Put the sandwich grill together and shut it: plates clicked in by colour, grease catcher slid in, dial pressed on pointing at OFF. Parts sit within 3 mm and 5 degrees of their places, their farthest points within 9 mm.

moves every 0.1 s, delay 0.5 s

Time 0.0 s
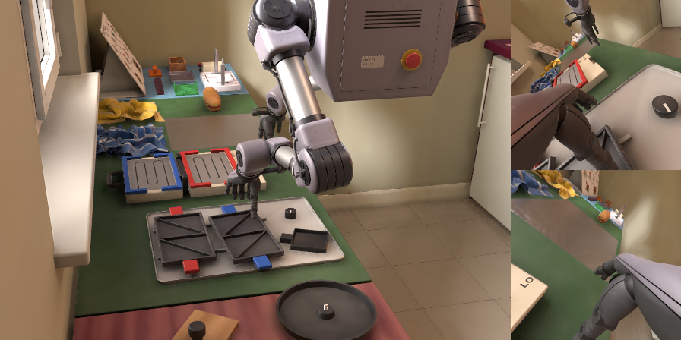C525 R510707737500600500479500598096t515488623i526605624m505606625r484606622l460602603e572619666 L496708622500600500521500402096t515512623i526395624m505394625r484394622l460398603e536636530

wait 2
Lr501511501l500502501
Lr504542494l505524507
Lr505563467l511553495
Lr504552447l512561467
Lr501524456l508540453
Lr500505478l502512464
Lr500501493l499499484
Lr500500495l500499494
hold
Rr501490501l500498501
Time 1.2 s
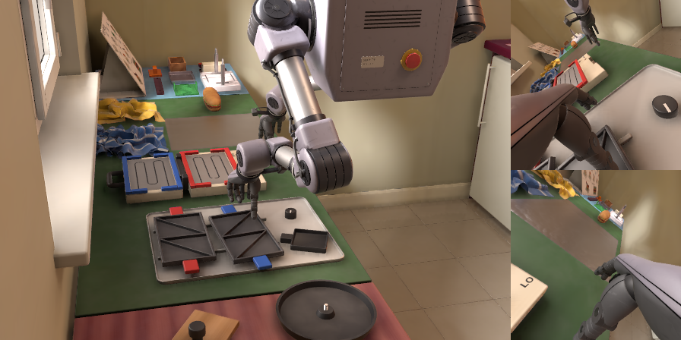C525 R510707737500600500479500598096t515488623i526605624m505606625r484606622l460602603e572619666 L496708622500600500521500402096t515512623i526395624m505394625r489460582l473459588e536636530

Rr504458494l505476507 Lr500500499l500500499
Rr505436467l511447495
Rr504447447l512439467
Rr501476456l508460453
Rr500496477l502488464
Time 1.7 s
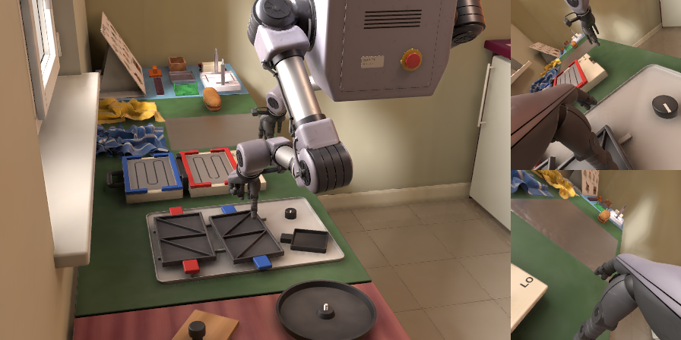C525 R510707737500600500479500598096t515488623i526605624m505606625r484606622l460602603e572619666 L496708622500600500521500402096t515512623i526395624m505394625r489460567l473462560e536636530

Rr500499493l499501484
Rr500500495l500501494
R504496511504502501500t500503501i500497501m500496500e500491506 L497494508502500500500t500497501i500503501m500504500
R510489528511504503500t500507501i499493501m500493500e502489510 L493486520505500501500t500493501i499507501m500507500
R511485534513504503500t500510501i499490501m500490500l500500499e507511496 L492483524506499501500t500490501i499510501m500510500
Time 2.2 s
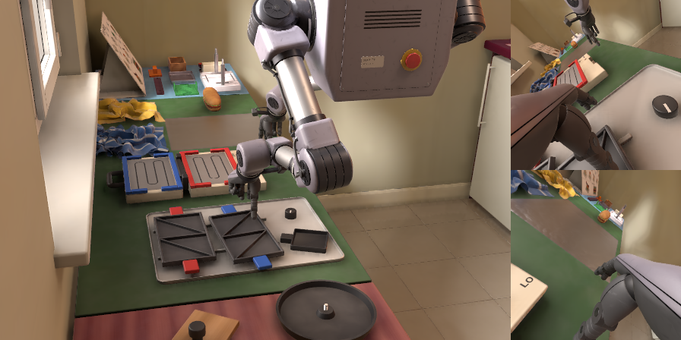C525 R510707737500600500479500598096t515488623i526605624m505606625r489540573l473536570e572619666 L496708622500600500521500402096t515512623i526395624m505394625r489460566l473462560e536636530

R510489524510503502500t500511501i499489500m500489500e508528483 L494486518504499501500t500489501i499511500m500511500
R509493514508503502500t500511500i499490500m500489500e506522486 L496490511503500501500t500489500i499510500m500511500
R509492516508503502500t500511500i499490500m500489500e504510494 L496490512504500500500t500489500i499510500m500511500
R509490518508502502500t500511500i499490500m500489500e504505498 L495489515504500500500t500489500i499510500m500511500
R513488522511503502500t500506500i500495500m500493500e506508496 L494486519505500501500t500494500i500505500m500506500
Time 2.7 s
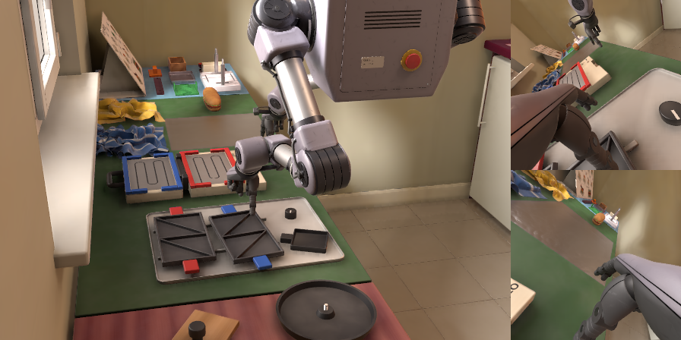C525 R512704745498599510483489598093t515492624i525600626m505601625r489540567l473538560e573619667 L494704628499600505521505402093t515508624i525400626m505399625r489460566l473462560e534639533

R518484526514504503500t500513499i500496499m500494499r500500498l500500499e507511495 L494483523506499501500t500487499i500504499m500506499r500500499l500500499
R520482526515503503500t500499500i500499500m500499500r500500499l500499500 L494483524506499501500t500501500i500501500m500501500r500500499l500501500
R521482524515502503500t500501500i500496500m500497500l500500501 L493483525506500500500t500499500i500504500m500503500r500500501l500500501
R520484520513502503500t500506500i500496500m500496500l500500501 L494485524505500500500t500494500i500504500m500504500r500500501l500500501
R519486517513501503500t501524496i499488499m500489498r500500498l500500498 L494487524505499500500t501476496i499512499m500511498r500500498l500500498
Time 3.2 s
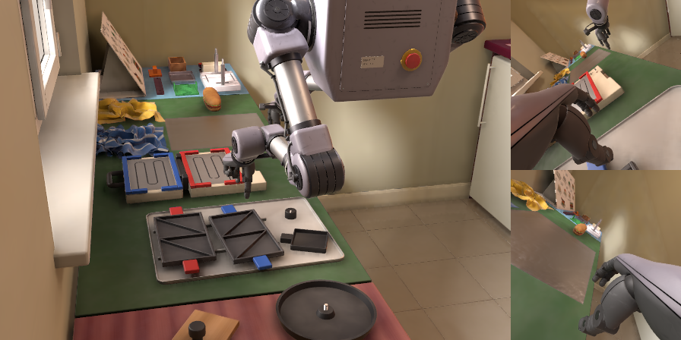C525 R518699756495596526488473596060t515509625i524584626m505584625r489540567l473538560e576626664 L492697636498599512522512403060t515491625i524416626m505416625r489460566l473462560e532643536

R519487514512500503500t500501500i500499500m500499500r500500501l500500499 L496489524504499500500t500499500i500501500m500501500r500500499l500500499
R517489511511500503500i500502500r500500501 L496491523504500500500i500498500
R516491509510499503500m500505501l500500501 L496493524504500500500r500500501l500500501
R514493507509497503500 L496495524503499500500r500500501
R515496505508497503500 L498496524502499499500
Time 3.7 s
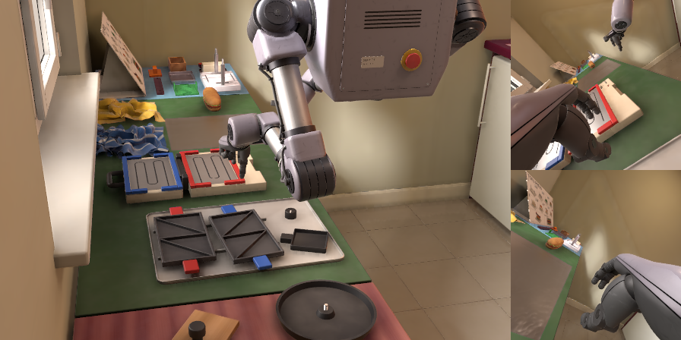C525 R528689770491586551495449586047t515516624i523579625m505579625r489540565l473537560e581633661 L488688650497597522523522405047t515484624i523421625m505421625r489460566l473463560e529649545

R513497503507496503500 L499497524
R510497501506495503500 L498499525502500499500
R510500500504494502500 L499500525
R510501499503493502500 L499500524501500499500
R509502498502493502500e508506496 L500500525
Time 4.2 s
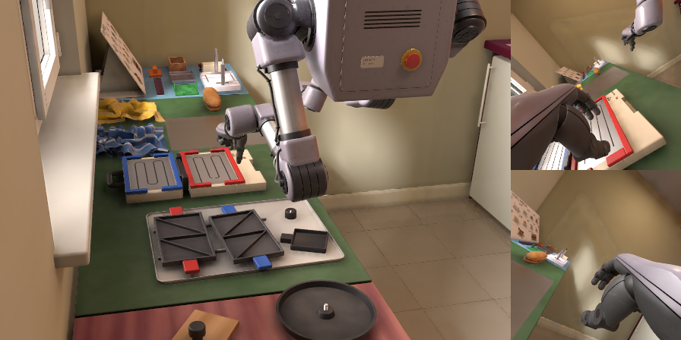C525 R537684776485574566496433574048t515515624i523579625m505579625r489540566l473537559e585637658 L486684664497596529524528407049t515485624i523421625m505421625r489460566l473463559e527655556

R507502497502493503500e504504495 L499501525500500499500
R507502497500493502500e503505495 L499501524
R507503496499493501500e505505496 L500500524500500499500
R507502495498493501500 L501500524500500498500
R507502495497493501500 L500501524
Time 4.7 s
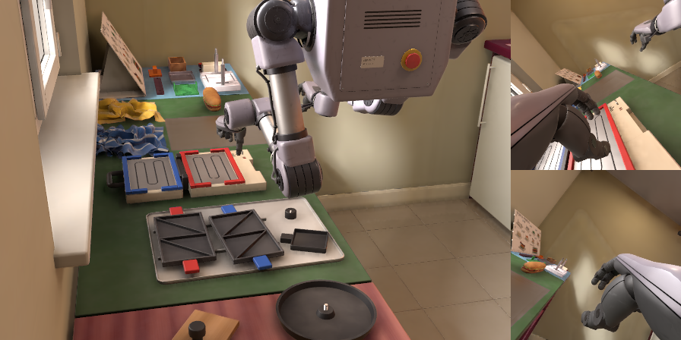C525 R542683776474567569491427567049t515515624i523579625m505579625r489540566l473537559e590641656 L485684677499595531524530408049t515485624i523421625m505421625r489460566l473463559e525659570

R507501495497493501500 L499500523500500499500
R508501495496494500500 L500500523499500499500
R508501496495494499500 L500500523499500499500
R507500496495495499500 L500500522499500499500
R508499496495496498500 L500500522
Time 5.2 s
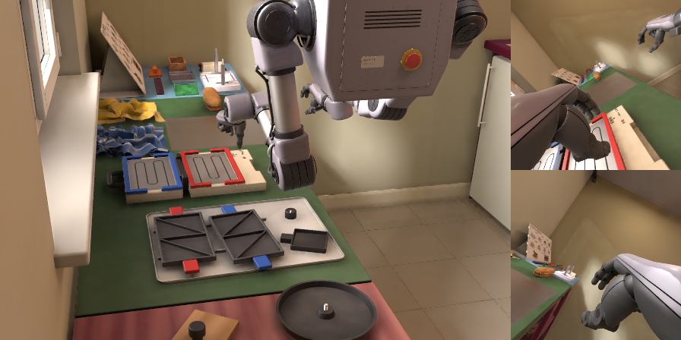C525 R546684774462567564484427567049t515515624i523579625m505579625r489540566l473537559e592644653 L485684691502595530525529408049t515485624i523421625m505421625r489460566l473463559e522660583

R508499496494496498500 L500500521499500499500
R508499496494497498500 L500499520499501499500
R509499496493498497500 L501500520498501499500
R509499496493498497500 L501501520498500499500
R509500497493499497500 L501501520498500499500
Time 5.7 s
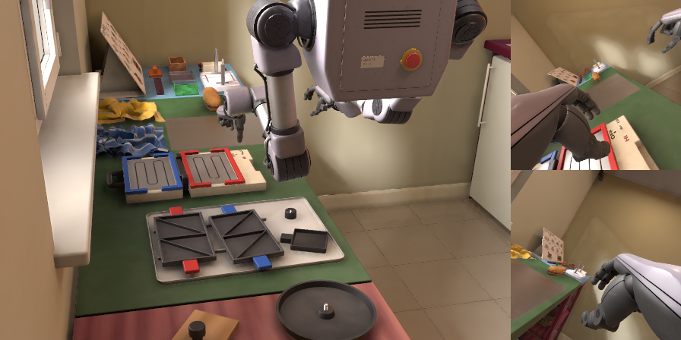C525 R550685771457572554476433570049t515515624i523579625m505579625r489540566l473537559e595646652 L485684703504596529526527407049t515485624i523421625m505421625r489460566l473463559e520660596

R508501496492500496500 L501502519498500499500
R508502495491501496500 L501504518498500499500
R508502495491501496500 L503505518497501499500
R508503494491502495500 L504505519496501499500
R507504494491503494500 L504505518496500499500
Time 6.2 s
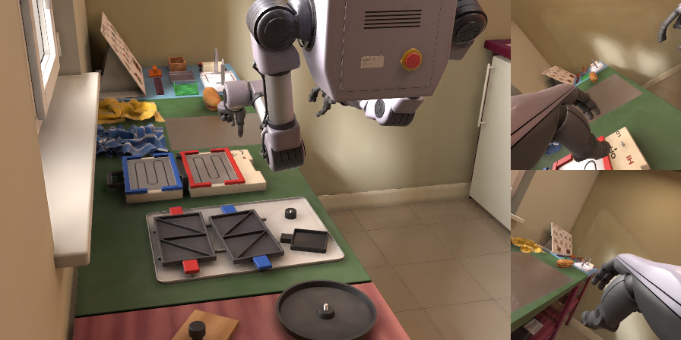C525 R554685768458581542469444577049t515515624i523579625m505579625r489540566l473537559e596647651 L486685715506596526525523406049t515485624i523421625m505421625r489460566l473463559e518658607

R507507493490503495500 L504506517496500499500
R507507493490503495500 L505508516496501499500
R507508492489504494500 L506508517496501499500
R506508491489504493500 L507508516495501499500
R507509491489505493500 L508508515495501499500
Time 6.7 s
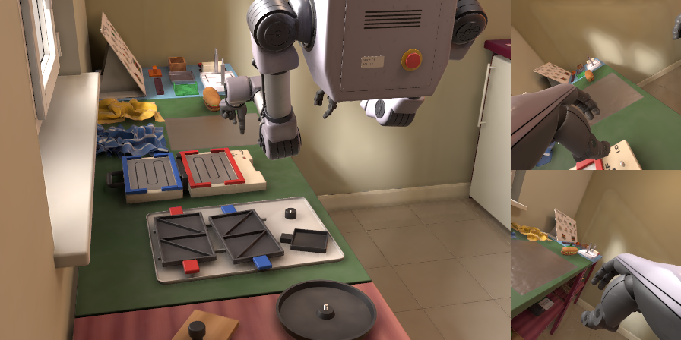C525 R559687764466590528467461586049t515515624i523579625m505579625r489540566l473537559e595647651 L487687725508598520525517405049t515485624i523421625m505421625r489460566l473463559e516654618

R507509490489506493500 L508509514495502499500
R508509489489506493500 L509508513494502500500
R507507491490506494500 L508507511495501500500
R504504495494504496500 L505504506
L501501501499500500500
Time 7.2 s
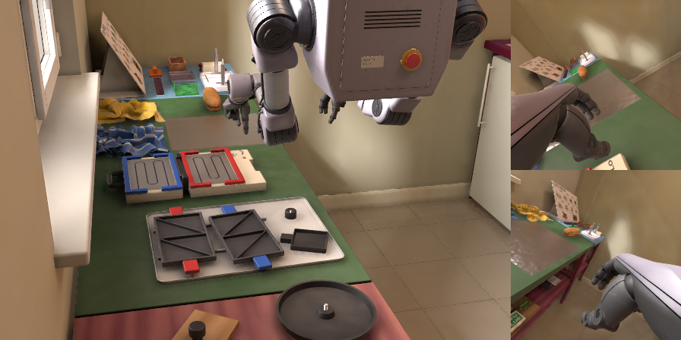C525 R564691759478597512471482594049t515515624i523579625m505579625r489540566l473537559e593645652 L491692733511599511524508403049t515485624i523421625m505421625r489460566l473463559e515649629

hold
hold
hold
hold
B500499502
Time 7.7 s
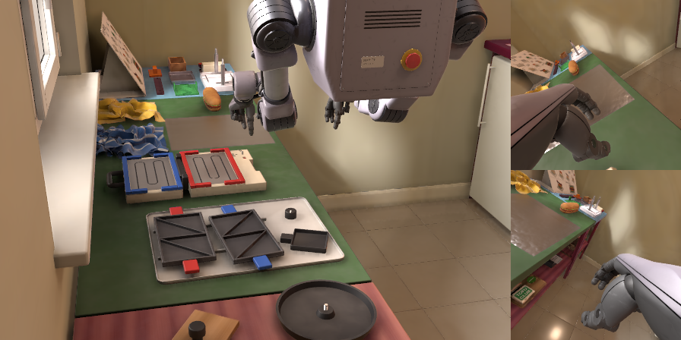C525 R567695755488599498479500598049t515515624i523579625m505579625r489540566l473537559e591644652 L494695738512599503521500402049t515485624i523421625m505421625r489460566l473463559e515644636

B499498507
B499496513
B498494520
B498493527
B497491533
B497489539
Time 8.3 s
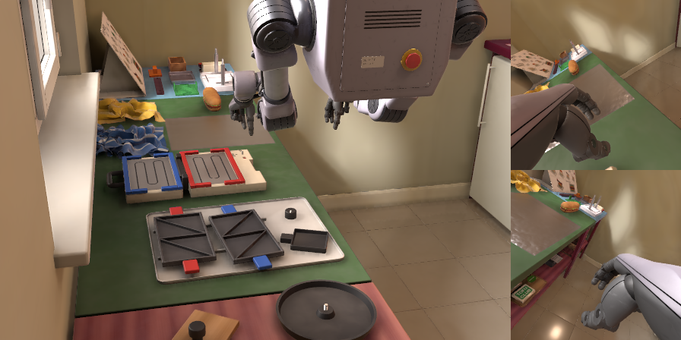C525 R567695755488599498479500598049t515515624i523579625m505579625r489540566l473537559e591644653 L494695738512599502522500402049t515485624i523421625m505421625r489460566l473463559e515644635

B496486546
B496485550
B495484556
B495483561
B495481565
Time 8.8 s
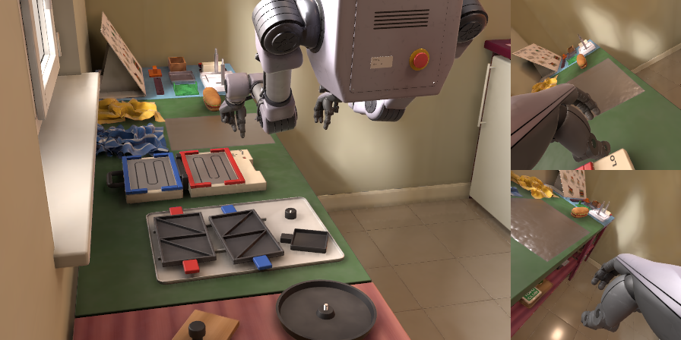C525 R554695754488599496469500595049t515515624i523579625m505579625r489540566l473537559e588644655 L483695730511599504531500405049t515485624i523421625m505421625r489460566l473463559e514644629

R501500500 B495479570
B495479572
B494478576
B494477579
B494477581
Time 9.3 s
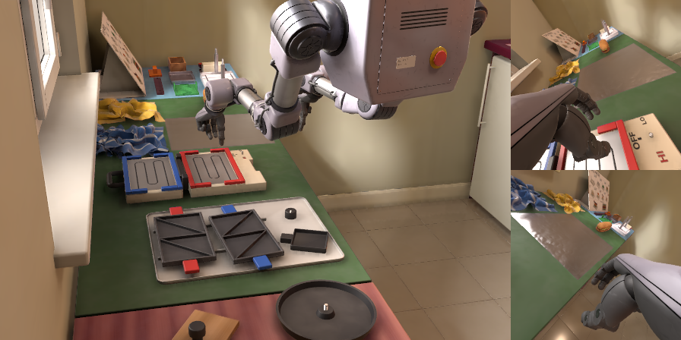C525 R528695747490599494450500587049t515515624i523579625m505579625r489540566l473537559e582644658 L464695710510599506551500414049t515485624i523421625m505421625r489460566l473463559e516644617

B494476583
B494476583
B494475583
B494475584
B494476584
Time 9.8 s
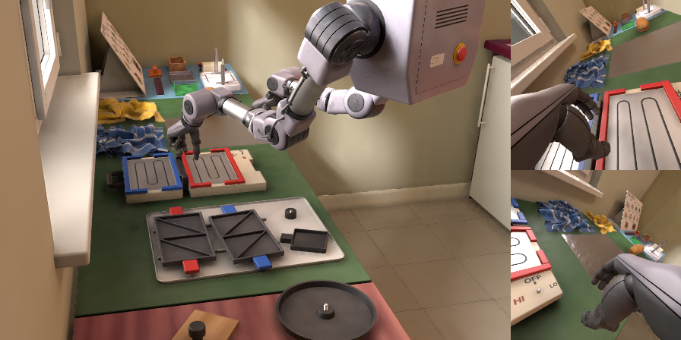C525 R497695731492599491427500569049t515515624i523579625m505579625r489540566l473537559e573644661 L446695676508599509573500432049t515485624i523421625m505421625r489460566l473463559e522644602

B494476583
B494476581
B494477578
B494478576
B495479573
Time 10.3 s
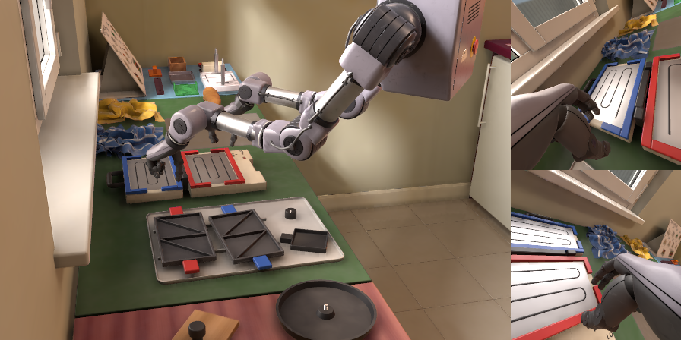C525 R469695703495599489410500543049t515515624i523579625m505579625r489540566l473537559e563644660 L437695635505599511591500458049t515485624i523421625m505421625r489460566l473463559e533644588

B495481567
B495481565
B495483560
B496484554
B496486550
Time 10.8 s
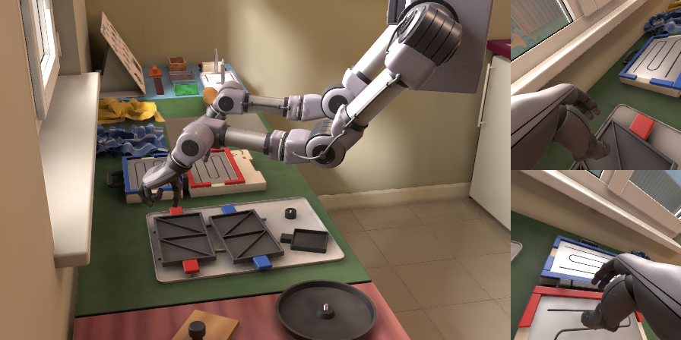C525 R452695669498599488401500514049t515515624i523579625m505579625r489540566l473537559e555644657 L442695595502599512599500487049t515485624i523421625m505421625r489460566l473463559e546644579

B496488543
B497489537
B497491532
B498493525
B498495519
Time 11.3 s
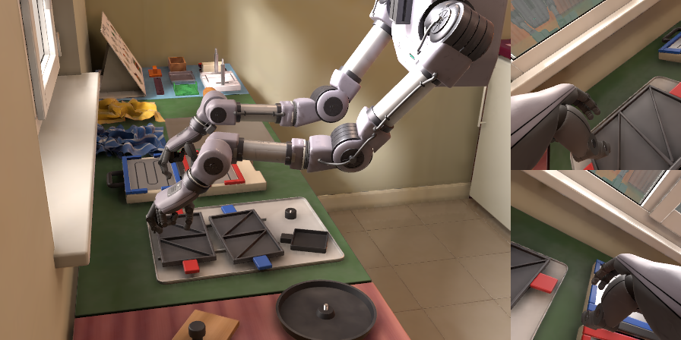C525 R445695641501599488400500490049t515515624i523579625m505579625r489540566l473537559e549644653 L453695566499599512599500510049t515485624i523421625m505421625r489460566l473463559e558644575

B499496513
hold
hold
hold
hold
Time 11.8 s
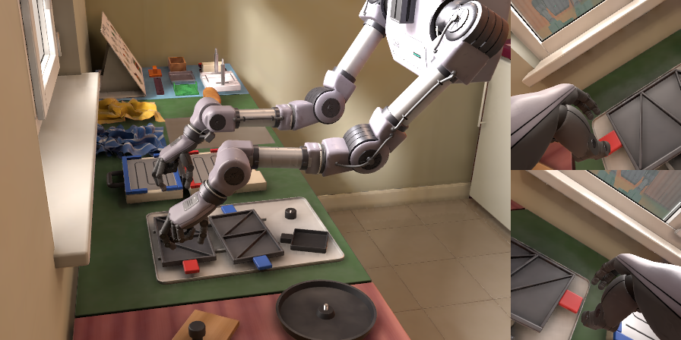C525 R445695625503599488402500478049t515515624i523579625m505579625r489540566l473537559e547644650 L462695552497599512597500522049t515485624i523421625m505421625r489460566l473463559e564644574

R500511500 L500511500
R500523500 L500523500
R500529499500499500500 L501528500
R499527499 L501526500
R499524500 L500524500
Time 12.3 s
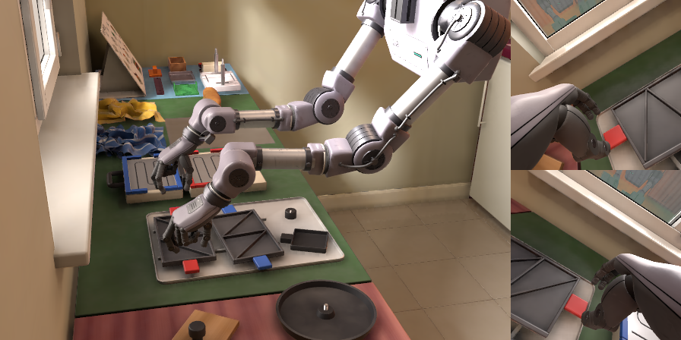C525 R445695623503599488403500477049t515515624i523579625m505579625r489540566l473537559e546644650 L463695551497599512597500524049t515485624i523421625m505421625r489460566l473463559e565644574

R501520501 L500520500
R500511500 L500511500
R500503500
hold
hold
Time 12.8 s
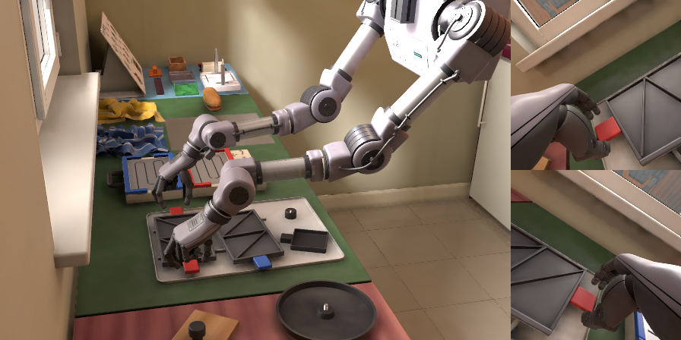C525 R445709623503599488403500476049t515515624i523579625m505579625r489540566l473537559e544643651 L463708551497599512597500524049t515485624i523421625m505421625r489460566l473463559e564643572

Rt500503500i500498500m500499500 Lt500497500i500502500m500501500
Rt500506500i500495500m500495500 L500500500t500494500i500505500m500505500
hold
Rt500505500i500495500m500495500 Lt500495500i500505500m500505500
Rt500504500i500495500m500496500 Lt500496500i500505500m500505500
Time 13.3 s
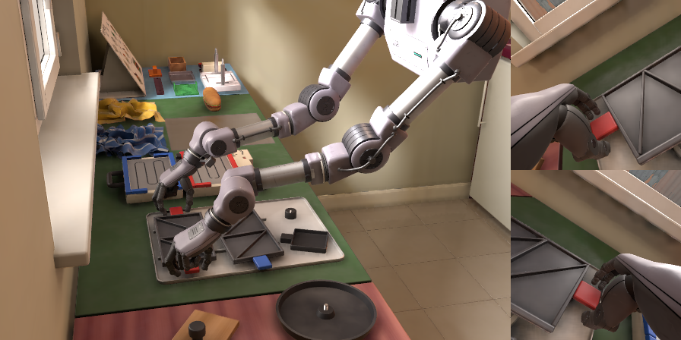C525 R445711623503599488403500476049t515515624i523579625m505579625r489540566l473537559e543643651 L463711551497599512597500524049t515485624i523421625m505421625r489460566l473463559e563643571

Rt500504500i500495500m500496500 Lt500496500i500505500m500505500
Rt500504500i500495500m500496500 Lt500496500i500505500m500505500
Rt500500499i500501500m500496500 Lt500500499i500505500m500502500
Rt500502500i500499500m500499500 Lt501491498i500504499m500503499
Rt501519495i499491498m500493497r500500498l500500499 Lt502472492i499511497m500511496r500500497l500500498
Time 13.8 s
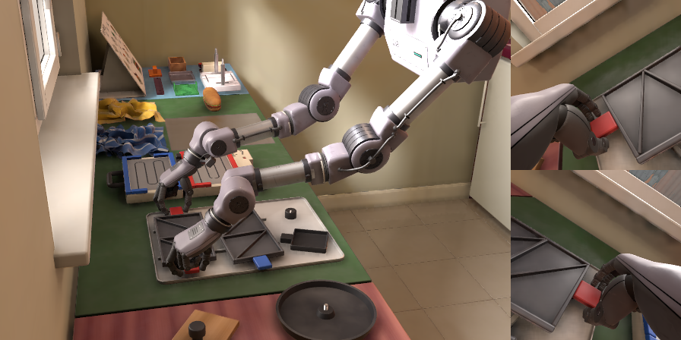C525 R445711623503599488403500476036t515521625i523572625m505573625r489540566l473537559e543643651 L463711551497599512597500524036t515479625i523428625m505427625r489460566l473463559e563643571

Rt504536487i499482495m500485494r500500497l500500497 Lt505457482i499519494m500519492
Rt506546478i498477492m500479490 Lt505455479i498522492m500521490r500500497l500500497
R499499500i498477492r500500497 L500499500t506455479i498524492m500523490r500500497
R499492500i498476491m500478490r500500497l500500498 L500493500t506456479r500500497l500500498
R500484500t506543479i498475491l500500498 L500485499i498525491l500500498
R500477500r500500497l500500498 L499477499r500500497l500500498
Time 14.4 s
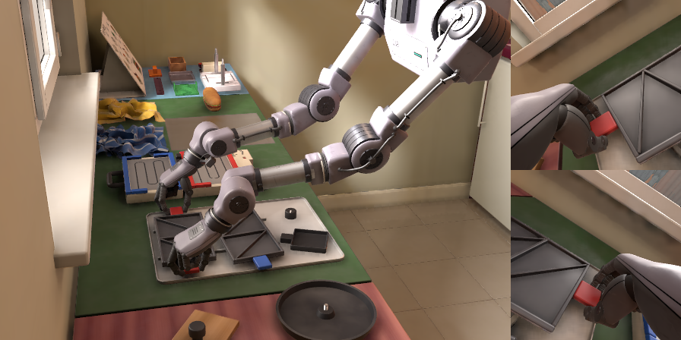C525 R445711623503599488403500476029t515525624i522569625m505569625r489540564l473537558e543643651 L463711551497599512597500524029t515475624i522431625m505431625r489460564l473463558e563643571

R500474500l500500498 L500474500
R499473501r500501497l500501498 L500473500501500500500r500499497l500499498
R500476501 L500476500
R500486500500501499500 L499485499
R500495500r500501498l500501498 Lr500499499l500499498
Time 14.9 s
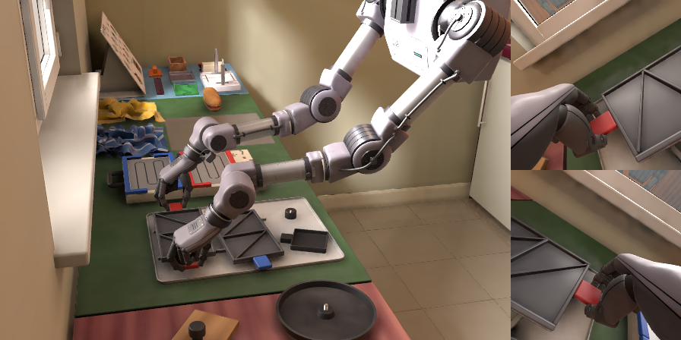C525 R445705623503599488403500476028t515526624i522569625m505569625r489540560l473537555e545644651 L463705551497599512597500524028t515474624i522431625m505431625r489460560l473463555e564644572

hold
hold
Lr500498499l500499499
Rr500501500l500501499 B498495500
B495487500
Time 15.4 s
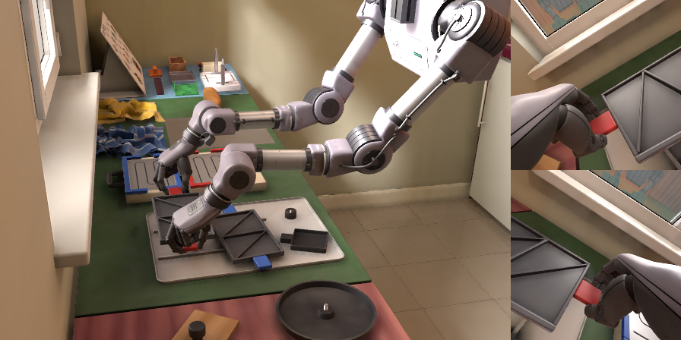C525 R445696623503599488403500477028t515526624i522569625m505569625r488541557l473538553e546644650 L463696551497599513597500524028t515474624i522431625m505431625r488459557l473462553e565644573

B492478500
B489469500
B485460500
B482454500
B481449500
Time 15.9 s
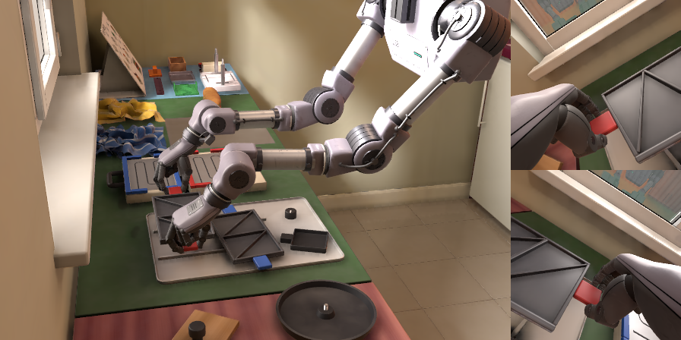C525 R445696625503599488403500477028t515526624i522569625m505569625r488543556l472540551e546644653 L463696553497599512597500524028t515474624i522431625m505431625r488457556l472460551e565644576

B479444501
B477439501
B477438500
B477438500
B477438500
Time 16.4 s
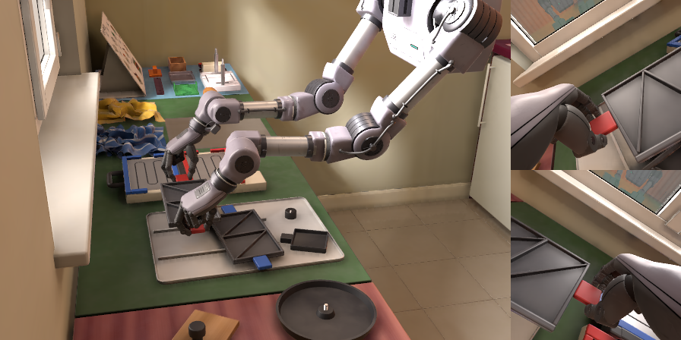C525 R448696649503599488403501477028t515526624i522569625m505569625r488543556l472540550e549644676 L466696577497599513597500524028t515474624i522431625m505431625r488457556l472460551e568644599

B477439500
B478443500
B480447501
B482452500
B485459500
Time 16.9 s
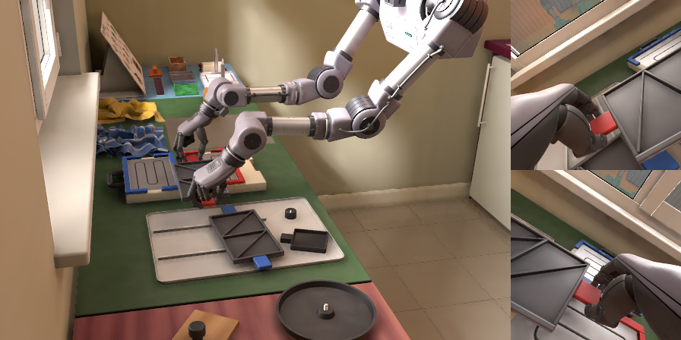C525 R453696685503599488403500476028t515526624i522569625m505569625r488543556l472540550e553644712 L470696613497599512597500524028t515474624i522431625m505431625r488457556l472460551e572644636

B487467500
B491476500
B494485500
B498493500
hold
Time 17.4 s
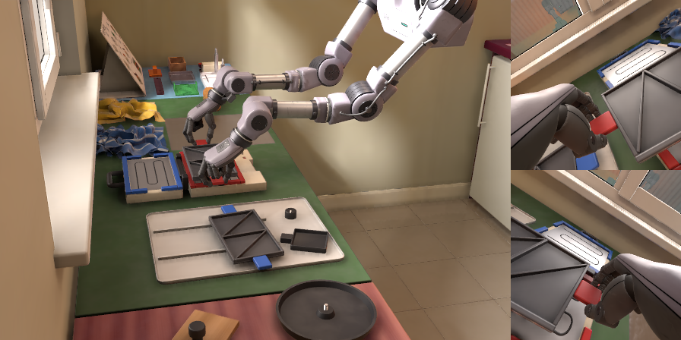C525 R456696715503599488403500476028t515526624i522569625m505569625r488543556l472540550e557644742 L474696643497599513597500524028t515474624i522431625m505431625r488457556l472460551e576644665

hold
hold
hold
hold
hold
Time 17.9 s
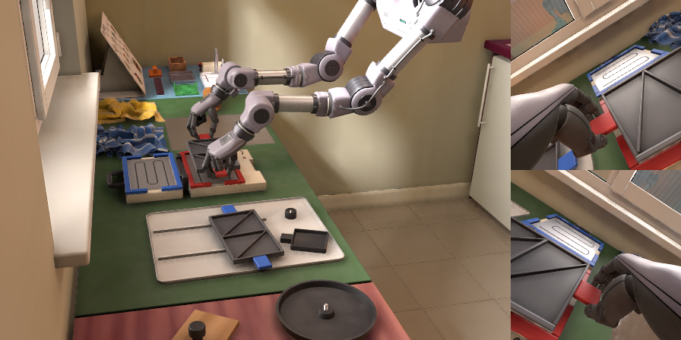C525 R457696723503599488403500476028t515526624i522569625m505569625r488543556l472540550e558644750 L475696651497599512597500524028t515474624i522431625m505431625r488457556l472460551e577644673

R498510501500500501500 L498510500500500501500
R497519501 L496519501
R498519501499500501500 L498518501499500501500
R499513500 L499512500
R500510500 L500510500
R500509500 L500509500t508456479
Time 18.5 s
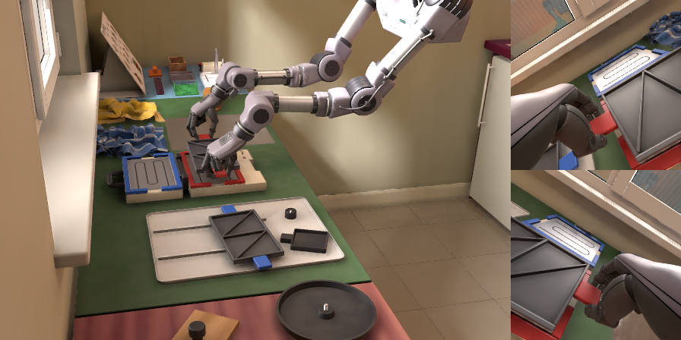C525 R457696723503599488403500476028t515526624i522569625m505569625r488543556l472540550e558644750 L475696650497599512597500524028t515474624i522431625m505431625r488457556l472460551e577644673

R500507500 L500508500
R501507501 L501507500
R502508501 L503508501
R504510501 L504510502
R505512502 L505512502
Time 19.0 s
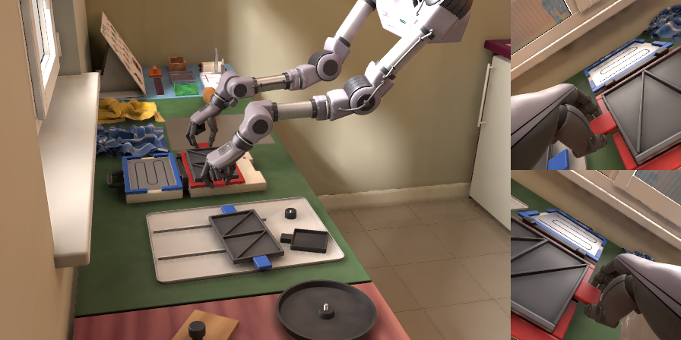C525 R456705723502599487403499476028t515526624i522569625m505569625r488543556l472540550e556644751 L474705651496599512597501524028t515474624i522431625m505431625r488457556l472460551e576643672

R506513502 L506513502
L505512502t505455478i498523492
R506512502t506545478i498477492m500479492
hold
hold
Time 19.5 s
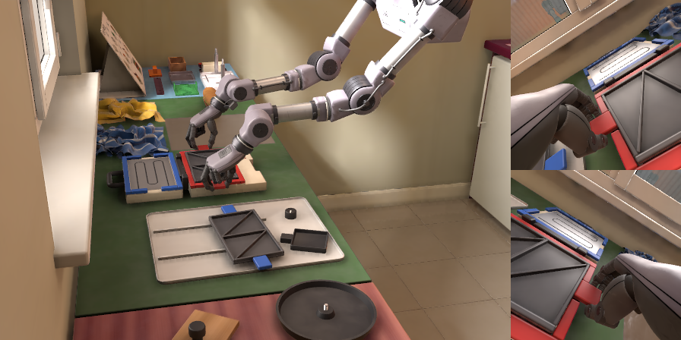C525 R456706723501599487403498476028t515525624i522569625m505569624r488543556l472540550e557644751 L474706650495599511597502524028t515475624i522432625m505432625r488457556l472460551e576644672

R503504502 L503504501
R501498501 L501498501
R500498501 L500497501
R500498501
hold
hold
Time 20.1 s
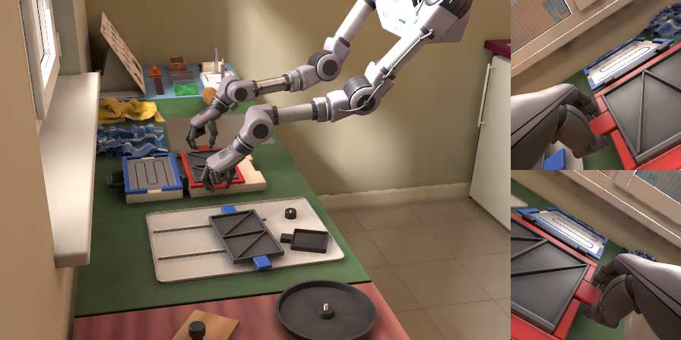C525 R456706723501599487403498476028t515525624i522569625m505569624r488543556l472540550e557644751 L474706650495599512597502524028t515475624i522432625m505432624r488457556l472460551e576644672

R501498501 L501498500
R504498501 L504498501
R506498501 L506498501
R506498501 L506498501
R505498501 L505498501
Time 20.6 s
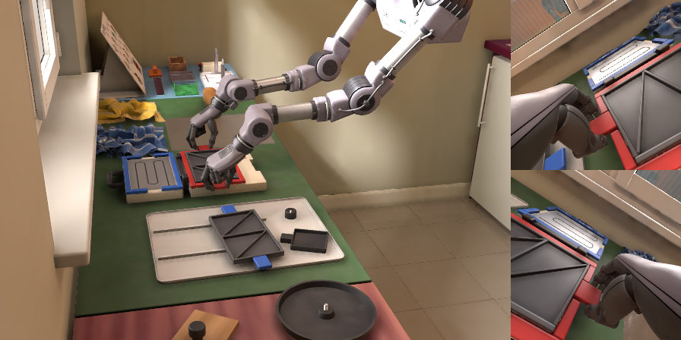C525 R456706723502599487403499476028t514525624i522569625m505569625r488543556l472540550e556644751 L474706651496599512597501524028t514475624i522432625m505432625r488457556l472460551e576644672

R504498501 L504498501
R502498501 L502498500
hold
hold
hold
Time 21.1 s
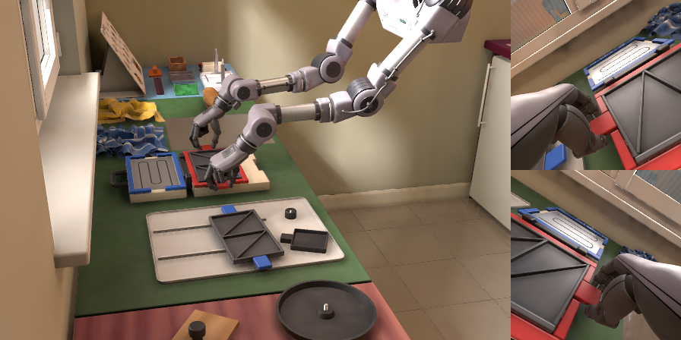C525 R459706724502599487403498476028t514525624i522569625m505569625r488543556l472540550e560646751 L477706651496599512597501524028t514475624i522432625m505432625r488457556l472460551e579646673

hold
R499500500t503524493i499488497m500488496 L499499499t503475493i499512497m500512496
Rt500501500i500499500m500499500 L499500499t500499500i500501500m500501500
R499500500t500499500i500501500m500501500 Lt500501500i500499500m500499500
Ri500501500
R500496500t500501499i500501500m500501500 L500496500t500499499i500499500m500499500
R500490500t500501499i500501500m500501500 L500490500t500499499i500499500m500499500
R500484499t500497499i500505500m500505500 L500484501t500503499i500495500m500495500
R499480499t500492500i501509500m500508500r500498505l500499504 L499480500t500507500i501492500m500492500r500502504l500501504
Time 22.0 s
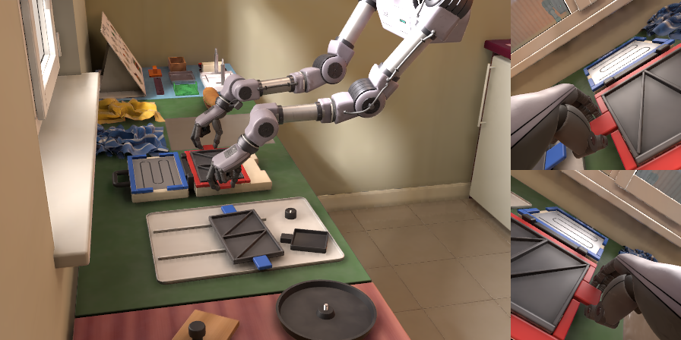C525 R460706724501599487403498476031t514523625i522569625m505569625r488543556l472540550e561646751 L477706651496599512597502524031t515478625i522431625m505431625r488457556l472460551e580646674

R495481498501500499500t500491500i501510500m500510500r500499505l501497505 L495482499500500499500t500509500i501490500m500490500r500503506
R491484497t501494501i501506500m500506500r500499505l501497506 L491484498t500505500i501494500m500494500r500501506l500501504
R493490498501500499500i500501500m500502500r500499505l500499505 L493490498500501499500i500498500m500498500r500501506l500501505
R498497500t500500501m500499500r500499505l500500504 Lr500501505
Rt500501500r500499504 L501501500l500501504
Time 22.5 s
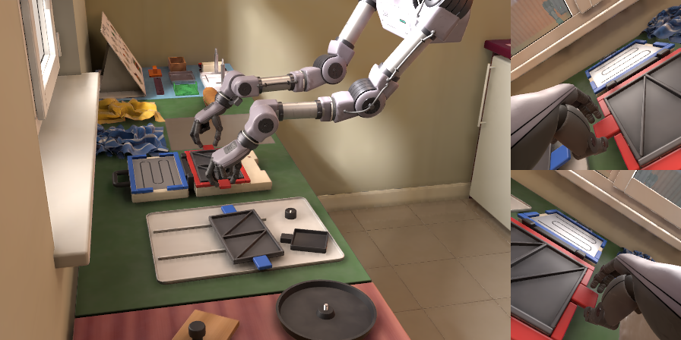C525 R460701724502599487403498476037t514521624i523573625m505573625r488543556l472540550e561646751 L477700651495599512597502524037t515479624i523428625m505427625r488457556l472460551e580646675

R500500500
B500501500
B500506501
B500516503
B500527504
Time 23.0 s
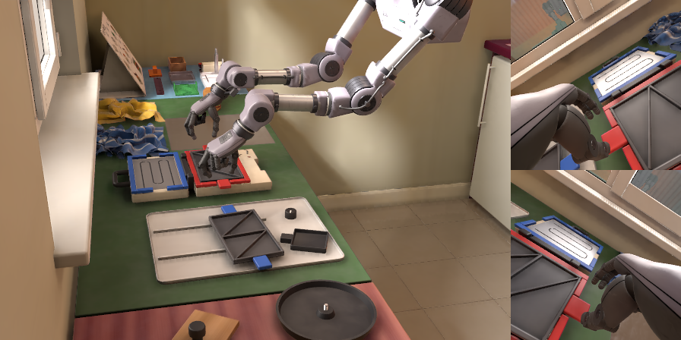C525 R457695723503599489403500476051t515514625i523580625m505580625r489540565l473537558e558644750 L475695651497599512597500523050t515486624i523421625m505420625r489460565l473462558e577644674

B500537506
B501546508
B501553509
B500559509
B500563510
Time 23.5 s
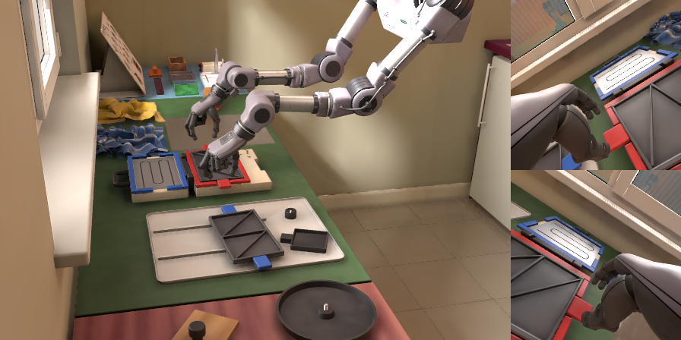C525 R458695718503599489403500476050t515515624i523579625m505579625r489540566l473537559e560644743 L476695646497599512597500524050t515486624i523421625m505420625r489460566l473462560e579644667

B500566511
B500565511
B500564510
B500561510
B500555509
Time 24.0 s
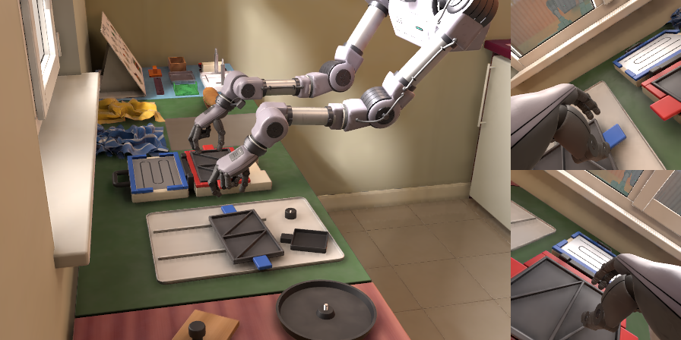C525 R465695686503599489404500473050t515515624i523579625m505579625r489540566l473537559e566644712 L485695614496599512596500527050t515486624i523421625m505420625r489460566l473462560e588644637

B500548508
B500539506
B500529505
B500519503
hold
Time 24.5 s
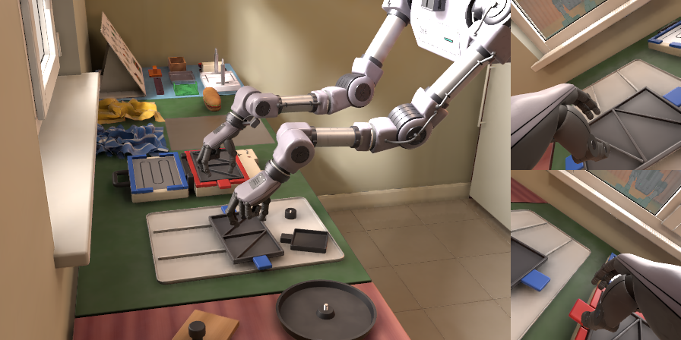C525 R476695645504599489405500469050t515515624i523579625m505579625r489540566l473537559e575644676 L499695574496599511595500531050t515486624i523421625m505420625r489460566l473462560e600644602

hold
hold
hold
hold
hold
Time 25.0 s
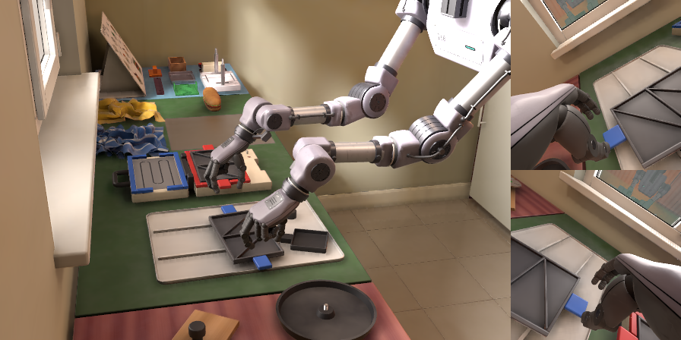C525 R481695625504599489405500467050t515515624i523579625m505579625r489540566l473537559e580644662 L506695555496599511595500533050t514486624i523421625m505420625r489460566l473462560e605644588

hold
R500511499 L500511499
R500523499 L500523499
R500528500 L501528499
R500527500 L500526500500499500500
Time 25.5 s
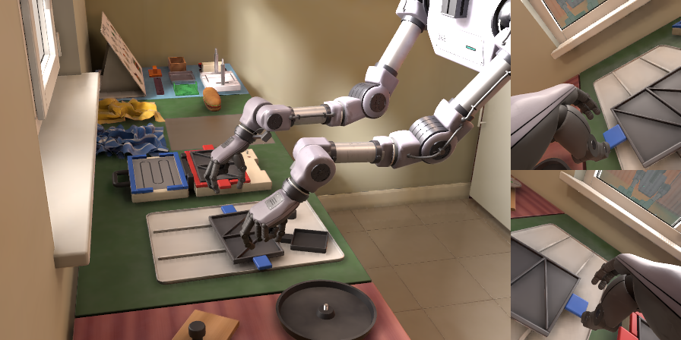C525 R481695626504599489405500467050t515515624i523579625m505579625r489540566l473537559e579644663 L506695556496599511595500533050t515486624i523421625m505420625r489460566l473462560e605644589

R500524500 L500524500
R500520500 L501520500
R500510500 L501511499
R500503500
hold
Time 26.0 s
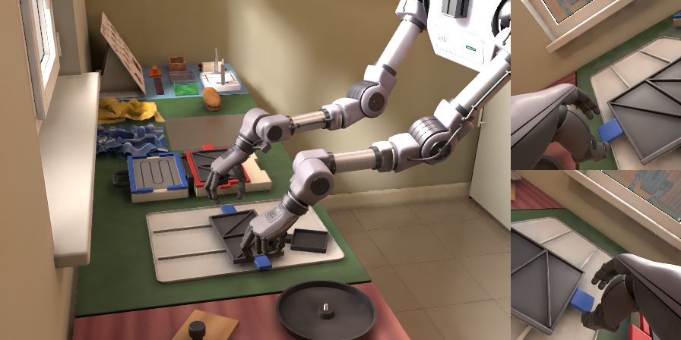C525 R481706626504599489406500467050t515515624i523579625m505579625r489540566l473537559e578644663 L506706556496599511594500533050t515486624i523421625m505421625r489460566l473462560e604644587

hold
Rt500501500i500498500m500499500 Lt500498501i500502500m500502500
Rt500505500i500495500m500495500 Lt500495501i500505500m500505500
hold
Ri500495500m500495500 Lt500495500i500505500m500505500
Rt500504500i500495500m500495500 Lt500495500i500505500m500505500
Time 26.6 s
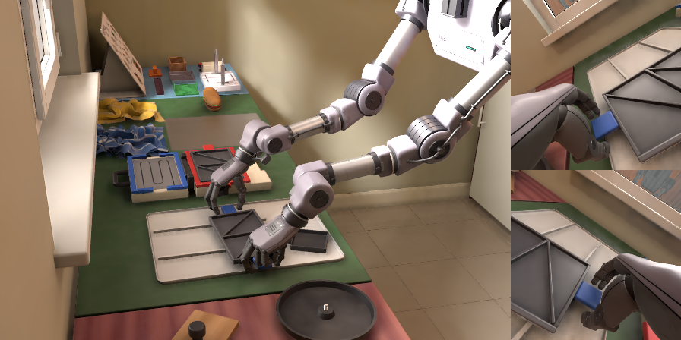C525 R481711626504599489405500467050t515515624i523579625m505579625r489540566l473537559e576643663 L506711555496599511594500533050t515486624i523421625m505421625r489460566l473462560e604643586

Rt500504500i500495500m500495500 Lt500495500i500505500m500505500
Rt500504500i500495500m500495500 Lt500495500i500505500m500505500
Rt500504500i500495500m500495500 Lt500495500i500505500m500505500
Rt500499500i500495500m500500501 Lt501492498i500504499m500503499
Rt501517496i499493498m500493497r500500499l500501499 Lt503474492i499512497m500511496r500500498l500500498
Rt503534488i499485495m500485494r500500497l500500498 Lt505458482i498519493m500518492r500500497
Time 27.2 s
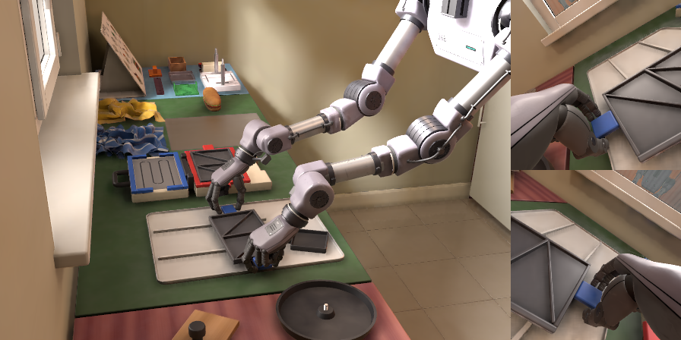C525 R481711626504599489405500467037t515520624i523572625m505572625r489540566l473537559e576643663 L506711555496599511594500533036t515479625i523428625m505428625r489460566l473462560e604643586

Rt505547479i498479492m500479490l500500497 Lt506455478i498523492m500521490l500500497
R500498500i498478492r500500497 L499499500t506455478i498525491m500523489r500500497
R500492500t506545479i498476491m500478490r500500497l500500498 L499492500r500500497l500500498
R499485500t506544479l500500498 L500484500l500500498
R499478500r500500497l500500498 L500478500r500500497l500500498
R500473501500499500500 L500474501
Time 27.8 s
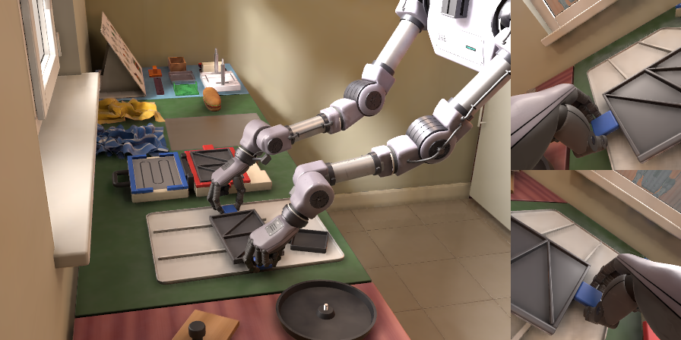C525 R481711626504599489405500467029t515524624i522568625m505568625r489540564l473538558e576643663 L506711555496599511594500533029t514475624i522431625m505431625r489460564l473462558e604643586

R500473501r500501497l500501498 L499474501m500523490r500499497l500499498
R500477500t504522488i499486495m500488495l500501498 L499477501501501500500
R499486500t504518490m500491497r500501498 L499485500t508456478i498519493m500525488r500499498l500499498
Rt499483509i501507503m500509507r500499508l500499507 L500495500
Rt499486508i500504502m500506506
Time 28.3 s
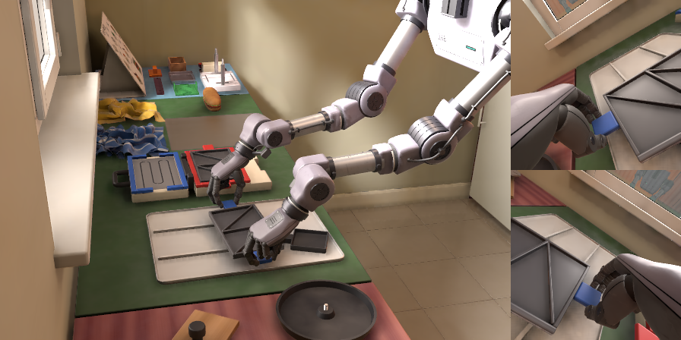C525 R481704626504599489405500467023t514528623i522566625m505566624r489540560l473537554e579644663 L506704555496599511594500533028t513474624i522431625m505431625r489460559l473462555e605644588

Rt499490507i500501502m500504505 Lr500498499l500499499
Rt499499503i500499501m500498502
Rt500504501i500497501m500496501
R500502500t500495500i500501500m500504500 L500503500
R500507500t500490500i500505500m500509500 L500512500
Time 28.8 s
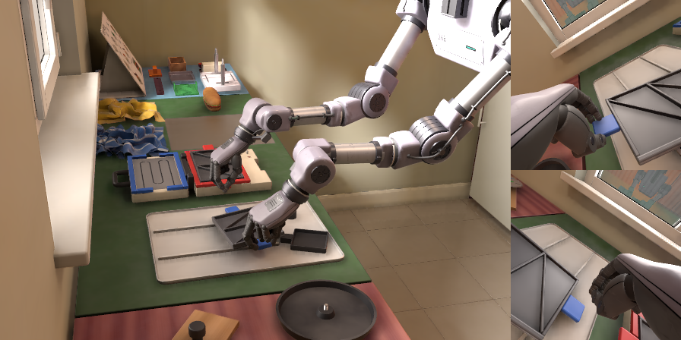C525 R481696626504599489406500467000t516547619i521558624m505554622r489540561l473537556e579644663 L506696556496599512595500533026t513473624i522435625m505430626r488459557l473461552e605644588

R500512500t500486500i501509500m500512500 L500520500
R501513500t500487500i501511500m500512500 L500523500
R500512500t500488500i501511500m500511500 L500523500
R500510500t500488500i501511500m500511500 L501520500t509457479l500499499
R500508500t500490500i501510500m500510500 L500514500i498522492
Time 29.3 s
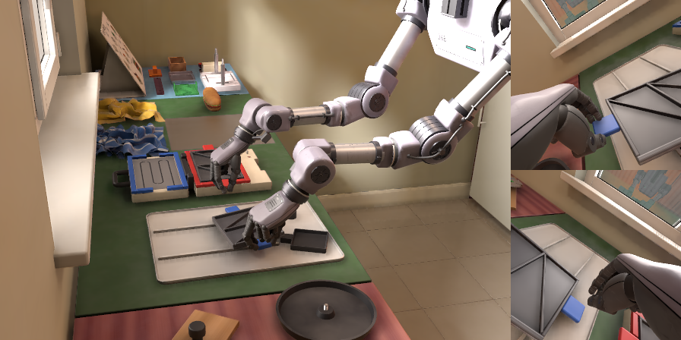C525 R481696626504599489406500467003t515539625i521558625m505556625r489540566l473537560e579644663 L505697556496599512595500532026t513473624i522435625m505430626r488457556l472460552e605644588

R500505501t500492500 L501510501
Ri500503500
Rt500498500 Lt506461479m500525490
hold
Rt500501500 Lt504464481i500500501m500525490
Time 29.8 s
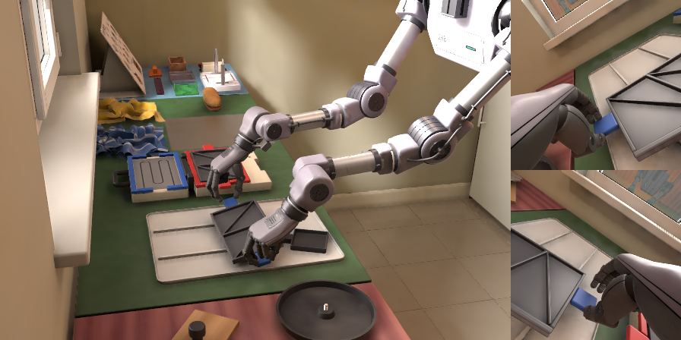C525 R481702626504599489406500467040t515519625i523575625m505574626r489540566l473537560e578644663 L505708556495599512595501532024t513472624i522434625m505431625r488457556l472460551e604643586

L501502501t502479491i501491504m500516494r500501503l500501503
L500501501500500500500t500505501i502478507m500501498r500503506l501503505
Lt499522502i502473506m500492499r500502506l500502505
Lt499524502i502475504m500491500r500502507l501502506
Lt500520501m500489501r500501505
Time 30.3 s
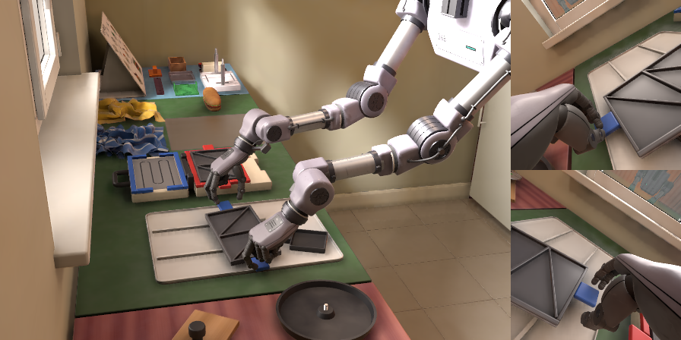C525 R481703626504599489406500467051t515513625i523579625m505579625r489540566l473537560e578644663 L505709556495599511595501533007t516464623i520454618m505429626r488457556l472460551e604643586

L501499500t500507500i501488500m500494500l500500503
L501495500t501500500i500495500m500496500
L500490499t500498500i500499500
L500487500i500502500m500501500
L500487500m500503500
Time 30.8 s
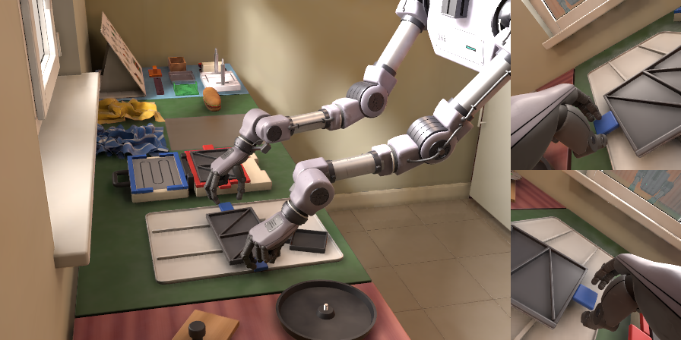C525 R481703626504599489406500467050t515514625i523579625m505579625r489540566l473537560e578644663 L505709556495599511595501533044t515483625i523427625m505422625r489460563l473463557e604643586

L500493500
hold
hold
hold
hold
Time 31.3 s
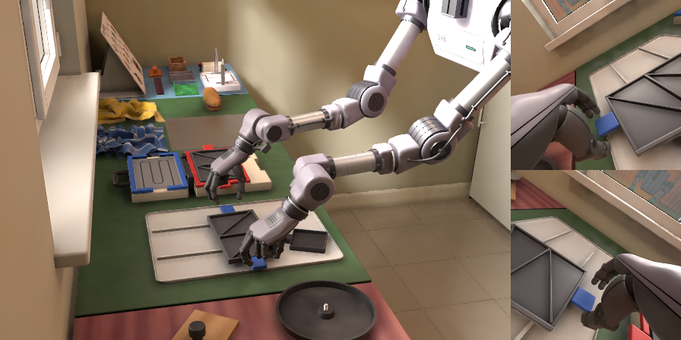C525 R481703626504599489406500467050t515514625i523579625m505579625r489540566l473537560e578644663 L506705556495599511595501533051t515486624i523420626m505418625r489460566l473462559e605644587

R499509500500502500500 L494506500500502499500
R498517500500504500500 L489513499500503499500
R497518500 L492517498
R499515500 L498518499
R500510501 L501512501
hold
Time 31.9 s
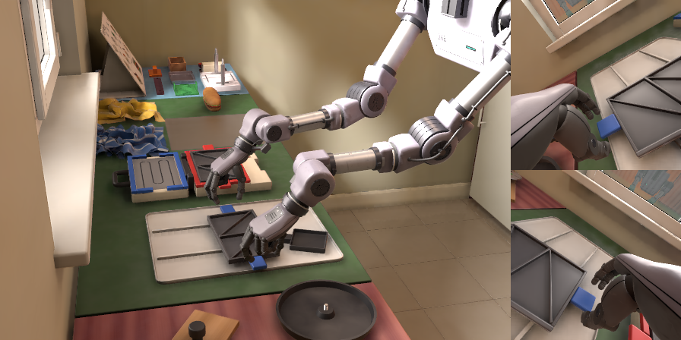C525 R481705626504599489405500468050t515515625i523579625m505579625r489540566l473537560e578644663 L505705556496599512595500531050t515485624i523421625m505420625r489460566l473462559e604643586

R500500500
hold
Rt500502500i500498500m500498500 Lt500499500i500502500m500502500
Rt500505500i500495500m500495500 Lt500495500i500505500m500505500
Rm500495500 Lm500505500
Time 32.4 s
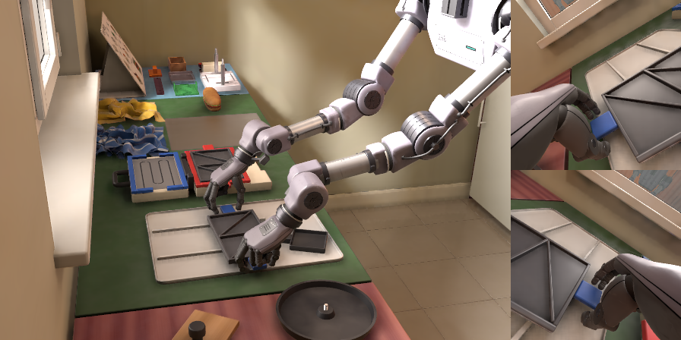C525 R480711626504599489405500470050t515515625i523579625m505579625r489540566l473537560e576642663 L503711556496599512595500530050t515485624i523421625m505420625r489460566l473462559e600640584

Rt500505500i500495500m500495500 Li500505500m500505500
Rt500505500i500495500m500495500 Lt500496500i500505500m500505500
Rt500505500i500495500m500495500 Lt500496500i500505500m500505500
Rt500505500i500495500m500495500 Lt500496500i500505500m500505500
Rt500505500i500495500m500495500 Lt500496500i500505500m500505500
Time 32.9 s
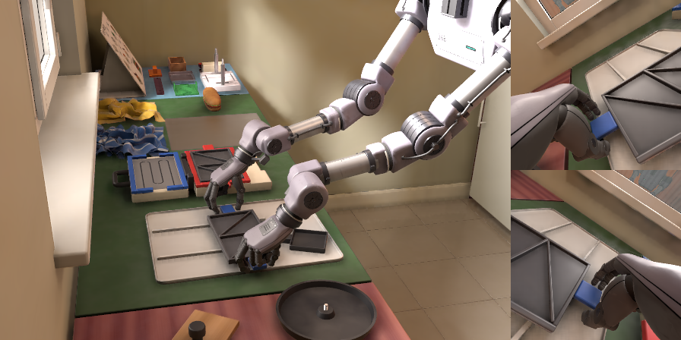C525 R480711626504599489405500470042t515518625i523575625m505575625r489540566l473537560e576642663 L503711556496599512595500530042t515482624i523425625m505424625r489460566l473462559e600640584

Rt500509498i500496499m500496498 Lt500499500i500501500m500501500
R500500500t502527491i499488496m500488495r500500498l500500498 Lt501482496i499508498m500508497r500499499l500500499
Rt505542481i498480493m500481491r500500497l500500497 Lt503465487i499516495m500515493r500500497l500500497
Rt506545478i498477492m500478490 Lt505454478i498523491m500522489
R499498500i498476492m500477490r500500497l500500497 L500499499r500500497
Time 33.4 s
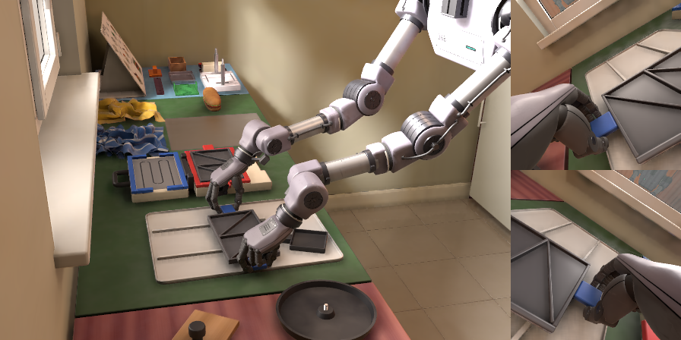C525 R480711626504599489405500470031t515522625i522569626m505569626r489540566l473537560e576642663 L503711556496599512595500530032t515479625i522431626m505431626r489460566l473462559e600640584

R500492500t506544479r500500497 L500492499t506456479i498525491m500523490r500500497l500500498
R500484500l500500498 L500484499l500500498
R500478500i498475491m500476489r500500497l500500498 L502478500r500500497l500500498
R500474500500499500500 L504474500500499500500r500499497l500499498
R502473500499498500500t506544478r500501497l500501498 L506474500500498500500
R502476500500497500500 L508477500500498499500r500499498l500499498
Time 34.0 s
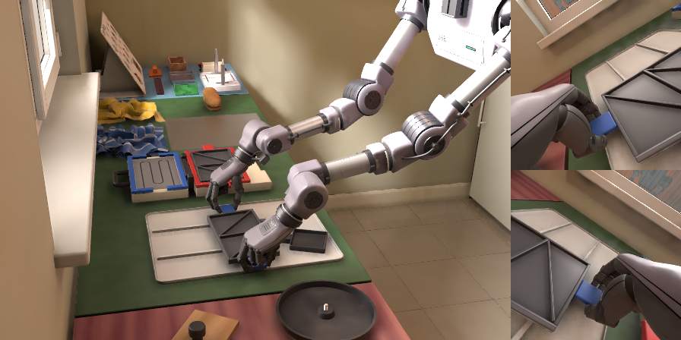C525 R480710626504599489405500470028t515526624i522569625m505569625r489540561l473537556e576643663 L503710555496599512595500530028t515475624i522432625m505431625r489460562l473462556e600640584

R502486500 L506486500
Rr500501499l500501498 L502495499500499500500
L500500499r500499499l500499498
hold
Rr500501499l500501499
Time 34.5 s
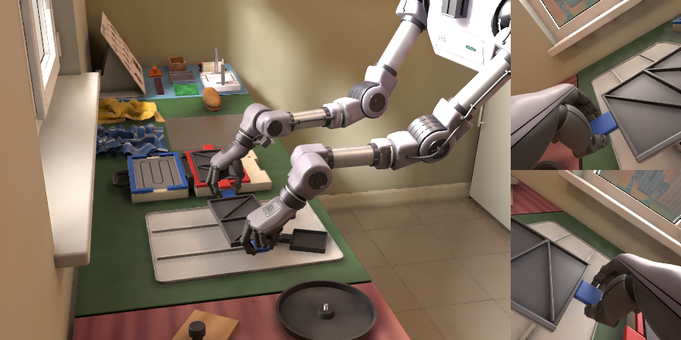C525 R481697626504599488405500467028t515526624i522569625m505569625r488541557l473538553e579644663 L505697556496599511595500532028t515475624i522432625m505431625r488459558l473461553e605644588

B502495499
B506487498
B511478496
R497499502 B516469495
B519461493
B522454492
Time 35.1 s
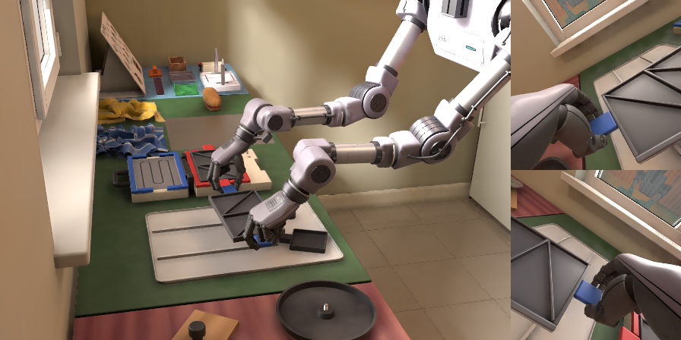C525 R482696626504599488406500467028t515526624i522569625m505569625r488542556l472539551e579644663 L506696556496599512594500533028t515475624i522432625m505431625r488458556l472460551e605644589

B525449491
B527445491
B528441490
B529440489
B529440489
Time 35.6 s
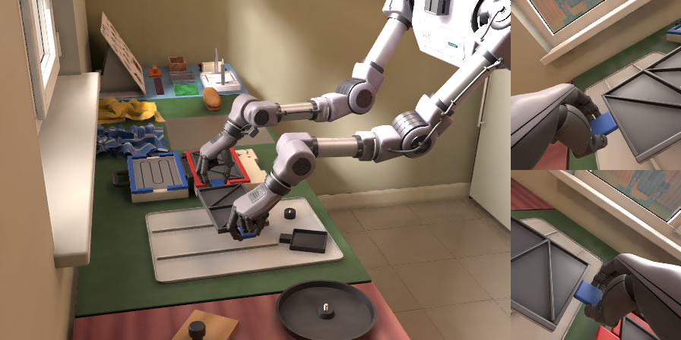C525 R469696642504599488405500469028t515526624i522569625m505569625r488543556l472540551e565644679 L491696571496599512595500531028t515475624i522432625m505431625r488458556l472460551e589644604

B528441490
B527444491
B526448491
B523454492
B519460493
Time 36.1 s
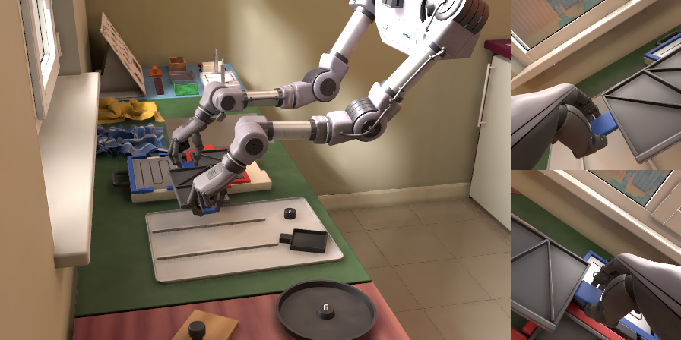C525 R444696674503599488404500472028t515526624i522569625m505569625r488543556l472540551e542644708 L464696602497599512596500527028t515475624i522432625m505431625r488458556l472460551e563644632

B516466494
B512475495
B508484497
B504493499
hold
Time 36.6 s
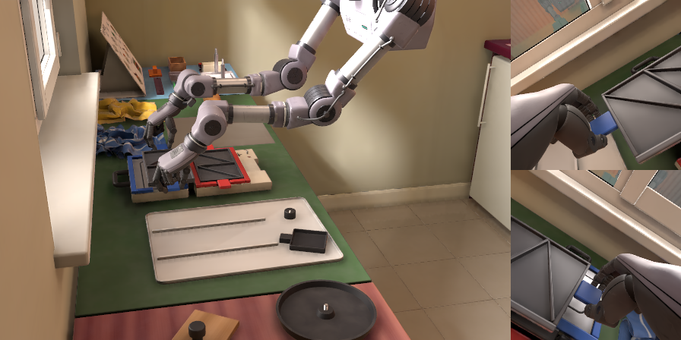C525 R422696703503599488403500476028t515526624i522569625m505569625r488543556l472540551e522644733 L440696631497599512597500524028t515475624i522432625m505431625r488458556l472460551e541644656

hold
hold
hold
hold
hold
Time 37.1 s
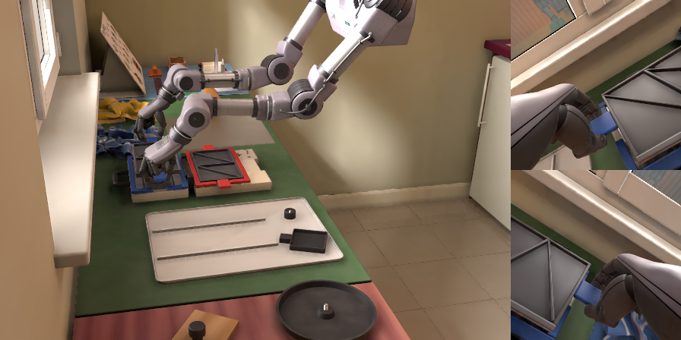C525 R415696714503599488403500477028t515526624i522569625m505569625r488543556l472540551e517644740 L432696642497599512597500523028t515475624i522432625m505431625r488458556l472460551e535644664

R499510498 L500510498
R497520497500499500500 L500519497500499500500
R498520497 L500519498
R499513500 L499513499
R500510500 L500510499
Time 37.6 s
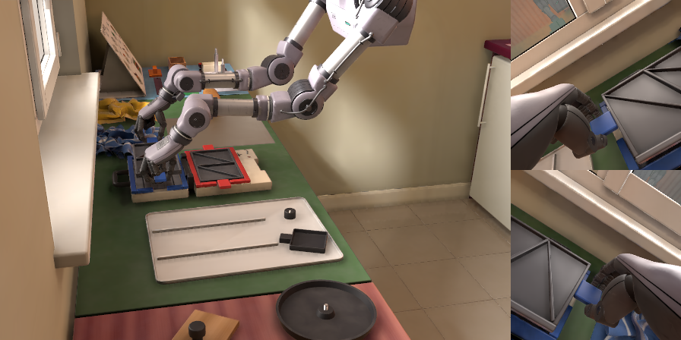C525 R415696714503599488403500477028t515526624i522569625m505569625r488543556l472540551e517644740 L432696641497599512597500523028t515475624i522432625m505431625r488458556l472460551e535644663

R500509500 L501509500
R502510500 L501509500
R503513501t507546478i498477492m500479491l500501500 L502509500
R505516501 L503508500
R507518502500500499500 L504509501
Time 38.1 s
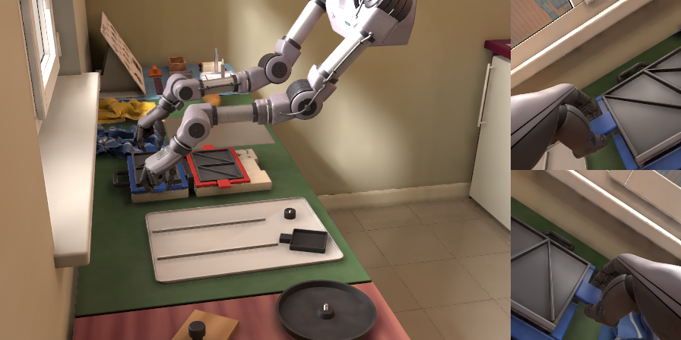C525 R414704713503599488403500476028t515525624i522569625m505569625r488543556l472540551e515643740 L432704641497599512597500524028t515475624i522432625m505431625r488458556l472460551e534644662

R507519502 L505511501
R501505500t503520489i499484495m500491498 L504509502
Rt502517491i498482493 L505509502
R502501501t503518490m500494499 Lt507456478m500523489r500499499
Rt504522487i498480492m500493497
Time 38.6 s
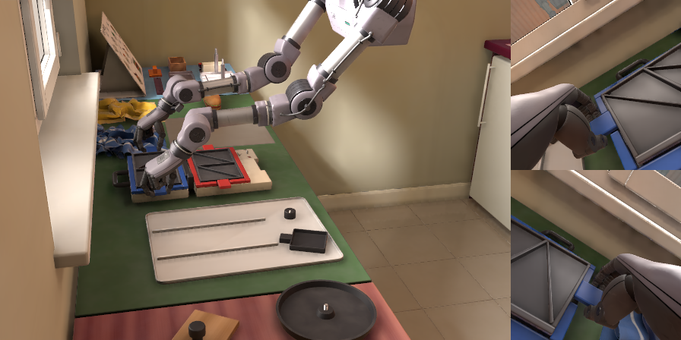C525 R416708713503599488403500476000t517550616i521557622m505552618r488543556l472541551e515643741 L432707640496599512597501524028t515475624i522432625m505431625r488458556l472460551e534644662

Rt504523486m500492497
Ri498479491
Rt504523485i498477490m500494498
R502501501i498476490
R503501501t504524484m500495497
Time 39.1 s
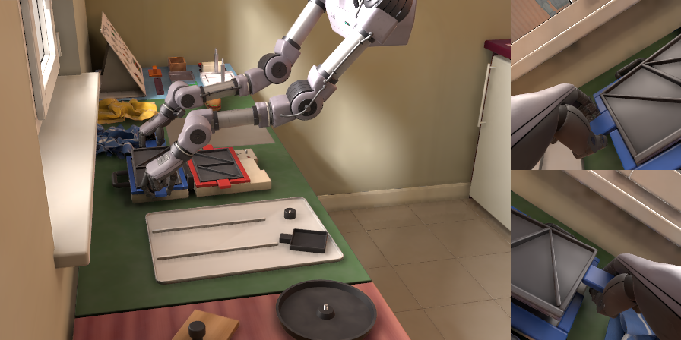C525 R416709713503599488403500476000t517553617i521558624m505546618r488543556l472541551e515643741 L432707640496599512597501524028t515475624i522432625m505432625r488457556l472460551e534644662

Rt505525484m500495497
Ri498476489m500495497
Rt505526483
hold
R501501501t503514492i499487495m500497498 L504506501t503476493i499513497m500512496
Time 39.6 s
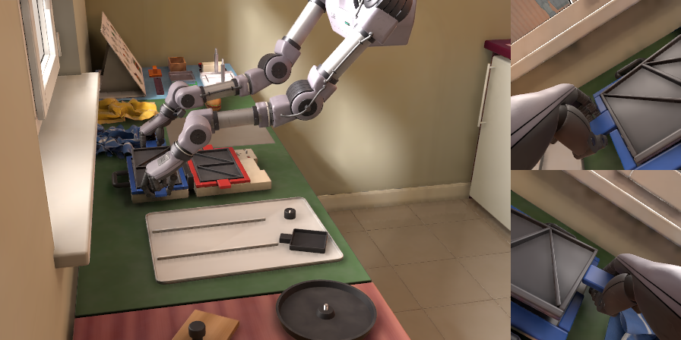C525 R416710713503599488403500476000t516553617i521557625m505542617r488543556l472541551e515644741 L432707640496599512597501524028t515475624i522432625m505432625r488457555l472460551e534644662

R499501500t501500500i500499500m500501500 L502501500t500501500i500501500m500501500
R498500499t500499500i500501500 L501498499500499499500i500499500m500499500
R498499499m500501500 L500497499500499499500
Rt499500500i500499500m500501500 Lt500499500i500499500m500499500
R498499500t499499500i500500499m500502500 L499498500t500500499i500499500m500499500
R498500500t499494501i500503499m500506501 Lt500503500i500495500m500495500r500500501
R498500499t498482504i501508499m500517505r500498505l500499504 Lt500508500i501491500m500492500r500502505l500501504
Rt498470506i501513500m500522507r500499505l501497505 Lt500509501i501490500m500491500r500501505l500501505
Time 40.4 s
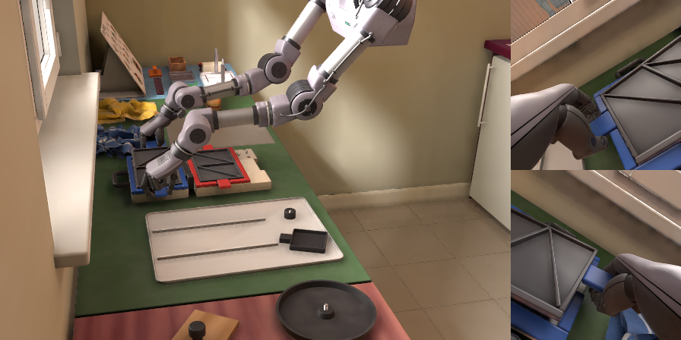C525 R416710713503599488403500476000t517551618i522560625m505542618r488543556l472541551e514643741 L433707640497599512597500524033t515478624i522430625m505430626r488457555l472460551e534644661

Rt497463505i501513500m500523506r500500506l500499505 Lt500506501i501494500m500495500r500501505l500501506
Rt499465501i501511500m500519503r500499506l500499504 Lt500502500i500499500r500501505l500501505
R499501500t500485501i501509501m500515502l500499504 Lt500499500r500501505l500501504
R499499500t500499501i500505501 Lr500501504
R500494500t500507501i500501500m500505500r500500501
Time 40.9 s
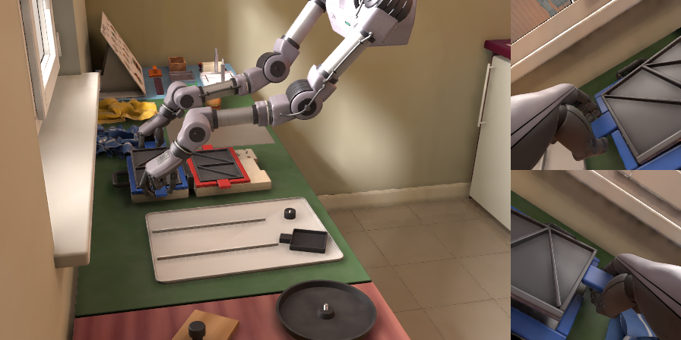C525 R415710713503599488403500476001t517543620i522566625m505552620r488541558l472540552e513642741 L432706640497599512597500525044t515483624i523423626m505424626r488458558l472461552e534644661

R501492500r500500501l500500501
R501492500
R500493500
hold
hold
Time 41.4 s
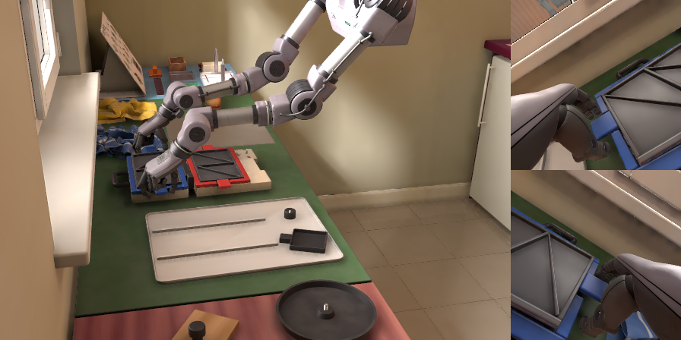C525 R414709712503599488403500476054t515510624i524581626m505578626r489540565l473537559e513642740 L432706640497599512597500525050t515486624i523421626m505420626r489460565l473462559e534644661

R500500500500499500500
hold
hold
hold
hold
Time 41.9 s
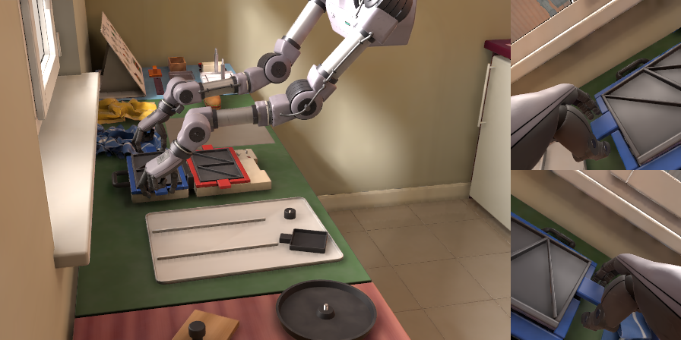C525 R415706713503599488403500476050t515514624i523579625m505579625r489540566l473538560e514643740 L432706640497599512597500525050t515486625i523421626m505420626r489460566l473462559e534644661

R499500500
R498500499
hold
hold
hold
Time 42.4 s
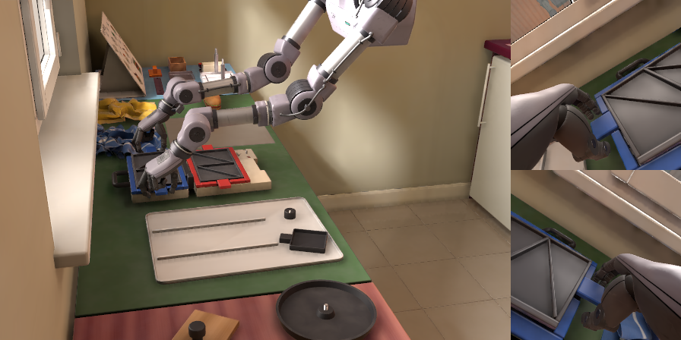C525 R415706713503599488403500475050t515514624i523579625m505579625r489540566l473538560e514643740 L432706640497599512597500525050t515486625i523421626m505420626r489460566l473462559e534644661

R500495500 L501499501
R499491499501501499500 L502499501
R500493499
R500497500500500500500 L500499500
hold
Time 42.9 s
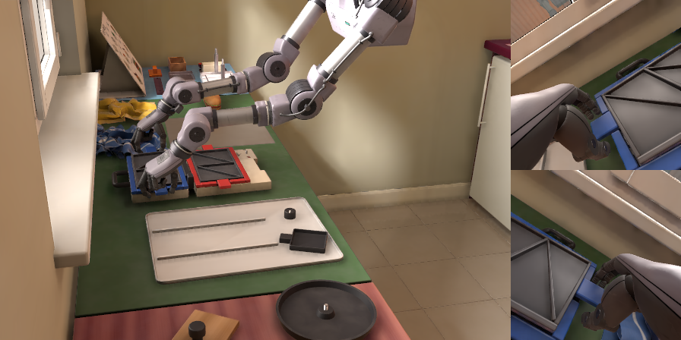C525 R414706712503599488403500475050t515514624i523579625m505579625r489540566l473538560e514642740 L432706640497599512597500525050t515486625i523421626m505420626r489460566l473462559e534644661

hold
hold
Rt500502500i500498500m500498500 Lt500498500i500502500m500503500
Rt500505500i500495500m500496500 Lt500495500i500505500m500506500
Rm500495500
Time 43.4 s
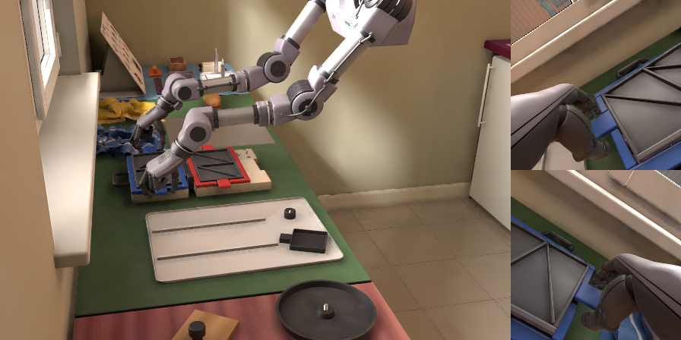C525 R414703712503599488403500476050t515514624i523579625m505579625r489540566l473538560e514642740 L433705640497599512597500525050t515486625i523421626m505420626r489460566l473462559e534644662

Rt500504500i500496500m500496500 Lt500495500i500505500m500506500
Rt500504500i500496500m500496500 Lt500496500i499505500m500506500
Rt500504500i500496500m500496500 Lt500496500i499506500m500506500
Rt500504500i500496500m500496500 Lt500496500i499506500m500506500
Rt500504500i500496500m500496500 Lt500495500i499506500m500501499
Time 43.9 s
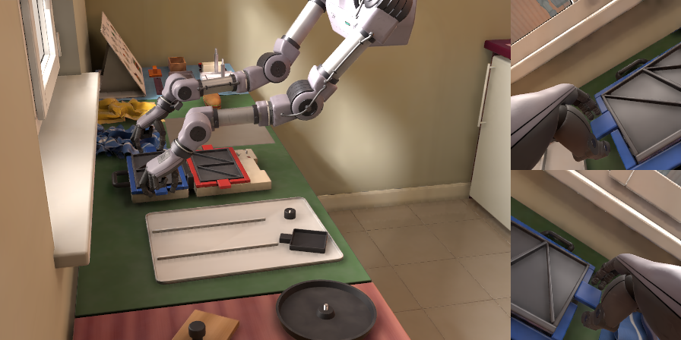C525 R414703712503599488403500476045t515517624i523577625m505577625r489540566l473538560e514642740 L433705640497599512597500525044t515483625i523424626m505424626r489460566l473462559e534644662

Rt500504500i500496500m500496500 Lt500498500i500502500m500503499
Rt500501500i500501500m500499500 Lt502480494i499510497m500511495r500500499l500500499
Rt502519495i499492498m500492497r500500498l500500499 Lt504464486i499519494m500520492r500500497l500500497
Rt504536486i499484495m500484493r500500497l500500497 Lt505455479i498524491m500524489
Rt505545478i498477492m500478490 Lr500500497
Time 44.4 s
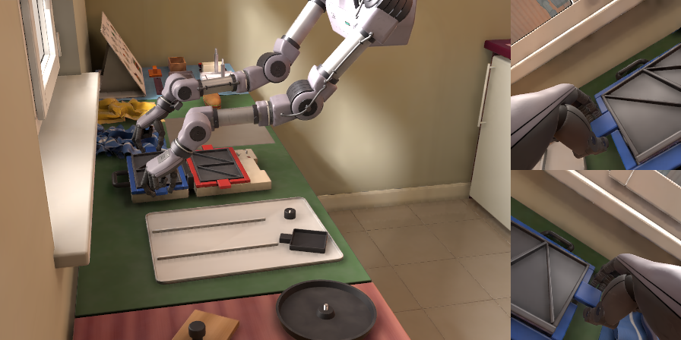C525 R414703712503599488403500476033t515522625i523571625m505571625r489540566l473538560e514642740 L433705640497599512597500525032t515478625i522431626m505431626r489460566l473462559e534644662

R501499499t505543479r500500497 L499499498t506456479i498525491m500525489r500500497l500500498
Rt506543479i498476492m500477490r500500497l500500498 L499499497499500500500l500500498
R500501499500499501500l500500498 Lr500500497l500500498
R499504500r500500497l500500498 Lr500499497l500499498
R500506500500500500500l500500498
R500505500 Lr500499498l500499498
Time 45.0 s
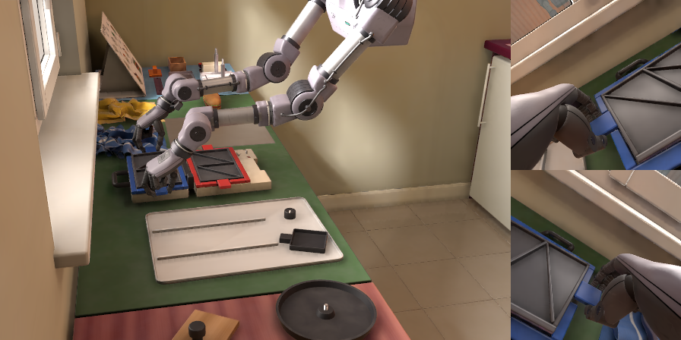C525 R414703712503599488403500476028t514526624i522569625m505570625r489540563l473538557e514642740 L433705640497599512597500525028t514475624i522431626m505432625r489460562l473462556e534644662

Rr500501498l500501498
L500500499r500499498l500499498
hold
Rr500501498l500501498
R500501500 L500501499
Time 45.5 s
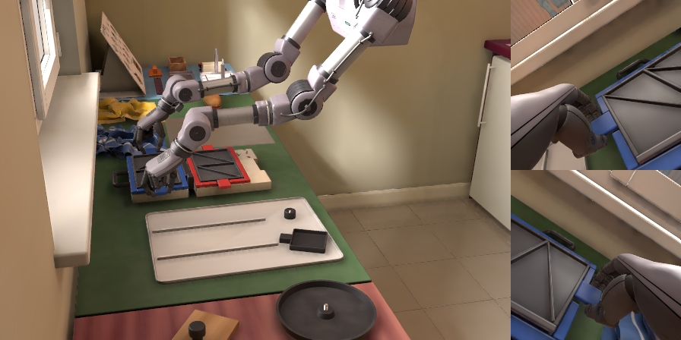C525 R414705712503599488403500475028t515526624i522569625m505570625r489540559l473538554e514642740 L432705640497599511597500525028t515475624i522432625m505432626r488459558l473461553e534644662

R501504501500500500500 L500503500
R502507501 L501506500500500501500
R503508501500500500500 L503508500
R504510501 L504510501
R505512502500500499500 L505512501
R506513502 L506513501
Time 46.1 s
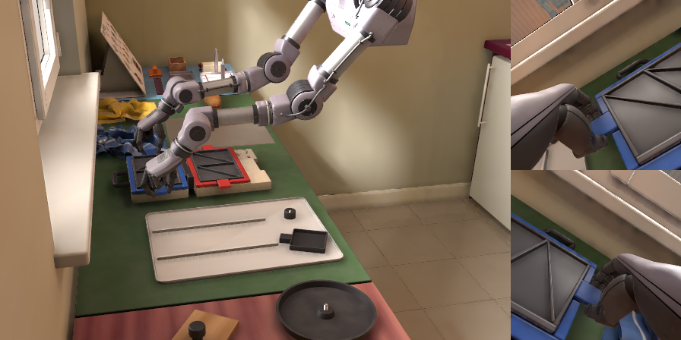C525 R414706712502599488403499476028t515526624i522569625m505569625r488542556l472539551e514643740 L432705640497599511597501525028t514476624i522432625m505432625r488458556l472460551e534644662

hold
hold
R503505501 L503504500
R501498500 L501498500
R501497500 L501497499
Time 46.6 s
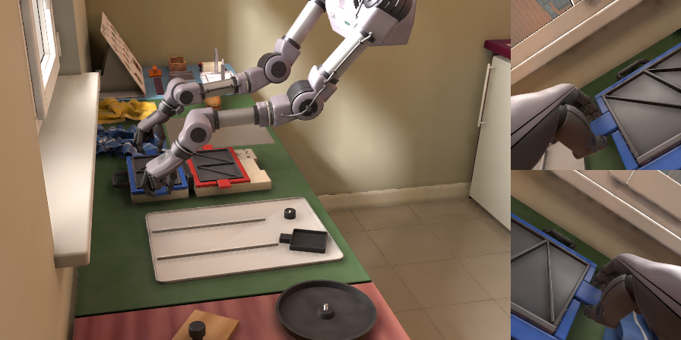C525 R414706712501599487403498476028t515525624i522568625m505568624r488542556l472539551e515643740 L432706640495599511597502524028t514477624i522433625m505433625r488458556l472460551e535644662

hold
L500498499
hold
Rt504535486i499483495m500483493r500501500l500501500 Lt504464486i499518494m500518492
R499499500t501513497i500494499m500494498 L499499499t501487497i500506498m500506498
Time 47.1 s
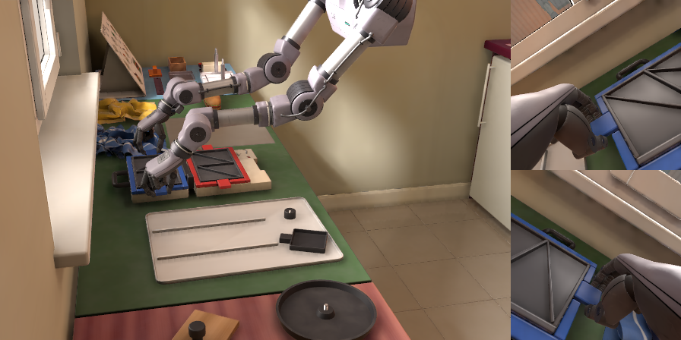C525 R414706712502599488403499476028t515525624i522569625m505569625r488542556l472539551e514643740 L432705640496599511597501524028t514477624i522433625m505433625r488458556l472460551e534644662

R499500500t500499500i500501500m500500501r500499500l500499500 Lt500501500i500499500m500500501
Rm500501500r500499500l500499500 Lm500499500
R500499500i500501500 L500498500i500499500m500499500
R500496500t500500499i500501500m500501499 L500493500t500499499i500499500m500499499
R500493500t500498500i500503500m500503500 L501486500t500501499i500497500m500497499
R500488500t500493500i501507500m500507500r500499503l500499502 L506478499500501500500t500505499i501494500m500493499r500501503l500501502
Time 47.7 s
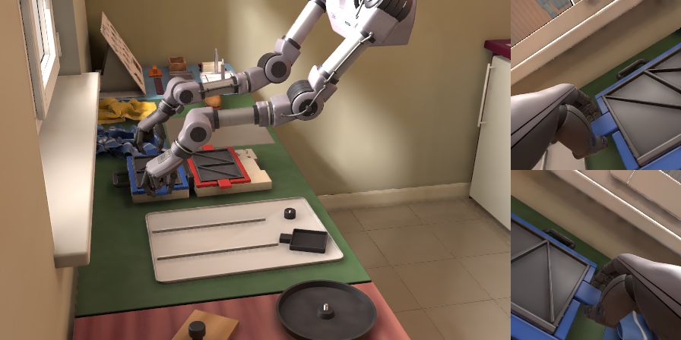C525 R414706712502599488403499476031t515524624i522569625m505569625r488543556l472540551e514643740 L432705640496599511597501524031t514478625i522432625m505433625r488458556l472460551e534644662

R501485499500498500500t500489500i501510500m500510500r500499505l500499505 L515475498499501499500t500507500i501491500m500491500r500501505l500501504
R504484498501493500500t500493500m500507500r500500507l500499506 L529479495499502499500i501491500m500491501r500501506l501502505
R507483497501488501500t500497500i500503500m500503500r500499506l500500506 L540482492498503499500i500495500m500496501r500501506l500501505
R510487495502484501500m500499500r500499505l500500504 L547487490498504499500m500498500r500501505l500501504
R511491495502483501500i500498500 L548489491498504499500t501500500l500500503
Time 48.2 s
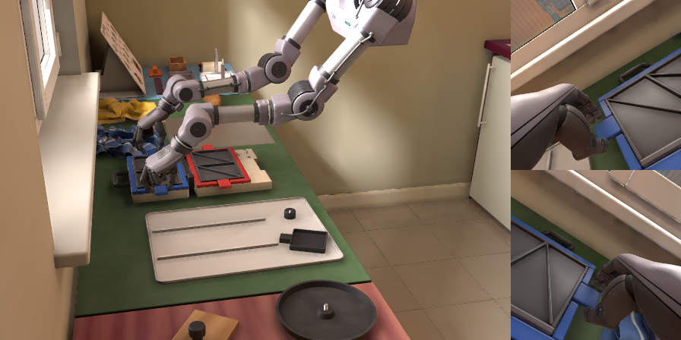C525 R414702712502599488403499476038t515520624i523573625m505574625r488541556l473539551e515643740 L433699639496599511597502524037t514481624i523429625m505429625r488458556l472460551e536645662

R511492495502482501500t500501500r500500502 L549489490498504499500
R512494496502482501500 L548490491499504499500r500500501
R511495495502482501500 L548490490498503499500
R511496495502482501500 L548490490498503498500
R511496496502482501500 L547490490498504498500
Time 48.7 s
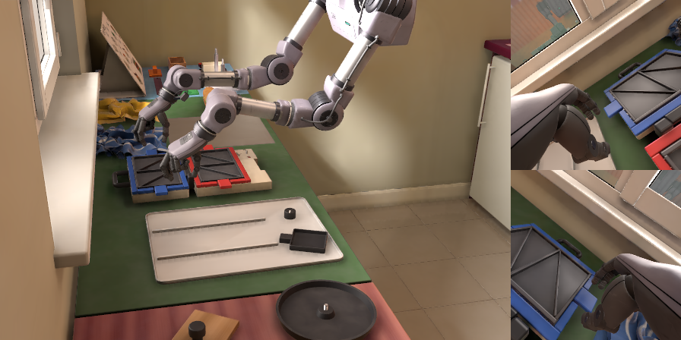C525 R418695710503600491411498454051t515514624i523580625m505579625r489540565l473538559e517645740 L454689635497600507598502519050t514486624i523421625m505421625r489460565l473462558e553655665

R511497496502482501500 L548489490498504499500
R511497495502482501500 L546490491499504499500
R511497495502482501500 L544490491499503499500
R511496495502482501500 L539491491499503499500
R511497496502483501500 L532493494499503499500
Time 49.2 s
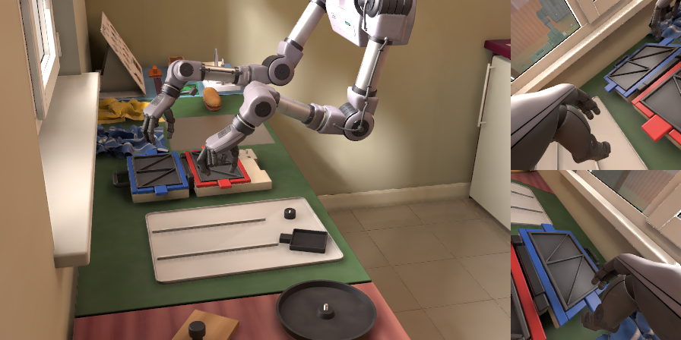C525 R425692708503600496432499426050t515514624i523579625m505579625r489540566l473538559e517645741 L481683630499600503599501512050t515486624i523421625m505421625r489460566l473462559e575661661

R506498497501489500500 L517496497
L505499499
hold
hold
hold
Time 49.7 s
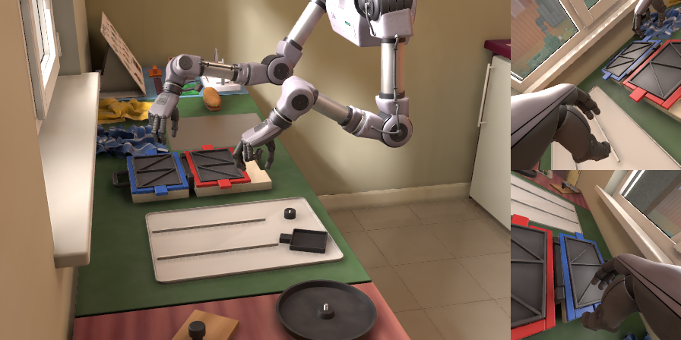C525 R431690705500600501461501408050t515514624i523579625m505579625r489540566l473538559e516644741 L503678625499600500600501506050t515486624i523421625m505421625r489460566l473462559e599660648

L500500500
L501500499
hold
hold
hold
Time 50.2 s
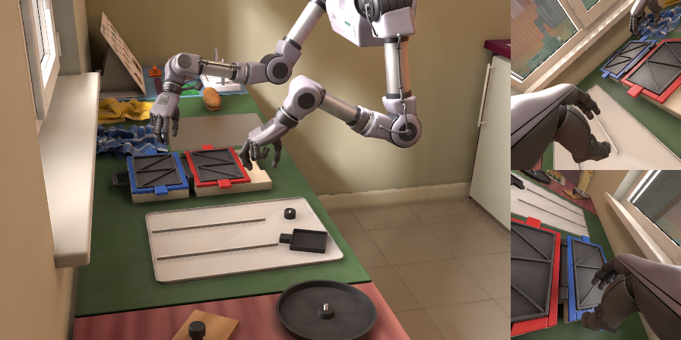C525 R431690705501600501464501407050t515514624i523579625m505579625r489540566l473538559e515644741 L504677625500600501600500506050t515486624i523421625m505421625r489460566l473462559e600659646

B500501500
B498504501
B495511503
B491519505
L501500498 B487527507
B483534509
B480541511
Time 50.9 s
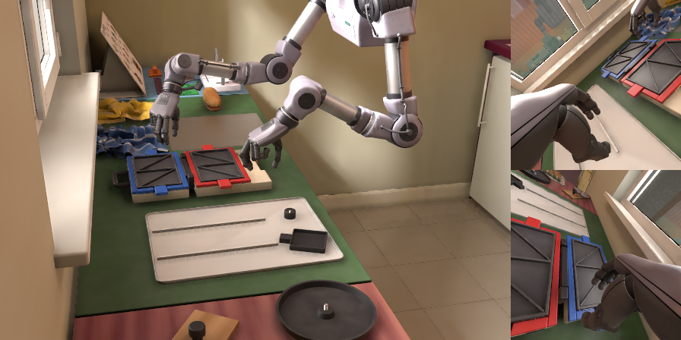C525 R431690705501600501464501407050t515514624i523579625m505579625r489540566l473538559e516644740 L505677624500600501600500506050t515486624i523421625m505421625r489460566l473462559e601659645

B477547512
B475551513
B473555515
B471559516
B470561516
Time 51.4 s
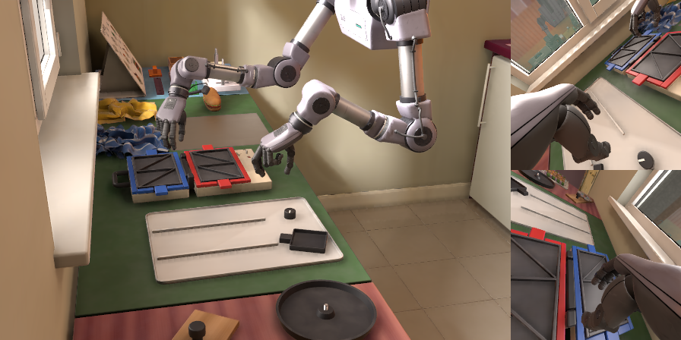C525 R441690690501600501466501406050t515514624i523579625m505579625r489540566l473538559e526644725 L517678611500600501600500508050t515486624i523421625m505421625r489460566l473462559e614659632

B469563516
B469563517
B469562517
B471559516
B472558515
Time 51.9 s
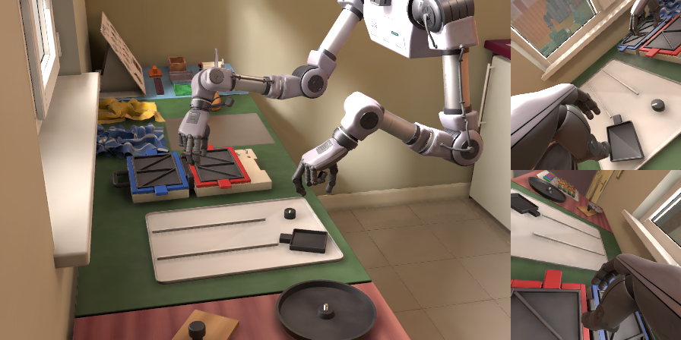C525 R464690657501600501472501404050t515514624i523579625m505579625r489540566l473538559e548644696 L544678582500600501599500514050t515486624i523421625m505421625r489460566l473462559e641659608

B473555514
B476549513
B478544512
B482538510
B485531508
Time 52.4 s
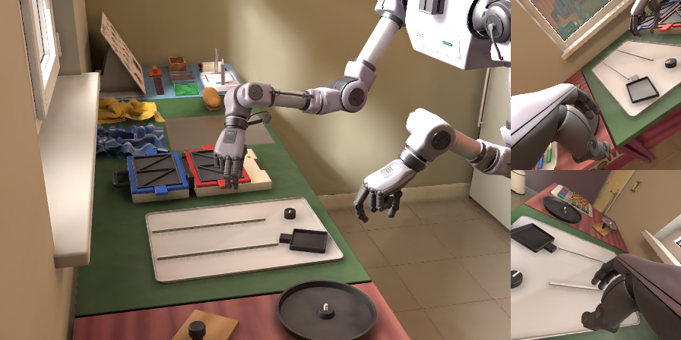C525 R492690621501600501478502403050t515514624i523579625m505579625r489540566l473538559e573644665 L577678551500600501598500520050t515486624i523421625m505421625r489460566l473462559e672659583

B489523506
B492516504
B496509503
hold
hold
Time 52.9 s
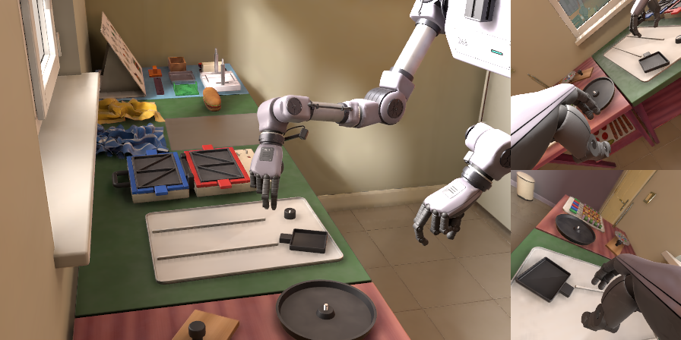C525 R515690595501600501482501402050t515514624i523579625m505579625r489540566l473538559e592644645 L602678530500600500597500524050t515486624i523421625m505421625r489460566l473462559e694659567

hold
hold
hold
hold
R500515501t500502500i500499500m500499500
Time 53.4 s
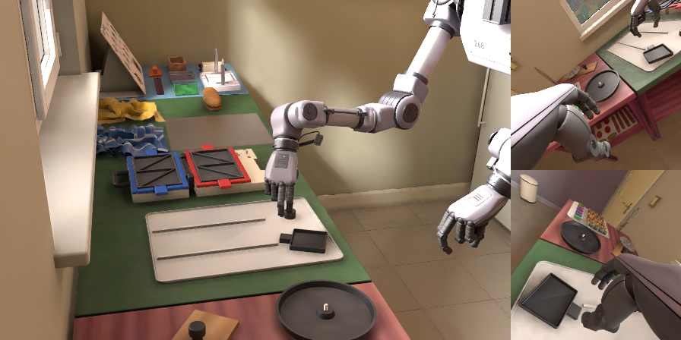C525 R520690589501600501483501401050t515514624i523579625m505579625r489540566l473538559e596644641 L608678525500600501597500526050t515486624i523421625m505421625r489460566l473462559e698659564

R500531502500501500500t500505500i500496500m500496500
R501539502t501511499i500495500m500495499r500500499
R501539501t500501500i500499500m500499500r500500501
R500534501t501500500i500499500m500499500r500500501
R500527500t500497501r500500501
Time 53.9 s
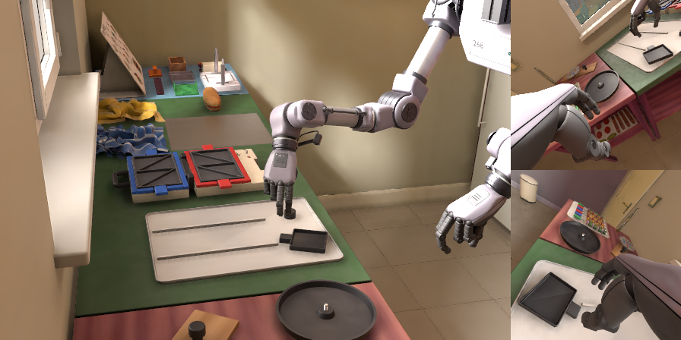C525 R520693589501600501483501401049t515514624i523579625m505579625r489540566l473538559e595644641 L608677525500600500597500526050t515486624i523421625m505421625r489460566l473462559e698659564

R500514500
hold
hold
hold
Rm500499501
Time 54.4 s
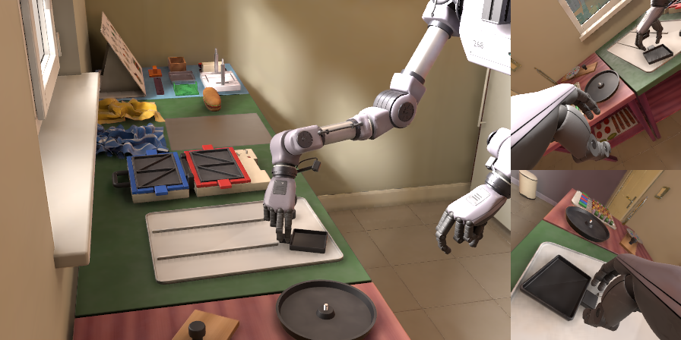C525 R520712590501600501482502402041t515519624i523575625m505575625r489540567l473538559e593643643 L608678525500600500597500526050t515486624i523421625m505421625r489460566l473462559e698659564

hold
R499500500
hold
R499500500
hold
Rm500500499
hold
Rt500504499i500497500m500495499
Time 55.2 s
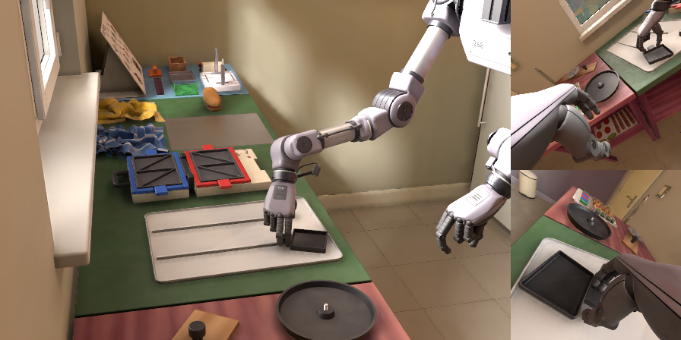C525 R520713590501600501483501402041t515518625i523575625m505574626r489540567l473538559e593643643 L608678525500600500597500526050t515486624i523421625m505421625r489460566l473462559e698659564

Rt500506500i500496500m500495500
Ri500496500
Rt500504500i500496500m500496500
Rt500504500i500496500m500495500
Rt500505500i500496500
Ri500496500m500496500
Rt500499500i500496500m500501500
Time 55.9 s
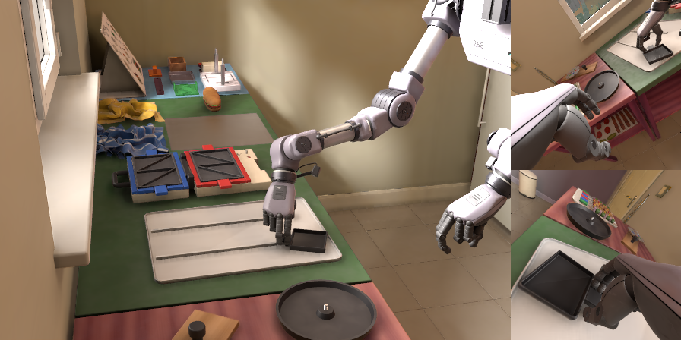C525 R520713590501600501482501402032t515523624i523571625m505570625r489540567l473538559e593643643 L608678525500600500597500526050t515486624i523421625m505421625r489460566l473462559e698659564

Rt500499500i500496500
Rt500502500i500501500m500499500
Rt500510498i500498499m500496499r500500499
Rt501516496i500495499m500493498r500500497l500500498
Rt501519495i499492498m500491497
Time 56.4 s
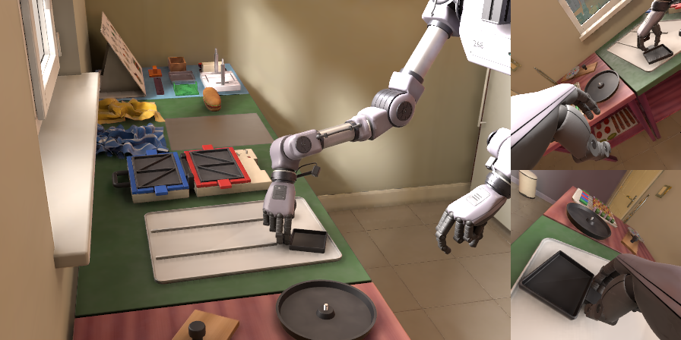C525 R520713590501600501482501402024t515526625i522566625m505566625r489540567l473538559e593643643 L608678525500600500597500526050t515486624i523421625m505421625r489460566l473462559e698659564

Rt502517495r500500497l500500497
R500491500499501500500t502517495i499491498m500490497r500500497
R500475501r500500497l500500498
R501464507500504500500i499491497r500500497l500500498
R503460518500512500500
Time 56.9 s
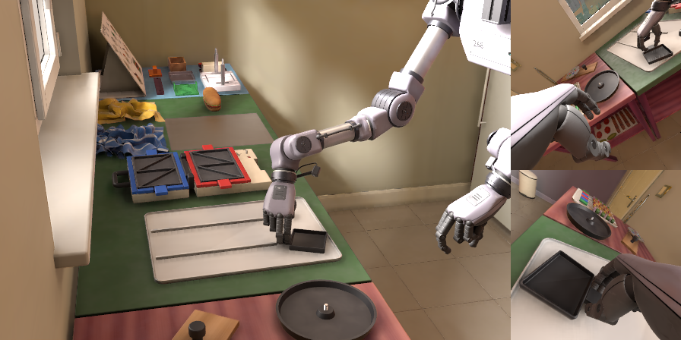C525 R520713590501600501482501402021t515529624i522565625m505566625r489540564l473538558e593643643 L608678525500600500597500526050t515486624i523421625m505421625r489460566l473462559e698659564

R505470531499520500500m500491496r500501497l500501498
R507486542499526500500
R508496549499530499500
R508500551499532499500r500501498l500501498
R507501549500531500500
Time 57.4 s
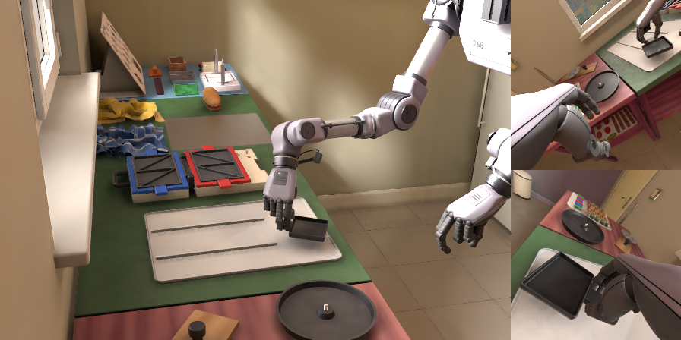C525 R520699594500600500473500404021t515529624i522565625m505565626r489540560l473538554e599648645 L608677525500600501597500526050t515486624i523421625m505421625r489460566l473462559e698659564

R507501549500531500500
R507501549500531500500r500501499l500501499
R507501550500531500500
R507501550499532500500
R508501550499532500500
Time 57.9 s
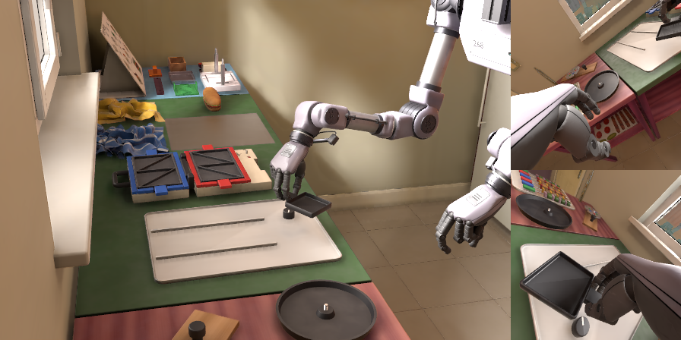C525 R524695619500600498427499432021t515529624i522565625m505565625r488542557l472539552e617658659 L608678525500600501597500526050t515486624i523421625m505421625r489460566l473462559e698659564

R508501549500531500500
R507501549500531499500
R507501550500532499500
R507501550500532500500
R507501550500532500500
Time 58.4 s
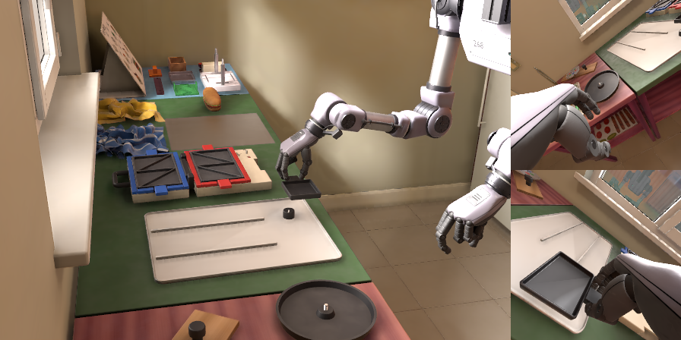C525 R529695646499600496401498485021t515529624i522565625m505565625r488543556l472540551e630661674 L608678525500600501597500526050t515486624i523421625m505421625r489460566l473462559e698659564

R507501550500532500500
R507501549500531499500
R507501549500531499500
R506503551500532499500
R506508550500531499500
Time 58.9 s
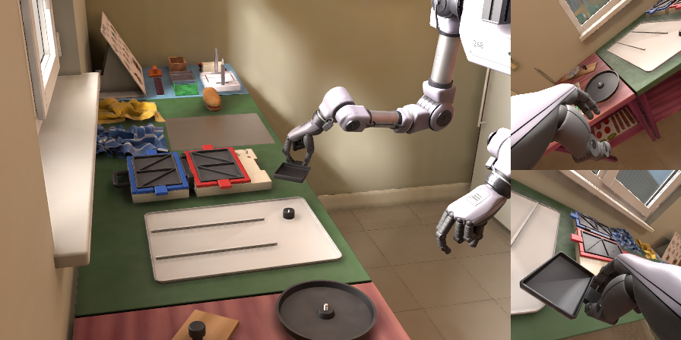C525 R533695673497600496410499544021t515529624i522565625m505565625r488543556l472540551e634660689 L608678525500600501597500526050t515486624i523421625m505421625r489460566l473462559e698659564

R502517540500526499500
R496528524500517499500
R492532509500508500500
R493529501501503500500
R495520499
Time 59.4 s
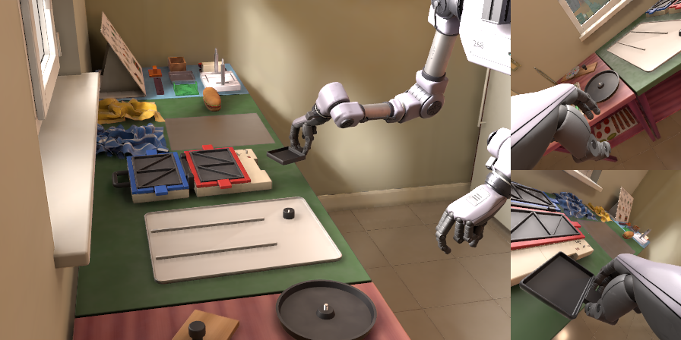C525 R536697700495600497449500586021t515529624i522565625m505565625r488543556l472540551e630656707 L608678525500600501597500526050t515486624i523421625m505421625r489460566l473462559e698659564

R498508499
hold
hold
hold
hold
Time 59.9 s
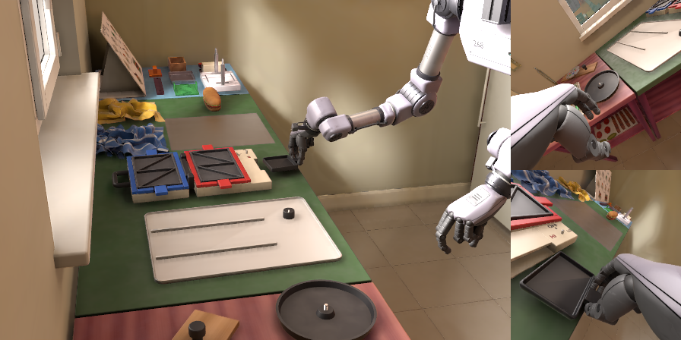C525 R534711706495600498464500593021t515529624i522565625m505565625r488543556l472540551e625656703 L608677525500600500597500526050t515486624i523421625m505421625r489460566l473462559e698659564

R494500500499499500500
R489499499498498500500
R489499499
R492500499500499499500
R495501502501500497500
R496500504502502496500
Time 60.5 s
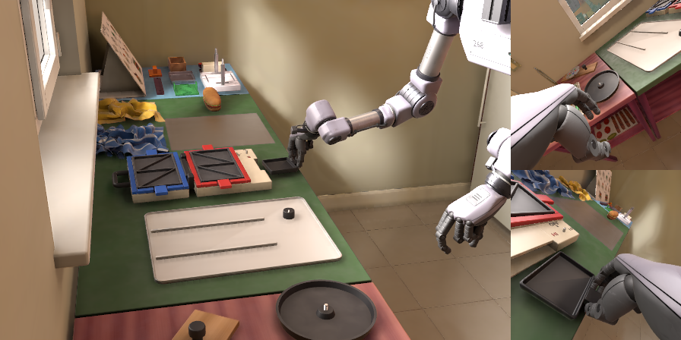C525 R533711706495600498464500593021t515529624i522565625m505565625r488543556l472540551e624656703 L608678525500600500597500526050t515486624i523421625m505421625r489460566l473462559e698659564

R496500501502504496500
R497501495501506497500
R498501491501507498500
R499500490501507499500
R497499493500504499500
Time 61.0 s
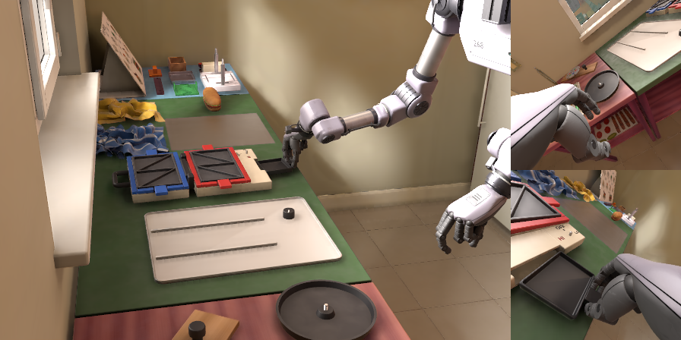C525 R529712706498600497463502593021t515528624i522565625m505565625r488543556l472540551e619656702 L608678525500600500597500526050t515486624i523421625m505421625r489460566l473462559e698659564

R494500496
R492500498500501501500
R493500497
R496500498500500501500
hold
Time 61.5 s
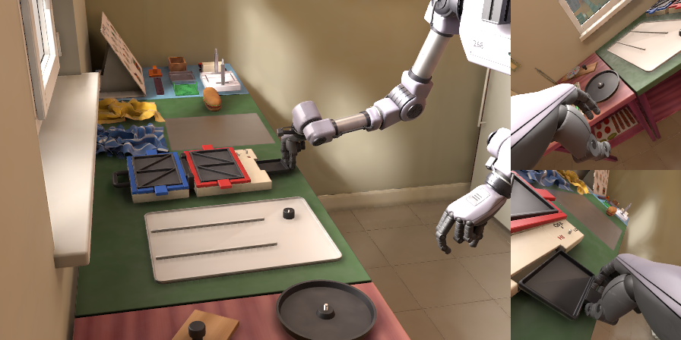C525 R528712703502600499473502596021t515528624i522565625m505565625r488543556l472540551e614657695 L608678525500600500597500526050t515486624i523421625m505421625r489460566l473462559e698659564

hold
hold
hold
R489500498500500501500
R478500495499500502500
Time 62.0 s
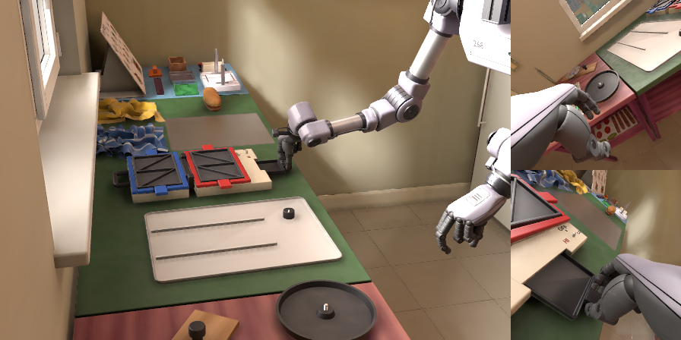C525 R525712702501600499474502597021t515528624i522565625m505565625r488543556l472540551e612657693 L608678525500600500597500526050t515486624i523421625m505421625r489460566l473462559e698659564

R471499492499500503500
R471500492
R476500493500500501500
R482499495
R489500497
R493500498
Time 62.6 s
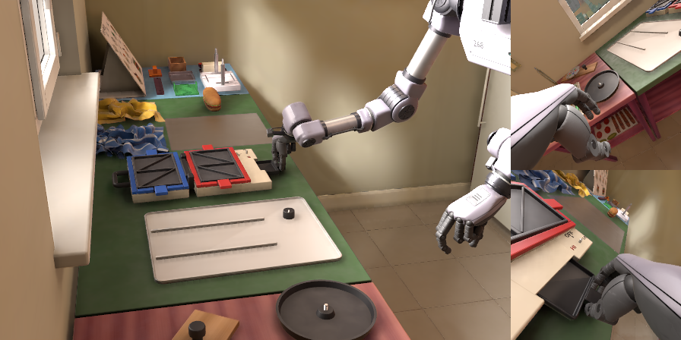C525 R516712700498600498474502597021t515528624i522565625m505565625r488543556l472540551e605655689 L608678525500600500597500526050t515486624i523421625m505421625r489460566l473462559e698659564

R496500499
hold
hold
R499500500t502514497i500494499m500494498
Rt501505499i500498499m500498499
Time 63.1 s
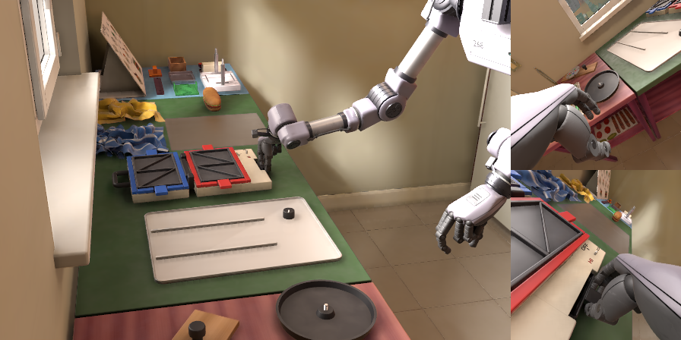C525 R508712698498600498474502597021t515528624i522565625m505564625r488543556l472540551e596652684 L608678525500600500597500526050t515486624i523421625m505421625r489460566l473462559e698659564

R500500500t500499500i500501500m500501500
R500498500
R499492500t500499500i500501500m500501500
R499484500i500501500m500501500
R500474500t500497500i500503500m500503500
R501465499500498500500t500493500i501507500m500506500r500499503l500499502
R503462491500491500500t500491500i501510500m500509500r500498506l500499504
R504465481500483500500t500492500i501509500m500509500r500497507l500499504
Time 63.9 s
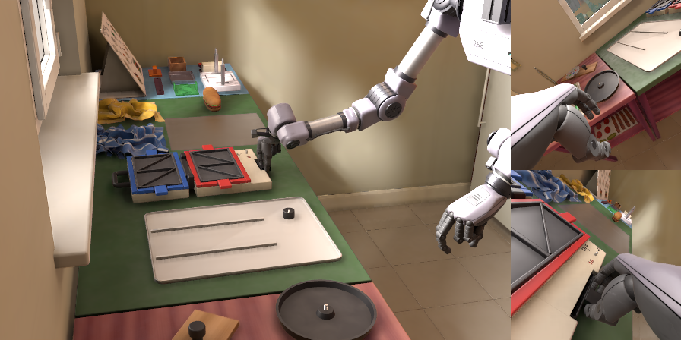C525 R507710698498600498474502597025t515526625i522566625m505566625r488543556l472540551e596652684 L608678525500600500597500526050t515486624i523421625m505421625r489460566l473462559e698659564

R506477471500476500500r500499506l500499505
R507491466501472500500i500502500r500500504l500499504
R509499464501470500500r500500503l500499504
R508500465500470500500l500499502
R508500465500470500500
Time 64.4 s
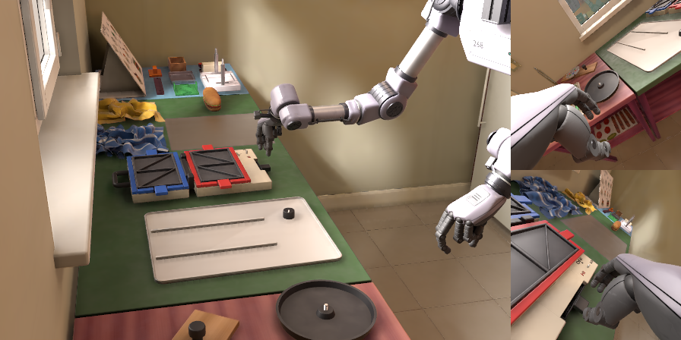C525 R508692693497600497461501592042t515518625i523576625m505575625r489540561l472539554e600653688 L608678525500600501597500526050t515486624i523421625m505421625r489460566l473462559e698659564

R508500464500470500500
R508501464500470500500
R507500465500470500500
R508500464500469500500
R508500464500470500500
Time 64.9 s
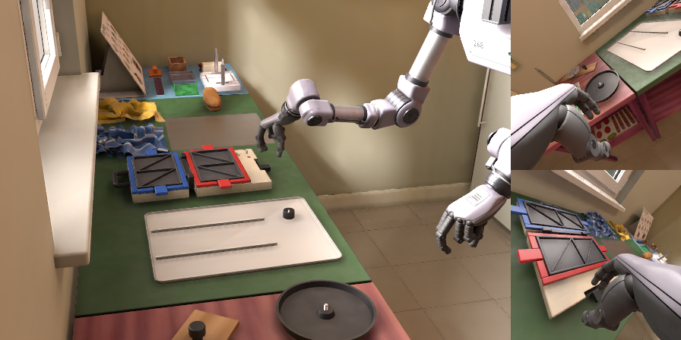C525 R513690674499600498418500558047t515516625i523578625m505578625r489540566l473538559e611658683 L608678525500600500597500526050t515486624i523421625m505421625r489460566l473462559e698659564

R508500465500470500500
R508500465500470500500
R507500465500470500500
R508500464500469500500
R508500465500470500500
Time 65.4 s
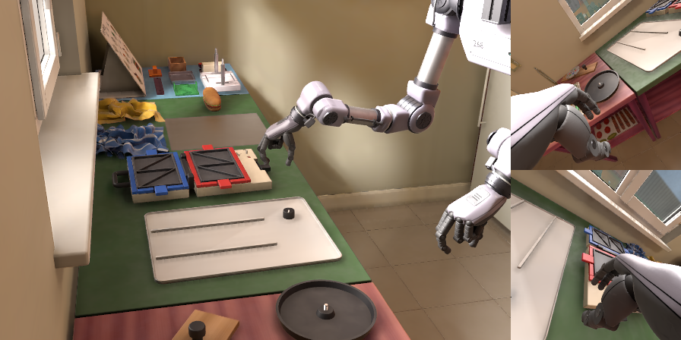C525 R517690655500600499400500504047t515516625i523578625m505578625r489540566l473538559e618660676 L608678525500600500597500526050t515486624i523421625m505421625r489460566l473462559e698659564

R508500465500470500500
R507500466500471500500
R506500470500474500500
R504500482500484499500
hold
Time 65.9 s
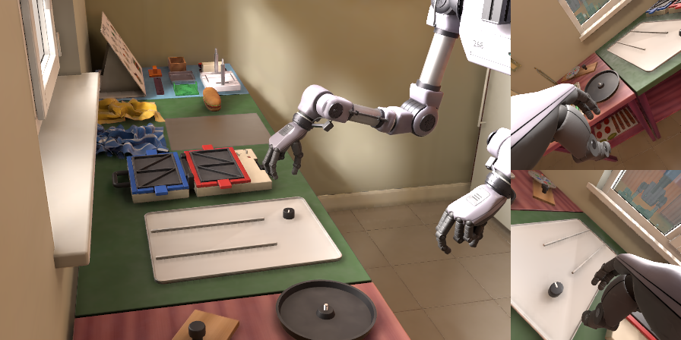C525 R521690635500600500414500449047t515516625i523578625m505578625r489540566l473538559e617659669 L608678525500600500597500526050t515486624i523421625m505421625r489460566l473462559e698659564

R501500500
hold
hold
hold
hold
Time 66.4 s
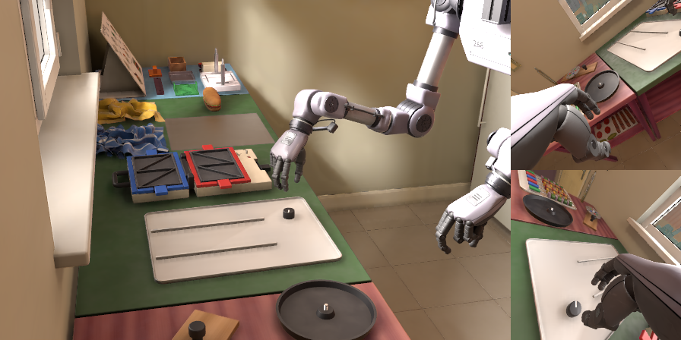C525 R524690623500600500438500422047t515516625i523578625m505578625r489540566l473538559e613658664 L608678525500600500597500526050t515486624i523421625m505421625r489460566l473462559e698659564

hold
R499515500
R499530500
R500536500
R499536500
R499531500
R500525500
R501514500
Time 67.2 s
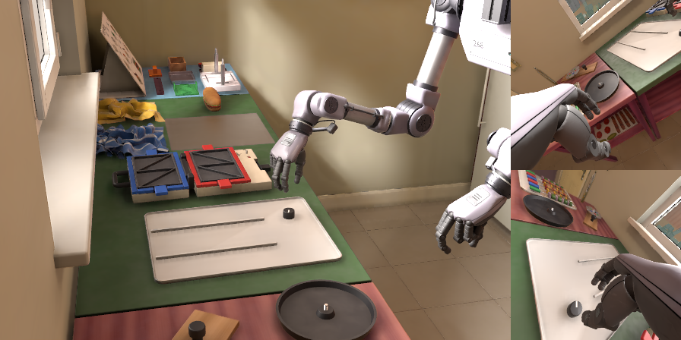C525 R524694623500600500438500422047t515516625i523578625m505578625r489540566l473538559e614658664 L608678525500600500597500526050t515486624i523421625m505421625r489460566l473462559e698659564

hold
R500500500
R499500500500499500500
hold
hold
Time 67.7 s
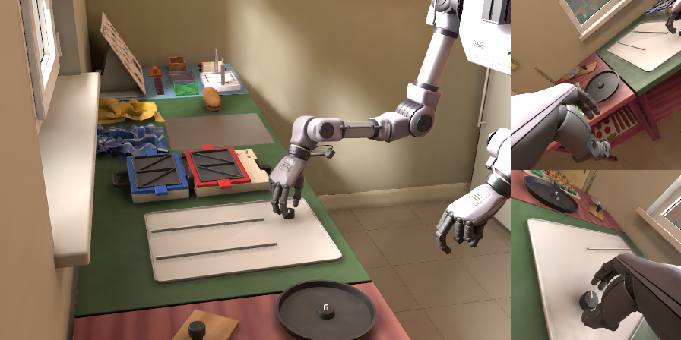C525 R524711623501600500438500422047t515516625i523578625m505578625r489540566l473538559e614658665 L608678525500600500597500526050t515486624i523421625m505421625r489460566l473462559e698659564

Rt500502500i500499500m500498500
Rt500506500i500496500m500495500
hold
Rt500506499i500496500m500495500
Rt500505499i500496500m500495500
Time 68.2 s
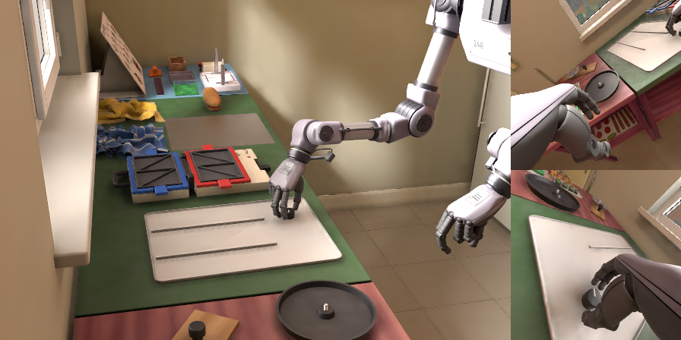C525 R524711623500600500438500421047t515516625i523578625m505578625r489540566l473538559e614658665 L608678525500600500597500526050t515486624i523421625m505421625r489460566l473462559e698659564

Rt500504500i500496500m500495500
Rt500503500i500496500m500495500
Rt500503500i500496500m500495500
Rt500504500i500496500m500495500
Rt500499500i500496500m500501500
Ri500496500
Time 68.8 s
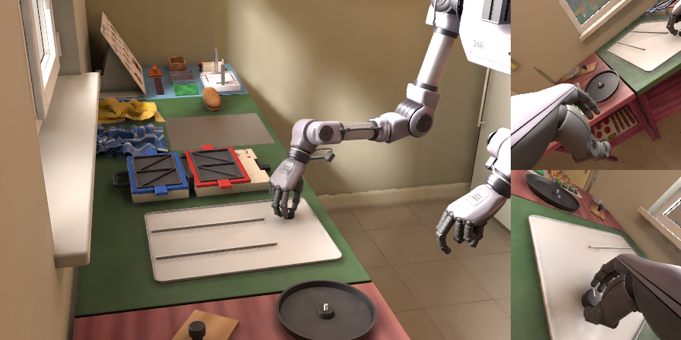C525 R524711623500600500438500421032t515524624i523572625m505570625r489540566l473538559e614658665 L608678525500600500597500526050t515486624i523421625m505421625r489460566l473462559e698659564

Rt501509498i500497499m500495498
Rt503528491i499490497m500486495r500501498l500500498
Rt503531489i499489496m500484494r500500497
R500497500t503531489i499486496m500485494l500500497
R500484500t503532487i499485495m500484493r500500497
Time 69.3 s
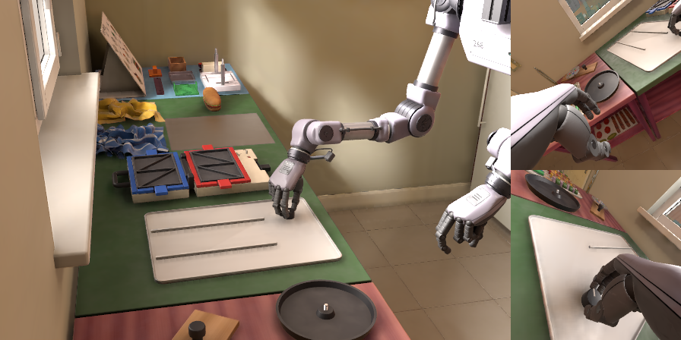C525 R524711623500600500438500421028t515524625i522567625m505567626r489540566l473538559e614658665 L608678525500600500597500526050t515486624i523421625m505421625r489460566l473462559e698659564

R500470503500501500500i499484495m500483493r500500497l500500498
R496463514500506500500t504533487l500500498
R491465527500510500500t505535485i499482494m500481492r500500497l500500498
R487477540500514500500t506539482i498480493m500479490l500501498
R484490548500517500500t506541480i498479492m500478489r500501497l500501498
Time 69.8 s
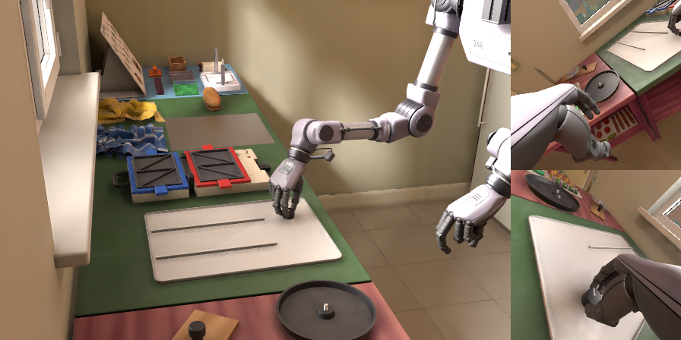C525 R524710623500600500438500421023t515528624i522567625m505566625r489540563l473538557e614658665 L608678525500600500597500526050t515486624i523421625m505421625r489460566l473462559e698659564

R484498550500518499500t507543479i498478492m500477489l500501498
R484498550500518500500r500501498l500501498
R483498551500518500500r500501499
R483498550500518500500t507542478r500501499l500501499
R483498551501518500500
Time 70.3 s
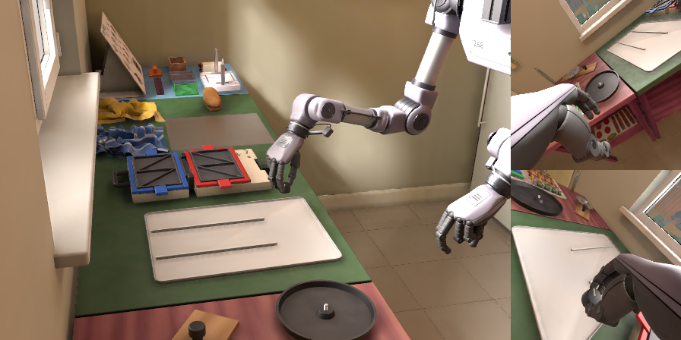C525 R519694636500600500426500433023t514528624i522566625m505566625r489540559l473538554e612659678 L608677525500600501597500526050t515486624i523421625m505421625r489460566l473462559e698659564

R484498550501518501500
R484498551501519501500
R484498551500519500500
R483498552500518500500
R483498552501518500500
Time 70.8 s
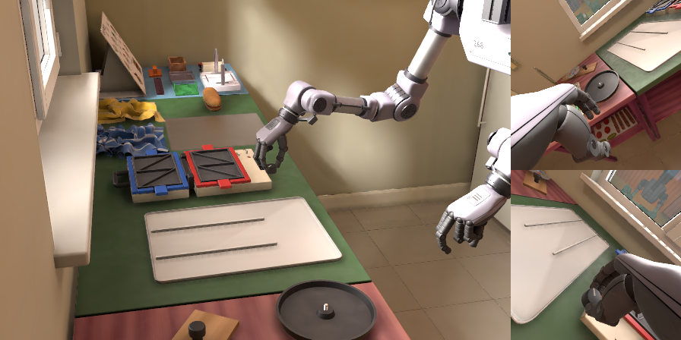C525 R510693664501600499407500463022t514529624i522567625m505566625r488542556l472540551e609654699 L608678525500600501597500526050t515486624i523421625m505421625r489460566l473462559e698659564

R483498550501518500500
R484498548501518501500
R486502544501516501500
R489508536500513500500
R493515522500508500500
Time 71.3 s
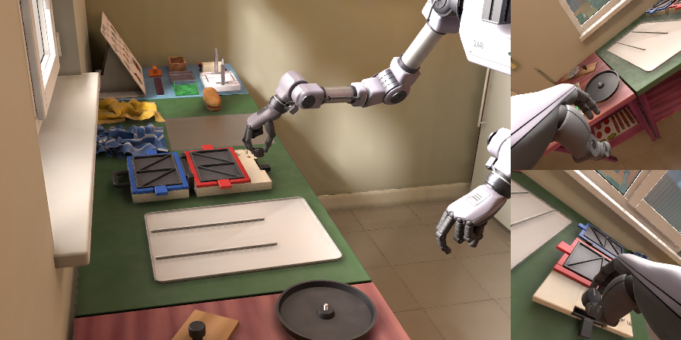C525 R501692693500600499400500497022t514529624i522567625m505566625r488542556l472540551e604646715 L608678525500600501597500526050t515486624i523421625m505421625r489460566l473462559e698659564

R497519509
R500514501501501500500
hold
hold
hold
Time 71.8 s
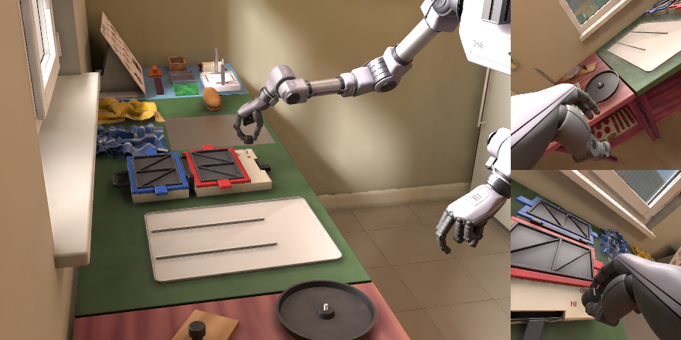C525 R493694716500600499403500526022t514529624i522567625m505566625r488542556l472540551e599641718 L608678525500600501597500526050t515486624i523421625m505421625r489460566l473462559e698659564

hold
hold
hold
R500503499501499502500t507541479i498477491m500476488r500501499
R500506499503498503500
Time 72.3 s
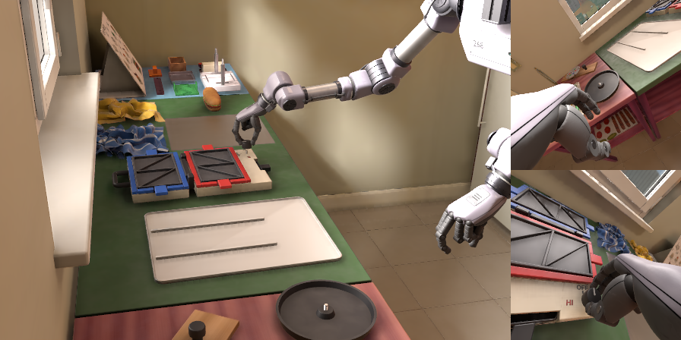C525 R493698717500600500404500527022t514529624i522567625m505566625r488542556l472540551e598642716 L608678525500600500597500526050t515486624i523421625m505421625r489460566l473462559e698659564

R501507499
R500507499
R500507500
R500508500
R501508500
R502508499
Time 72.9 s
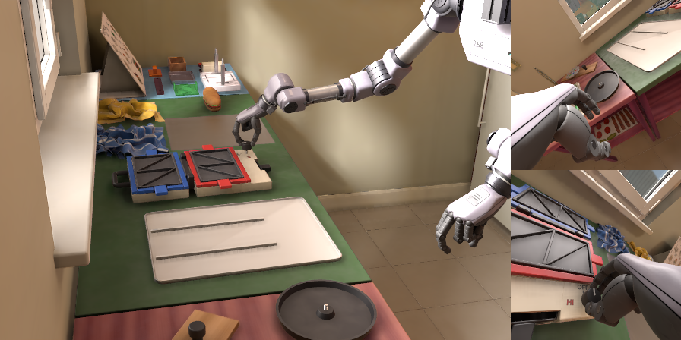C525 R493700717498600503403497526022t515529624i522567625m505566625r488543555l472540551e599644715 L608678525500600500597500526050t515486624i523421625m505421625r489460566l473462559e698659564

R504509499
R506512499500500500500
R508514498
R509516498t506542478i498478492m500477489
hold
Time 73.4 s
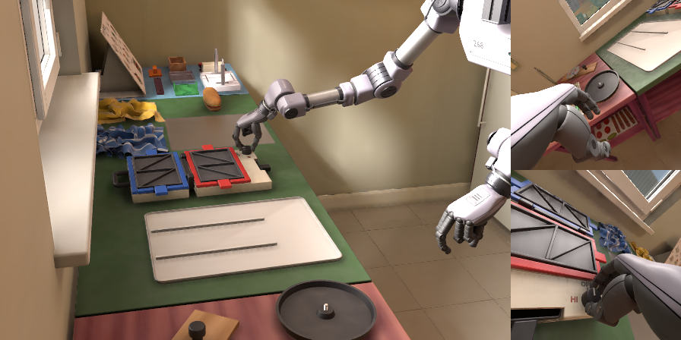C525 R493704717497600503403497526022t515529624i522567625m505566625r488543555l472540551e599645713 L608677525500600500597500526050t515486624i523421625m505421625r489460566l473462559e698659564

hold
R509517498
R510519498
R510520498
R511520498
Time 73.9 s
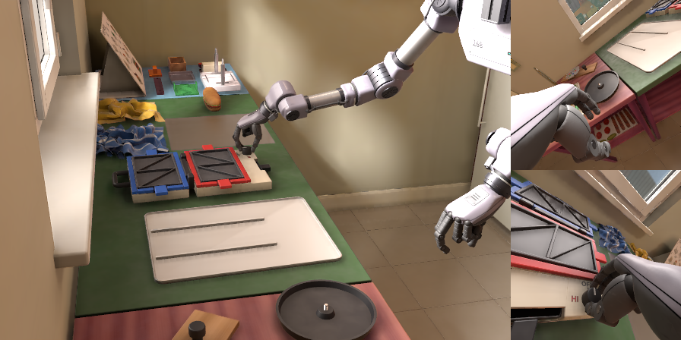C525 R493704717495600503403495525022t515529624i522567625m505566625r488543555l472540551e601645713 L608678525499600501597500526050t515486624i523421625m505421625r489460566l473462559e698659564

R511520498
hold
hold
R505508499
R500499501
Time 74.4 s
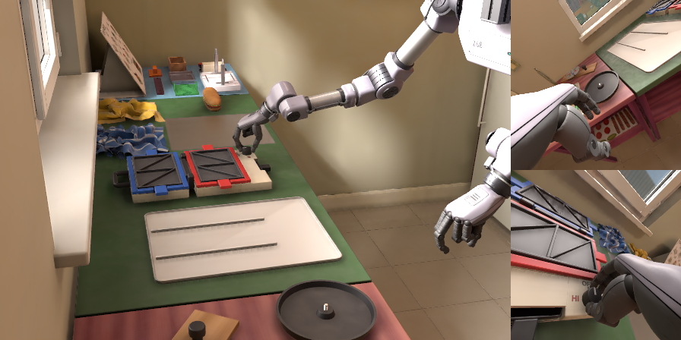C525 R493704717495600504403494525022t514529623i522568625m505567625r488543555l472540551e601645713 L607678525499600501597500526050t515486624i523421625m505421625r489460566l473462559e698659564

R499498501
R499498500
hold
hold
R499499501t503523492i499488497m500487495
R499500501t500500499i500499500m500499500
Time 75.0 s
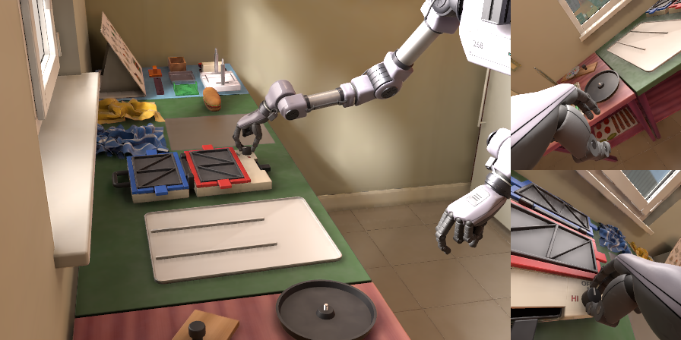C525 R493704717497600503403496525022t515530623i522568625m505567625r488543555l472540551e599645713 L608678525500600500597500526050t515486624i523421625m505421625r489460566l473462559e698659564

Rt500499500i500501500m500501500
R500498500i500501500
R501492500t500501500i500501500m500501500
R501483499t500501500i500501500m500501500
R501474495500500503500t500496500i500505500m500505500r500500501
R503470488501500506500t500491501i501508500m500508500r500498505l500499504
R507482477502500510500r500499505l501498505
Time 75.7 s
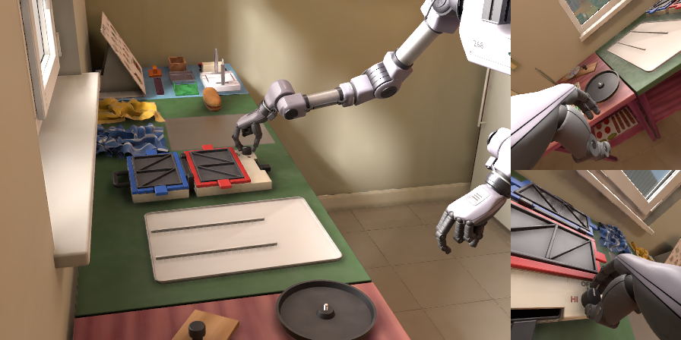C525 R493703717497600503403496525027t515526624i522569625m505568626r488543555l472540551e599645713 L608677525500600500597500526050t515486624i523421625m505421625r489460566l473462559e698659564

R509497471502500513500r500499505l501498506
R507504479500500509500i500501500r500499505l500499504
Ri500499500r500499505l500500503
Rr500499504l500500502
R500501500500500500500
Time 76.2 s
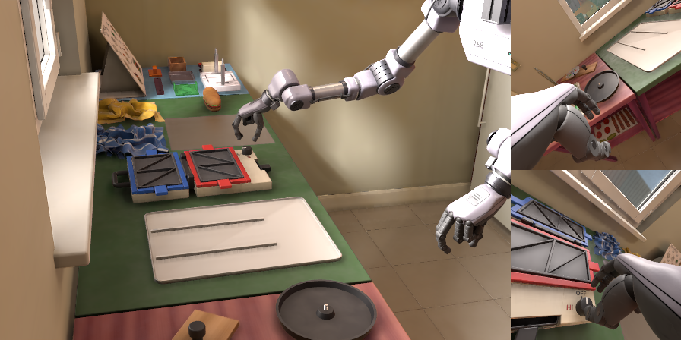C525 R494691712488599505404487525040t515520624i523576625m505575626r488542559l473539554e605645717 L608678525500600501597500526050t515486624i523421625m505421625r489460566l473462559e698659564

hold
R500500500
hold
hold
B501497502
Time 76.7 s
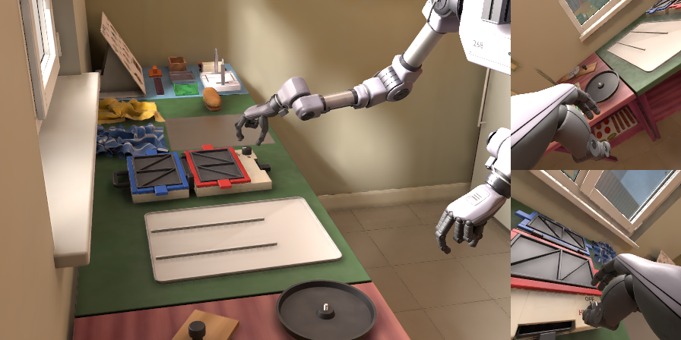C525 R495692706480598505406479525043t515518624i523576625m505576626r489540565l473538559e609648715 L608677525500600500597500526050t515486624i523421625m505421625r489460566l473462559e698659564

B502491507
B503481515
B505470523
B507462530
B509454536
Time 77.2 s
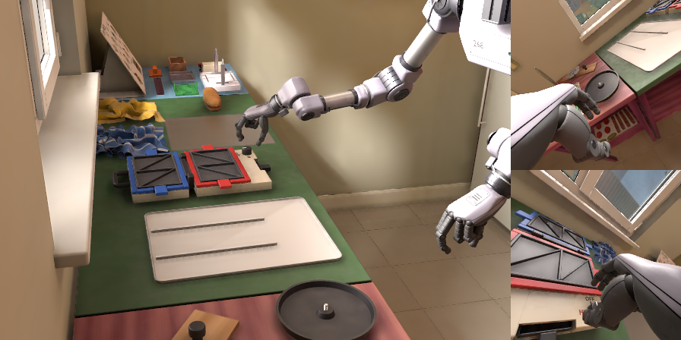C525 R495692706480598505406479525043t514518624i523576625m505576626r489540565l473538559e608648715 L608677525500600500597500526050t515486624i523421625m505421625r489460566l473462559e698659565

B511447541
B512442546
B513437550
B514436551
B514435552
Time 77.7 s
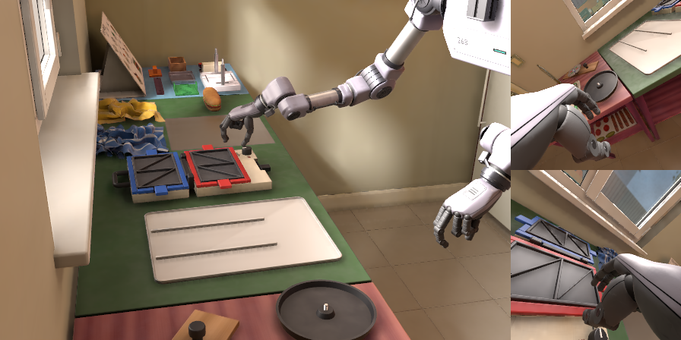C525 R478692703479598503404479516043t515518624i523576625m505576626r489540565l473538559e590648723 L608677534500600501594500535050t515486624i523421625m505421625r489460566l473462559e694659582

B514435552
B513437550
B512443546
B511447543
B509454537
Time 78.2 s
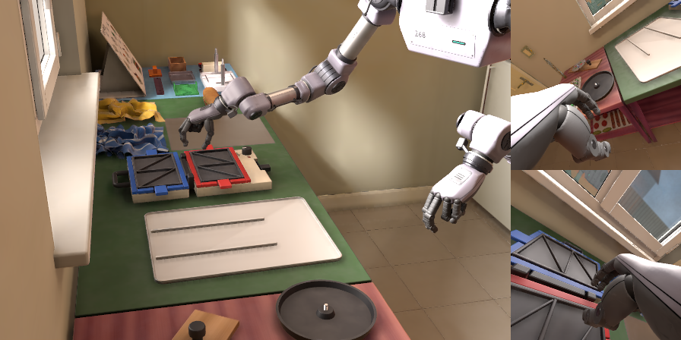C525 R445692694479598499402479498043t515518624i523576625m505576626r489540565l473538559e552648734 L605677552499600500586500552050t515486624i523421625m505421625r489460566l473462559e680659615

B508461531
B506470524
R501501499 B504479516
B502489509
hold
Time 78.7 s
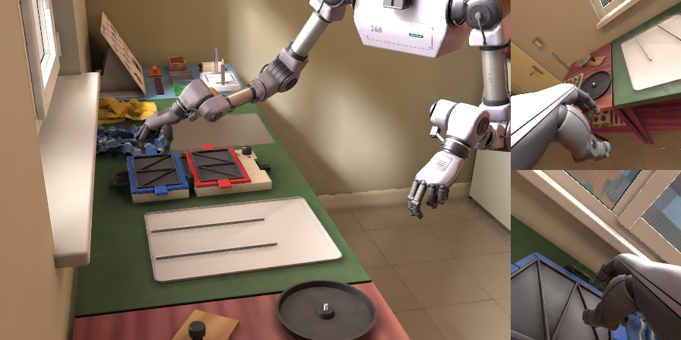C525 R417692680480598496404479481043t515518624i523576625m505576626r489540566l473538559e515648737 L599678567499600500575500566050t515486624i523421625m505421625r489460566l473462559e663659642

hold
hold
hold
hold
hold
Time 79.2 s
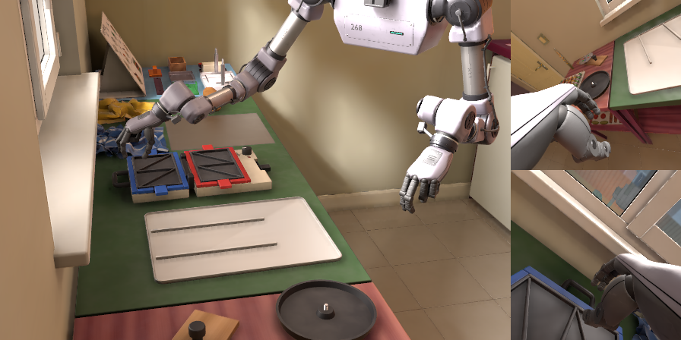C525 R409692674480598494405479476043t515518624i523576625m505576626r489540566l473538559e504648737 L596678571499600500572500570050t515486624i523421625m505421625r489460566l473462559e656659650

R487506495t500504500i500496500m500495500
R474513491t500505500i500495500m500494500
R467518487501500499500i500495500m500494500
R466524488502500496500t500505500i500495500m500494499
R475529491502500492500t500504500i500495500
R486531495503500490500t501501500i500499500m500498500
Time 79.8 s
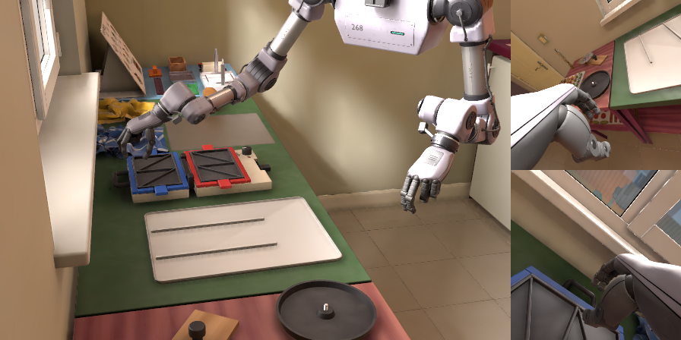C525 R409693674480598495405479476043t515518624i523576625m505576626r489540565l473538559e503648734 L597678571499600500572500570050t515486624i523421625m505421625r489460566l473462559e656659650

R494529498503500489500t501510498i500495499m500495499r500500499l500500499
R498523499502500491500t500501500i500499500m500499500r500500501l500500501
R499512499502500495500t500506499i500497499m500497499r500499500l500500501
R501504500t500497501i500501501m500502501r500500501l500500501
Ri500501500
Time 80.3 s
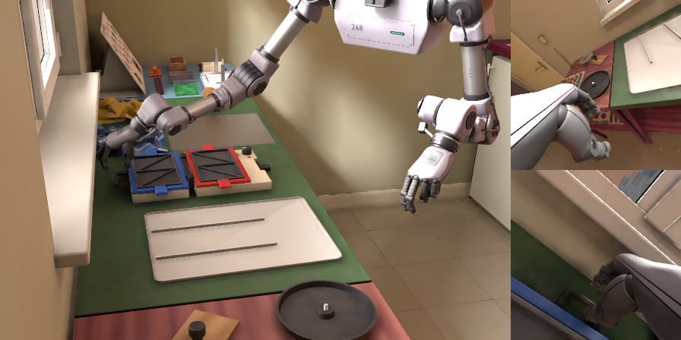C525 R394706668489599497404488475027t515525625i522568625m505567625r489540566l473538559e493643711 L597677571499600500572500570050t515486624i523421625m505421625r489460566l473462559e656659650

hold
Rm500501500
hold
hold
hold
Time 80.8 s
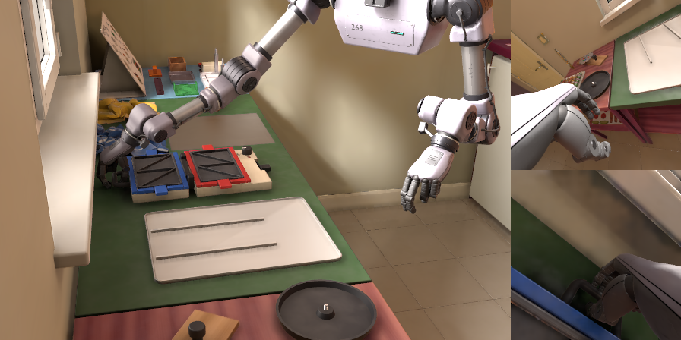C525 R393714668500600500403500475021t515529624i522566625m505565625r489540566l473538560e489639702 L597678571499600500572500570050t515486624i523421625m505421625r489460566l473462559e656659650

hold
R501500501t500504500i500498500m500496500
R502500501t500506500i499494500m500495500
R503500501i499491500m500495500
Rt500505500i500496500m500494500
R502500500t500505500i500496500m500495500
R501498500t500505499m500497499
R501492500499500502500t502518493i499490497m500492496r500500498l500500498
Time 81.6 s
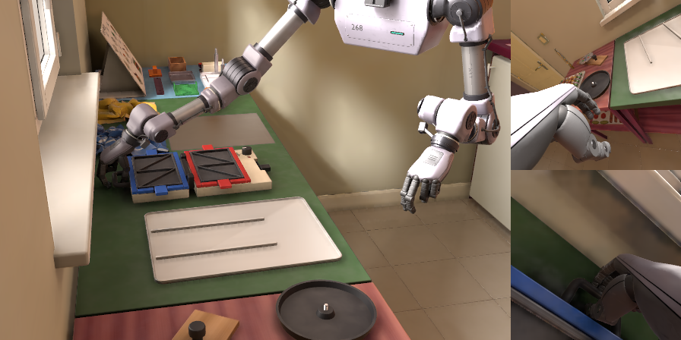C525 R394714668500600500403500475019t515530625i522565625m505564626r489540566l473538560e489639703 L597678571499600500572500570050t515486624i523421625m505421625r489460566l473462559e656659650

R500482500498500506500t500501500i500498500m500499500r500499500l500500499
R501472501498500509500t500507498i500495498m500496498r500500499
R503464501497500511500t501513495i499490496m500492496r500500497l500500498
R507461502496500512500t502519491i499487495m500489494
R510462503496500513500t502514494i499489496m500491496r500500497l500500497
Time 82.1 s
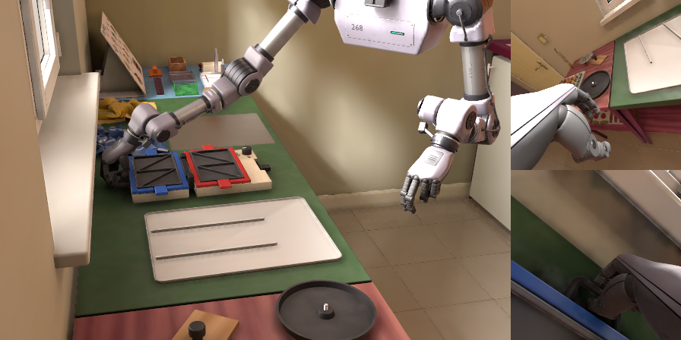C525 R394712668498600500403498475003t516540623i521559625m505557625r489540566l473538560e491641706 L597677571499600500572500570050t515486624i523421625m505421625r489460566l473462559e656659650

R513462503497500512500t501510496m500494498r500500497
R516464504497500510500t501508497l500500498
R519465505497500509500r500500497l500500498
R522468506498500508500t501507497i499491497m500496498r500501497l500500498
R525470506499500507500t501505498i499493498l500501498
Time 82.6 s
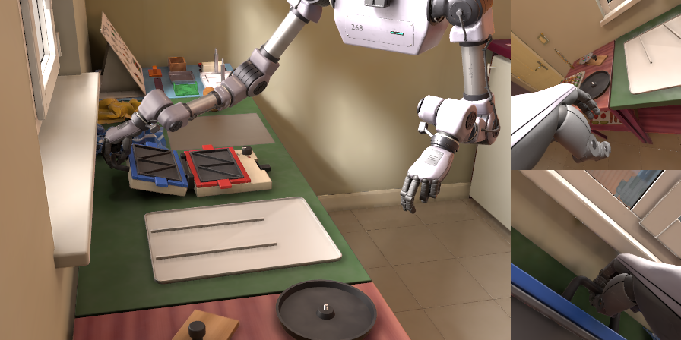C525 R396694669477597494406477476000t516546621i521558625m505554623r489540562l473538557e497647723 L597677571499600500572500570050t515486624i523421625m505421625r489460566l473462559e656659650

R525472506499500506500t501503499i499494498m500498499r500501498l500501498
R517484504499499504500t501502499r500501498l500501498
R507495502t500501500m500499500
Ri500495499r500501499l500501499
Rt500501500i500494499
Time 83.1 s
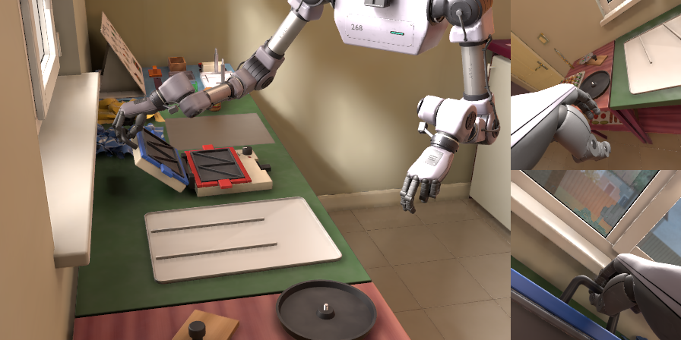C525 R405675671461592491411460477000t516546621i521557625m505553624r488541558l473538553e502646741 L596678571499600500572500570050t515486624i523421625m505421625r489460566l473462559e656659650

R503500501t500501500i500496499m500499500
R513492503499500502500t500501500i500498499m500500499
R525484506499500505500t500500499i500500499m500500499l500499500
R533481509499500506500t500499500m500501500
R537481509498500506500t500498500i500499499
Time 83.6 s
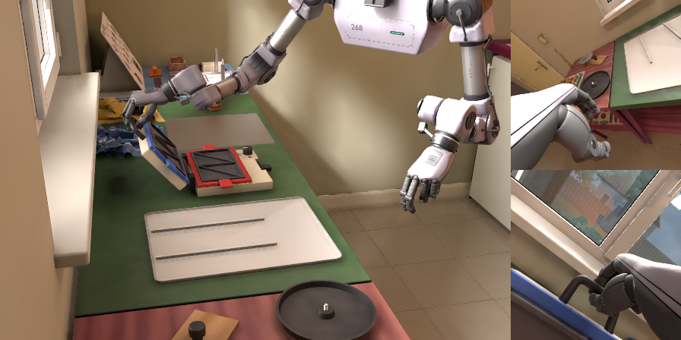C525 R410670672458590489413457477000t516545622i521558625m505553624r488542556l472539551e503644746 L597678571499600500572500570050t515486624i523421625m505421625r489460566l473462559e656659650

R538484510498500507500t500497500i500498499m500500499
R539487510498500507500t500496500i500500499m500502499
R540490511498500507500t500491501i500503499m500507499r500499503l500500503
R541493511499500507500t500490502i500504500m500509500r500498506l500499505
R540496510499500505500t499490502i500503500m500508501r500497507l500500506
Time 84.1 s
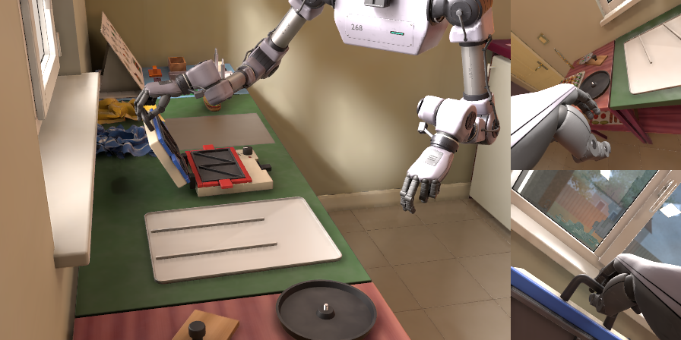C525 R422661675450586487417449479000t516545622i522562625m505556625r488542556l473539551e507640758 L596678571499600500572500570050t515486624i523421625m505421625r489460566l473462559e656659650

R540498510i500502500m500506501r500499506l500499505
R540502511500500501500t500496501m500501501r500500504
R541506511500500502500i500499500m500498500r500500503
R541510510i500497500m500497500r500500502l500500501
R539513510t500499500
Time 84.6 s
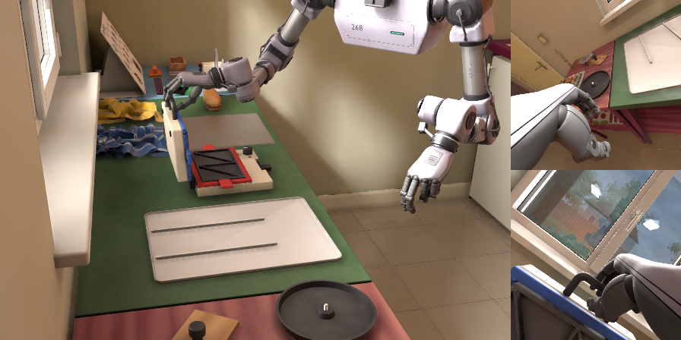C525 R444655681440578485424438481017t515534623i522568625m505565624r489540561l473538556e522639769 L597678571499600500572500570050t515486624i523421625m505421625r489460566l473462559e656659650

R537516509499500501500i500497500
R535519509i500497500
R534523509500499501500
R532526509500499502500i500499500
R530529508
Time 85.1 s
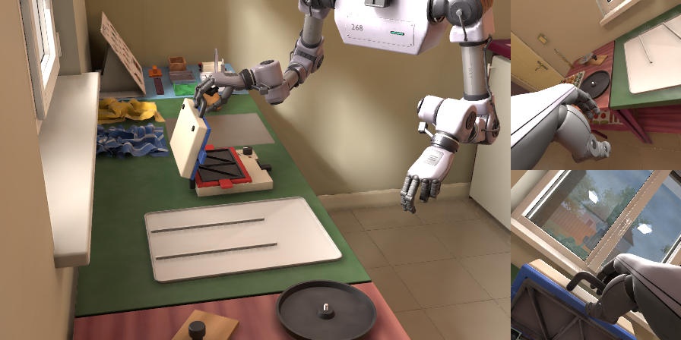C525 R466658686438577485425436481021t515530624i522568625m505565625r489540566l473537559e551641771 L597678571500600500572500570050t515486624i523421625m505421625r489460566l473462559e656659650

R527530507499499501500
R524532506i500499500
R521533506
R517532505
R513531504t500502500
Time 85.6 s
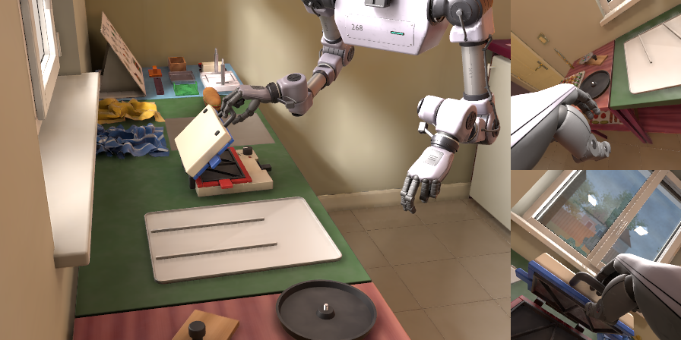C525 R484671691435575485428434481021t515529624i522566625m505565625r489540566l473537559e573635772 L597678571500600500572500570050t515486624i523421625m505421625r489460566l473462559e656659650

R508527502
R505525501t500501500
R504521501
R503515501
R501509501
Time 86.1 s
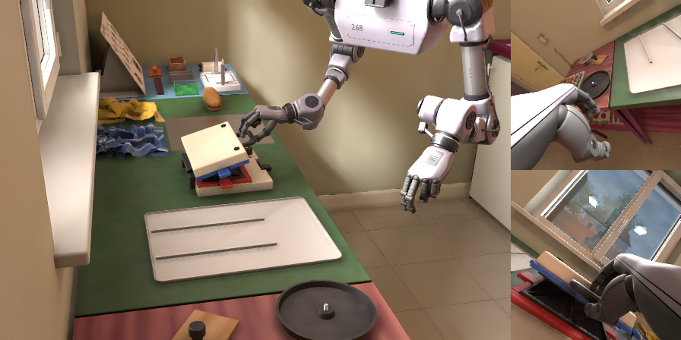C525 R495688694435574484428433481021t515529624i522565625m505565625r489540566l473537559e579633770 L597678571500600500572500570050t515486624i523421625m505421625r489460566l473462559e656659650

R500504500
hold
hold
hold
hold
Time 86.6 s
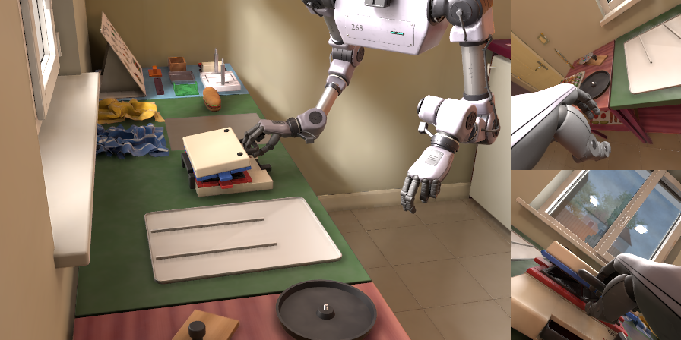C525 R497698695435574484428433481020t515530624i522565625m505565625r489540566l473537559e578636768 L597678571499600500572500570050t515486624i523421625m505421625r489460566l473462559e656659650

hold
hold
hold
R500502500
R500503500
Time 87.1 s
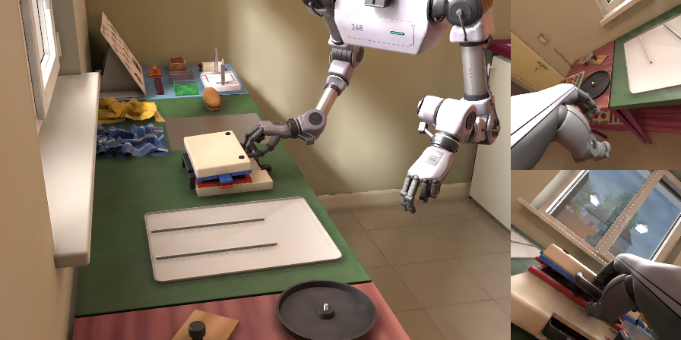C525 R497698695435574483428433481020t515530624i522565625m505565625r489540566l473537559e578636768 L597678571499600500572500570050t515486624i523421625m505421625r489460566l473462559e656659650

R500504500
R501504501
R504504501
R508503502
R512494503
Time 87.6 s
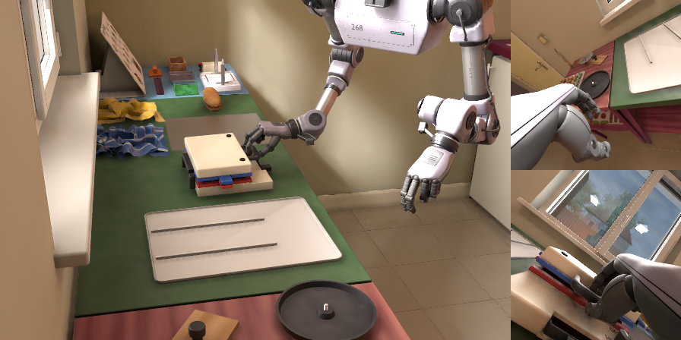C525 R497699695435574483428433481021t515529625i522565625m505565625r489540566l473537559e578636767 L597678571499600500572500570050t515486624i523421625m505421625r489460566l473462559e656659650

R514483504
R513472504
R510464503
R507462501
R504467501
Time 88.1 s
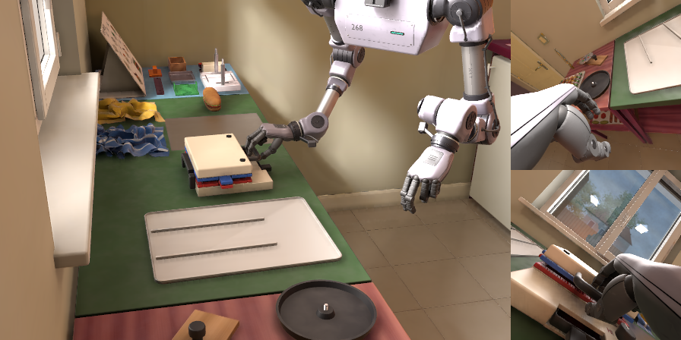C525 R500700695435574483428433481020t515529624i522565625m505565625r489540566l473537559e580635767 L597678571499600500572500570050t515486624i523421625m505421625r489460566l473462559e656659650

R501481500
R500494500
hold
hold
hold
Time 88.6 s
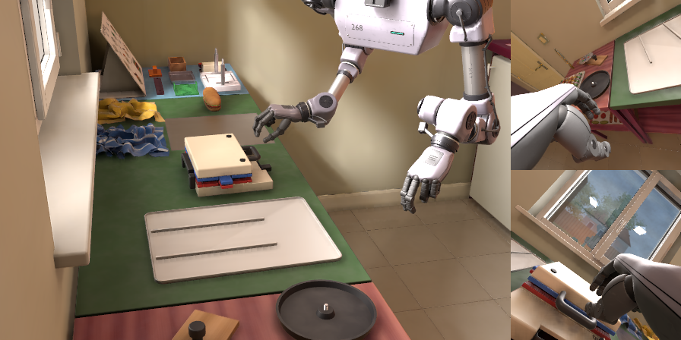C525 R506682697435575484428433481020t515529624i522565625m505565625r489540566l473537559e590624771 L597678571499600500572500570050t515486624i523421625m505421625r489460566l473462559e656659650

hold
hold
hold
hold
hold
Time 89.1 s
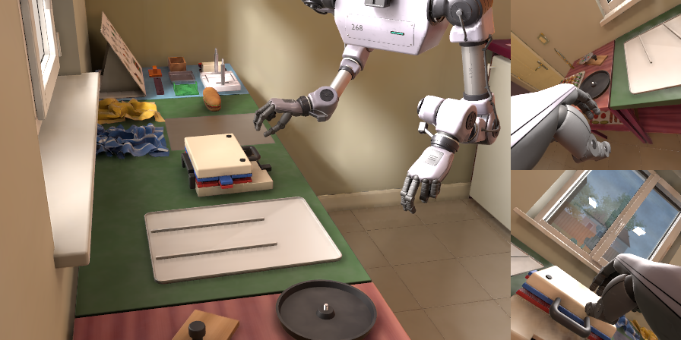C525 R506680697435574483428433481020t515529624i522565625m505565625r489540566l473537559e590623771 L597678571499600500572500570050t515486624i523421625m505421625r489460566l473462559e656659650

hold
hold
hold
hold
hold
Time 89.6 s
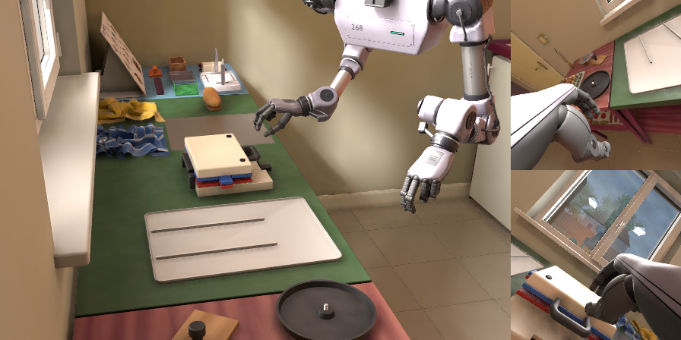C525 R506680697435574483428433481020t515529624i522565625m505565625r489540566l473537559e590624771 L597678571499600500572500570050t515486624i523421625m505421625r489460566l473462559e656659650

done
